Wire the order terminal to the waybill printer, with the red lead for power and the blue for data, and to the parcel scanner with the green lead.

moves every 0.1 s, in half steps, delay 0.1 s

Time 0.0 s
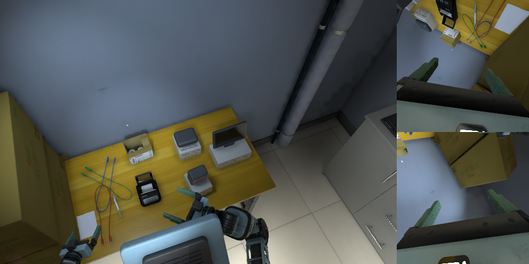C558 R475785342407508537463475411110e564847331 L386831326504549587407533486110e372877258

hold
B500498500
B500494500
B501489500
B501483500
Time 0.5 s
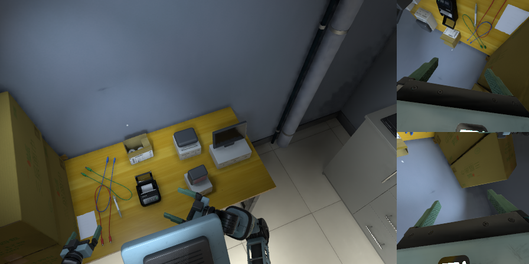C558 R476785342407508537463475411110e565847331 L387831326504549587407533486110e373877258

B501477500
B501473500
B502470500
B502467500
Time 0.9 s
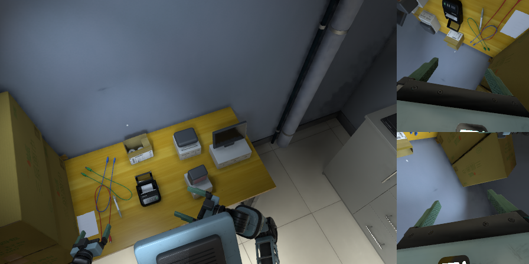C558 R486785343407508537463475411110e574847332 L398831328504549587407533486110e382877259

B502464500
B502463500
B502464500
B502465500
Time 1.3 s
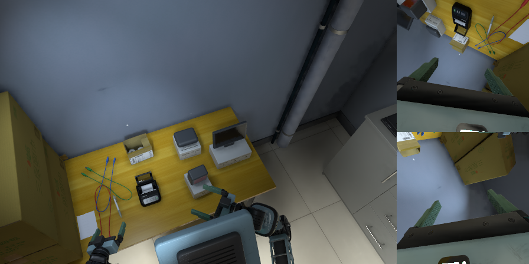C558 R502785346407508537463475411110e589847335 L413831330504549587407533486110e397877261

B502467500
B501470500
B501474500
B501479501
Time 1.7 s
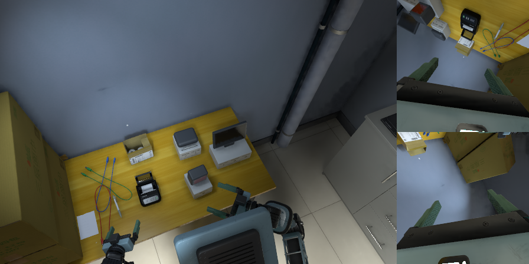C558 R516785348407507537463475411110e603847337 L427831332504549587407533486110e411877263

B501484501
B501489500
B500494499
hold
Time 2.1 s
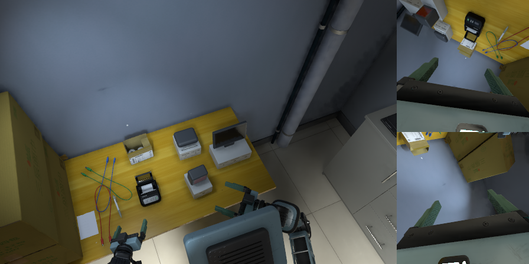C558 R522785349407507537463475411110e611847338 L433831333504549587407533486110e419877265

hold
hold
hold
hold
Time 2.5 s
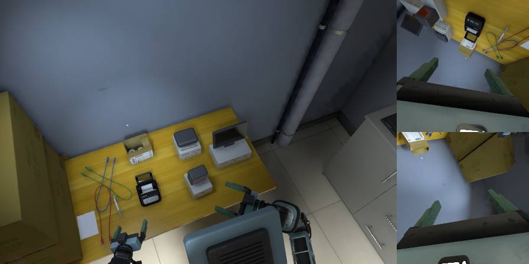C558 R522785348407508537463475411110e611847338 L433831333504549587407533486110e419877264

hold
hold
R515520515501498487460 L494510492486498504460e474476481
R532542532503498472460 L486520482473496508460e448448457
R547560547504496459460 L479530472460496513460e431418437
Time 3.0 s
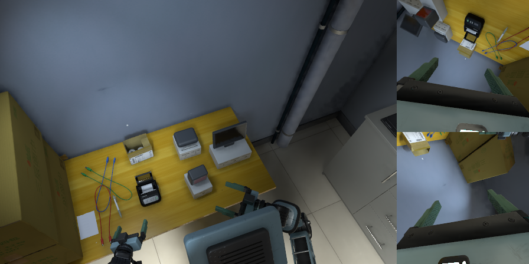C558 R523787350407511536462477410104e613847338 L433832332503552585406531484106e417875263

R556572554502492449460 L477538467450496515460e427392427
R560574557501488447460 L472540462446494517460e435374430
R557570551501488452469 L469542464444494518465e449372444
R544554540502490464500 L462552469443496514500e466386462
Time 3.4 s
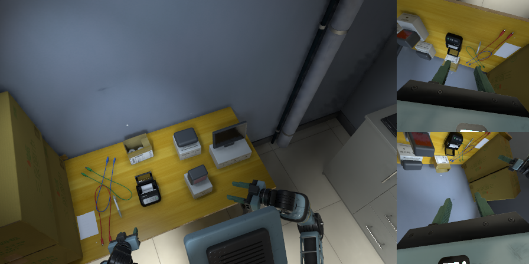C558 R534801361414541532462492408047e625842337 L428840326493578562405513473048e402854248

R529534527502494475500 L452564475443498510500e481414482
R515518513501496487500 L439580490449500503500
L428592505455502498500
L426596520466504491500
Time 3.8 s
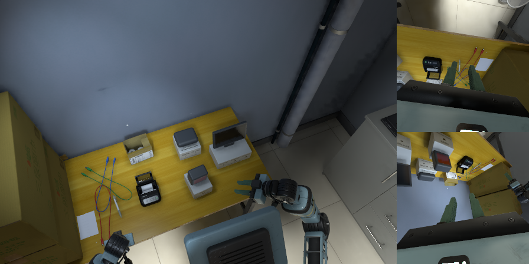C558 R541810367423557528467500406030e629839337 L417854321486596526405494470028e397835243

L427594528473506488500
L433586527479506487500
L437580526482504488500
L444578527487504490500
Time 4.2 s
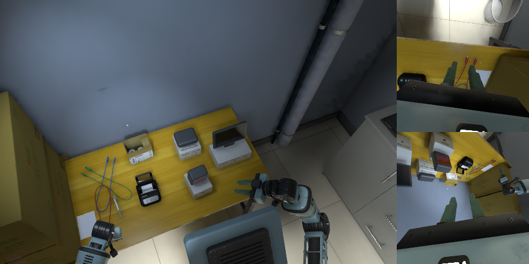C558 R541810367423557527467500406030e629839337 L402874325494600503403495475028e396821247

L453582527490504491500e522432589
L469578518492502492500e520466574
L484560509e511492545
L497540503e503506516
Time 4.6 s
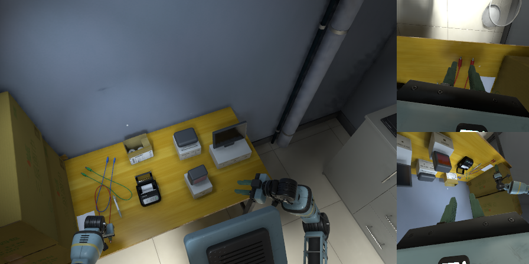C558 R541810367423557527467500406030e629839337 L392891330501600492403499477028e400805264

L501516502
hold
hold
hold
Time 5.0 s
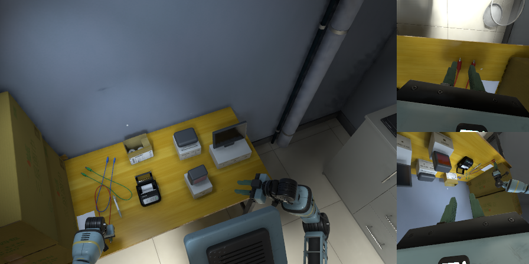C558 R541810367423557527467500406030e629839337 L391896330502600493403500476028e401805267

hold
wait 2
L502518510500496500500
L502534519500492500500
L501542522500490500500
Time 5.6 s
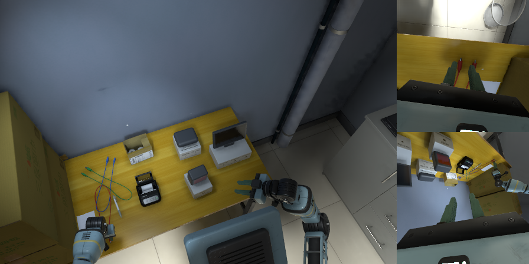C558 R541810367423557527467500406030e629839337 L392899331502600493403500474028e401806268

L502540519502490499500
L501532513
L500522504
L500512500501500502500
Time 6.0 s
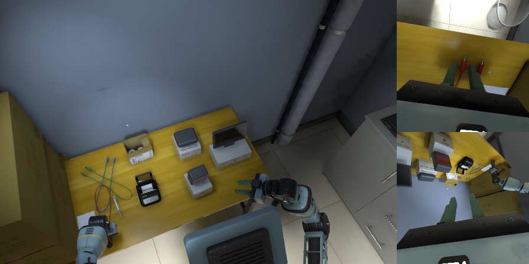C558 R541810367423557527467500406030e629839337 L392907335502600493405500469028e403808276

hold
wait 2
L499502498
L499500498500500500472
L500502500
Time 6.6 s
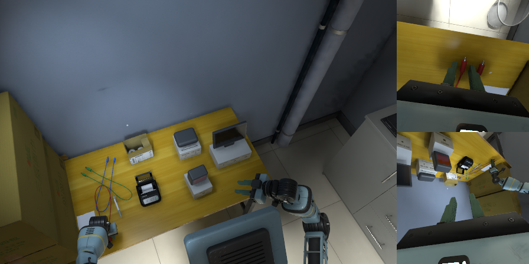C558 R541810367423557527467500406030e629839337 L392907335502600494405500469028e403808276

hold
hold
hold
hold
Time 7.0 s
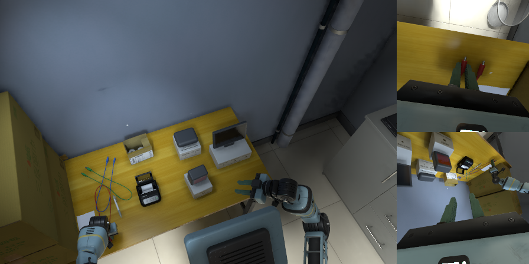C558 R541810367423557527467500406030e629839337 L392907335502600494405500469010e403808276

hold
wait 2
L499474498
L497442499
L496410502501502502500
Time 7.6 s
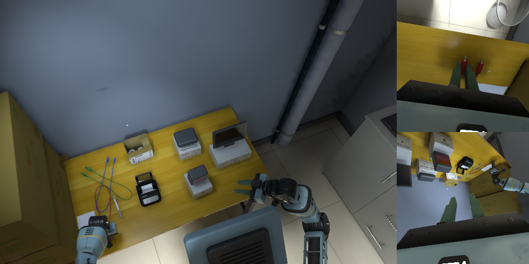C558 R541810367423557527467500406030e629839337 L392903335502600494405500469010e403807275

R500500500 L495390504503506503500
L488380507508510508500
L482378510510512509500e495478454
L481378511511514510500e498480460
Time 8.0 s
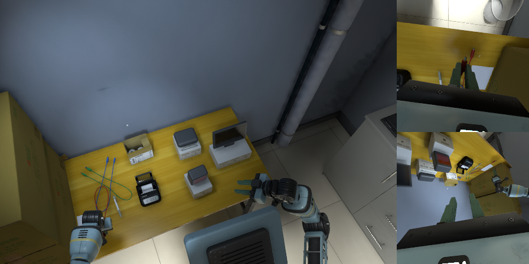C558 R541810367423557527467500406030e629839337 L390879336498600499403497474010e402800266

L481380511512514512500
L483386512512514512500
L485396511511512510500
L486420508508510508500
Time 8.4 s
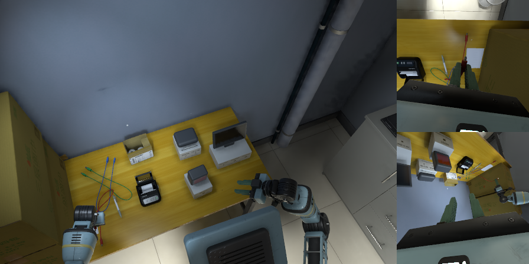C558 R541810367423557527467500406030e629839337 L385851339489599510402491485010e402794257

L490448507504506505500
L495474504
L498492501501502502500
hold
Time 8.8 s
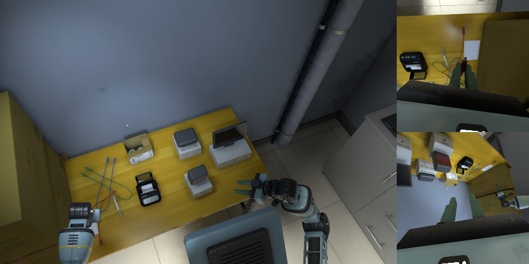C558 R541810367423557527467500406030e629839337 L384844339487598512401489488010e403791257

hold
hold
hold
hold
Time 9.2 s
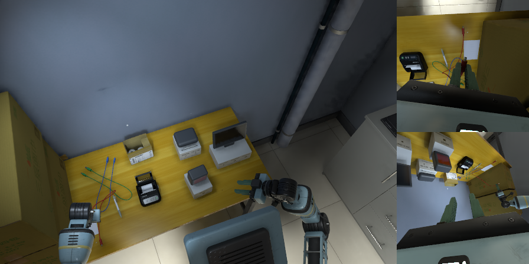C558 R541810367423557527467500406030e629839337 L384844339487598513401488488010e403791256

hold
hold
hold
hold
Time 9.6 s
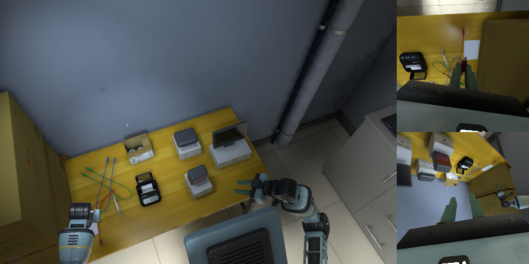C558 R541810367423557527467500406030e629839337 L384844339487598513401488488010e403791256

hold
B505501500
B514503499
B526504499
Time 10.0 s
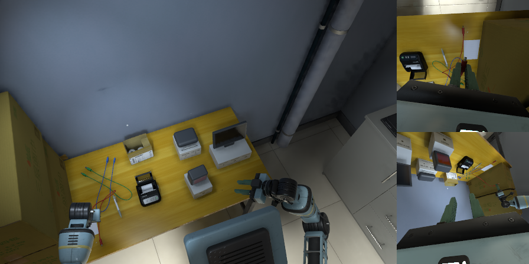C558 R541809368423557528467500406030e628839337 L384844340487598513401488488010e403791257

B537506498
B546508498
B553509498
B559509498
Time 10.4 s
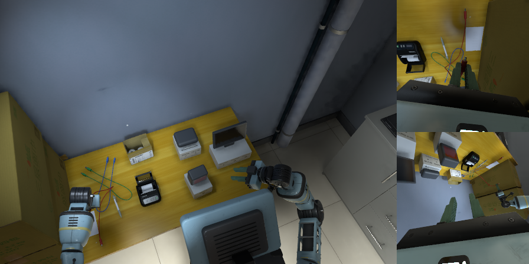C558 R538810385423557528466500406030e625839351 L380844358487598513401488489010e399791272

B564510497
B566511497
B566511497
B564510497
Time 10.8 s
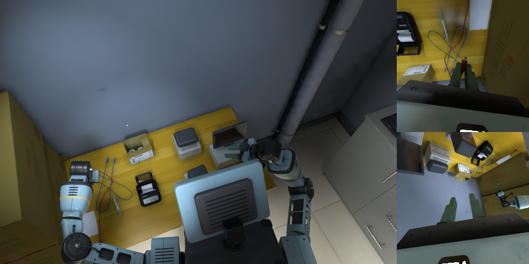C558 R532810412423557528465500406030e619839377 L374844387487598513401488490010e393791300

B561510497
B555509497
B548508498
B539507498
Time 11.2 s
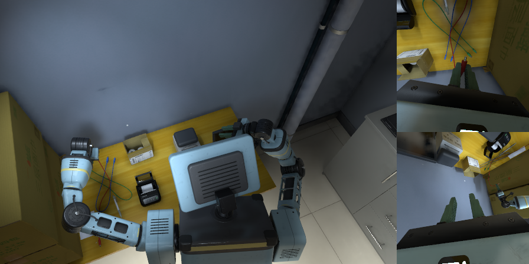C558 R527810438423557529465500407030e614839402 L369844414487598513401488490010e387791327

B530505499
B519503499
B508501500
hold
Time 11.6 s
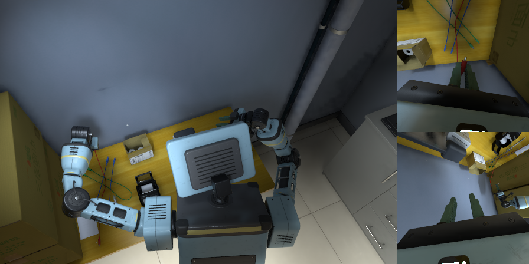C558 R524810449423557529464500407030e611839416 L366845426487598513401488491010e384791341

hold
hold
hold
hold
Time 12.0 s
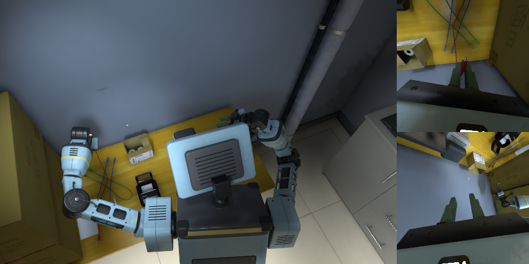C558 R525810448423557529464500407030e611839416 L367844425487598513401488491010e384791341

hold
hold
hold
L498500501500502500500
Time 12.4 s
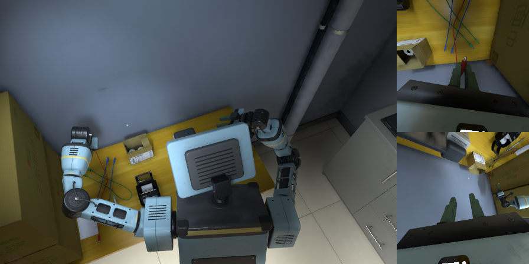C558 R525810448423557529464500407030e611839416 L367844425487598513401488491010e384791341

L498496501498504501500
L497492503496506500500
L496490506496510500500
L497486508493514499500
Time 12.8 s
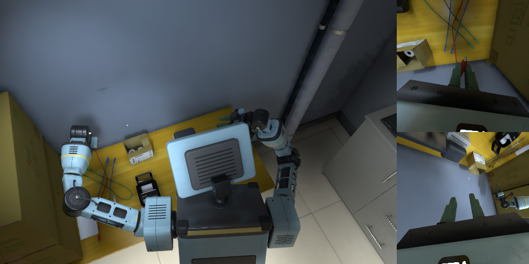C558 R525810448423557529464500407030e611839416 L366843425488599511401488494010e384790342

L494484507491518500500e515478524
L492480508489520500500e519474529
L493478510489522500500e520476531
L491476510487526501500e522478534
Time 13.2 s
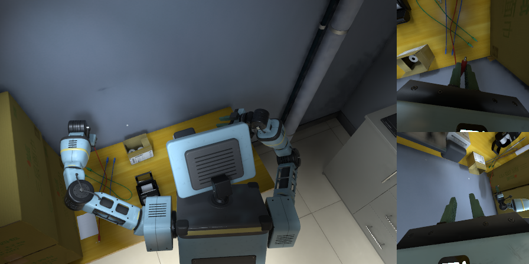C558 R525810448423557529464500407030e611839416 L364839427489599505401489511010e388785349

L490472511486530504500e526476539
L490468511485532505500e528478544
L490464511483534505500e532480547
L490462511481538506500e532482549
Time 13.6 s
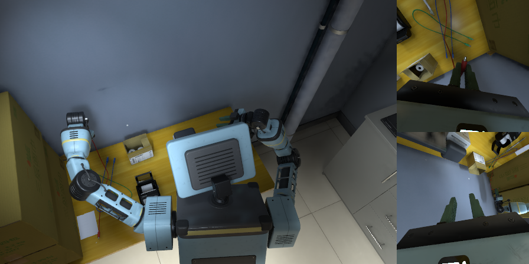C558 R525810448423557529464500407030e611839416 L362833429487599498406489532010e392782356

L488460512478540510500e537484549
L486456513478544514500e539482549
L486454513479546516500e538482542
L486448513478552519500e536482532
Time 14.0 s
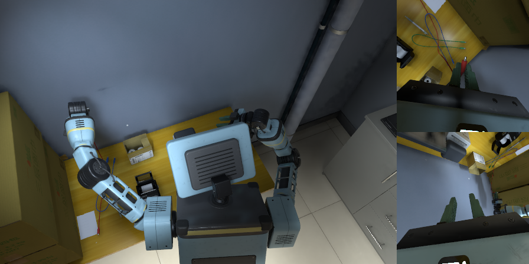C558 R525810448423557529464500407030e611839416 L359824432477597488422489561010e400778366

L484442514476558524500e536476521
L480434515476566530500e535464504
L479424518477572538500e531452480
L482420519482574543500e523448457
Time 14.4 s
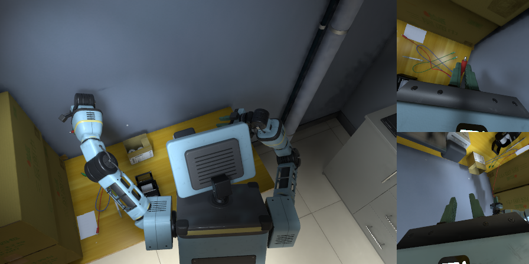C558 R525810448423557529464500407030e611839416 L355811435453587487459491591010e408772371

L487420519488570542500e516448443
L489426516494564540500e511454436
L494428516498558536500e507462431
L497428514502554534500e503470431
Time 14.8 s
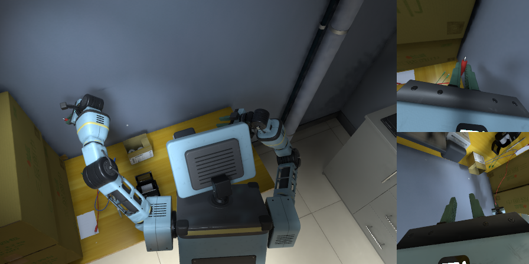C558 R525810448423557529464500407030e611839416 L353795439428568512511495599010e412762360

L499428513506548533500e501476432
L502430510509544531500e500482435
L506432508509540526500e498488440
L507434506510534524500e498492446
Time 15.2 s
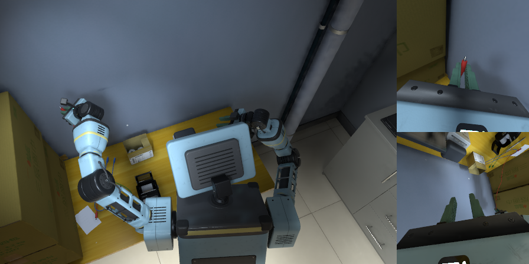C558 R525810448423557529464500407030e611839416 L353780442423549542546497589010e412756345

L509436505511530521500e500492454
L510440502511524519500e500494461
L509446500509520516500e502496469
L508454499510516513500e502498475
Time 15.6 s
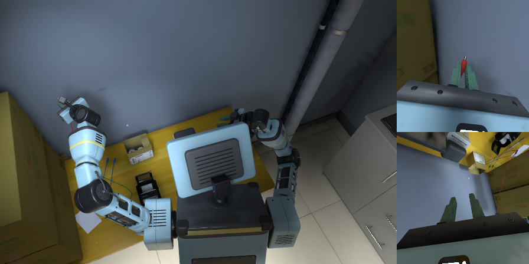C558 R525810448423557529464500407030e611839416 L355766442428534561564499577010e412755335

L508462499508512509500e502498479
L505472498505508507500
L502486499
hold
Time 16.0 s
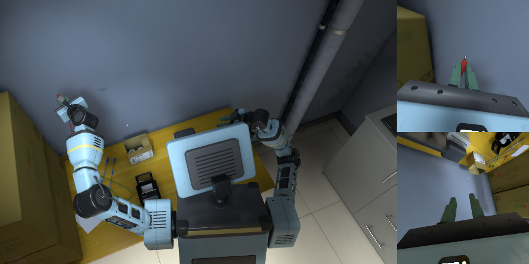C558 R525810448423557529464500407030e611839416 L356759442431526568570500571010e413754331

hold
hold
hold
hold
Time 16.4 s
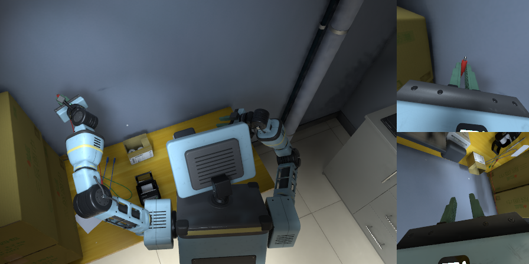C558 R525810448423557529464500407030e611839416 L356759442431526568570500571010e412754331

hold
hold
hold
hold
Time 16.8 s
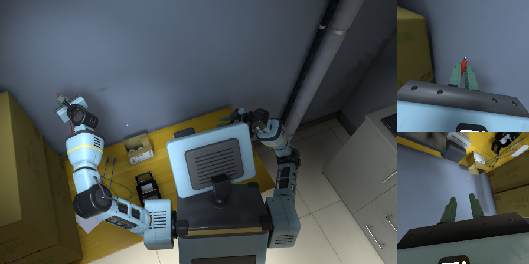C558 R525810448423557529464500407030e611839416 L356759442431526568570500571010e412754331

hold
hold
hold
hold
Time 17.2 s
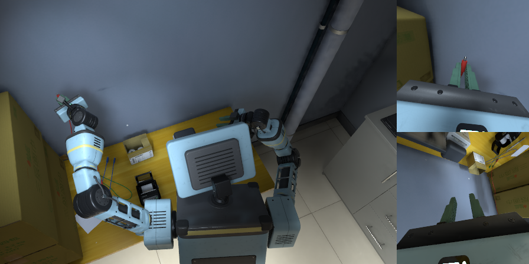C558 R525810448423557529464500407030e611839416 L356759442431526568570500571010e412754331

hold
hold
B500499500
B499494499
B497486497
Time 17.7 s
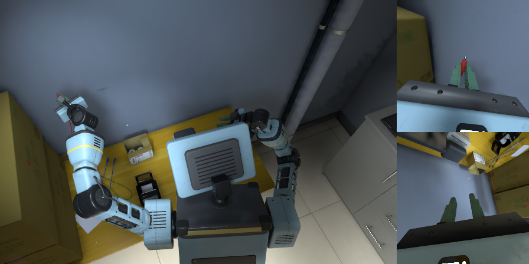C558 R525810448423557529464500407030e612839416 L356759442431526568570500571010e413754331

L506496499 B496478495
B495472493
B495471493
B496473494
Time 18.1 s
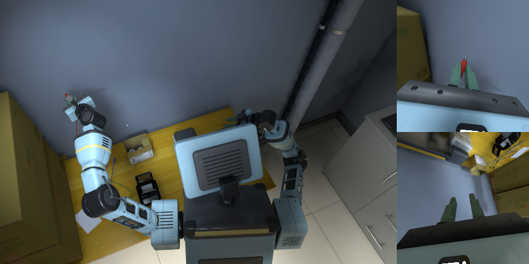C558 R535810447424557530463500407030e621839414 L367759443432526569571500570010e421754331

B497479495
B498487497
hold
hold
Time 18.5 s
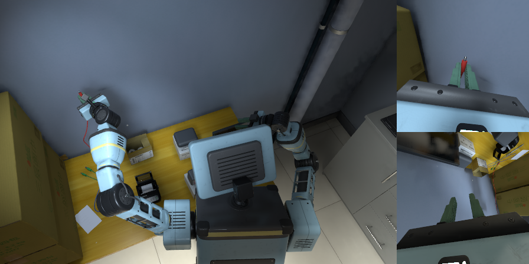C558 R547810446424557532462500408030e632839411 L379758445433526570572500569010e431754332

hold
hold
hold
hold
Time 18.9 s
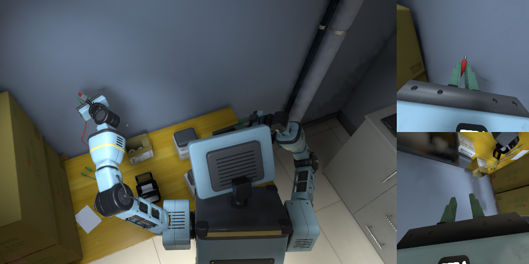C558 R546810446424557531462500408030e632839411 L378759445433526570572500569010e431754332

hold
hold
hold
hold
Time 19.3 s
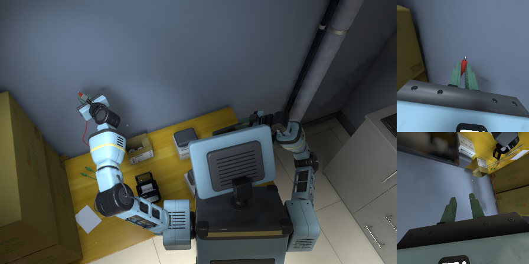C558 R546810446424557532462500408030e632839411 L378759445433526570572500569010e431754332

hold
hold
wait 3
L504502498500504500500
L512504493501510502500
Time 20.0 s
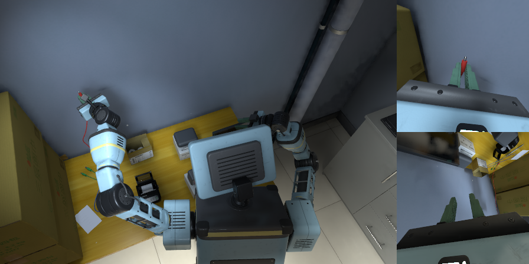C558 R546810446424557532462500408030e632839411 L379759445434526570573500569010e431754331

L522508486503516501500e492506462
L535510480503524501500e491508449
L547512477503532503500e486514438
L559514474503536503500e484522433
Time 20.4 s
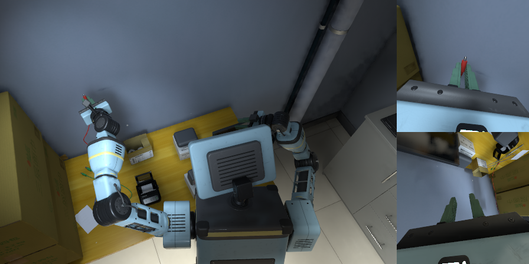C558 R546810446424557531462500408030e632839411 L384760442444524579582500558010e429755324

L569514474505540502500e482528434
L576510473505540502500e479534437
L574506474505536502500e477536447
L564504476503530501500e478536459
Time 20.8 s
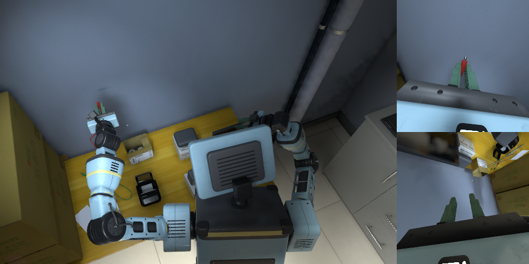C558 R546810446424557531462500408030e632839411 L401763435471519594596500530010e425763307

L549502483503522501500
L533502490501514502500
L516500497500506500500
hold
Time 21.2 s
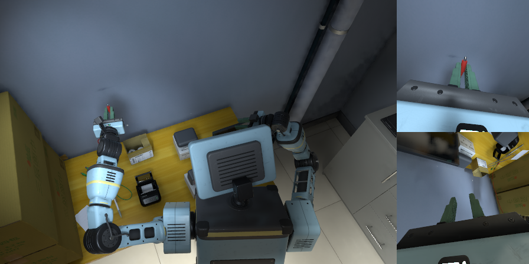C558 R546810446424557532462500408030e632839411 L409763432482517597598500518010e421768303

L500500500
hold
hold
hold
hold
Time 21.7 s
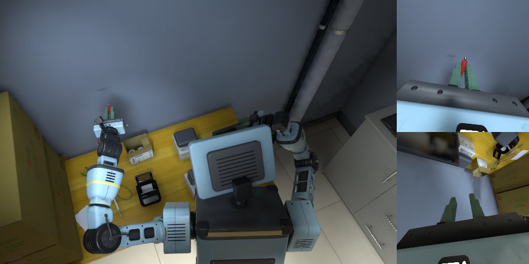C558 R546810446424557532462500408030e632839411 L409763432482517597598500519010e421768303

L503504503498502501500
L522526515494508501500
L553564531484518498500
L588598540475530498500
L607614536471538499500
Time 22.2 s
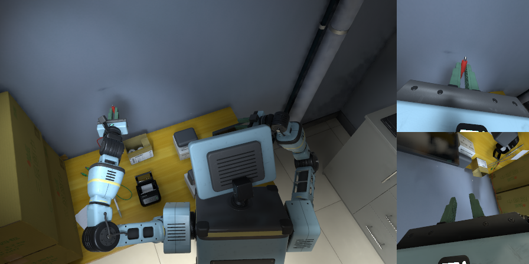C558 R546810446424557532462500408030e632839411 L415769435488523597599501512010e419769306

L606604521474538500500
L584578507480530500500
L548542501488518499500
L517514499
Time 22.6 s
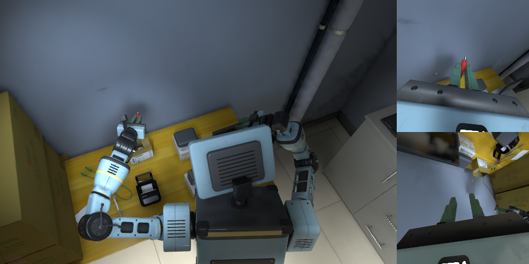C558 R546810446424557532462500408030e632839411 L436791441512540591599501487010e411776316

hold
L500500500
L500500500
hold
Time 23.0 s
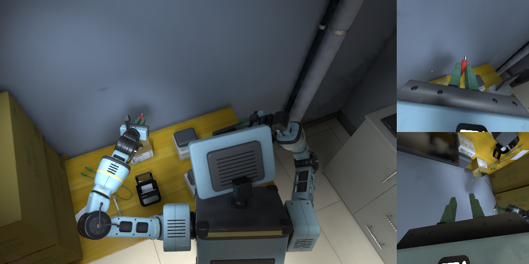C558 R546810446424557532462500408030e632839411 L438792440515542589599500484010e410777317

hold
hold
hold
hold
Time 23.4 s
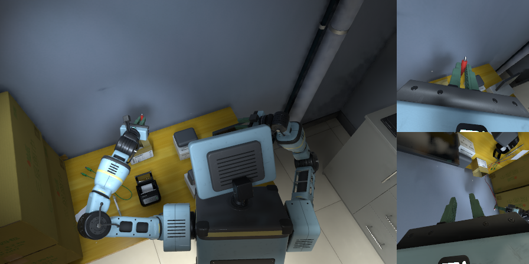C558 R546810446424557532462500408030e632839411 L438792440515542590599500484010e410777317

L506492478
L510486454
L515476430
L518474416498500501500
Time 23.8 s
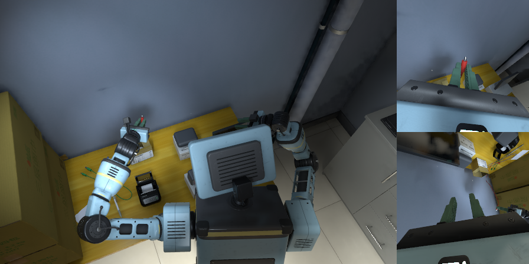C558 R546810446424557531462500408030e632839411 L439791436515542590599500484010e410778313

L519474415e510522432
L517476425e513518440
L514482442
L509488461
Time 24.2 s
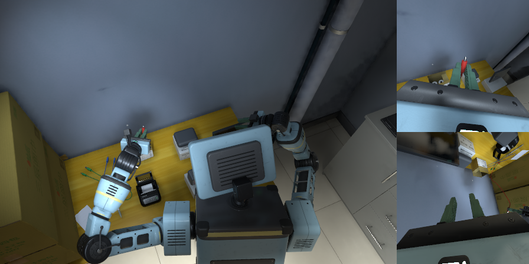C558 R546810446424557531462500408030e632839411 L443785419515542590599500484010e412783299

L505494481
hold
hold
hold
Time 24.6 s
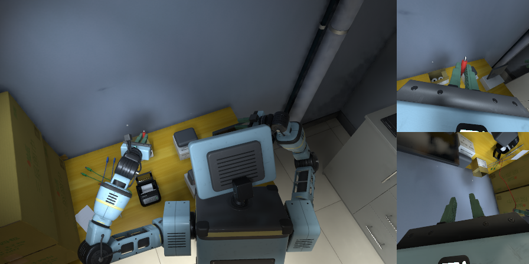C558 R546810446424557531462500408030e632839411 L444784413515543589599500484010e412785295

hold
hold
hold
hold
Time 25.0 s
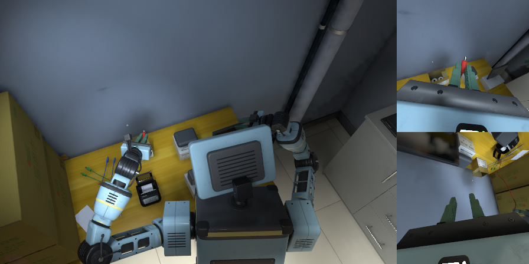C558 R546810446424557532462500408030e632839411 L444784413515543589599500484010e412785295

hold
hold
hold
hold
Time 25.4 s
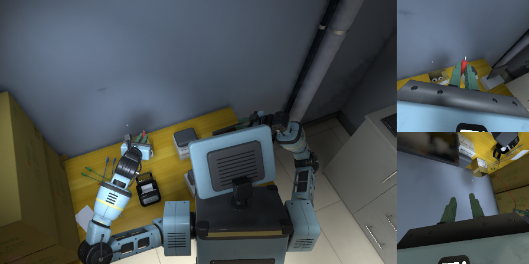C558 R546810446424557532462500408030e632839411 L444784413515543589599500484010e412785295

hold
hold
hold
hold
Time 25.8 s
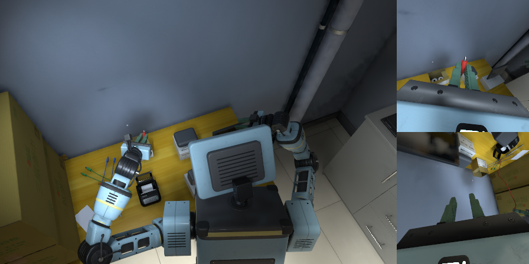C558 R546810446424557532462500408030e632839411 L444784413515543589599500484010e412785295

hold
hold
hold
hold
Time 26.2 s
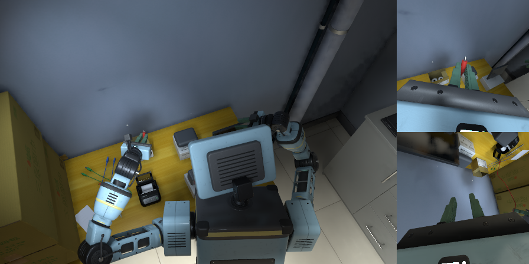C558 R546810446424557532462500408030e632839411 L444784413515543589599500484010e412785295

hold
hold
hold
hold
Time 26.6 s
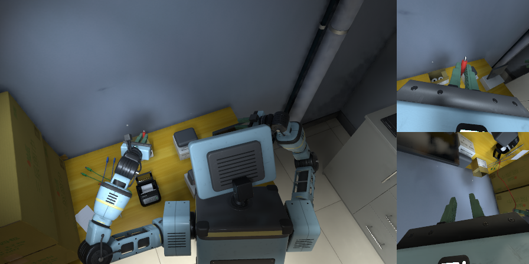C558 R546810446424557532462500408030e632839411 L444784413515543589599500484010e412785295

Le482520514
Le465540531
Le460548539
L498500501e461552546
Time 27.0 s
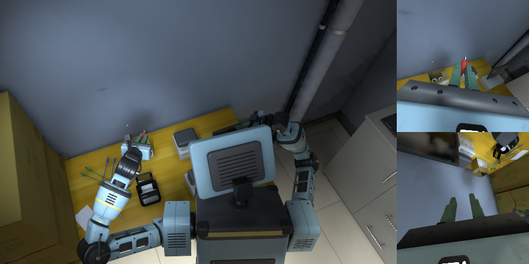C558 R546810446424557532462500408030e632839411 L444784413515543589599500484010e409790298

Le463552551
Le467552554
L500502500e472550556
Le475552561
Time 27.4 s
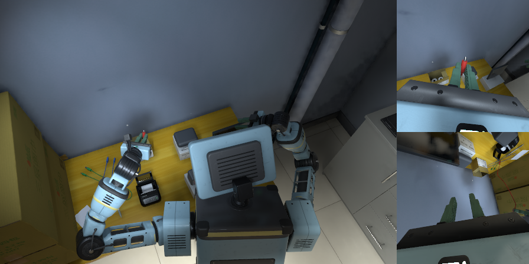C558 R546810446424557532462500408030e632839411 L444783413515542589599500483010e401801309

Le479550566
Le483548566
Le489544568
Le493538564
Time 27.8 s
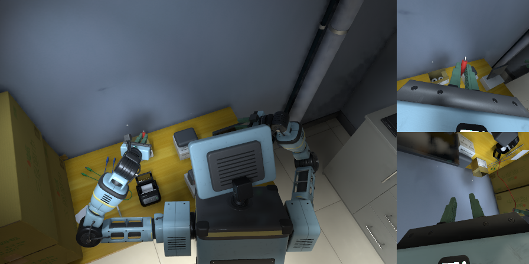C558 R546810446424557532462500408030e632839411 L444784413515542589599500483010e396812322

Le497526547
hold
hold
L505510522508498499500
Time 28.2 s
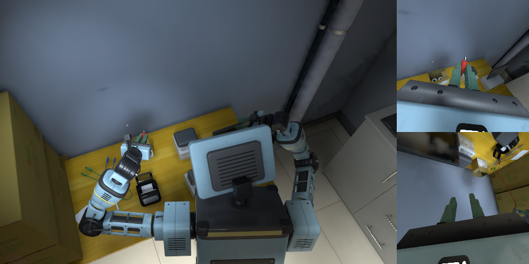C558 R546810446424557532462500408030e632839411 L444783413515542589599501484010e395818332

L509520546516498497500
L513534571524496494500
L522542584528492494500e519580564
L534548572520486496500e517548549
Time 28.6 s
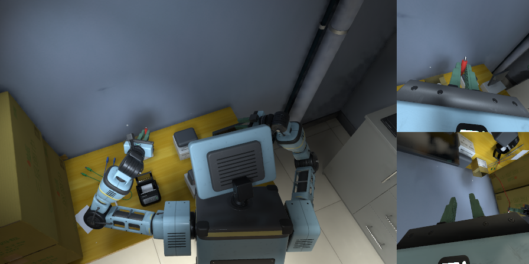C558 R546810446424557532462500408030e632839411 L446787422514532594599500485010e396829344

L543550553505484498500e515516550
L549552542495484498500e521508567
L556562539486480497500e542508602
L565570535479474496500e565510629
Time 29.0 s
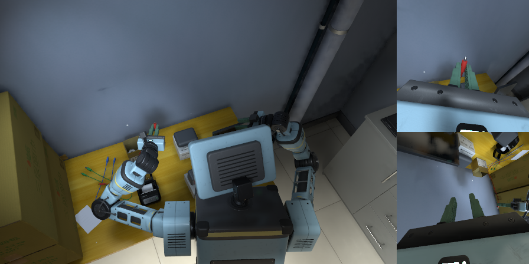C558 R546810446424557532462500408030e632839411 L454798435505525597600498496010e400836356

L575574531472470497500
L576578528471470498500e581486615
L574586524468472497500e569468588
L571594521463476495500e557450565
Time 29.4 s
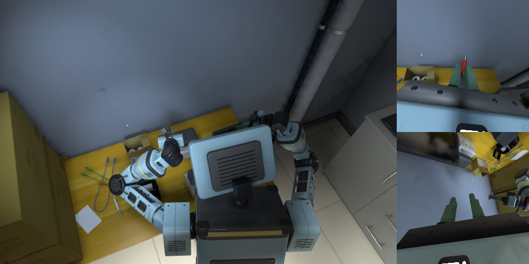C558 R546810446424557532462500408030e632839411 L469814442486543589599497517010e416837383

L566598521457484491500e545454548
L558600518453490488500e539464535
L555602515452494484500e531474526
L551596512451496482500e527478521
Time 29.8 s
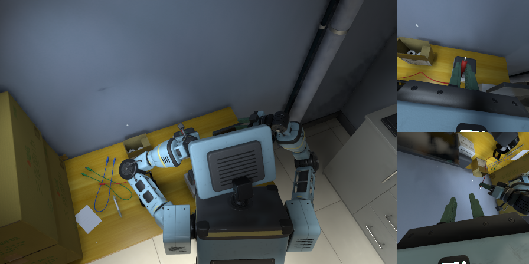C558 R546810446424557532462500408030e632839411 L485838447478572566595499532010e428826396

L551596511451498482500e527482521
L550596509451498482500e526484519
L546600501453498482500e528498518
L542604492454498481500e526526515
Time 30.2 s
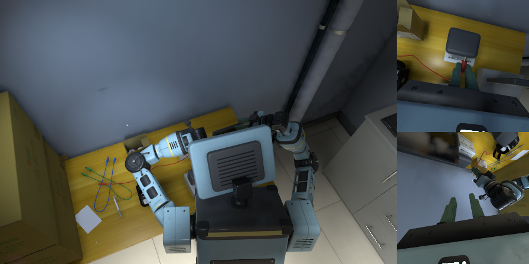C558 R546810446424557531462500408030e632839411 L494856449485591539594500535010e433824399

L534608483458498484500e522552510
L526602480466500487500e518556505
L517582484479500492500e512542501
L508554492492500497500
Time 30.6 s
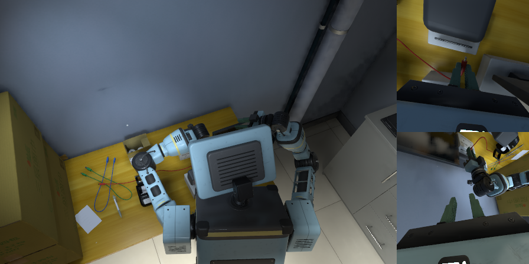C558 R546810446424557532462500408030e632839411 L502879446496600509593500536010e438832402

L502528499
hold
hold
hold
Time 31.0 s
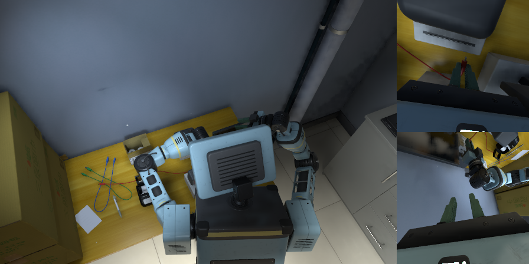C558 R546810446424557532462500408030e632839411 L503886445498600505593500536010e439836402

hold
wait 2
L499516498
L501532497
L501540497
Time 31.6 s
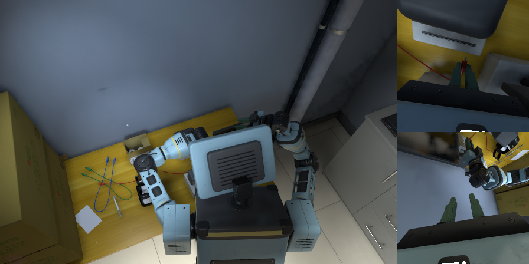C558 R546810446424557532462500408030e632839411 L503888445498600505593500536010e439836402

L502538499
L503534497
L501528497500502500500
L501516497
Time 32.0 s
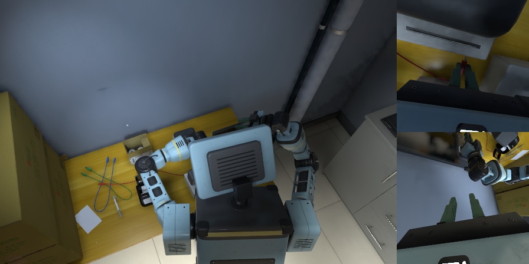C558 R546810446424557532462500408030e632839411 L503896445498600505593500536010e439840401

hold
hold
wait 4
L491496504
L485494505500498500500
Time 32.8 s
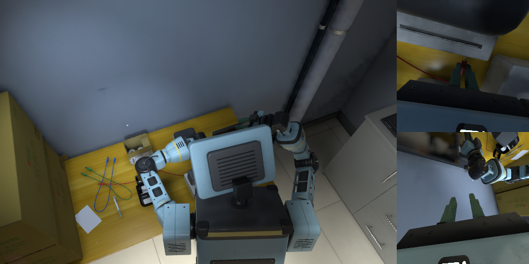C558 R546810446424557532462500408030e632839411 L503897444498600505594500535010e439841401

L487496506
L493502505
L499504507
L499504507
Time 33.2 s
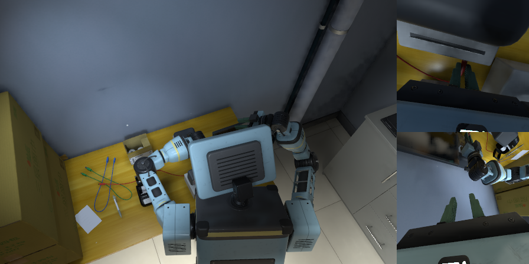C558 R546810446424557532462500408030e632839411 L501897446498600505593500536010e438841400

L498502505
L497502508
L494500511
L492498517
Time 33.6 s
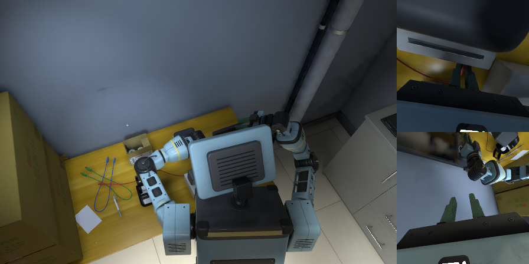C558 R546810446424557532462500408030e632839411 L501897447498600505593500536010e438841400

L489500520
L488500523
L490500522
hold
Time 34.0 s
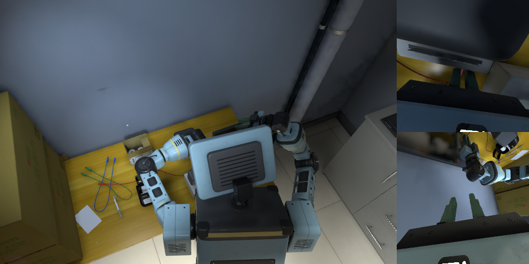C558 R547810446424557532462500408030e632839411 L500897449498600504594500535010e439841401

hold
hold
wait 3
L495500504
L498500496
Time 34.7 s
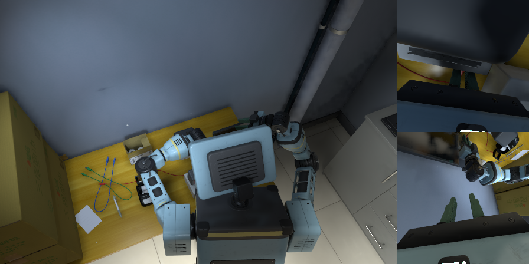C558 R547810446424557532462500408030e632839411 L500897449498600504594500535010e439841401

L499500494
hold
hold
L497498499
L496498502498500501514
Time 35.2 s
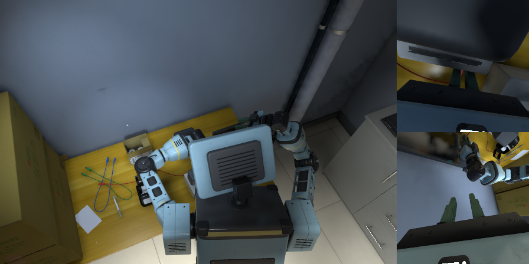C558 R546810447424557531462500408030e632839411 L500898449498600506593500536010e438841401

hold
L496500502
hold
L500496500
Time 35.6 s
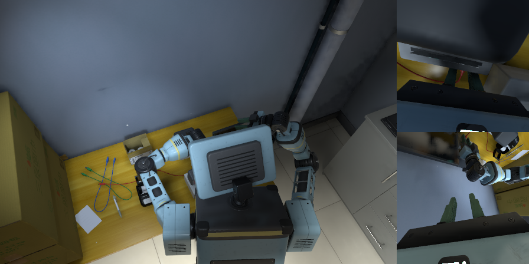C558 R546810446424557532462500408030e632839411 L499897449498600505593500536024e438840400

L501472497
L501444497502500499500
L496418495504498498500
L487404490510494498503
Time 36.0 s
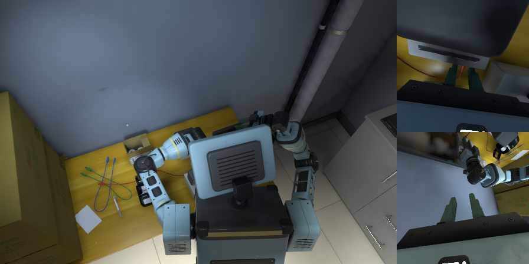C558 R546810446424557532462500408030e632839411 L499892449498600506593500536024e438838401

L463404490526486495500
L436414489540480491500
L410432483540474491500
L396450476530472493500
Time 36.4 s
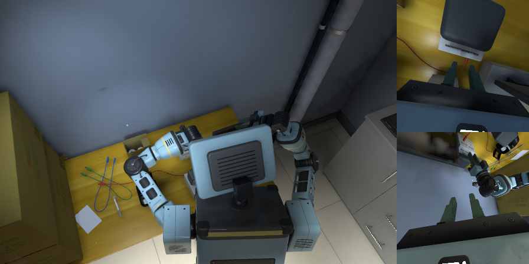C558 R547810446424557531462500408030e632839411 L492872447500597524589489543027e426830394

L388470473518472496500
L383484468508472499500
L383494466502470499500
L380498465498470501500
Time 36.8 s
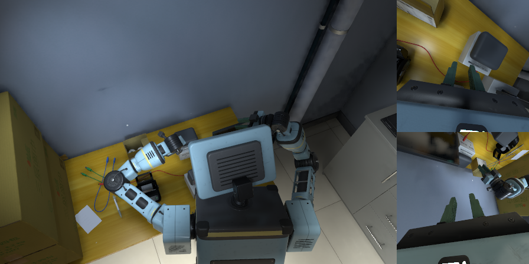C558 R546810446424557532462500408030e632839411 L468864441497592539578478558027e408828375

L379500464496472502500
L379500464498472501500
L381502463498472501500
L380500465499470503500
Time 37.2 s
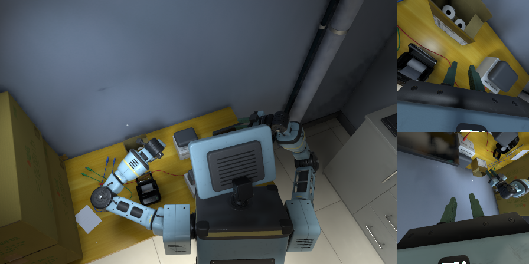C558 R546810446424557532462500408030e632839411 L442864433489593536564479574027e399826355

L380498465501470502500
L379500464501472502500
L381500463502472504500
L382502465502470504500
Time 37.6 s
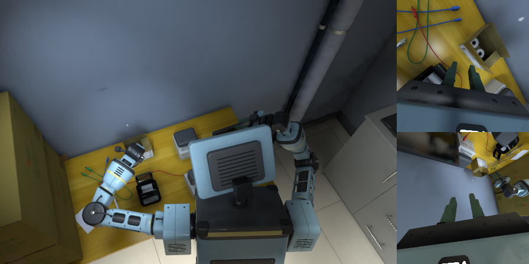C558 R546810446424557532462500408030e632839411 L413864425479592532544479587027e395822334

L382506465499470503500
L383516462496470502500e498496466
L392536462490466502500e499504487
L401558463481464502500
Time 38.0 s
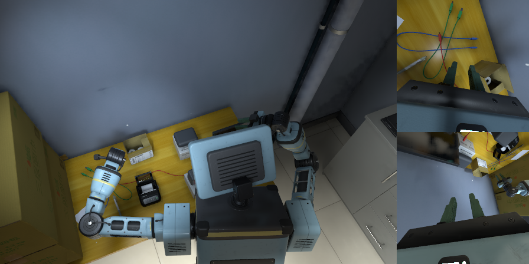C558 R546810446424557532462500408030e632839411 L391866418472592527527481594027e395820327

L423582468470464502500
L444600472464464503500
L464604477466470502500
L476598480475480502500
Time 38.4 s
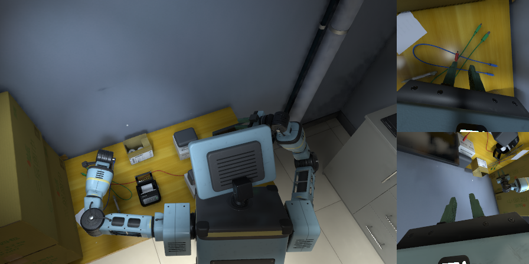C558 R546810446424557532462500408030e632839411 L373882411467595500500500600027e395824334

L489576485486490502500
L497552493
L501526497
hold
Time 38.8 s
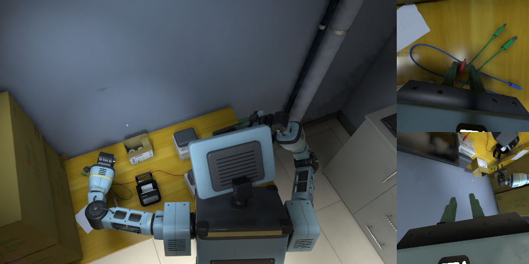C558 R546810446424557532462500408030e632839411 L369899408467593485490513599027e396829342

hold
hold
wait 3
L503502501506504493500
L505504502512508484500
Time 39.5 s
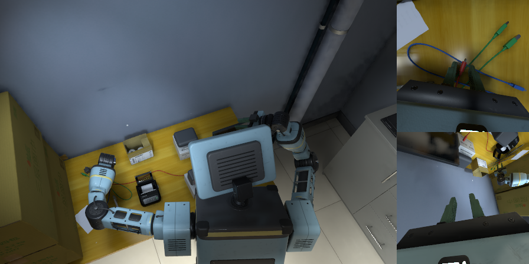C558 R546810446424557532462500408030e632839411 L370900408467593485490512599027e396829341

L507506501515508480500
L507508501513508481500
L507514501511508484500
L503518501509506490500
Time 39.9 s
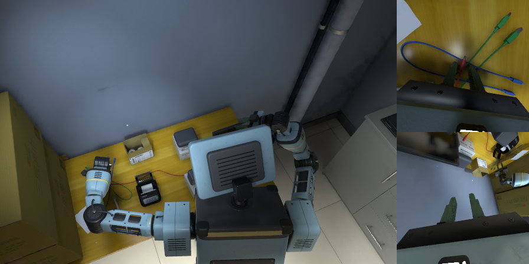C558 R546810446424557532462500408030e632839411 L371901408479598496497504600027e395827337

L500514500
L500506500
hold
hold
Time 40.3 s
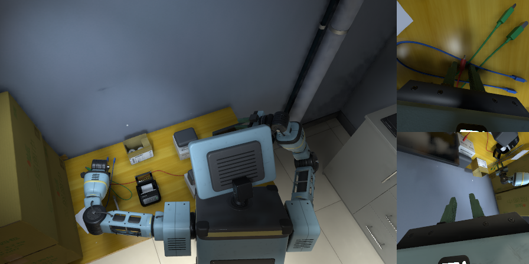C558 R546810446424557532462500408030e632839411 L371904408484599500500500600027e395827336

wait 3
L498502501501500497500
L497504499500500496472
L497504499
hold
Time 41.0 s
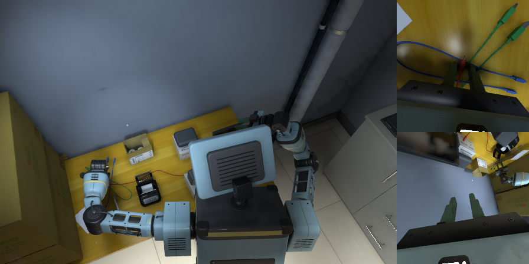C558 R546810446424557532462500408030e632839411 L371904408485599500500500600013e395827336

hold
hold
hold
L499478498
L500454500
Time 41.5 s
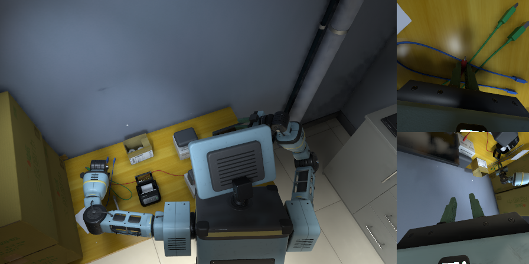C558 R546810446424557532462500408030e632839411 L371904408485599500500500600010e395827336

L503432503503502501500
L510422507506506504500
L519412518514514511500
L527410527521520517500
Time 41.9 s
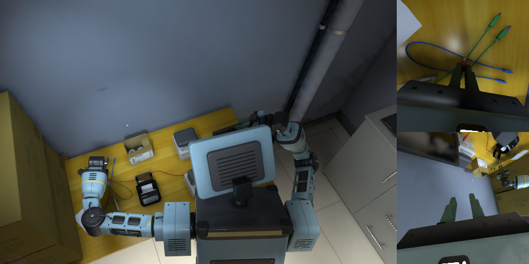C558 R546810446424557532462500408030e632839411 L372891409484599503502498600010e395824332

L531416530521522519500
Re502500499 L529432527521522517500e500496476
L521448523515518515500
L514464518511512510500
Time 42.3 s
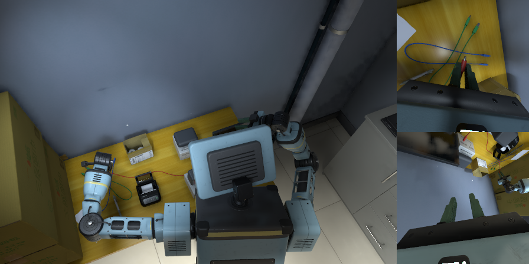C558 R546810446424557532462500408030e632839411 L379872415472593523521483596010e395821325

L508484508
L503496501503500501500
hold
hold
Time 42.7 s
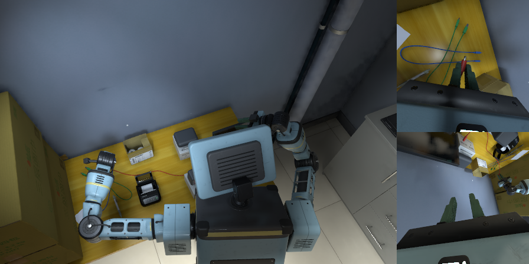C558 R546810446424557532462500408030e632839411 L380869417470591527524480595010e395820324

hold
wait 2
R516508497513492490500 L519480509499510503500
R536516493528482479500 L540456517496518506500
R555522491538474468500 L560434526495524509500
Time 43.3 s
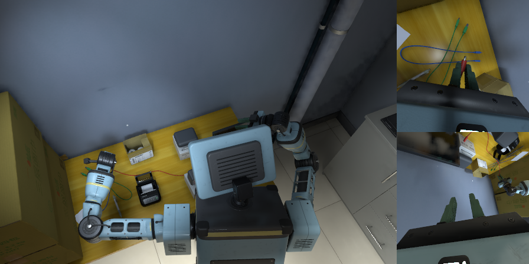C558 R547810446425558532464505407030e633839411 L381867417470591528527480594010e395820325

R566528491544468461500 L573422531496530511500
R569530489549464457500 L578418533495534513500
R573532488548460455500 L581416534495536513500
R575532487544458452500 L586418532494534511500
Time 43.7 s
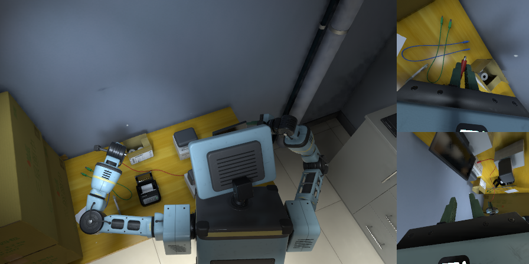C558 R561816444434566536492541409030e644838406 L396851423469590532548486587010e395821333

R575530487544456452500 L592422531491534510500e510494583
R573530488542454451500 L596430530491534510500e516486587
R574530489539454450500 L602438529492534508500e526482589
R574532489538452448500 L610448526491534504500e530478589
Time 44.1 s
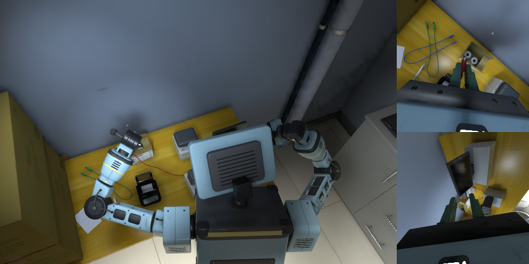C558 R577822441447575540537563432030e655837399 L415834430470589535570495572010e398820350

R573530488537452449500 L613456524490532502500
R575530487532452449500 L619466522489532500500
R576530489529450448500 L622474519488530499500e538420547
R574528489529448446500 L625482515489530496500e537402530
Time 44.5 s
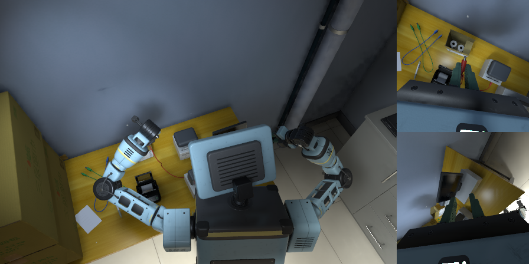C558 R593829438462581545579554470030e666836389 L440825435476590535585502552010e406815370

R572528486524448446500 L634482511490530493500e546416539
R571524487521452449500 L632494507492526492500e552446549
R561524491517458455500 L625514506492522492500e552466549
R545518493513468464500 L622522503495516493500e556478552
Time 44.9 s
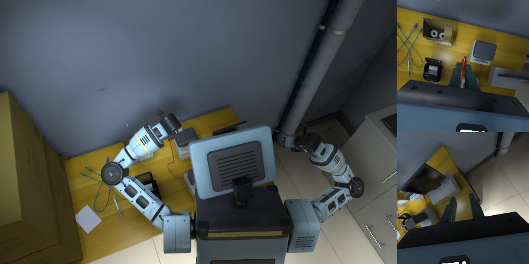C558 R609835436477584549597520511030e675835377 L467822437486593533594503533010e415799379

R533512494508476474500 L619530498496512495500e559490555
R518508496503486488500 L615544493498510496500e561498554
R506502499500496496500 L609554489e562504551
R500500500 L605564485502500499500e566508550
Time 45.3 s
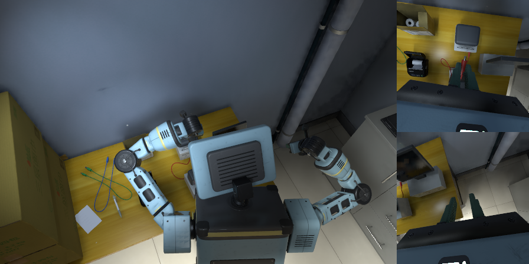C558 R616838435484585551595500530030e679833370 L493829437492595531597501524010e428796391

L600572480502496499500e569512548
L596572480502496499500
L593574479502494499500
L591578479502494499500
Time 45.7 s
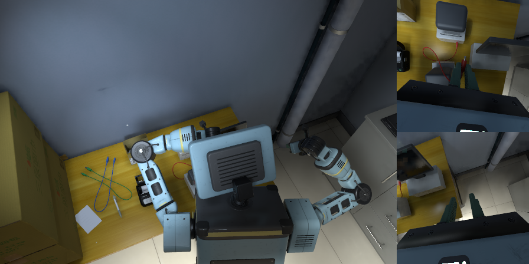C558 R617838435484585551595500530030e679833370 L514843433491594532597501525010e444798401

L590580480502494499500
L581588480500492500500
L572596479499492498500
L556606482499492498500
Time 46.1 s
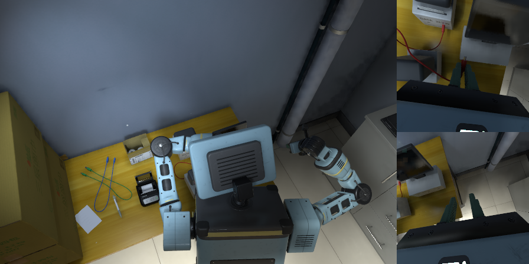C558 R617838434484585550595500530030e679833370 L535864428489594531595501532010e466808411

L541612484499490498500e549556513
L526610489499492498500
L517602495499494498500
L506580499
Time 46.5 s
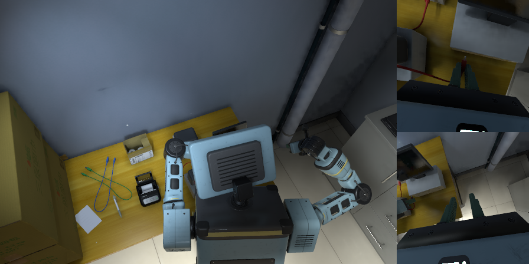C558 R617838435484585550595500530030e679833370 L543887425488595530593500538010e475821413

L500552504
L497524503500500500500
L498508501
hold
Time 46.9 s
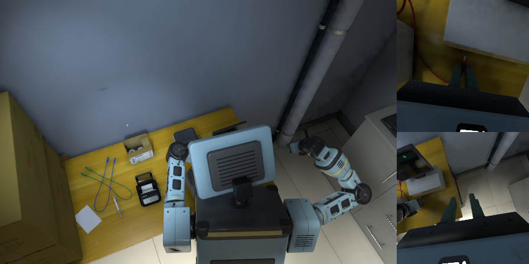C558 R616838435484585550595500530030e679833370 L544897425488595530592500538010e476825413

hold
L500500500
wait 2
L495498502
L488496503503500501500
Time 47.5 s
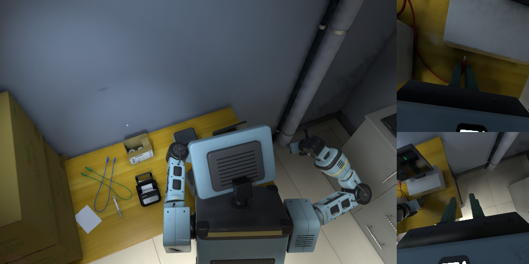C558 R616838435484585550595500530030e679833370 L544897425488595530592500538010e476825413

L485496505
L486498504
L491500504500502500500
L495502504
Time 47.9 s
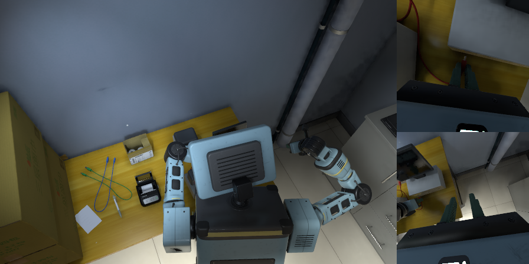C558 R616838435484585550595500530030e679833370 L541897426487594531592500538010e473824413

L496502506
L496502506
L497502508
L497502508
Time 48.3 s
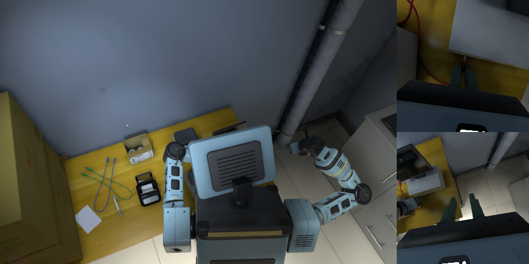C558 R617838435484585550595500530030e679833370 L540897427488594531593500538010e472825413

L499502512
L496500517
L494500522
L492500527
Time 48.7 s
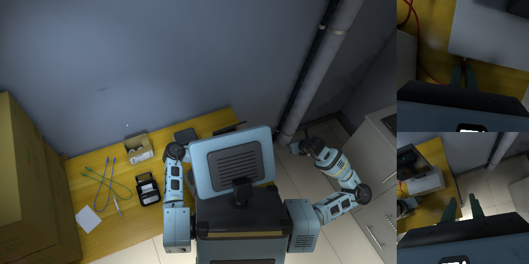C558 R616838434484585551595500530030e679833370 L540897429488595530593500538010e472825413

hold
hold
hold
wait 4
L501500506
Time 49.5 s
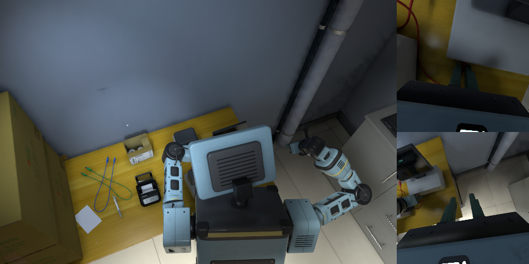C558 R616838434484585551595500530030e679833370 L539897430488595529593501538010e471825413

L504500498
L505500498
hold
hold
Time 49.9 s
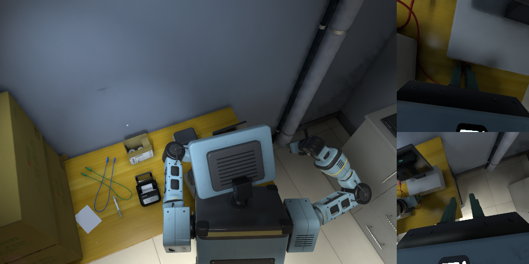C558 R616838435484585550595500530030e679833371 L539897430487594531592500538010e472825413

L503500501
L502500504500500500515
L502500505
L502500504
hold
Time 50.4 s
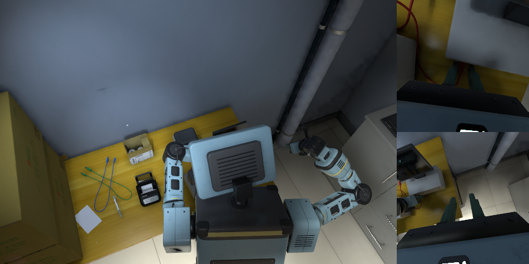C558 R617838435484585550595500530030e679833370 L539897431487594531592500538025e472825413

L499496498
L503472492
L505444487
L498418490501496497500
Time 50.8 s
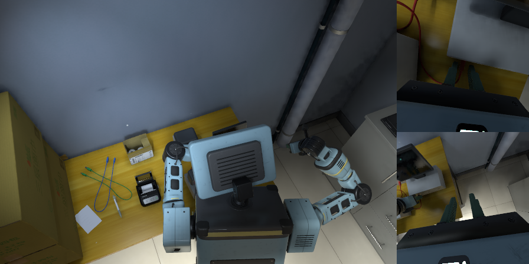C558 R616838435484585550595500530030e679833370 L540893430487594531592500538025e472824413

L483408501503488492500
L451418522506474484500
L419434540509458476500
L404444549509450472500
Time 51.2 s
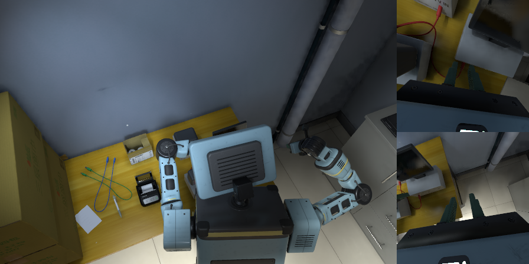C558 R617838434484585551595500530030e679833370 L533875432491594533586491551025e464814411

L402446550510450469500e393482460
L402448550509450470500e397488454
L401448548507450471500e407496451
L395452540505448472500e413504446
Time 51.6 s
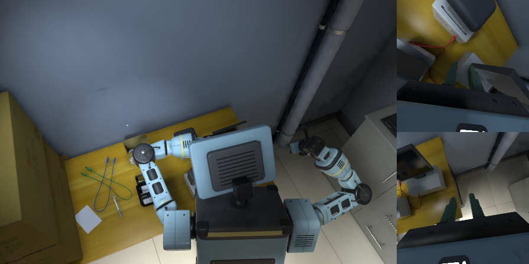C558 R617838434484585550595500530030e679833370 L512864443499593537557470577025e440811403

L390452533503448472500e417502440
L386460519500446476500e422500436
L383466508497446479500e430500435
L380472496495446483500e439500435
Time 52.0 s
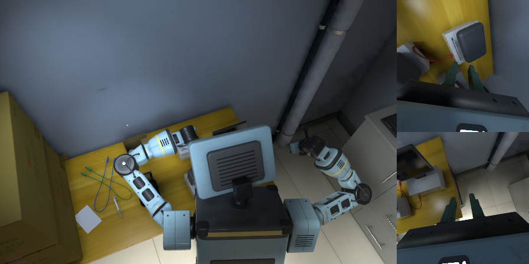C558 R616838435484585551595500530030e679833370 L488854448502592539516462591025e422812390

L378478486494444485500
L378482477493446490500
L379484474492446492500
L386486474494448492500
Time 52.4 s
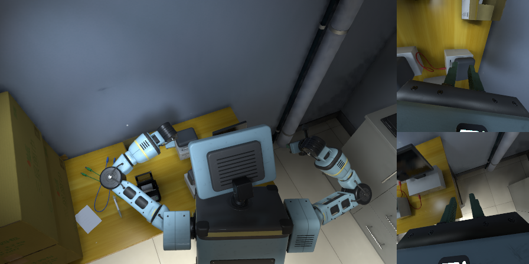C558 R616838435484585550595500530030e679833370 L461849445497594534474466591025e410813376

L397488475495454493500
L421490480496464495500
L447492488497476497500
L473496494498488501500
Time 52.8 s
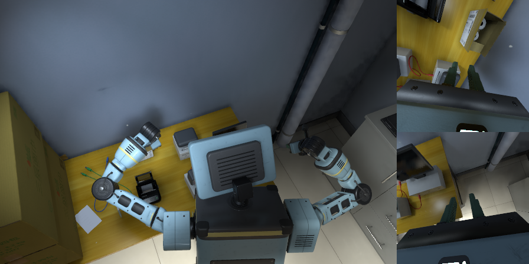C558 R616838434484585550595500530030e679833370 L442847440492595529446471579025e403814364

L491498500
L500500500
L500500500500500500500
hold
B501505505
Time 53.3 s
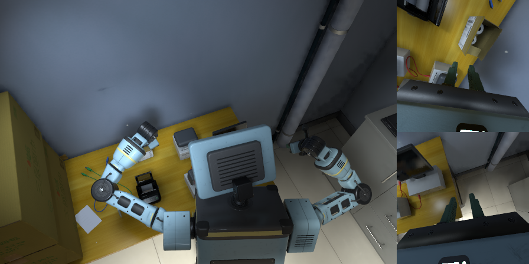C558 R616838435484585550595500530030e679833370 L439846440490595528443471577025e402814363

B502513513
B503521522
L494504501 B504526526
B504527527
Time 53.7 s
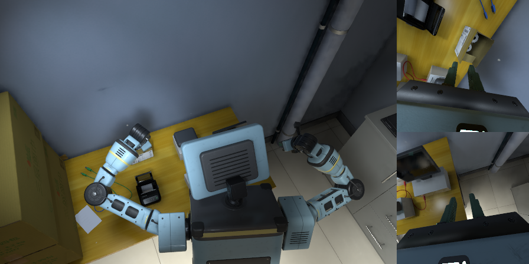C558 R605838439482585550594500535030e672833376 L428846436489595528440471574025e396814359

B504524524
B503517518
B501508508
hold
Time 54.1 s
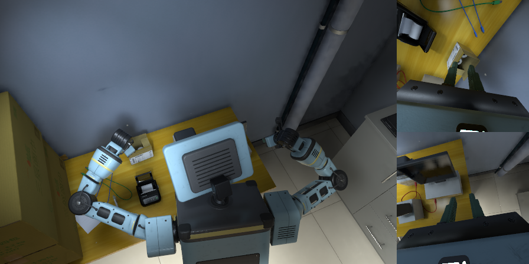C558 R586838443479585548591499541030e657833386 L410847429488595527435472570025e383814349

hold
hold
hold
hold
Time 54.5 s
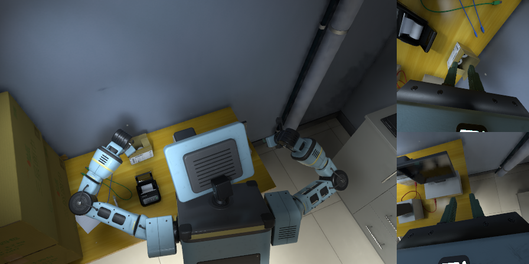C558 R588838443479585548591500540030e656833386 L411847430487595527435471571025e383814349

hold
hold
R472496497495496502500 L483524505499488494500
R438492492486490504500 L463550510499474487500
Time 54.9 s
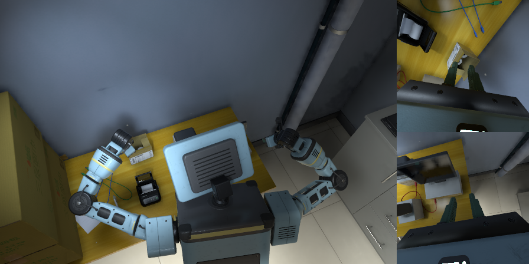C558 R587838443479585548591500541030e656833386 L411847430488595527435472570025e382814349

R406488491481484506500e437496580 L444576516496460480500
R390484487477480508500e433470577 L435588520494452476500
R380480485475478509500e426466576 L430596520492448477500
R375478483474478511500e417476574 L427598519492446477500
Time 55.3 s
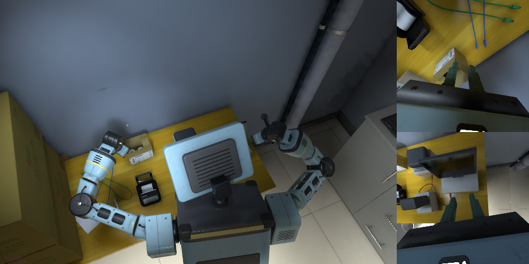C558 R566835441469590532585511551030e645832401 L399863433495598520413486547025e382819348

R375480483475478513500e418474562 L428600521491446480500
R375480485475478513500e415476555 L430600520491446480500
R378478486476478515500 L442596517491454484500
R377478484477478517500 L455594513493464488500
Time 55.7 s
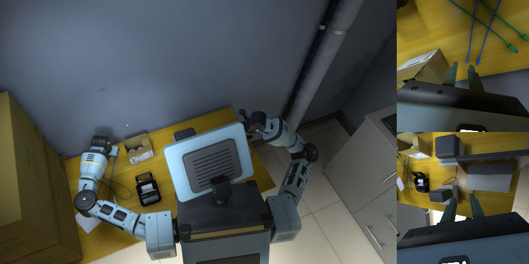C558 R536830437457590505573532561030e621825418 L382888438505599512400504506025e384827354

R384480485479480516500 L477576508498480495500
R396482487481482517500 L495554502
R423484488486488513500 L503526501
R448488492491492508500
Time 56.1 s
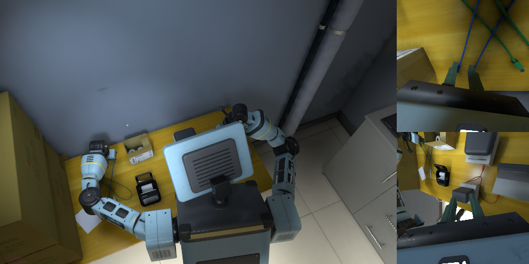C558 R516827434448585488561546564030e605825423 L379900439507599511400507497025e386831357

R472494497496496506500
hold
hold
hold
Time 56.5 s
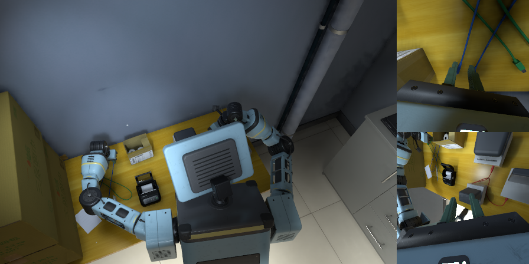C558 R511825433446583484558550564030e599826424 L380900439506599511400507497025e386831357

hold
L504508518500504500500
L507516536500510500500
L511520545500512500500
L510520542500510500500
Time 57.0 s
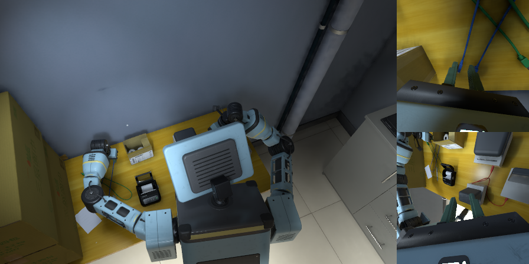C558 R511825433446583484558550564030e600826424 L380901443507599511400507500025e388832362

L507522525500508500500
L504524509
L501516502
hold
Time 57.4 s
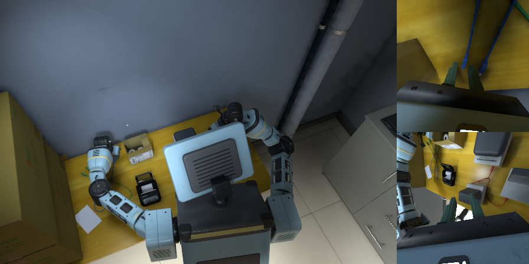C558 R511825433446583484558550564030e600826424 L382906449508599510400507506025e392835369

L500510500500500500475
hold
hold
hold
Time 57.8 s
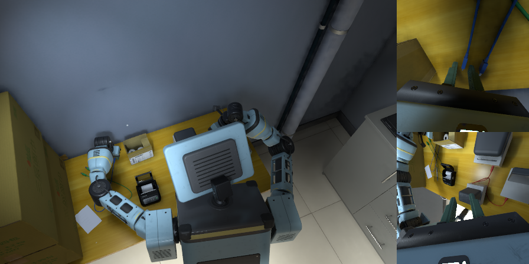C558 R511825433446583484558550564030e600826424 L382906449507599510400506506025e392835369

hold
hold
L509508500
hold
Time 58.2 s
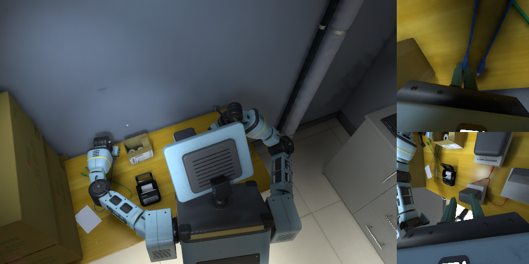C558 R511825433446583484558550564030e599826424 L381906449506599511400506506007e392835369

hold
hold
L509484500503500497500
L508458499507500497500
L498432496511498500500
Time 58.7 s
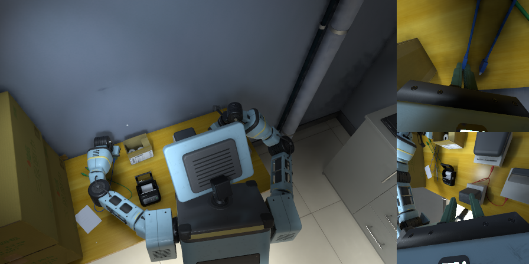C558 R511826434446583484558550564030e600826424 L382904449507599512400507506007e392835368

L498422495511498500500
L498410495513498501500e476460460
L498402495517496504500
L499400492519492505500
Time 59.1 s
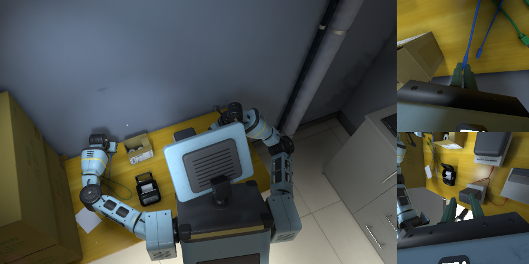C558 R511825433446583484558550564030e600826424 L381886448506597522400505505007e387828360

L500400491519490505500
L500398489519490505500
L500400489518490505500
L499400487518486505500
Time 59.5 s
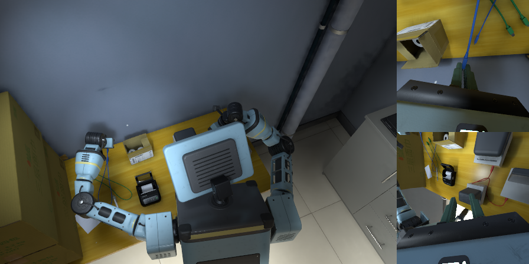C558 R511826433446583484558550564030e600826424 L381864445500593536400501498007e382822350

L499400483518482507500
L500400480517482508500
L499400478517480508500
L500402476516478506500e498476477
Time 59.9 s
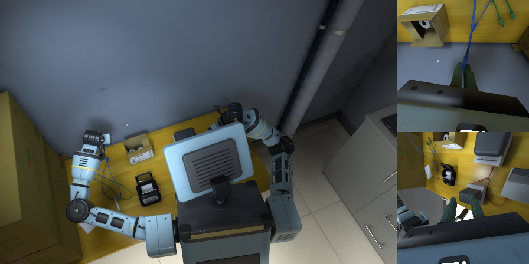C558 R511825433446583484558550564030e600826424 L381839441488586549402496483007e380817341

L501402473518478507500
L501402471518476507500
L501400471518476507500
L501400473520476506500
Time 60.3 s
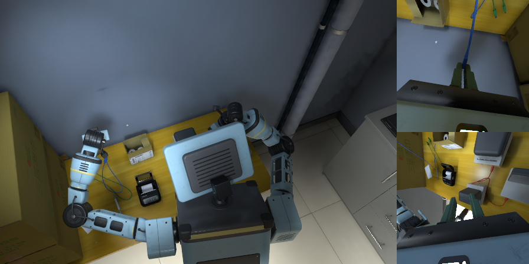C558 R511825433446583484558550564030e600826424 L381820436476579556406495467007e380814338

L501402473520478506500
L501404471520478506500
L501408473521480504500
L500426480517484504500
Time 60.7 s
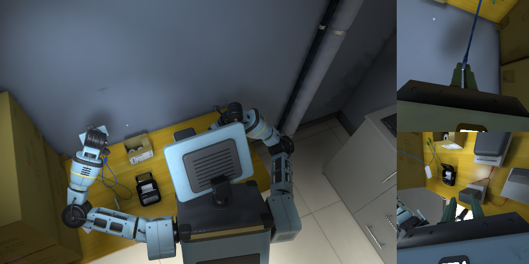C558 R511825433446583484558550564030e600826424 L381799429463568563413497452007e380810338

L500448485512490503500e504480498
L499474494e502490499
L499492498e501498502
L500502500500500500500e501498502
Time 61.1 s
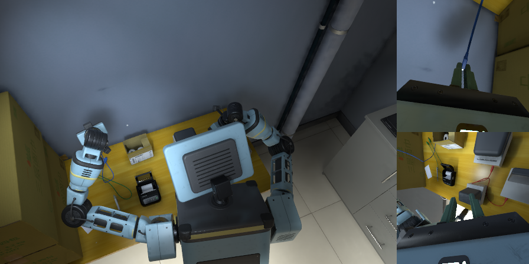C558 R511825433446583484558550564030e600826424 L381790427458563566416500446007e381807338

L500500500
hold
hold
hold
L498480490503498501500
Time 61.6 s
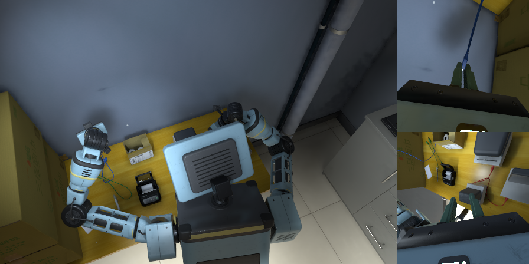C558 R511825433446583484558550564030e600826424 L381790427458563566416500446007e381807338

L497460477506494504500
L495448469507494506500
L493448470508494508500
L493446470510494507500
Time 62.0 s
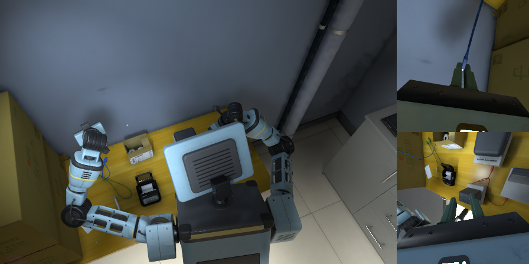C558 R511825433446583484558550564030e600826424 L380781422454558567418500443007e381805338

L494446472510494507500
L493444470509494505500
L494444472507494506500
L495444474508494508500
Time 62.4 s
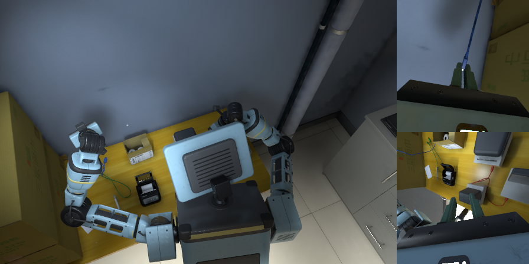C558 R511826433446583484558550564030e600826424 L379769416448552568420500440007e382802338

L497444477508494508500
L498442481509496505500
L499440483509496505500
L500444485507496506500
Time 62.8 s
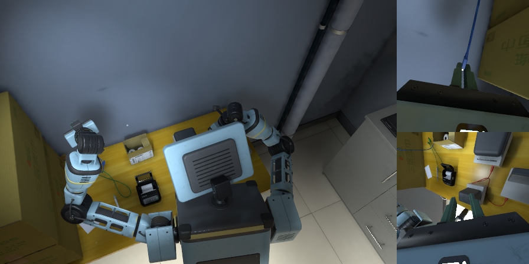C558 R511826433446583484558550564030e600826424 L378757411444545569423500437007e383798339

L501446488504498505500
L500450491504498505500
L500452491506498504500
L500456491506498504500e514478516
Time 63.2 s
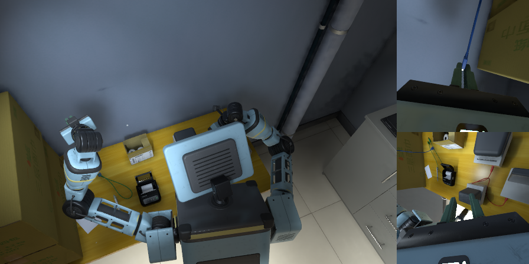C558 R511826433446583484558550564030e600826424 L378745408441540570424500435007e386792342

L501462493504498505500e511488521
L501480497
hold
hold
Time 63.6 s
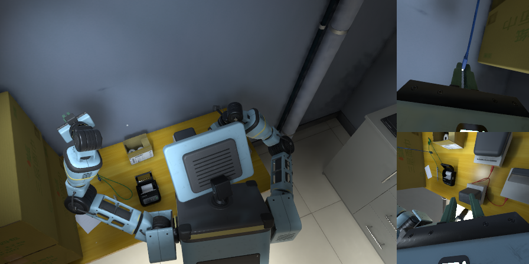C558 R511825433446583484558550564030e600825424 L379739407439537570424500435007e389788345

hold
hold
hold
hold
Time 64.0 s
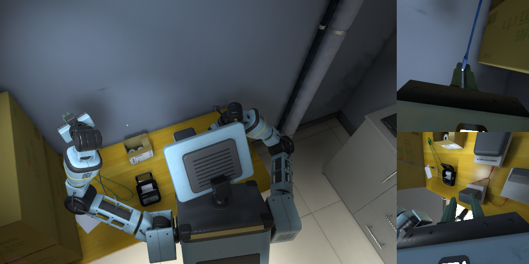C558 R511826433446583484558550564030e600826424 L379739407439537570424500435007e389788345

hold
hold
hold
hold
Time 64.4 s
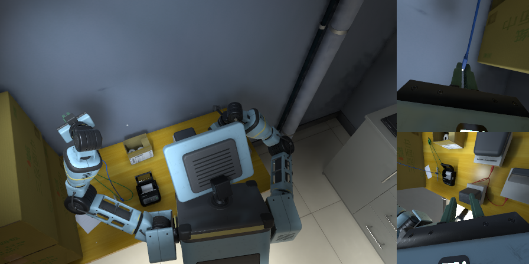C558 R511826433446583484558550564030e600826424 L379739407439537570424500435007e389788345

hold
hold
hold
hold
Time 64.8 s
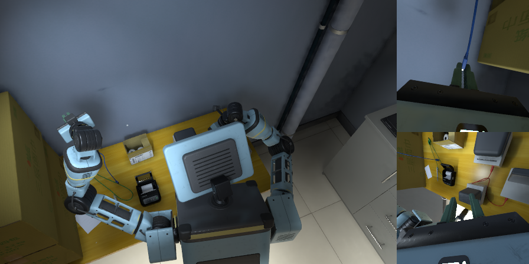C558 R511826433446583484558550564030e600826424 L379739407439537570424500435007e389788345

hold
hold
hold
hold
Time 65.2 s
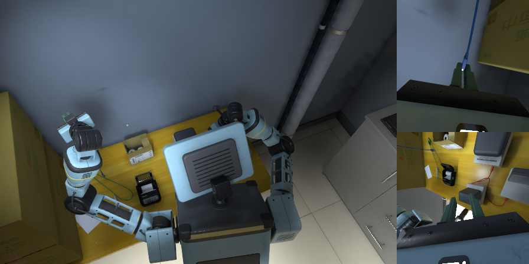C558 R511826433446583484558550564030e600826424 L379739407439537570424500435007e389788345

hold
hold
hold
hold
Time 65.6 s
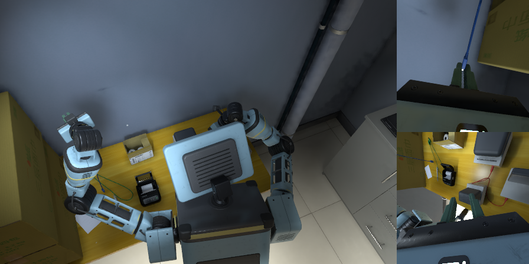C558 R511826433446583484558550564030e600826424 L379739407439537570424500435007e389788345

hold
hold
hold
hold
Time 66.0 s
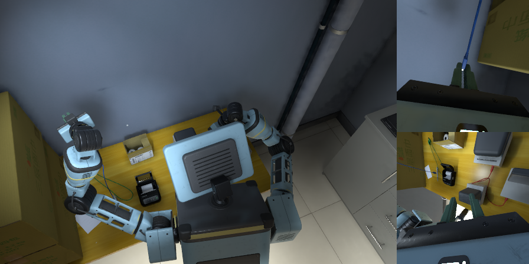C558 R511826433446583484558550564030e600826424 L379739407439537570424500435007e389788345

hold
hold
hold
hold
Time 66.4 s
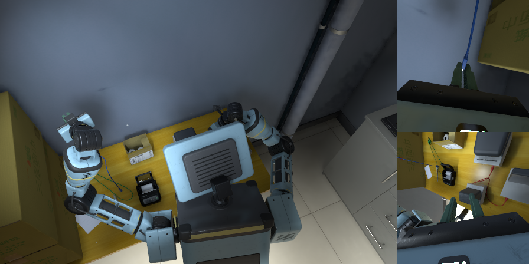C558 R511826433446583484558550564030e600826424 L379739407439537570424500435007e389788345

hold
hold
hold
hold
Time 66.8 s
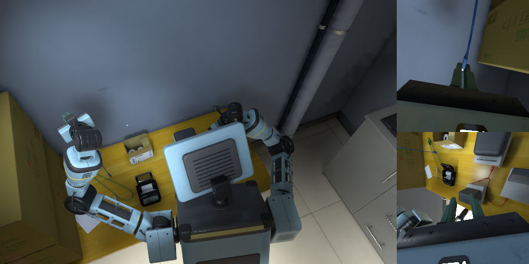C558 R511826433446583484558550564030e600826424 L379739407439537570424500435007e389788345

hold
hold
hold
hold
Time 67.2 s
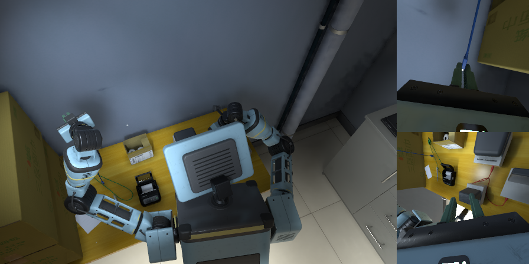C558 R511826433446583484558550564030e600826424 L379739407439537570424500435007e389788345

L501500517499502498500
L501498532499504498500
L502498540497504499500
L503500542497504499500
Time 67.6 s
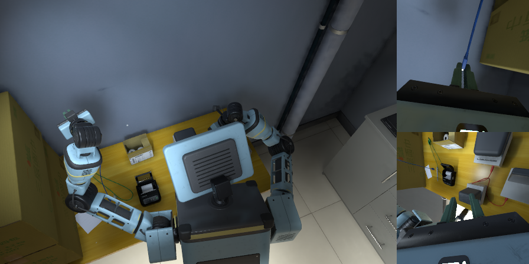C558 R511826433446583484558550564030e600826424 L379739412441538571423500436007e389788347

L502500540497504497500
L502498540497504497500
L502498540497506499500
L504498540
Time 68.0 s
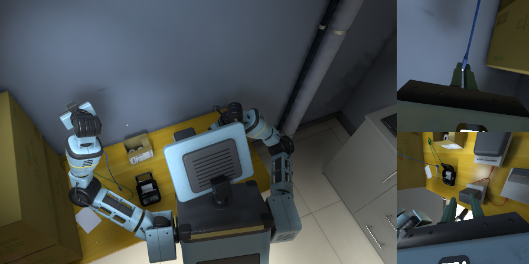C558 R511825433446583484558550564030e600826424 L379738421444541572421500438007e392786352

L503498538499504498500
L502500539498504496500
L502500540497506499500
L502500540497506499500
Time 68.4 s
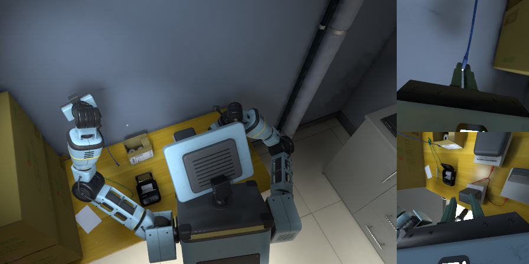C558 R511825433446583484558550564030e600826424 L380738429447543573419500441007e395784356

L503504538499506498500
L506512533499504498500
L505522522497504499500
L507532510497506499500
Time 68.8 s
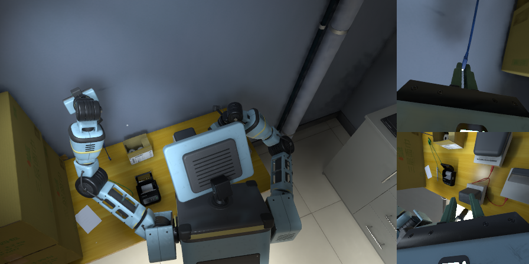C558 R511825433446583484558550564030e600826424 L381740437450545574417500444007e398783360

L508540499499506498500
L511546495499506498500
L518550492497508499500
L528556490495510498500
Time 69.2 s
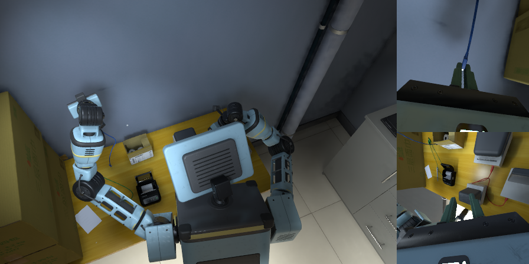C558 R511825433446583484558550564030e600826424 L384751436455546576414500449007e392791358

L536556487495512498500
L542552486494512496500
L546554486494514496500
L552558488494516496500e483522477
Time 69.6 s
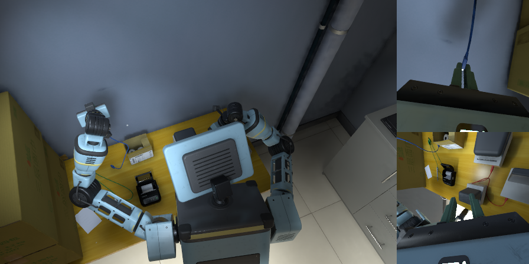C558 R511825433446583484558550564030e600826424 L391761434461549578410500456007e389797355

L556560493493516494500
L558562498490518493500
L562564506490520491500
L562562512492520491500
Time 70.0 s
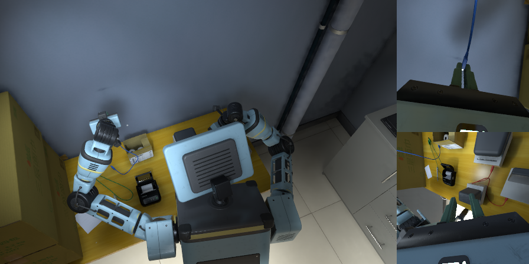C558 R511825433446583484558550564030e600826424 L405776433475556579405502469007e385803351

L562562517491520489500
L561562519491522489500
L562560521491522489500
L559558520491520489500
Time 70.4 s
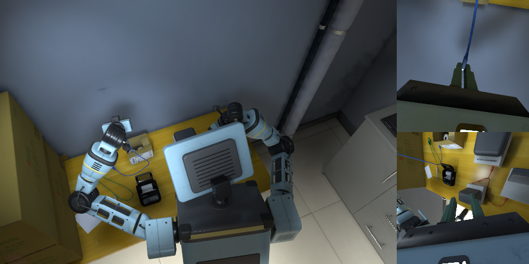C558 R511825433446583484558550564030e600826424 L417788436490562578402507482007e385807352

L549548518493518490500
L536534513497512493500
L518516505498506496500
hold
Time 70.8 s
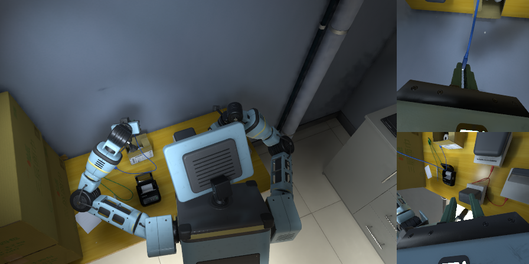C558 R511826433446583484558550564030e600826424 L426797440502566575401513492007e385811354

L500500500
L500500500
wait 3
L518520505490498498500
L537546514479494498500
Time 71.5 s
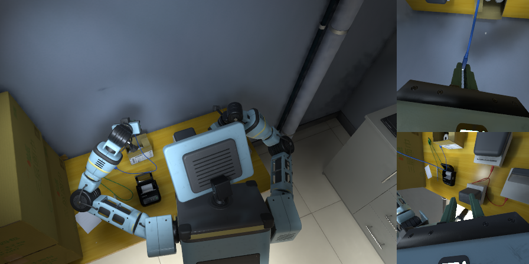C558 R511825433446583484558550564030e600826424 L426797440503566575401513493007e385811354

L555568522469488498500e530490559
L568582525463486495500e539492570
L575590522462486488500e541504569
R496500500498500501500 L574596515464490479500
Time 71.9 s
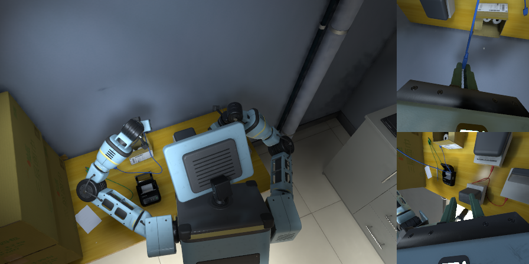C558 R511825433446583484558550564030e600826424 L439813444500582557403513481007e393810370

R475506502493506503500 L570592506471494465500
R450512505487512506500 L563584499482498453500
R424518505480516509500 L551572493490500448500
R405520507474520509500 L541560489495502448500
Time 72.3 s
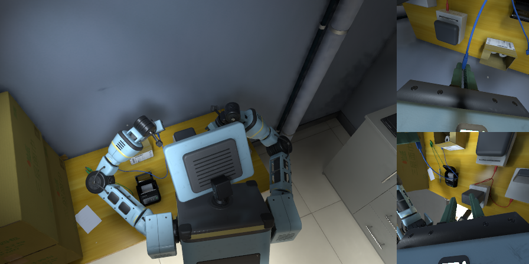C558 R505827434444581483560555559030e596827425 L453830445518589542409531473007e395818373

R396524511470522511500 L534550487497502449500
R396526511472522510500 L530542489500502454500
R406532511477518508500 L523530492500502465500
R421534509485512506500 L515520494498502477500
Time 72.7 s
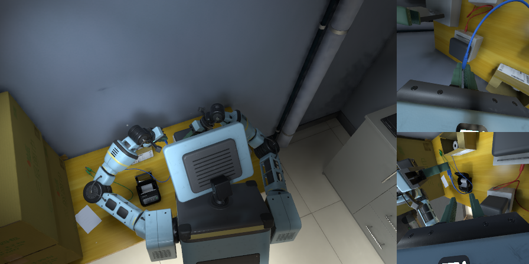C558 R484832436435572476563569536030e581831425 L461842443549578538426561472007e390830366

R442532508493506503500 L509510496499500487500
R464524507
R484514503
hold
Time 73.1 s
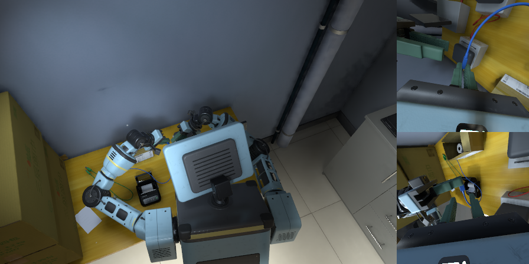C558 R471838437432569474563573528030e571834423 L463845442558572538433569472007e389834363

R500500500
hold
hold
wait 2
R488512499
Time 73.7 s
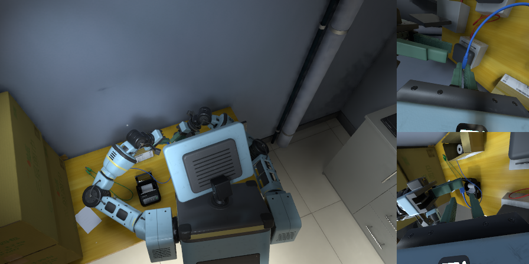C558 R470839438432569474563573528030e571834423 L463845442558572538433568472007e389833363

R474524496500498500500
R472528495
R479522496
R488512497
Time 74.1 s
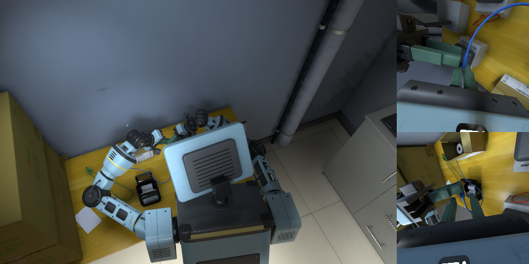C558 R465844437432569474563573529030e568835422 L463845442558572538433568472007e389833363

hold
hold
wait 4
R499502503
R497504503500500500470
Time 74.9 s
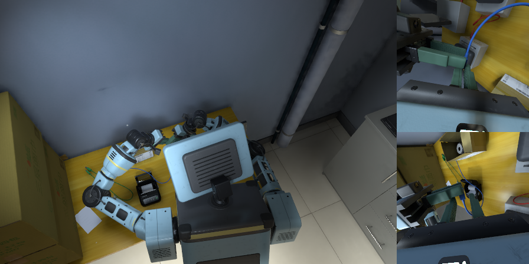C558 R464845436432569474563573529030e567836422 L463845442558572538433568472007e389833363

R496502502
hold
hold
hold
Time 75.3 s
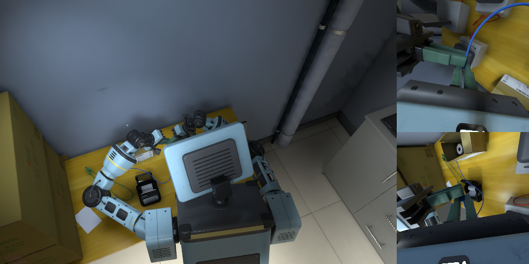C558 R464845437432569474563573529012e566836422 L463845442558572538433568472007e389833363

hold
L498500501500500500518
hold
L500500500
hold
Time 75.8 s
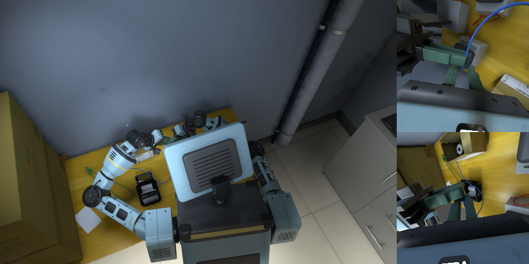C558 R464845437432569474563573529012e566836422 L463845442558572538433568472025e389833363

L493488494
L476470484
R500500500 L456454474504506505500
L438446468511516515500e480468465
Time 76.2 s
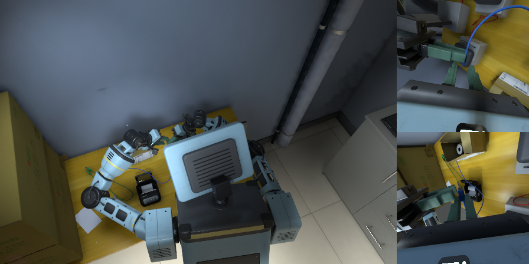C558 R464845437432569474563573529012e566836422 L459841440558572538432568473025e388832361

R504510500502500495500 L434458474519530529505
R515526500506500484500 L442484486527542541500
R527546501509502472500 L450506496529550546500
R536562502514502461500 L454514499528554549500
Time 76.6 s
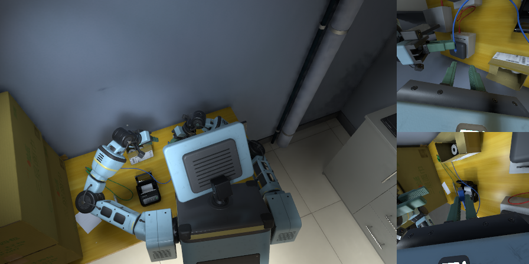C558 R467850437440577477570564531012e567835422 L445835435547580537413548508030e385827356

R542570501516502456500 L454514499524556550500
R546572500517502453500 L452514499522558549500
R546574501516502452500 L454514500519558548500
R546572501516502452500 L454514499516560547500
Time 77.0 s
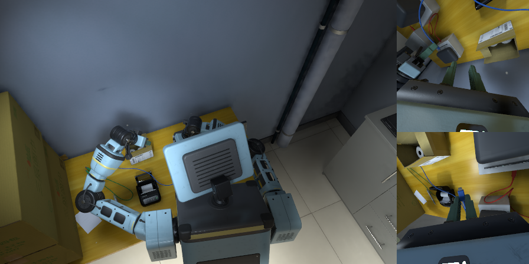C558 R476864437465593487586537535012e566832422 L436837435534588535413515547030e385826356

R544570500517502455500 L454512499515562548500
R541572499516502458500 L452512499512562547500
R529562501510502469500 L454512499509562546500
R513552501 L454512499505564546500e500488500
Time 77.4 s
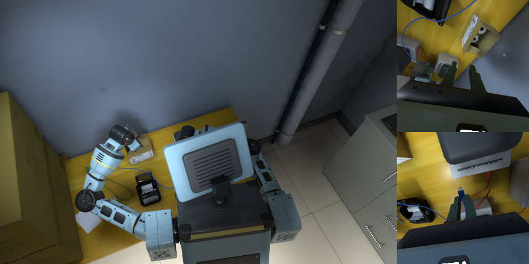C558 R485879437497600499593504536012e562831421 L426840435517593533443482580030e385825357

R504534500501500497500 L454510499500564546500
R503516501 L454510499500564546500
L454512499497562543500
L456510500494558540500
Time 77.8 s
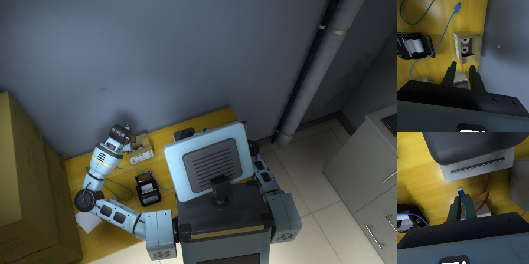C558 R486885438500600500593500536012e561833421 L416842435499595530495470595030e385823356

L465506500493550534500
L476504500493536525500
L484502498496522515500
hold
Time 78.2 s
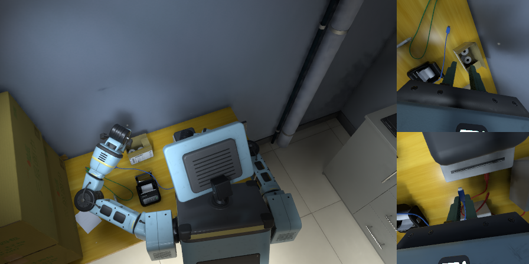C558 R486885438500600500593500536012e561833421 L409844435488595528532478592030e385823356

hold
hold
R501516502
R500534504
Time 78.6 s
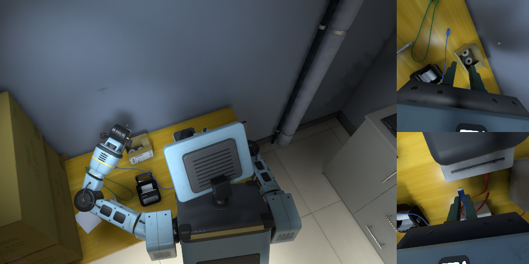C558 R486885438500600500593501536012e561833421 L408844435487595527534478591030e385823356

R500542504
R500542504502498499500
R501538506
R500530504
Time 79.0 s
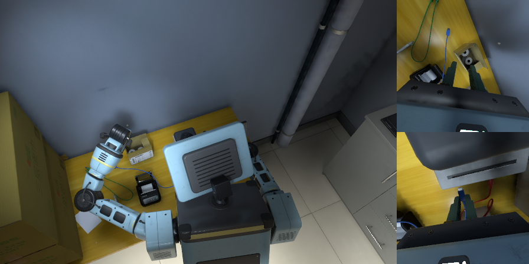C558 R486894439500600500593500537012e560837420 L408844435487595527534478591030e385823356

R501516502
hold
hold
hold
hold
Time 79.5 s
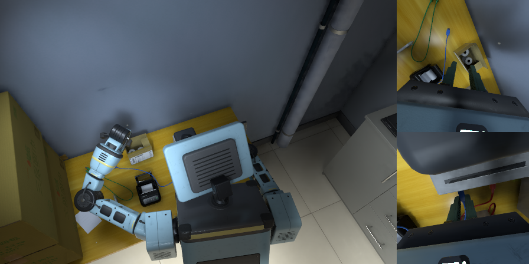C558 R486897439500600500593500537012e560839419 L408844435487595527534478591030e385823356

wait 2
R504498509
R509498516500502500500
R506498515
R501502508
R498502505
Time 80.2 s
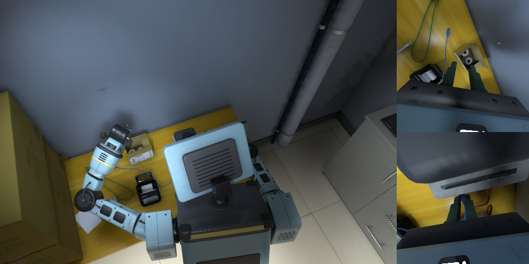C558 R487897441500600500593500536012e561839420 L408844435487595527534478591030e385823356

R498504505
R497504508
R495504509
R495506513 L499502503
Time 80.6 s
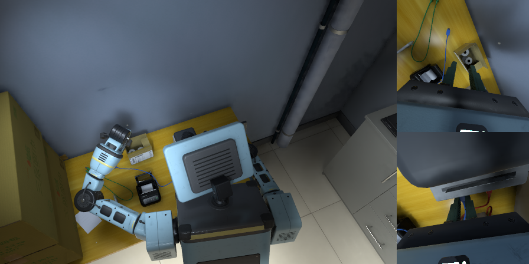C558 R487897442500600500593500536012e560838419 L408844434487595528534478591030e385823356

R495506519
R494506522
R493506525 L499502503
hold
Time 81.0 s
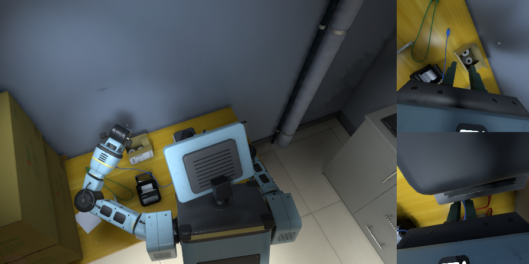C558 R486897444501600499593500536012e558838419 L408844434487595528534478591030e385823356

hold
hold
hold
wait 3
R501504508
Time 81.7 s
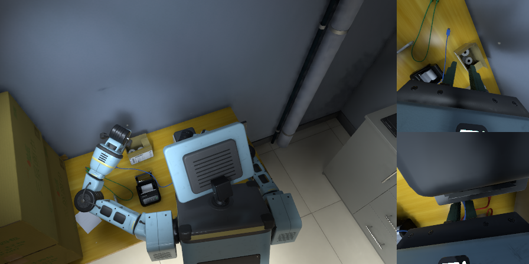C558 R486897444501600498593500536012e557838418 L408843434487595528534478591030e385823356

R505504498
R505504496503500501500
hold
hold
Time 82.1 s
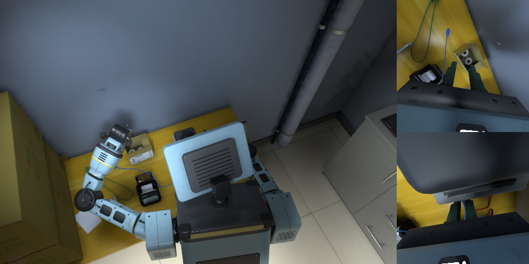C558 R486897444499600500593501536012e559838419 L408844435487595527534478591030e385823356

hold
R504504500 L486526502496502502503
R503504503499500498514 L470554500494502501500
L452578501489500500500
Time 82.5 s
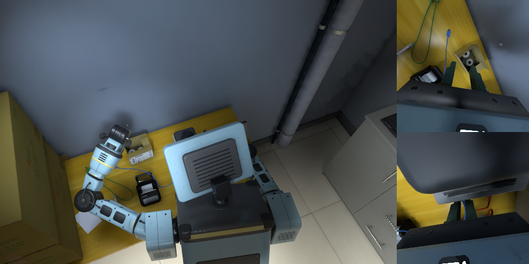C558 R486897444499600500593501537012e559838419 L406848435487596526535480592033e384823356

R503498503 L443594503487500501500
R503476503 L439606505486502502500
R504448500499502498500 L437606501486502502500
R503422497 L437604501486502502500
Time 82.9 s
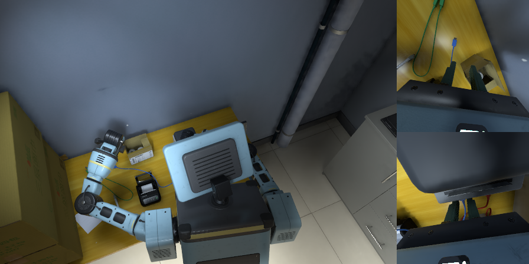C558 R486894445500600500593500536025e559838419 L394868436486598516536490593033e384829353

R500414496 L437606501486502502500e506522508
R499412498 L448604501490502502500
R501412497500496500504 L461596502492502501500
R505420498507484506500 L478576501
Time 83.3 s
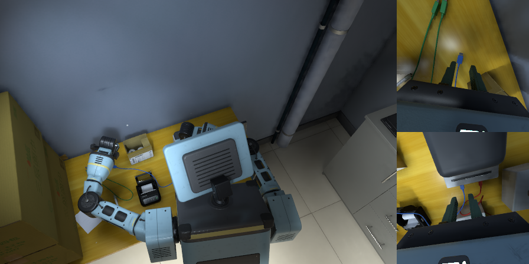C558 R486876444500600500593500536030e560828421 L382891436486599507537499593033e385834354

R511432500516472511500 L494552501
R517440504525460517500 L500526500
R517440504533454520500
R516420506533466520500
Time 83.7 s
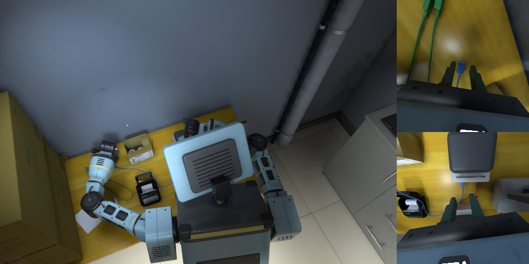C558 R489859444486598516579501561030e572820424 L380900436486599506537500593033e386838356

R519396509530480519500 L500500500
R541396515524488516500
R566410517519490513500
R592438521513492510500
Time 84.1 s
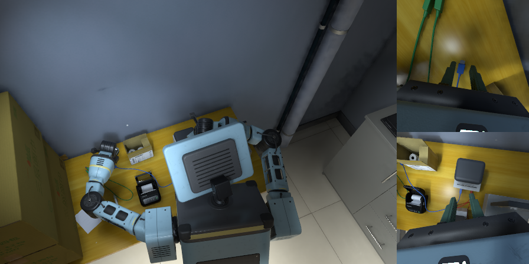C558 R496840446473591531572498569030e582813425 L380901436486599506537500593033e386838356

R608462522508494508500
R613478524503500507500
R615482524498506510500
R614486522492516512500
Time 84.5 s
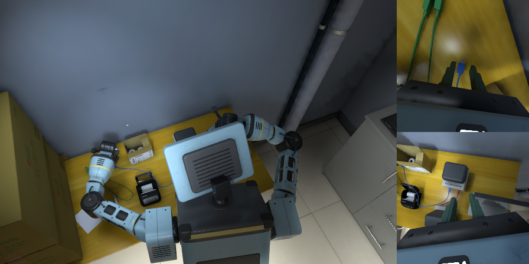C558 R522831452465587535571501570030e611814421 L380900436486599506537500593033e386838356

R614488522491526515500
R609488520490532517500
R598490518488532518500
R574492515489526514500
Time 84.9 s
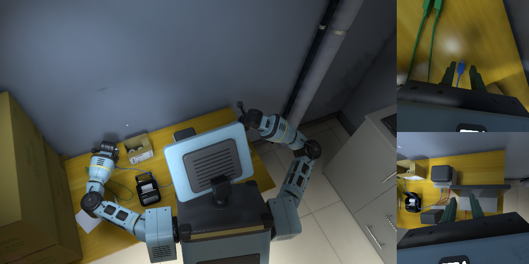C558 R543829455462585536582513556030e626817415 L380900436486599506537500593033e386838356

R550496509491516508500
R525498507495508504500
hold
R500500500
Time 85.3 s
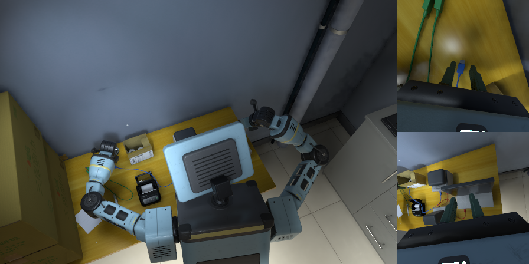C558 R552828457461585536586521546030e635818410 L380900436486599506537500593033e386838356

hold
L502502499
L512512493502500504500
L519524487503500507500
L515530489
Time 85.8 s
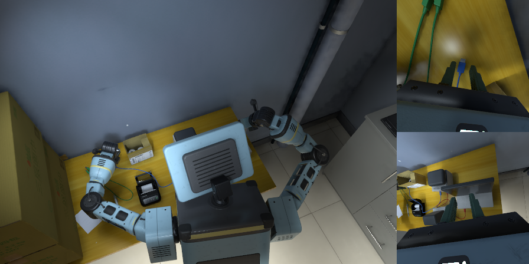C558 R552828457461585536586521546030e635818410 L382902435484598507537500593033e386839355

L507526497501500502500
L503516501
hold
L500506500500500500467
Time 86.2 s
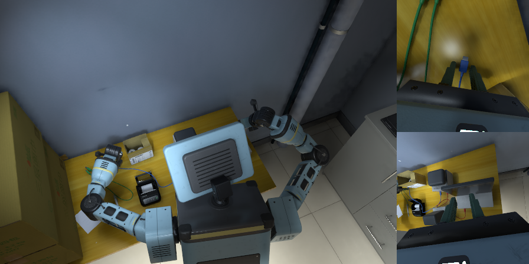C558 R552828457461585536586521546030e635818410 L383906434482598508537500593032e386840354

hold
L500506500
hold
hold
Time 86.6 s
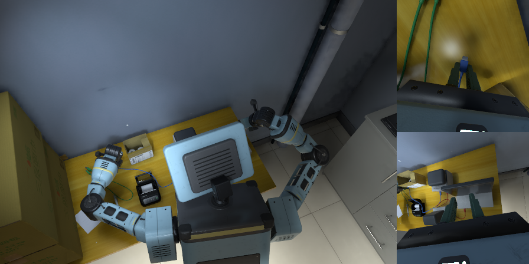C558 R552828457461585536586521546030e635818410 L383906434482598508537500593016e386840354

hold
L497480499
L496454500
L496428500
L497418497
L501404497502504505500
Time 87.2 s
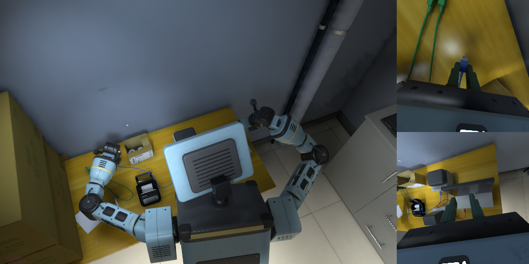C558 R552828457461585536586521546030e635818410 L383897434482598508538500593016e385837353

L508390499506508508500
L519386498508512514500
L526388500511514519500
L536390502511516521500e497468499
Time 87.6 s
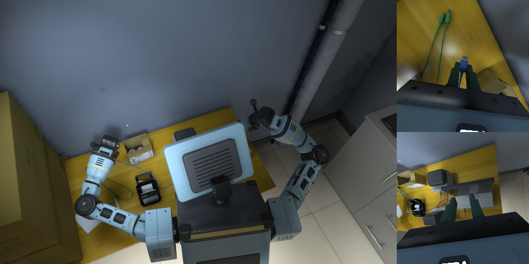C558 R552828457461585536586521546030e635818410 L384875433476596513543498590016e383831351

L539390505511518521500e501468506
L550394509512520517500e505470517
L559402515511522515500e511470530
L569408522510524513500
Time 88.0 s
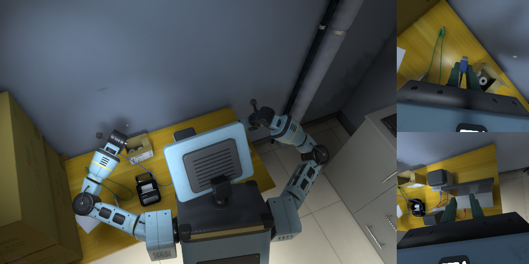C558 R552828457461585536586521546030e635818409 L393851434465590526555497584016e383824352

L575412526512526512500
L580418528511528510500
L585422530510528509500e525458546
L589426533512528508500e530440539
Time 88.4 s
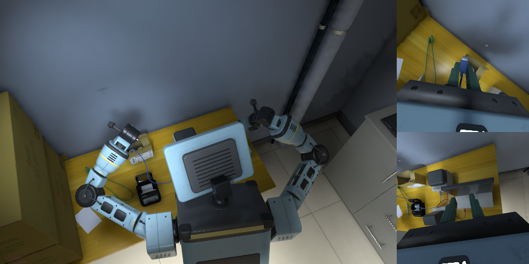C558 R552828457461585536586521546030e635818410 L409832439463584540570497571016e387818361

L591428534512528508500e531440536
L591430534513528510500
L590430535513526510500
L584434533511524510500e542450536
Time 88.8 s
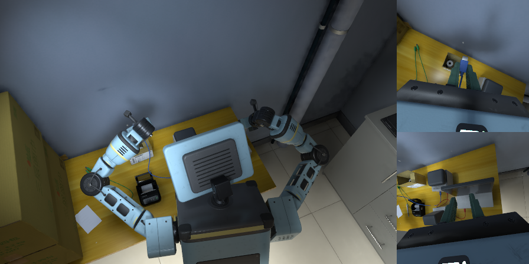C558 R552828457461585536586521546030e635819410 L428816446467577554583497555016e394807370

L576442528511522510500e541448528
L557454521510518507500e530464519
L537470514506512504500
L518486507
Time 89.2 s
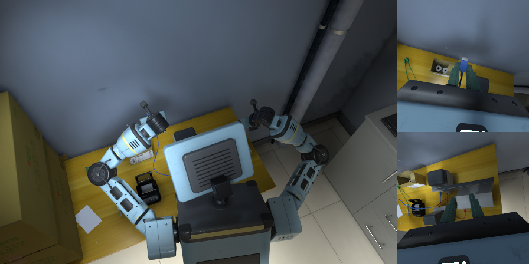C558 R552828457461585536586521546030e635818410 L444804452472571565591499541016e402797377

L506496504
hold
hold
hold
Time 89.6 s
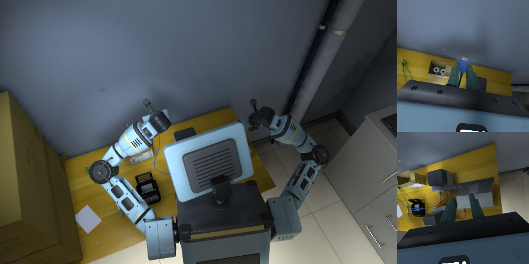C558 R552828457461585536586521546030e635818410 L447802453472570566592500539016e404796378

hold
hold
B499500496
B497501484
B495503467
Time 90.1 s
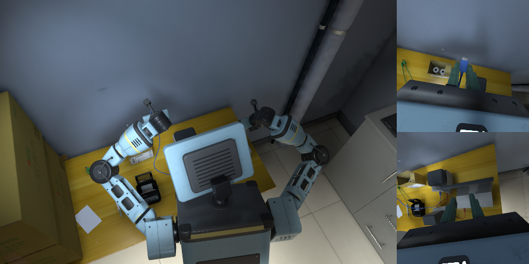C558 R553828457461585536587521545030e635818409 L448802454473570567592499538016e404796378

B493504451
B491505440
B489505434
B489506433
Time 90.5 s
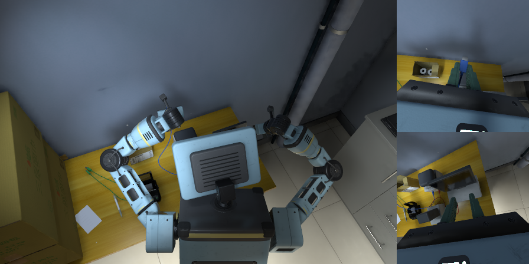C558 R573828448467585542593521531030e646818391 L469802461483570570597500523016e412796391

B490505437
B492505446
B494503460
B497502476
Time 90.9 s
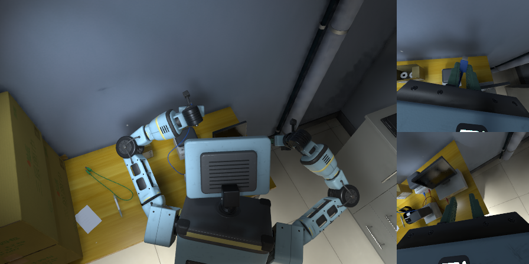C558 R595828433475585547597521514030e656818362 L494802464496570572600500506016e427796406

L500500500
hold
hold
hold
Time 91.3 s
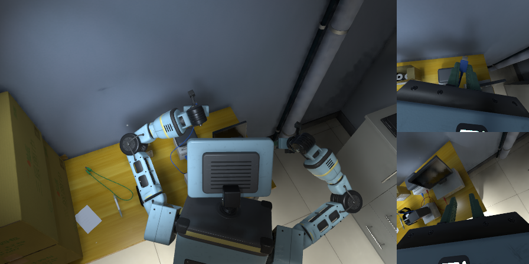C558 R597828431476585547597521512030e658818356 L498802465498570572600500503016e430796410

hold
hold
hold
hold
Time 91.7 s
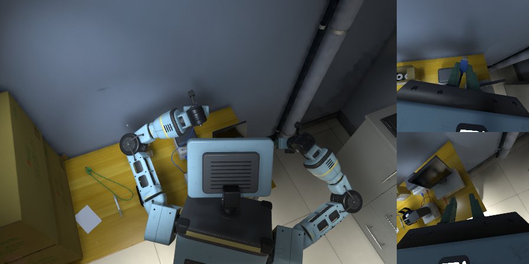C558 R597828431476585547597521512030e658818356 L498802465498570572600500503016e430796410

hold
hold
hold
hold
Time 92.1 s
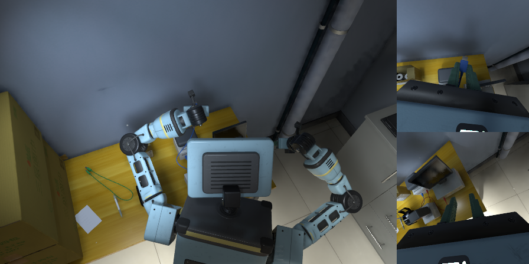C558 R597828431476585547597521512030e658818356 L498802465498570572600500503016e430796410

hold
hold
hold
hold
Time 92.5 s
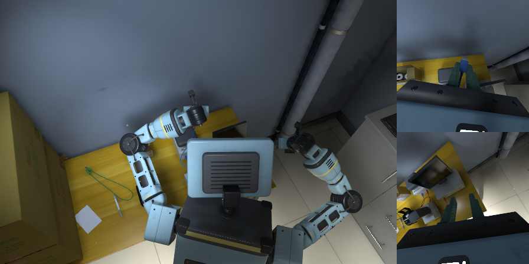C558 R597828431476585547597521512030e658818356 L498802465498570572600500503016e430796410

hold
hold
hold
L504502498
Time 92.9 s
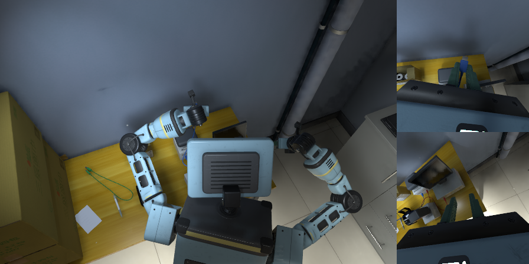C558 R597828431476585547597521512030e658818356 L498802465498570572600500503016e430796410

L523508488498496501500
L544514476497492499500e536480508
L564522466496488500500e552468508
L576528458494486501500e564460507
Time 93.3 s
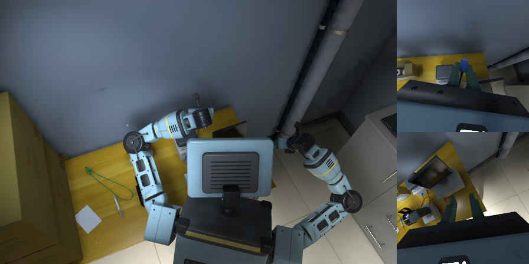C558 R597828431476585547597521512030e658819356 L504804461495570571600499507016e434795411

L574538454493488499500e567468508
L569548452492490497500e561474504
L561558454490490498500e556482504
L553564453488492499500e552498508
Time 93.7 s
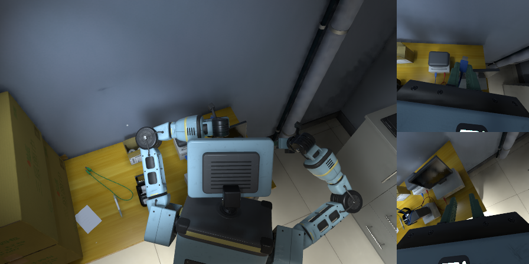C558 R597828431476585547597521512030e658818356 L519814451490574566599499516016e448788412

L551570451488494499500e547500508
L546574451488494497500e544498505
L546578451488494497500e545510509
L546588449486496497500e550530515
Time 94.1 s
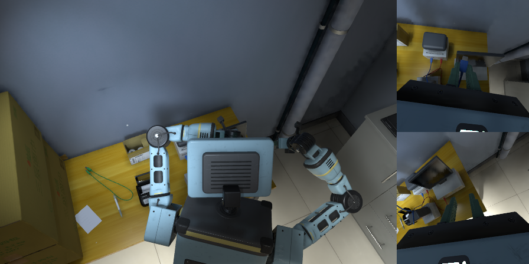C558 R597828431476585547597521512030e658818356 L530829441487580559598499522016e458786413

L548592455486496497500e551540517
L551598458487494495500e557546516
L553602466488492497500
L554604474488492497500
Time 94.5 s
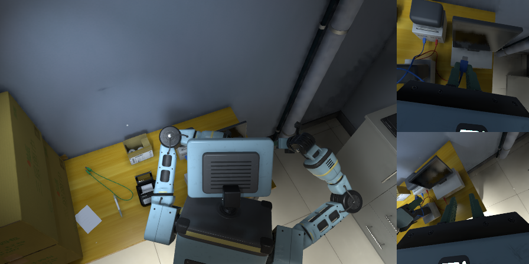C558 R597828431476585547597521512030e658818356 L540849431487585550596500526016e470794417

L554604485489492496500
L554604494491492495500
L555604500492492497500
L552602503492492497500
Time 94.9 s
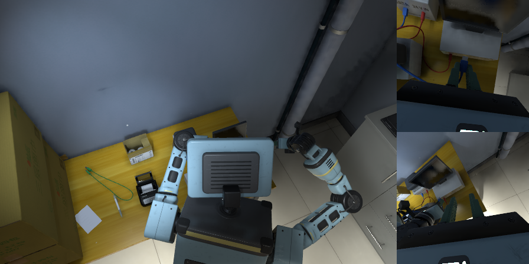C558 R597828431476585547597521512030e658818356 L552872428485589542595500533016e484808418

L544600507495494498500
L530592509497496497500
L513570510499498498500
L501548508
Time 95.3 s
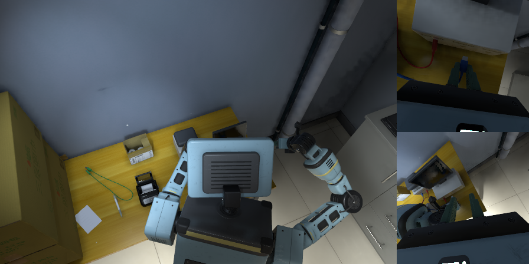C558 R598828431476585547597521512030e658818356 L561893430485591538593500537016e494822417

L498524505
hold
hold
L500500500
hold
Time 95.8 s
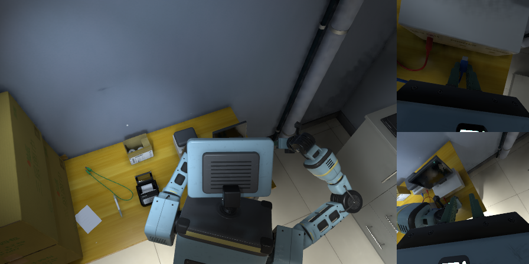C558 R597828431476585547597521512030e658818356 L560897431485591538593500537016e495825416

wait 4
L493498505
L486498508
L482500510500498500500
L482500510
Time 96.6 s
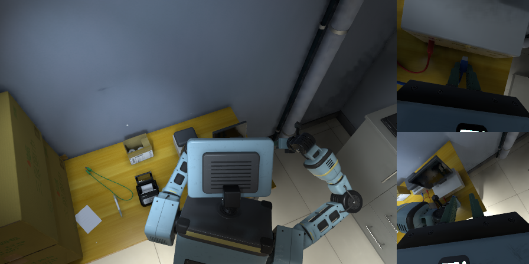C558 R597828431476585547597521512030e658818356 L558897432485591538593500537016e493825417

L489502509
L495502509
L498504505
L498502505
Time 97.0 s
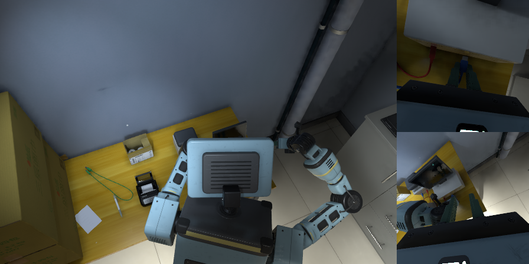C558 R597828431476585547597521512030e658818356 L556897433485591538593500538016e491825418

L497502508
L496502511
L494502511
L494498516
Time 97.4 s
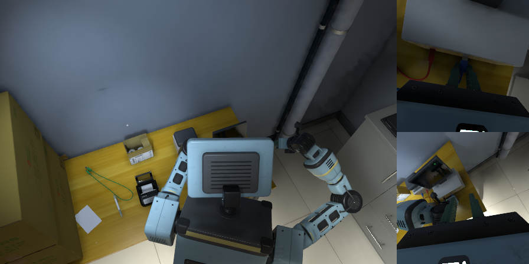C558 R597828430476585547597521512030e658818356 L556898435485591538593500538016e490826418

L493498518
L491498524
hold
hold
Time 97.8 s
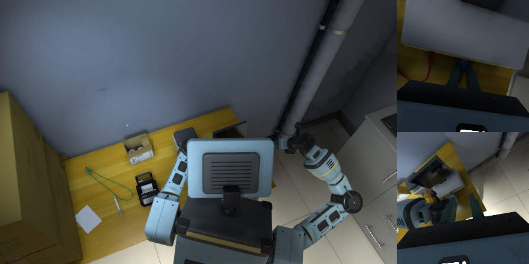C558 R598828430476585548597521512030e658818356 L555898436485592536593500537016e489826418

L495498513
hold
hold
hold
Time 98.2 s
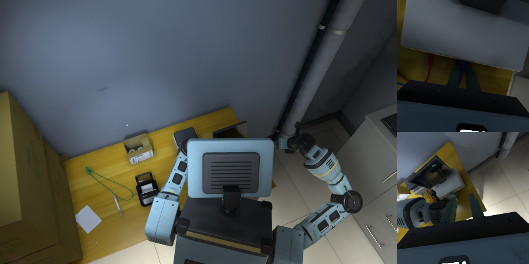C558 R598828430476585548597521512030e658818356 L555898437485592537593500537016e489826418

hold
hold
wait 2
L499498503
L502498495
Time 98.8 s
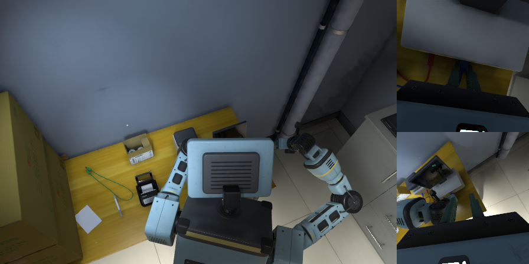C558 R598828430476585548597521512030e658818356 L555898437485592537593500537016e489826418

L504498494
hold
hold
L501498497
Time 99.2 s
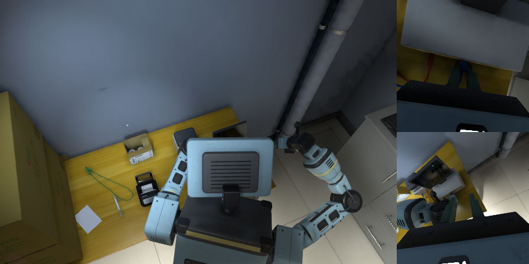C558 R597828431476585547597521512030e658818356 L555898437484591538593500538016e490825418

L500498500500500500514
L501498502
hold
L500500500
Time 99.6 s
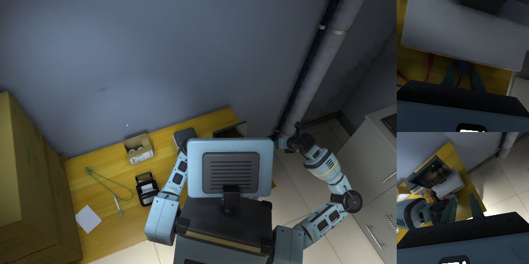C558 R597828430476585547597521512030e658818356 L555898437484591538593500538030e490825418

L499496498
L503476492
L505450487
L505430487
L503418492
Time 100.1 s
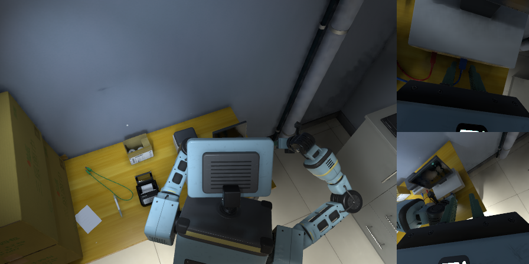C558 R597828431476585547597521512030e658818356 L556892435484591538593500538030e490822418

L501414497
L500414500
L501414497
L499414498499500498500
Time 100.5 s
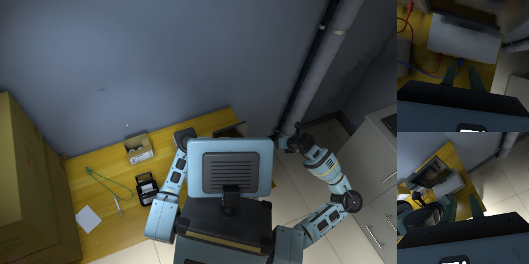C558 R597828431476585547597521512030e658818356 L556874435484591538593500538030e488813418

L491414508498502495500
L478414520499502492500
L458424538499504483500
L440432553500506474500
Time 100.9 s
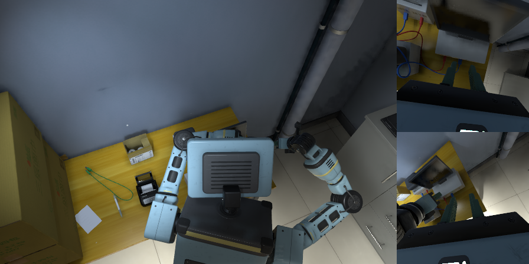C558 R598828430476585547597521512030e658818356 L553853437490592538593495536030e478802418

L428438560501506471500
L422442556501506473500e378492497
L415446544501506478500
L405450533502504484500
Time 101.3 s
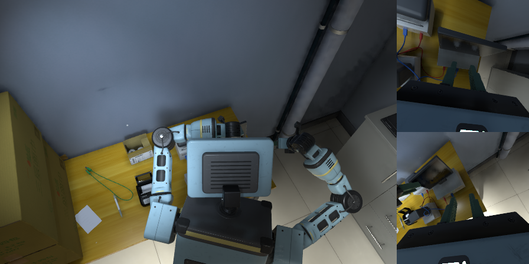C558 R597828431476585547597521512030e658818356 L540842448508592538592479532030e459800419

L396460517500504491500
L390470503501502497500
L385478492502500505500
L386482484504498509500
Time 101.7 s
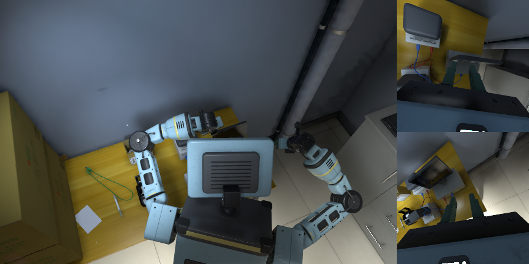C558 R597828431476585547597521512030e658818356 L518833452517591539591471530030e435801413

L393484481502498510500e422498456
L404488481501500508500
L426492486501500506500
L450496491501498506500
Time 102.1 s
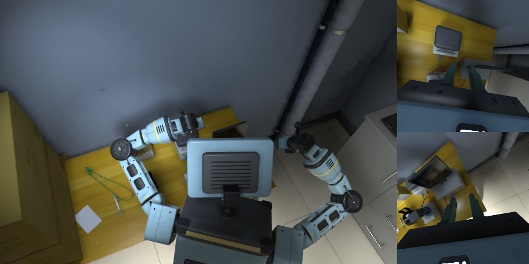C558 R597828430476585547597521512030e658818356 L495829448511590541592475529030e418802404

L476498495
hold
hold
hold
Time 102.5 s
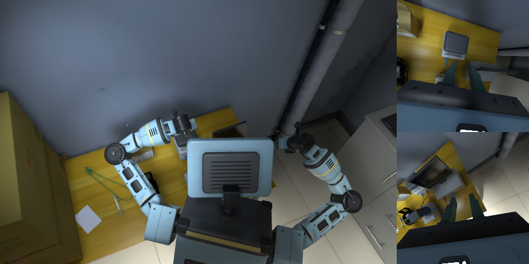C558 R598828431476585547597521512030e658818356 L488828447509591542593478530030e413803401

B500500501
B503499510
B508498525
B513496543
B516495556
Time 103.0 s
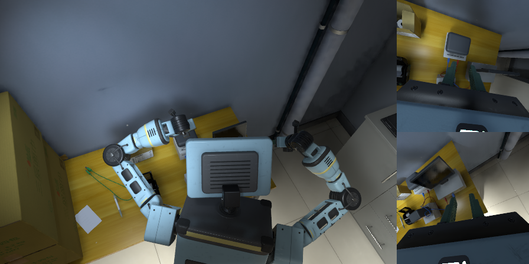C558 R592828436474585546596521516030e655818368 L482828447506590542591478534030e409803396

B518495563
B519495565
B518495561
B515496551
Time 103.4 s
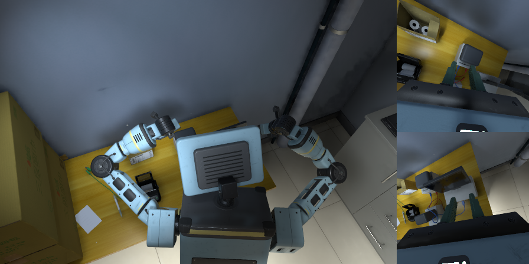C558 R573828452467585541592521532030e648818392 L463828445499591543584478549030e400803384

B511497537
B505498520
hold
hold
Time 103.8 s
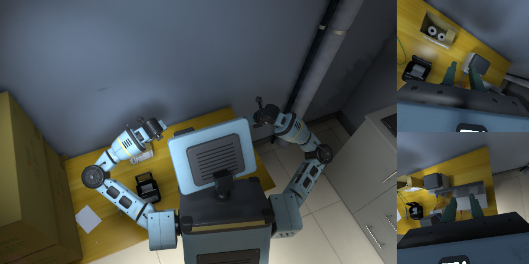C558 R558828462462585537588521543030e639818411 L449829442495591542578478559030e394803374

hold
hold
R495500498 L496504502
R473500483494492501500 L475516498497498499500
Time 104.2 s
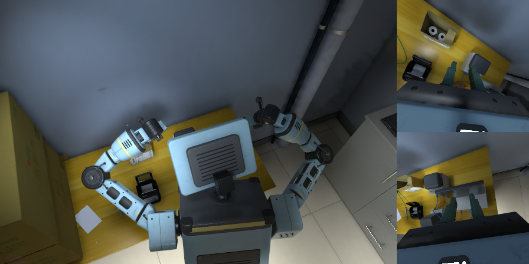C558 R559828461462585537588521542030e640818410 L450829442495591542578478558030e394803374

R444498468487484501500 L447530495495494498500
R414496453479478503500 L419546494491492495500
R393494440476472504500 L403558492489490496500
R386494434475468507500 L394564492489488496500
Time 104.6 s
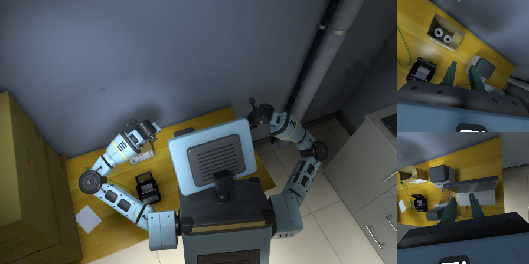C558 R548828455458587525583526549030e632818415 L440834441495592538576479562030e390807368

R385494432475468509500 L393562490489488496500
R390494435476470510500 L391562491489488496500
R399494439477472512500e424504525 L391564491488490497500e486520454
R422494456482478510500 L391564491488490497500e488516462
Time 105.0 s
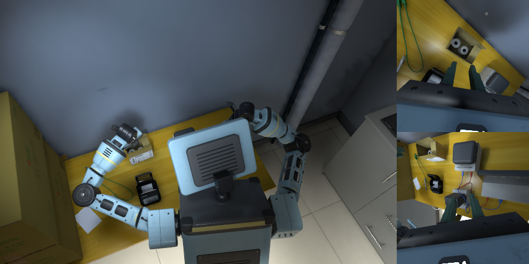C558 R523826441450587499569540561030e614818424 L417848439495595530569481570030e384815356

R448496471490486507500 L393562490490488498500e492516471
R474498485493492505500 L392564488488486499500
L393562490488488499500
L394562492488488499500
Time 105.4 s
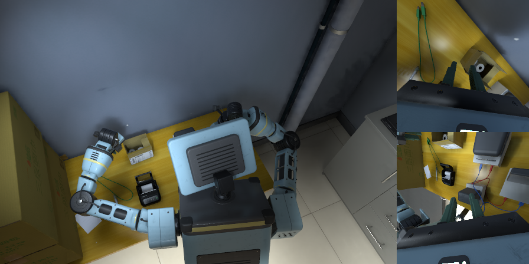C558 R511825434447583484559550564030e605818426 L393862437495598521562486577030e382819350

L394562492490488498500
L393564490490488498500
L393562490489488500500
L398560492489488500500
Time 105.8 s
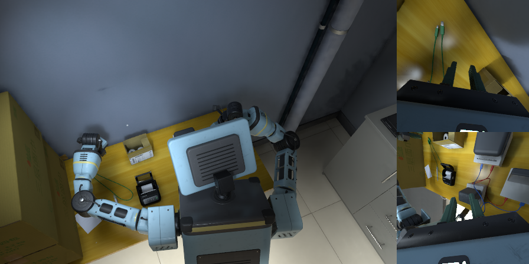C558 R511825434446583484558550564030e605819427 L367877435496599511554493584030e383823353

L404558494489490500500e519510557
L419558494492490501500
L436558498494492501500
R499500498 L455562498
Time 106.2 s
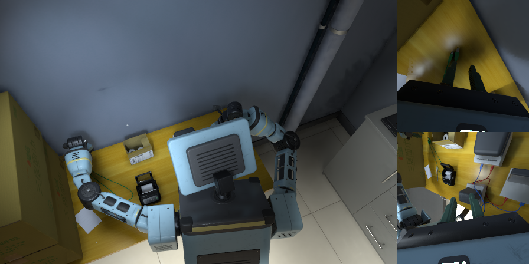C558 R511825434446583484558550564030e605819426 L349888434496600505548498588030e386825362

L479554503498498501500
L495538502
L501518502
hold
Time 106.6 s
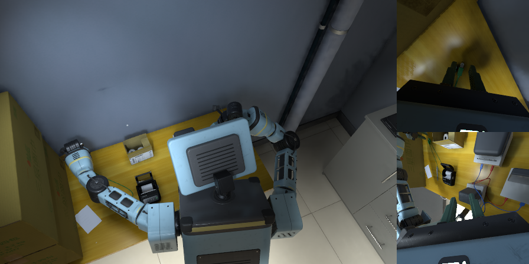C558 R511825434446583484558550564030e605819426 L343900433496600502546500589030e390831371

hold
hold
hold
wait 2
L500512504501502502494
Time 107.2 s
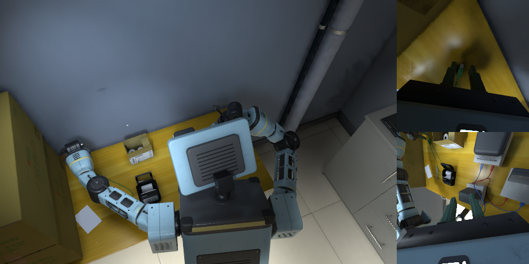C558 R511825434446583484558550564030e605819427 L343901433496600502546500589030e390831371

L497524508
L500528504
L504522498
L509510496
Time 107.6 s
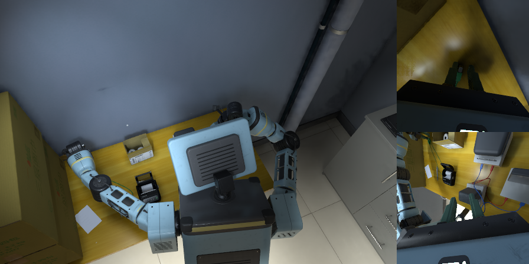C558 R511825434446583484558550564030e605819426 L343905434495600502547500588024e392834373

L510502493500500500476
L506500493
L501502493
hold
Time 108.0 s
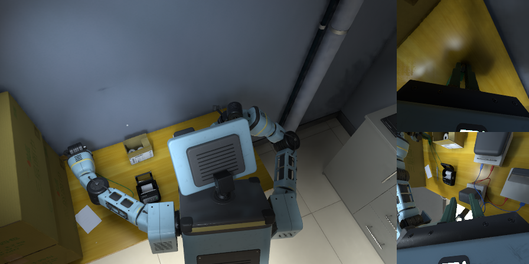C558 R511825434446583484558550564030e605819427 L344906433495600503547500588011e390833370

hold
hold
L499500498500500500510
L499500498500500500508
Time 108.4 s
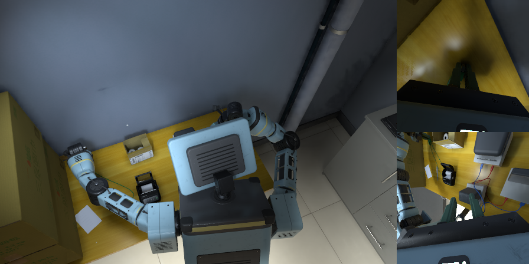C558 R511825434446583484558550564030e605819426 L344906433495600503547500588011e390833369

hold
hold
L503500501
L506500499
L508500499
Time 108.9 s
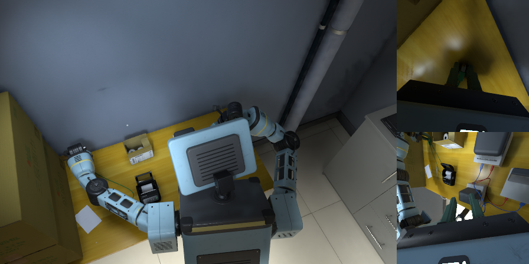C558 R511825434446583484558550564030e605819427 L344906432495600503547500588019e389833369

hold
hold
hold
L500500500500500500481
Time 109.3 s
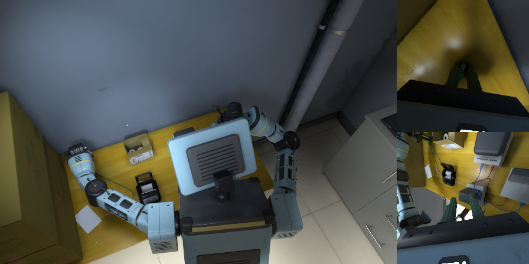C558 R511825434446583484558550564030e605819426 L345906432495600503547500588019e389833367

hold
hold
hold
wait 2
L498478501501500502500
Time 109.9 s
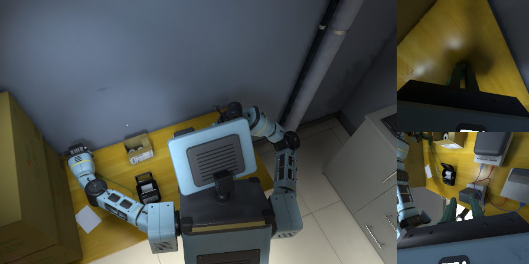C558 R511825434446583484558550564030e605819427 L345906432495600503547500588011e389833367

L499452503502500504500
L499436503502502505500
L502430504502502505500
L506418504505502507500
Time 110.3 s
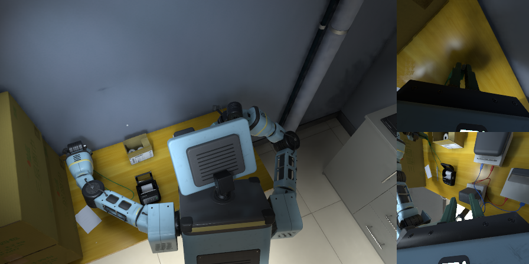C558 R511825434446583484558550564030e605819427 L345897433492600504547500588011e387829364

L510408502507504510500
L515406500507508512500
L522408499507508512500
L524408500507508512500
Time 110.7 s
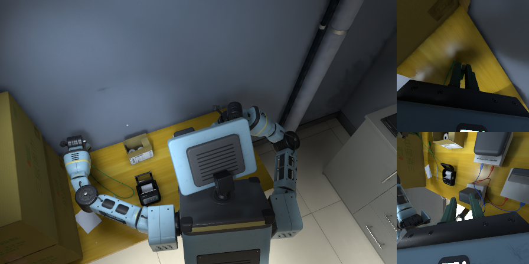C558 R511825434446583484558550564030e605819427 L347878433485598509550500586011e383822356

L524408500507508512500
L529408501509510511500
L533410501510510513500
L539412500510512513500
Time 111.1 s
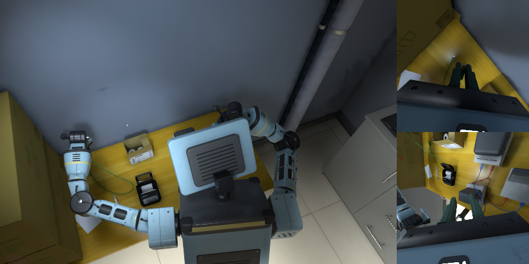C558 R511825434446583484558550564030e605819427 L353858433477596517556499583011e382818349

L544412500509512511500e500480485
L546416501509512511500
L552418503509514511500
L556424504511514510500
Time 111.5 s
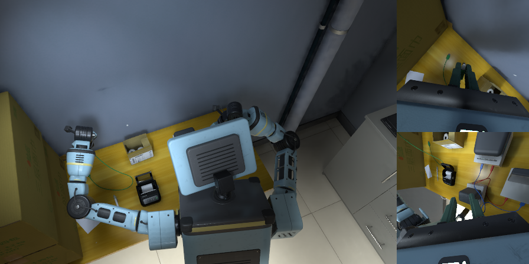C558 R511825434446583484558550564030e605818426 L362839433470591527563498577011e381815346

L561424504511516510500
L563428503511516510500
L570430504511516510500
L575438506510516509500
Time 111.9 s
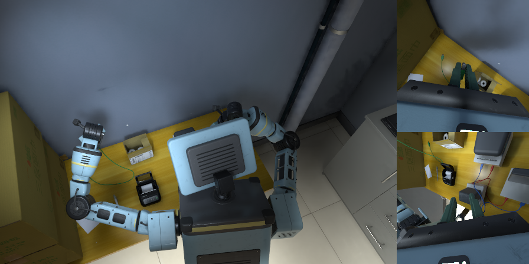C558 R511825434446583484558550564030e605819426 L377821434466585539573498569011e382811346

L580444508509518505500e507478516
L587454510507520501500e509476520
L593468512505520498500e509478520
L599486516505522491500
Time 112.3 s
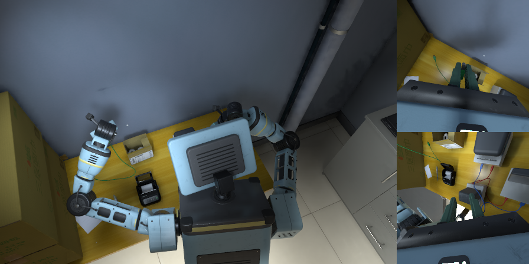C558 R511825434446583484558550564030e605819427 L395810435469581549582496558011e384807350

L601500517503524488500
L598508518503522486500
L592512516504522485500
L575512513503518488500
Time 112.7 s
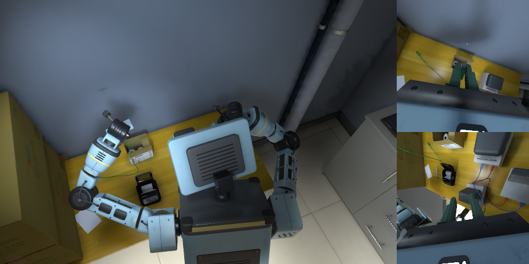C558 R511825434446583484558550564030e605819427 L413809438482582555588489545011e385805355

L552506510502512490500
L527504506
hold
hold
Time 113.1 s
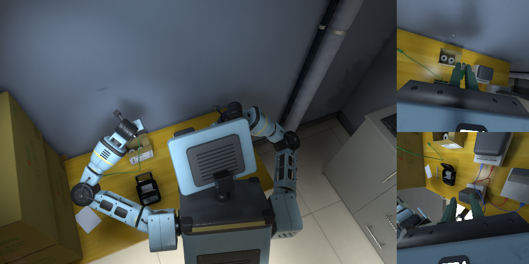C558 R511825434446583484558550564030e605819427 L425811440493582557591482537011e386805358

hold
hold
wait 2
L522518501500502489500e498502495
R496502502501502502500 L545542504498506477500e495512493
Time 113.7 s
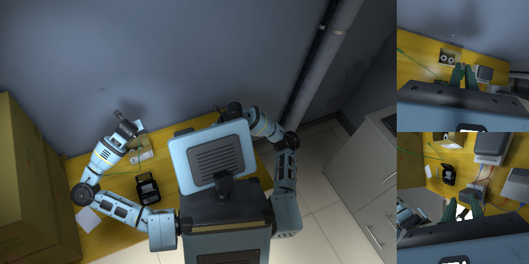C558 R511825434446583484558550564030e605819427 L426812440494582557591481537011e386805358

R477508503501508508500 L569562507497508469500e495522498
R450516506502514514500 L583576510496508460500e496526502
R424524511499522522500 L591582508494508457500
R406526515498528529500 L593582507495508454500
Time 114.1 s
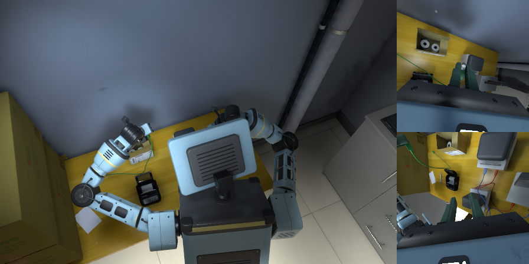C558 R503828435439579489559554560030e603821427 L441826442517582554586460533011e385809357

R397530515497530534500 L588578507497508458500
R395530514498528536500 L579570505498508461500
R406532511497520528500 L561554504498506470500
R421532509497512519500 L540536502497504479500
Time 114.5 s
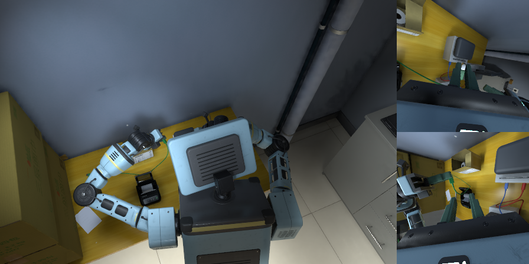C558 R482834437422562502555569547030e596831428 L459842443544575550572437530011e385817359

R442528508 L521518502500504489500
R462524503500504504500 L507506501500502496500
R481512502501502502500
hold
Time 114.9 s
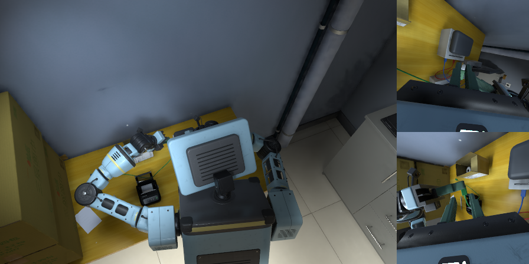C558 R470840438418557504553573544030e587836427 L463845443550571549568433529011e385819360

R501500502
hold
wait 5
R487514499
R475526498500498500500
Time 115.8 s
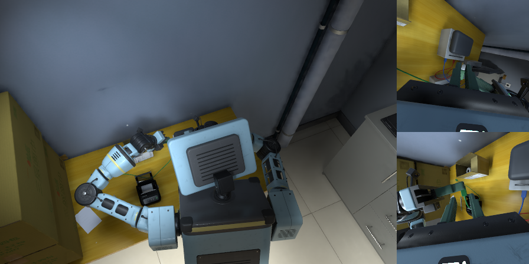C558 R470840439418557504553572544030e587836427 L463845443550571549568433529011e385819360

R471530493
R476524495
R488514497
hold
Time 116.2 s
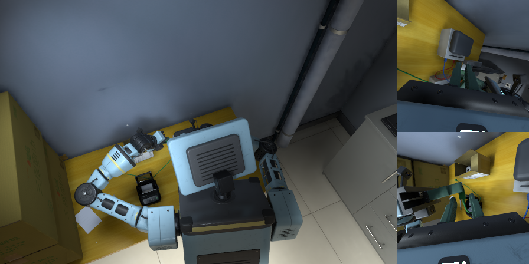C558 R465846438418557504553572545030e582839426 L463845443550572549568433529011e385819360

R500500500
hold
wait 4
R496500502499500498500
R493502505499500498470
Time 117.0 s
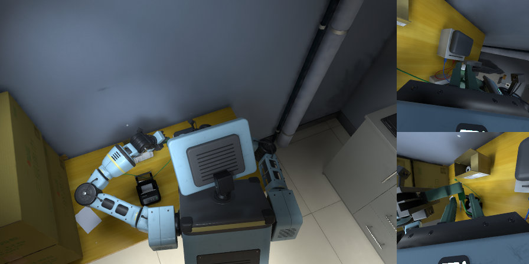C558 R464846438418558504553572545030e581839426 L463845443550571549568433529011e385819360

hold
hold
hold
hold
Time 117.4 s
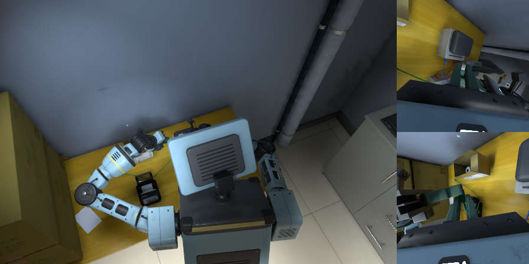C558 R464847438418558504553572545014e581839426 L463845443550572549568433529011e385819360

hold
L500500500500500500518
hold
hold
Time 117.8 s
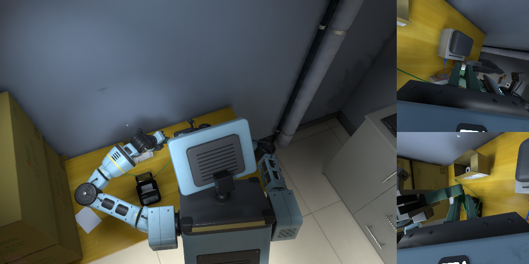C558 R464847438418558504553572545014e581839426 L463845443550572549568433529022e385819360

hold
hold
L492488491
L479468477
L454454465497496503500
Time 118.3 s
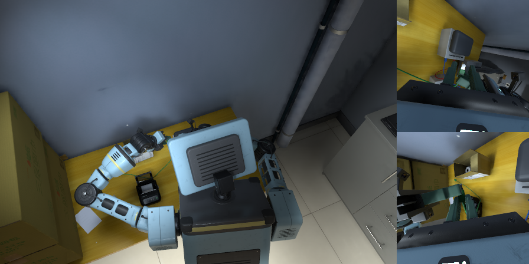C558 R464847438418558504553572544014e581839426 L463844443550572549568433529029e384819359

L431452458494492507504
L409472461488486516500
L387500471481476526500e494490461
L373520479477468532500e494490467
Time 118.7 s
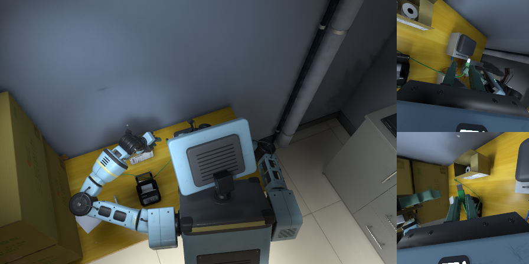C558 R464847438418558504553572545014e581839426 L448836434542577549570439537029e382817349

L367530482478464534500
L368534484480464535500
L369536485483464536500
L371540485484462533500
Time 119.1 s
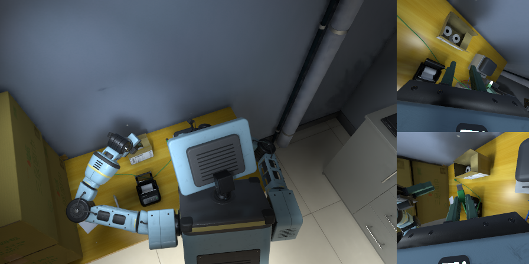C558 R464847438418558504553572545014e581839426 L421841430511590542570462561033e381817343

L375548483487462530500
L380556485489464525500
L384564485489464520500
L396572487489466514500
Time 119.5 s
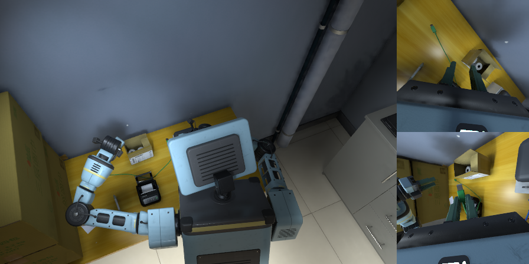C558 R464847438418558504553572545014e581839426 L394850427482593532556483581033e380819339

L402580486491468508500
L405584487492468508500
L405586487492468508500
L407586488492468508500
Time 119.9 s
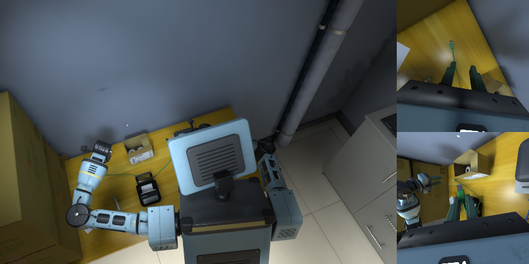C558 R464847438418558504553572545014e581839426 L373867424469593519535492593033e380822337

L410584489492470508500
L419586490494472507500e502508530
L436588493496478506500
L459576496498486505500
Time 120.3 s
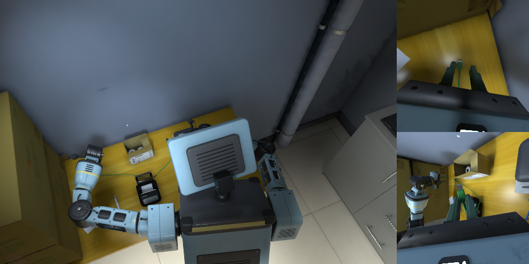C558 R464847438419558504553572545014e581839426 L354885422462592506514499599033e380824342

L484562498
L496536502
L500514500
hold
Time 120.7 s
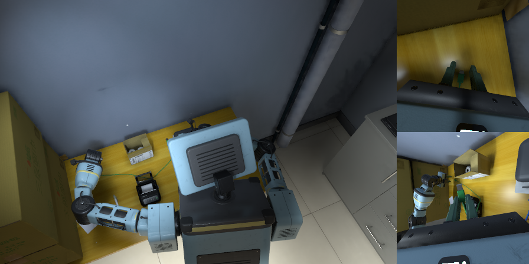C558 R464847438419558504553572545014e581839426 L349898421460592503507500600033e381827346

hold
hold
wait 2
L516510502500498500500
L534518503500494500500
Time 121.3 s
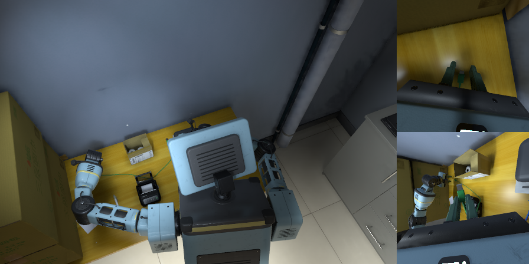C558 R464847438418558504553572545014e581839426 L349898421460591503507500600033e381827346

L544524505500492500500
L541526504500492500500
L525526502
L511524500
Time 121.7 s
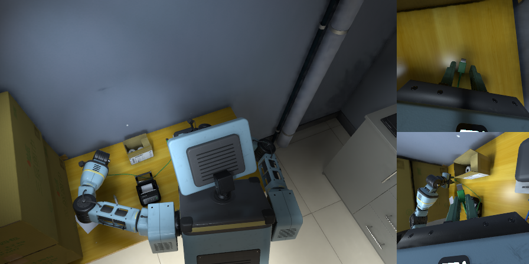C558 R464847438418558504553572544014e581839426 L358904422460591501502500600033e382829349

L502516499
hold
L500504500500500500467
hold
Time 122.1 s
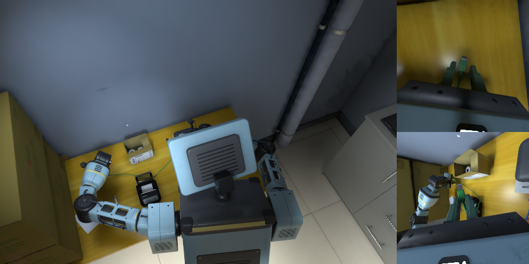C558 R464847438418558504553572545014e581839426 L358906422459591501502500600032e382829349

R498500501
hold
hold
hold
R488490497504502498500 L498480505
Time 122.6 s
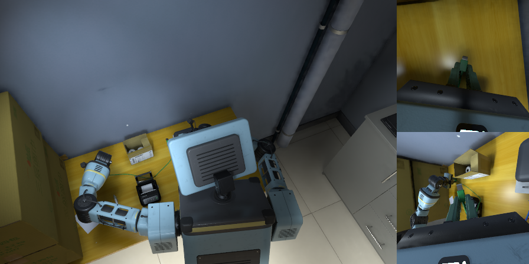C558 R464847438418558504553572545014e581839426 L358906422459591501502500600016e382829349

R476478491507502495500 L496452511
R471472489506504493500 L494428511
R472472491506504493500 L496416511500502500500
R472472491508504494500 L499402513501508502500
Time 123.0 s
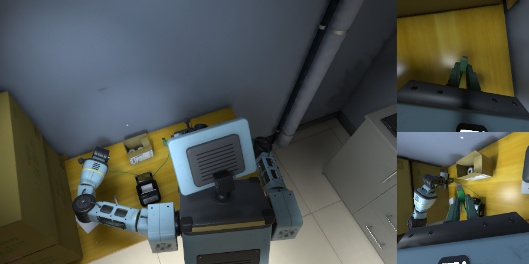C558 R458841436421561508557568546014e574832426 L357892424459591501502500600016e381826348

R473472488508504494500 L505390515502516504500
R473472488507502495500 L508384514501526508500e495472483
R472472491506502493500 L514384511502534510500
R472472491506504493500 L518382512503536512500
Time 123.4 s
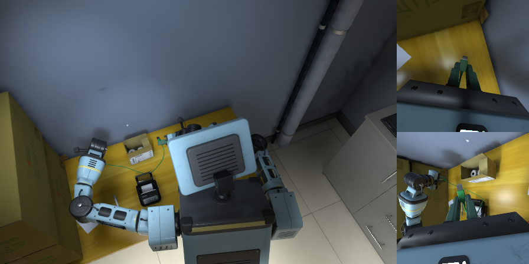C558 R453836434424563512560563548014e568827426 L359870427456589509517498598016e381822345

R471472489507504495500 L520384511504534514500
R474476490507502495500 L526384508506532513500
R479480492507502495500 L530384509506530513500
R489488494 L532384508506526515500
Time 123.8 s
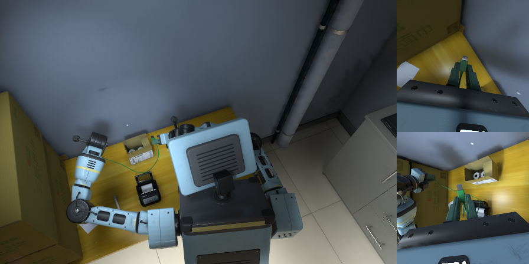C558 R447830432427566517564558550014e561820423 L364845429452584524542498591016e380819342

L536384506508524514500
L537386505508522514500
L537388504508520514500e506470513
L537394504508520514500
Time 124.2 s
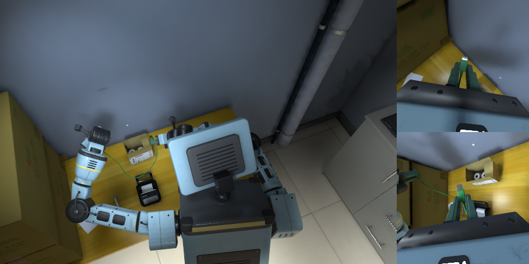C558 R446829432427566518565557550014e559818422 L371820430449577538557498582016e381815343

L533404501508518514500
L525430502507512510500
L516450502505508507500
L507476501
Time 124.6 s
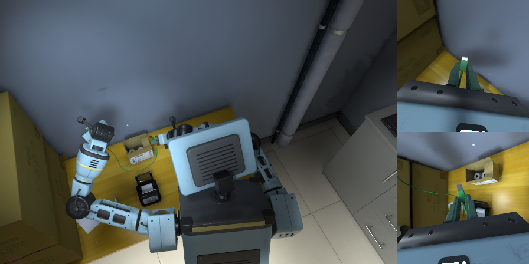C558 R446829432427566518565557550014e559818422 L378802430447570548567500575016e382809346

hold
L498500501
hold
hold
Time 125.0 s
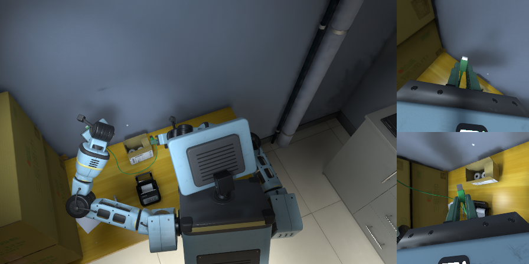C558 R446829432427566518565557550014e559818422 L378800430447570549567500574016e383808347

hold
hold
hold
hold
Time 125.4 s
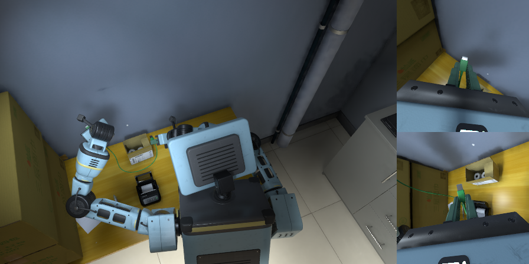C558 R446829432427566518565557550014e559818422 L378800430447570549567500574016e383808347

B495499494
B484497481
B470495464
R503494492 L505494491 B457493449
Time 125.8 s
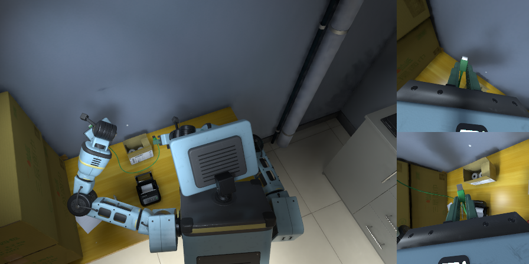C558 R451830432428567521567557548014e562818419 L383800433449570550570500571016e384808348

B449491439
B447491437
B450492440
B459494451
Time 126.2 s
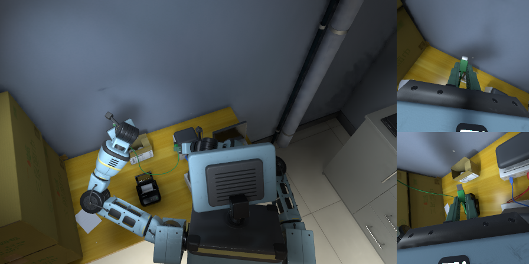C558 R478829421433566533574557535014e583818392 L412799434459570559582500558016e396808352

B472495465
B487498484
hold
hold
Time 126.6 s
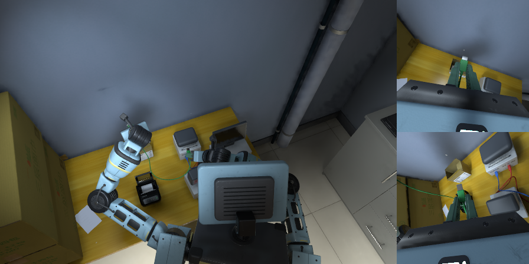C558 R489829414436566539577557529014e594818372 L424799433464569562586500551016e404808353

hold
hold
hold
hold
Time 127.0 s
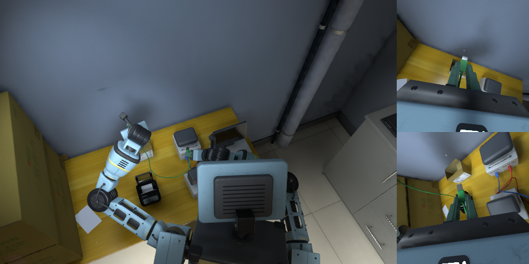C558 R489829415436566539577557529014e594817373 L424799434464570562586500551016e403808353

hold
hold
hold
R500516476498496490500 L516510493497502499500
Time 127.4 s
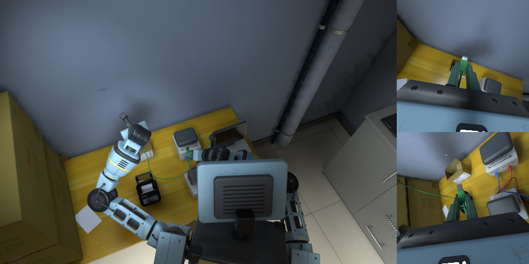C558 R489829415436566539577557529014e594817373 L424800434464570562586500551016e403808353

R502536451497490479500 L535522485495506498500
R506554425498486470500 L541528480495508498500
R512566412495484465500 L543528479495506498500
R522578412495484465500 L544528481495506498500
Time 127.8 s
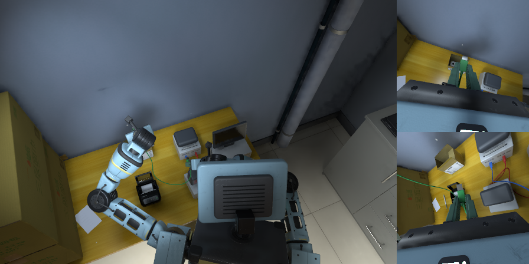C558 R490838403445577533583545534014e593817373 L431804431467572561588500547016e403809353

R534584419494488467500 L544528481495508498500
R548590431495494469500 L544528481494508496500
R556592438498498470500 L544528481494506496500
R559594446500500474500 L544530481495508498500
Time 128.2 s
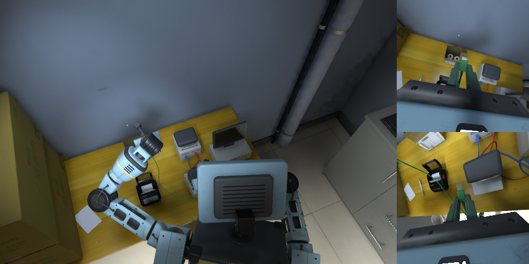C558 R498856387463589528589525539014e594818373 L440810426472575560590500543016e403810353

R559594455500502476500 L544528481495508498500
R557600466503500477500 L542528482495508498500
R551604477506496478500 L542528482495508498500
R537602495505494482500 L538524483497506497500
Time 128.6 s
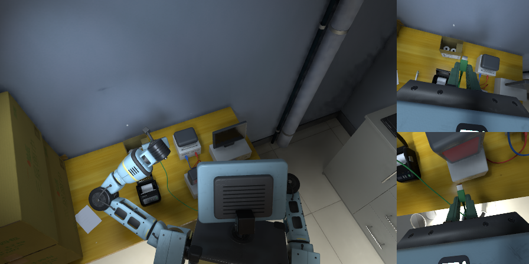C558 R511878378479593529591508539014e598823373 L449817422476577559593501537016e404810355

R525594507506494489500 L533520486497504497500
R510574509504496494500 L520514491
R501548508
R497524503 L499500498500502500500
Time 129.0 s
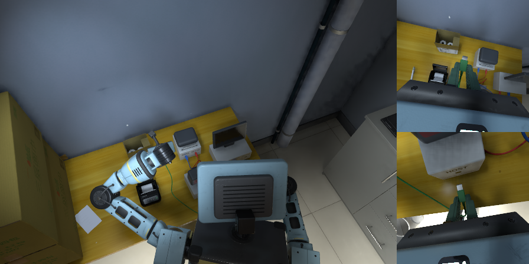C558 R515896379485594532590500543014e599830373 L455820419478579558594500535016e405811356

hold
hold
hold
hold
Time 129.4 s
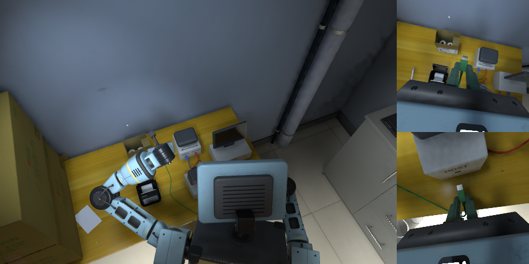C558 R515898379485594532590500543014e598832373 L455820419479579558594500534016e404811356

hold
hold
R490502511
R483504521
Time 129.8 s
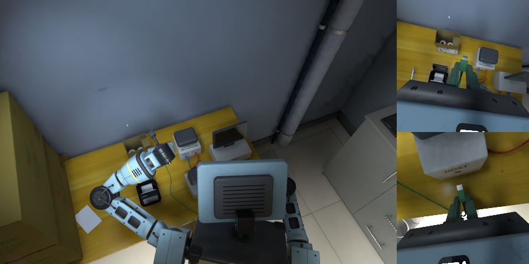C558 R514898380485593532590500543014e597832373 L455820419479579558594500534016e404811356

R485502515
hold
hold
hold
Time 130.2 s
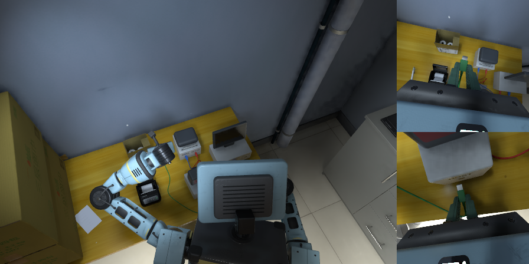C558 R512898382485594532590500543014e596832373 L455820419479579558594500534016e404811356

hold
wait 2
R505498507
R508496514
R504498514
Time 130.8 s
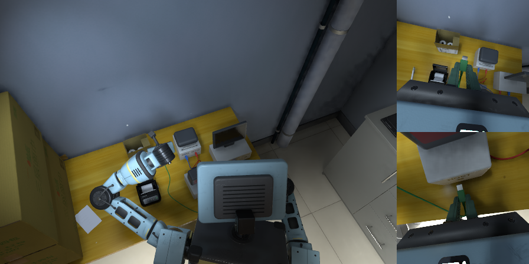C558 R513898383485593532590500543014e596832373 L455820419479579558594500534016e404811356

R500502509
R496504506
R496504506
R495502509
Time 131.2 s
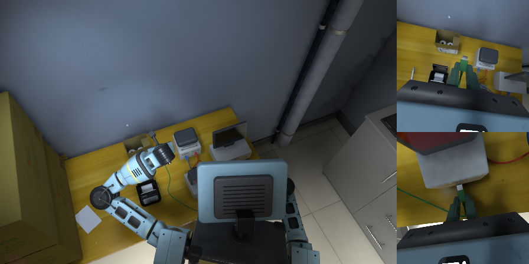C558 R513898385485594532590500543014e597832373 L455820419479579558594500534016e404811356

R496500511
R495500513
R492500517
R490500522 L499500503
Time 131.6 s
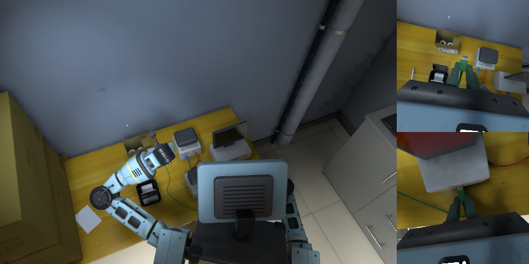C558 R512898387485594532590500543014e596832373 L455820419479579558594500534016e404811356

R490500522
R490502522
hold
hold
hold
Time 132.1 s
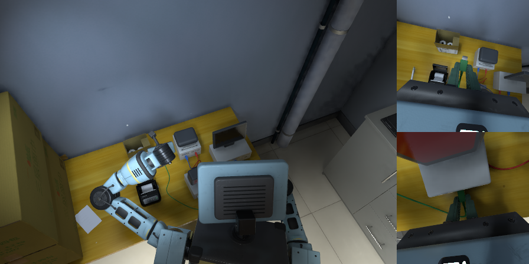C558 R511898388485594531590500543014e595832372 L455820419479579558594500534016e404811356

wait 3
R498502505
R501502497
R502500495
R502500495
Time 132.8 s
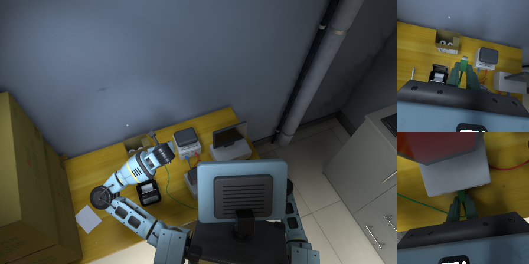C558 R511898388485593532590500543014e595832373 L455820420479579558594500534016e404811356

hold
hold
R500500500
R499500503500500500514
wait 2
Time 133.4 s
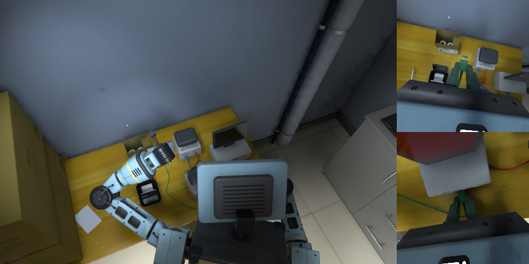C558 R511898388484593532590500543020e595832373 L455820419479579558594500534016e404811356

hold
R500496500
R503474492
R505450487
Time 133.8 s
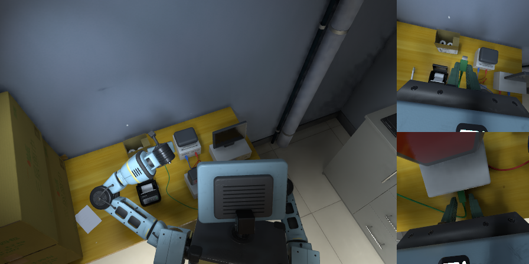C558 R511897388484593532590500543028e595832373 L455820419479579558594500534016e404811356

R507432486
R506420489 L505500498
R504414489 L530502493496504500500e510486513
R509418490499498498503 L558506488492508497500
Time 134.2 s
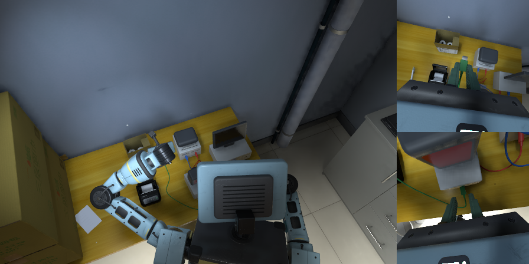C558 R513880385484593533590500543028e598822373 L457820419480579557594500533016e405810357

R529432496501492497500 L583508481489512496500
R555452502504486494500 L600512480488514497500
R583484510506482493500 L609514485488514497500e555466557
R603510516508480492500 L612518490488512497500e564460555
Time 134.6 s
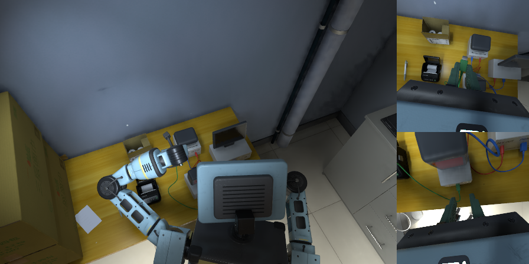C558 R521869385485593533587497549031e604816373 L474823415486584553597501525016e412806365

R613514518 L610522497490508498500e568466555
R615502519504500498500 L609526505492506497500e576480558
R614486522502514504500 L607528510494506496500e582478552
R612476525501524506500 L607532514495504498500e585470544
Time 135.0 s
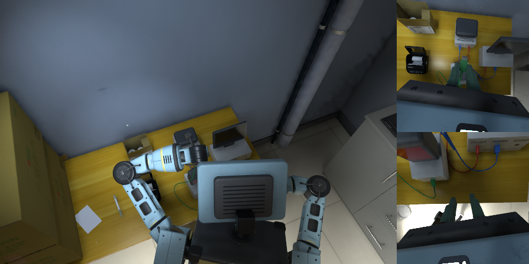C558 R545870389485592536584493553031e627815368 L498828415490587548598500520016e427799378

R607472536499528507500 L605532515496502500500e588480542
R605472546498528505500 L604536518e593496542
R602472553497526503500 L600544519497500497500e591510539
R600472559499524503500 L598546518497498497500e589516533
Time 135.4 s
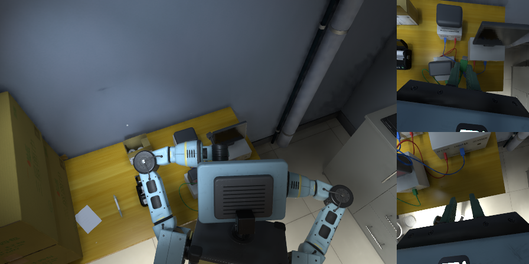C558 R568864397488592538593498535031e648814357 L521835419491589545598501519016e446795387

R598474560499524503500 L595552517497498497500e588518527
R599474561501524502500 L592558516497498499500
R599474561500524500500 L588562516497496499500
R597476562500522500500 L583566516499494498500
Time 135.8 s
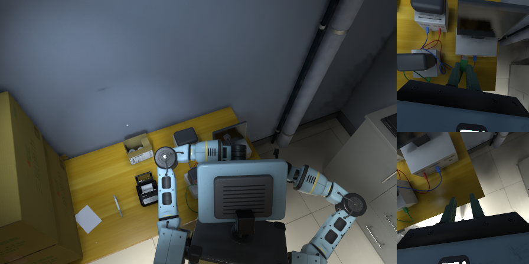C558 R590859410493592539598500518031e658813348 L541847422491590542598500521016e466799393

R598478564500520500500 L580570513499494498500
R597480562502520499500 L575570513499494498500
R593480557502518499500 L577576516499492498500
R583482551502516499500 L580582522499492498500
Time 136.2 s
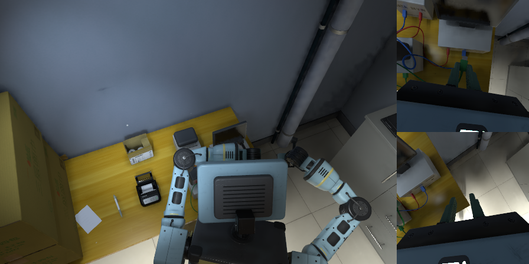C558 R611854424499592540600500503031e662813344 L558862425489591540597500526016e485807395

R563486538502512499500 L573590531500490500500
R540490526502508499500 L562594541500488500500
R520494515 L540596546500488500500
L519592544502490499500
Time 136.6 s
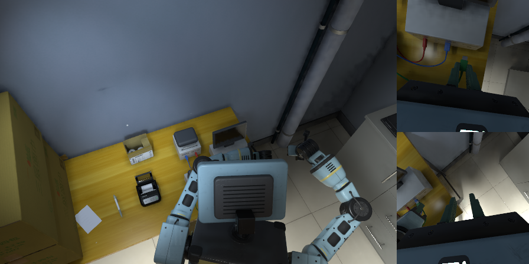C558 R623851431502592540600500496031e662813344 L573881432486592538594501534016e505819392

L505574531502494499500
L498552516
L497526508
hold
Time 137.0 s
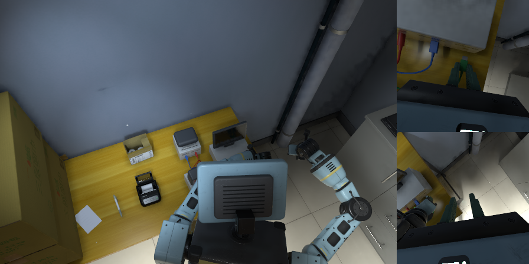C558 R623851431502591540600500496031e662813344 L575896438484591538593500538016e513830388

L498500501
hold
hold
L500500500
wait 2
L495500509
L489498516
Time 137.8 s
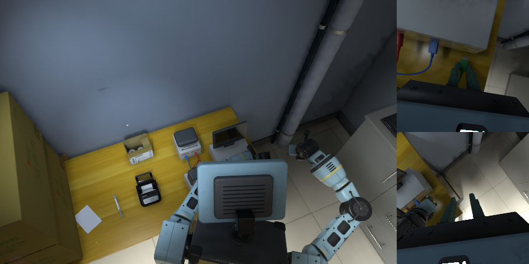C558 R623851431502591540600500496031e662813344 L575896438485591538593500537016e513830388

L489500516
L495502509
L498504505
L498502505
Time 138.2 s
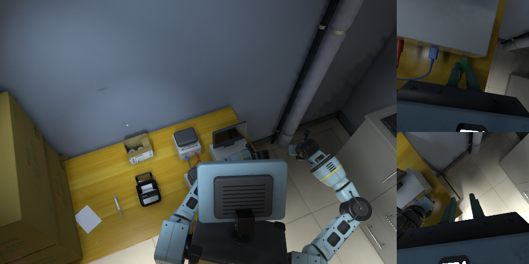C558 R623851431502591540600500496031e662813344 L573896440485591538593500537016e512830388

L497502508
L496502511
L492500512
L489500516
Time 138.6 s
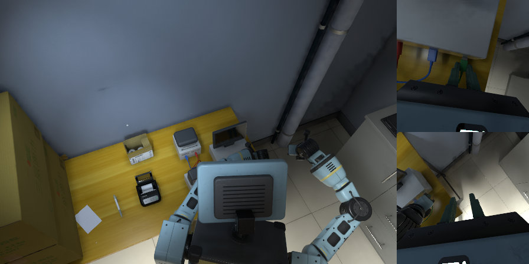C558 R623851431502591540600500496031e662813344 L573896442485591538593500537016e513831388

L487502521
L487502525
L486502523
hold
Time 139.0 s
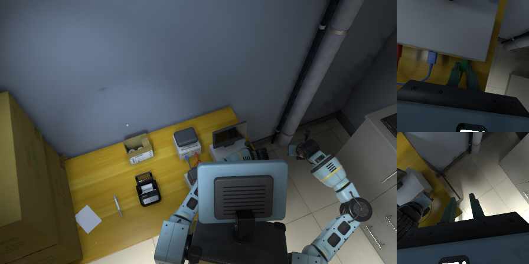C558 R623851431502591541600500496031e662813344 L572896443485592537593500537016e513831388

hold
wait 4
L493502505
L498502496
L499502494
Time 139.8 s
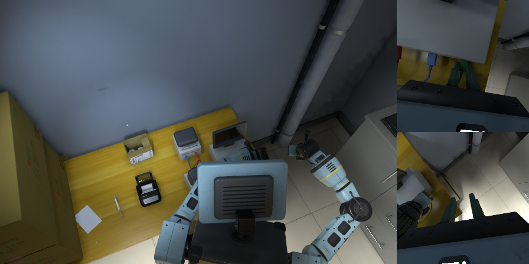C558 R623851431502591540600500496031e662813344 L572896443485591538593500537016e512831388

hold
hold
L497500497
L496500502498498501514
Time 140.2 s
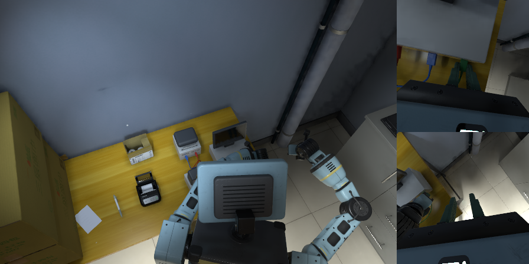C558 R623851431502591540600500496031e662813344 L572897443485591539593500537016e512831389

hold
hold
hold
L499496498
L503476492
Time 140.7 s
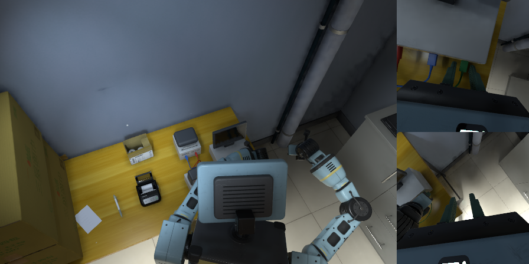C558 R623851431502591540600500496031e662813344 L571897444484591538593500538030e512831388

L505452487
L506432489
L504420494
L503414497
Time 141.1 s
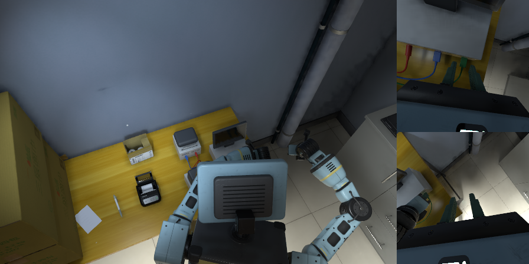C558 R623851431502591540600500496031e662813344 L572888442484591538593500538030e511826389

L501414497
L498416496
L495416493499500498500
L481430478498502490500e449468518
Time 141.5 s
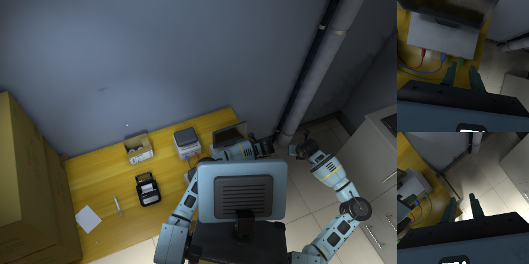C558 R623851431502591540600500496031e662813344 L572869441484591538593500538030e510815390

L467444460497502484500
L453452447497502479500
L443454435498502475500
L437458427496502471500
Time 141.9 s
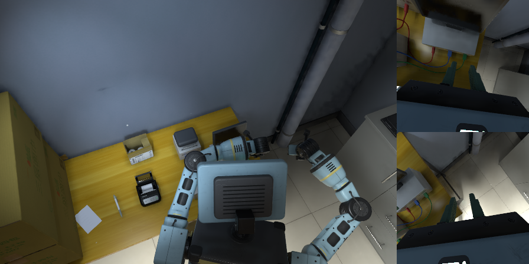C558 R623851431502591541600500496031e662813344 L564854431497593537593489536030e487808395

L433458422494500472500
L429458422490500478500
L424458426485498491500
L427464438479496507500
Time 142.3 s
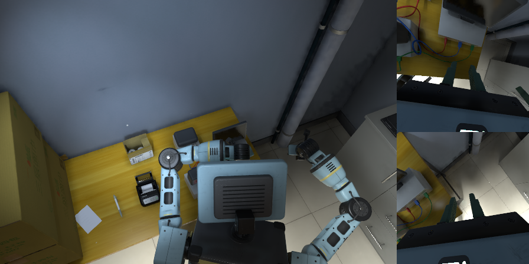C558 R623851431502591540600500496031e662813344 L549845415514593533589474536030e464806395

L439474457476496524500
L456486475478496529500e509458492
L473490488483496525500e515450489
L482494495490498517500e511462491
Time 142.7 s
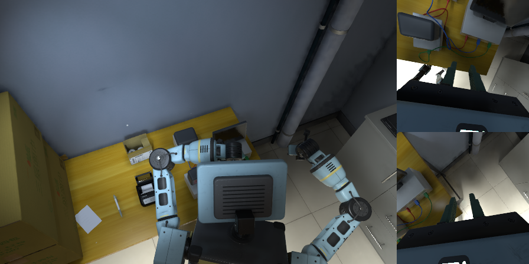C558 R623851431502591540600500496031e662813344 L538840407501598520591491541030e462801393

L490500498495500509500
hold
R500500500
hold
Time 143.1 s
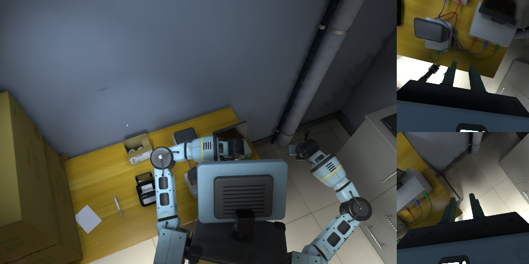C558 R623851431502591540600500496031e662813344 L536839407493598516591500542030e463796392

hold
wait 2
L472502497502492499470
L438502494505482496500
L408502495508474492500
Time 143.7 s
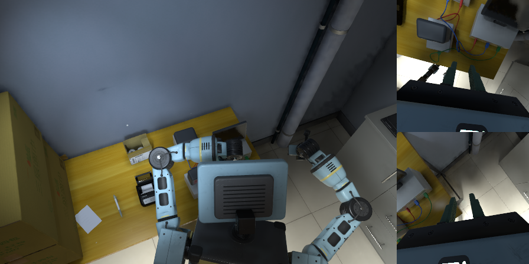C558 R624851431502591540600500496031e662813344 L532839406492598517589499546021e462797392

L389504492509468490500
L380504491509466490500e379514453
L378504490509466490500e378518440
L378504490509466490500e384524431
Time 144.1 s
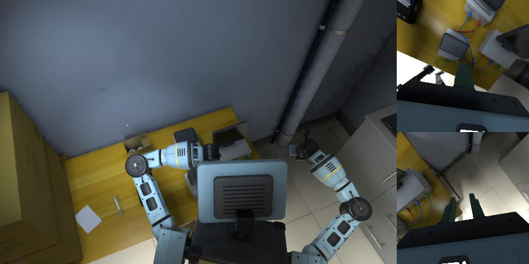C558 R623851431502591541600500496031e662813344 L505840404496597523573487567000e431801381

L378506490507464490500e389532422
L377510488506464489500e395540411
L377516484504464489500e405544402
L380524481500466489500e417544395
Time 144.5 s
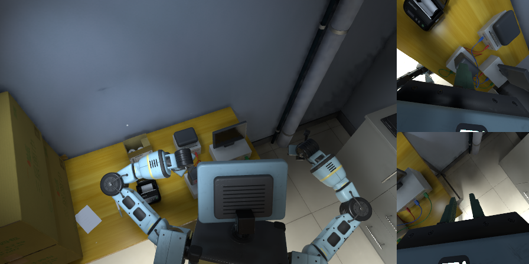C558 R623851431502591541600500496031e662813344 L478843402498596527551478583000e409809362

L383532477498466490500
L385540472494464492500
L388548468492464491500
L391552465490464491500
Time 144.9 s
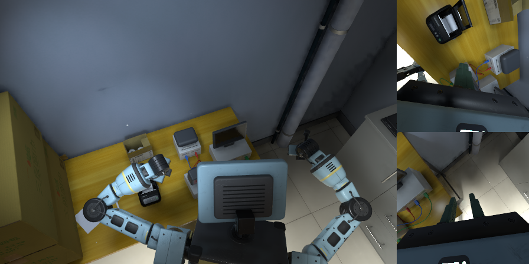C558 R623851431502591540600500496031e662813344 L457850397499597524529478593000e398817344

L393556464489464494500
L393556464489464494500
L393556464489464494500e495528408
L392556462487464495500e500526421
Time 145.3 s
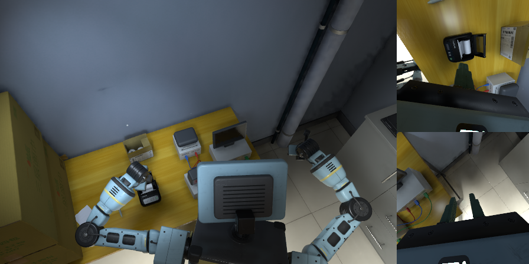C558 R623851431502591541600500496031e662813344 L433861389500599515502485599000e392825320

L393556464488464497500e504522429
L394554463488464499500e506510443
L395556465488464499500e506506454
L400564465488466499500e506506458
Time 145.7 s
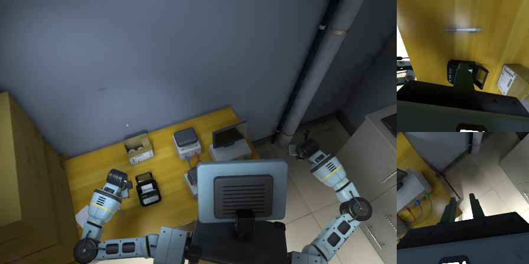C558 R623851431502591541600500496031e662813344 L410874381500600506475494597000e393829305

L412570469491470500500e505504472
L440576478494480501500e503500486
L467578488e502504495
L488566497499498503500
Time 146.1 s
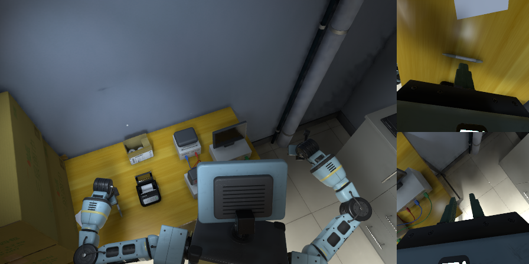C558 R623851431502591540600500496031e662813344 L394889376501600500457500590000e394830299

L496548500
L499528498500500500500
L500508500
hold
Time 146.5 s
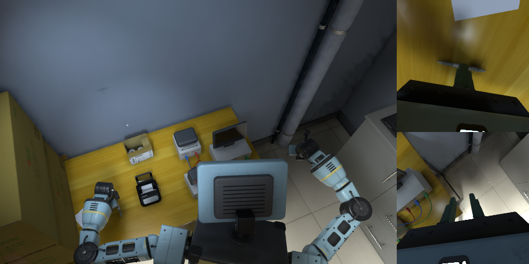C558 R623851431502591540600500496031e662812344 L393898376500600500457500590000e394830299

hold
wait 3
L511512504
L521522508
L518524507
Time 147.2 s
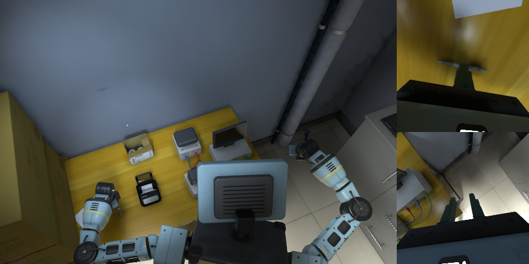C558 R623851431502591540600500496031e662812344 L395900376500600500457500590000e394830300

L510522502
L503518501e500506504
L500514500
L500508500
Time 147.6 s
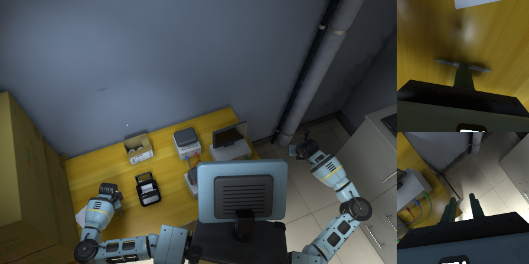C558 R623851431502591540600500496031e662813344 L396904377500600500457500590000e393830302

hold
hold
L497506499
L495506498
L492506497
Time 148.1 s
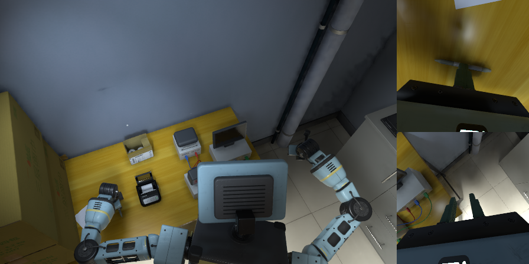C558 R623851431502591541600500496031e662813344 L396904377500600500457500590000e393830302

L492506497
L492506497
L492506497
L495504498
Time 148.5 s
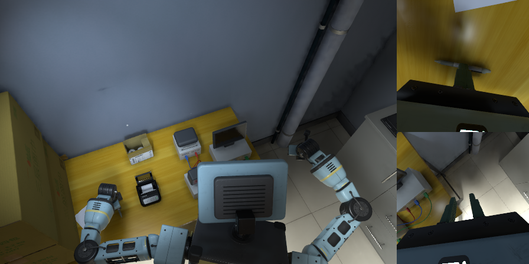C558 R623851431502591540600500496031e662813344 L395904376500600500457500590000e393830301

L497502499
L498496501
L498490501
L495482498
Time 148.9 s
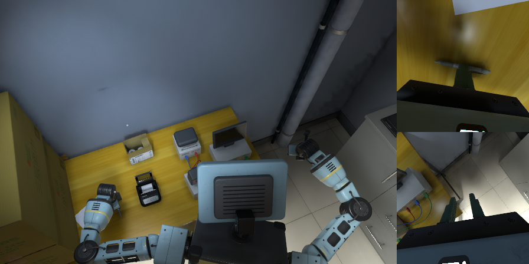C558 R623851431502591540600500496031e662813344 L395903376500600500457500590000e393830301

L489478496
L489480496
L490484498
L495490498
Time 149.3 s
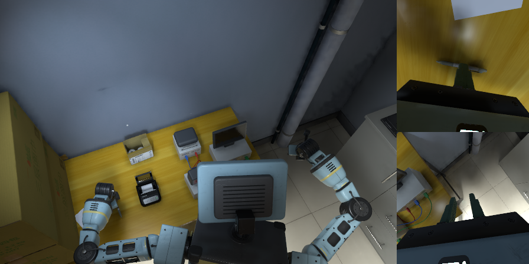C558 R623851431502591540600500496031e662813344 L393899375500600500457500590000e394830299

hold
L500500500
hold
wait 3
L500474500500500500540e501504493
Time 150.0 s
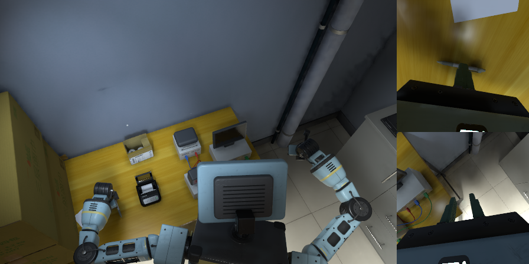C558 R623851431502591540600500496031e662813344 L392898375500600500457500590000e394829299

L501446502e501504493
L507422501503504501500e502504495
L514408503503512503500e500496491
L529400507506524508500e499492498
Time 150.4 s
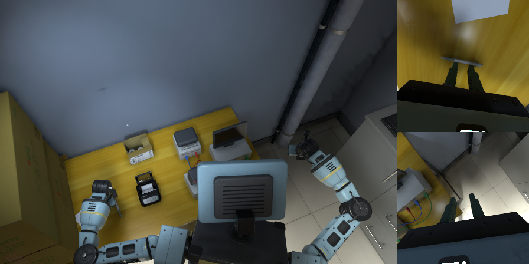C558 R623851431502591540600500496031e662813344 L393888375500600501458499591030e394830298

L544400511510536513500e499498503
L554398513512546517500e497490508
Re501498502 L558404514511548519500e496472515
L557412514509546520500e495458519
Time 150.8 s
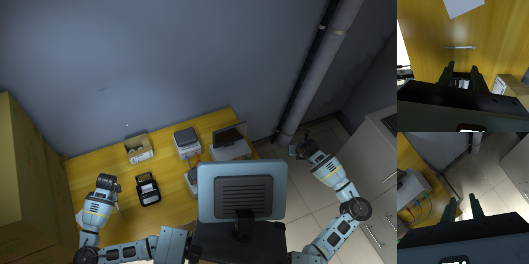C558 R623851431502591540600500496031e662813344 L401866377492599509482490598040e394829298

L551422512506542519500e496454521
L539438509505532515500e497458514
L527460508504522509500e499474513
L513480505e500490509
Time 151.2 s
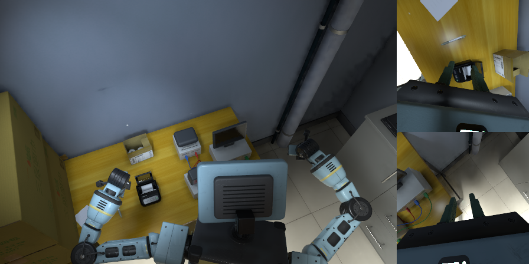C558 R623851431502591540600500496031e662813344 L412849379482597518514484598040e393820302

Le501492502
L500500500
L500500500500500500500
L500500500
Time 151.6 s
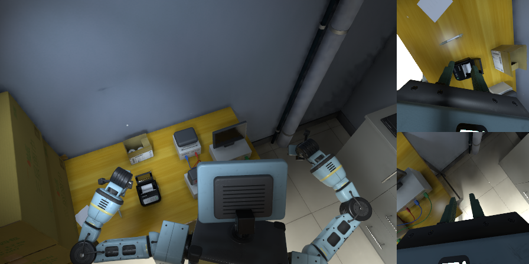C558 R623851431502591540600500496031e662813344 L413846380481596520518483597040e393818302

hold
hold
hold
hold
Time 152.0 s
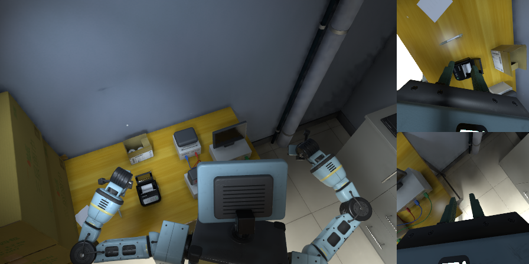C558 R623851431502591540600500496031e662813344 L413847380481596520518483597040e393818302

hold
hold
hold
hold
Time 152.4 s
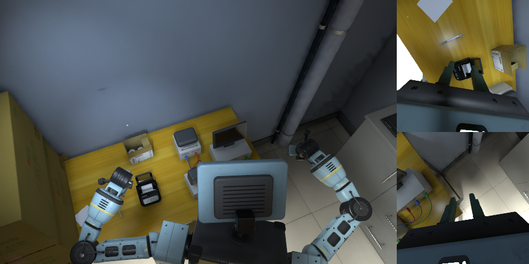C558 R623851431502591540600500496031e662813344 L413847380481596520518483597040e393818302

done
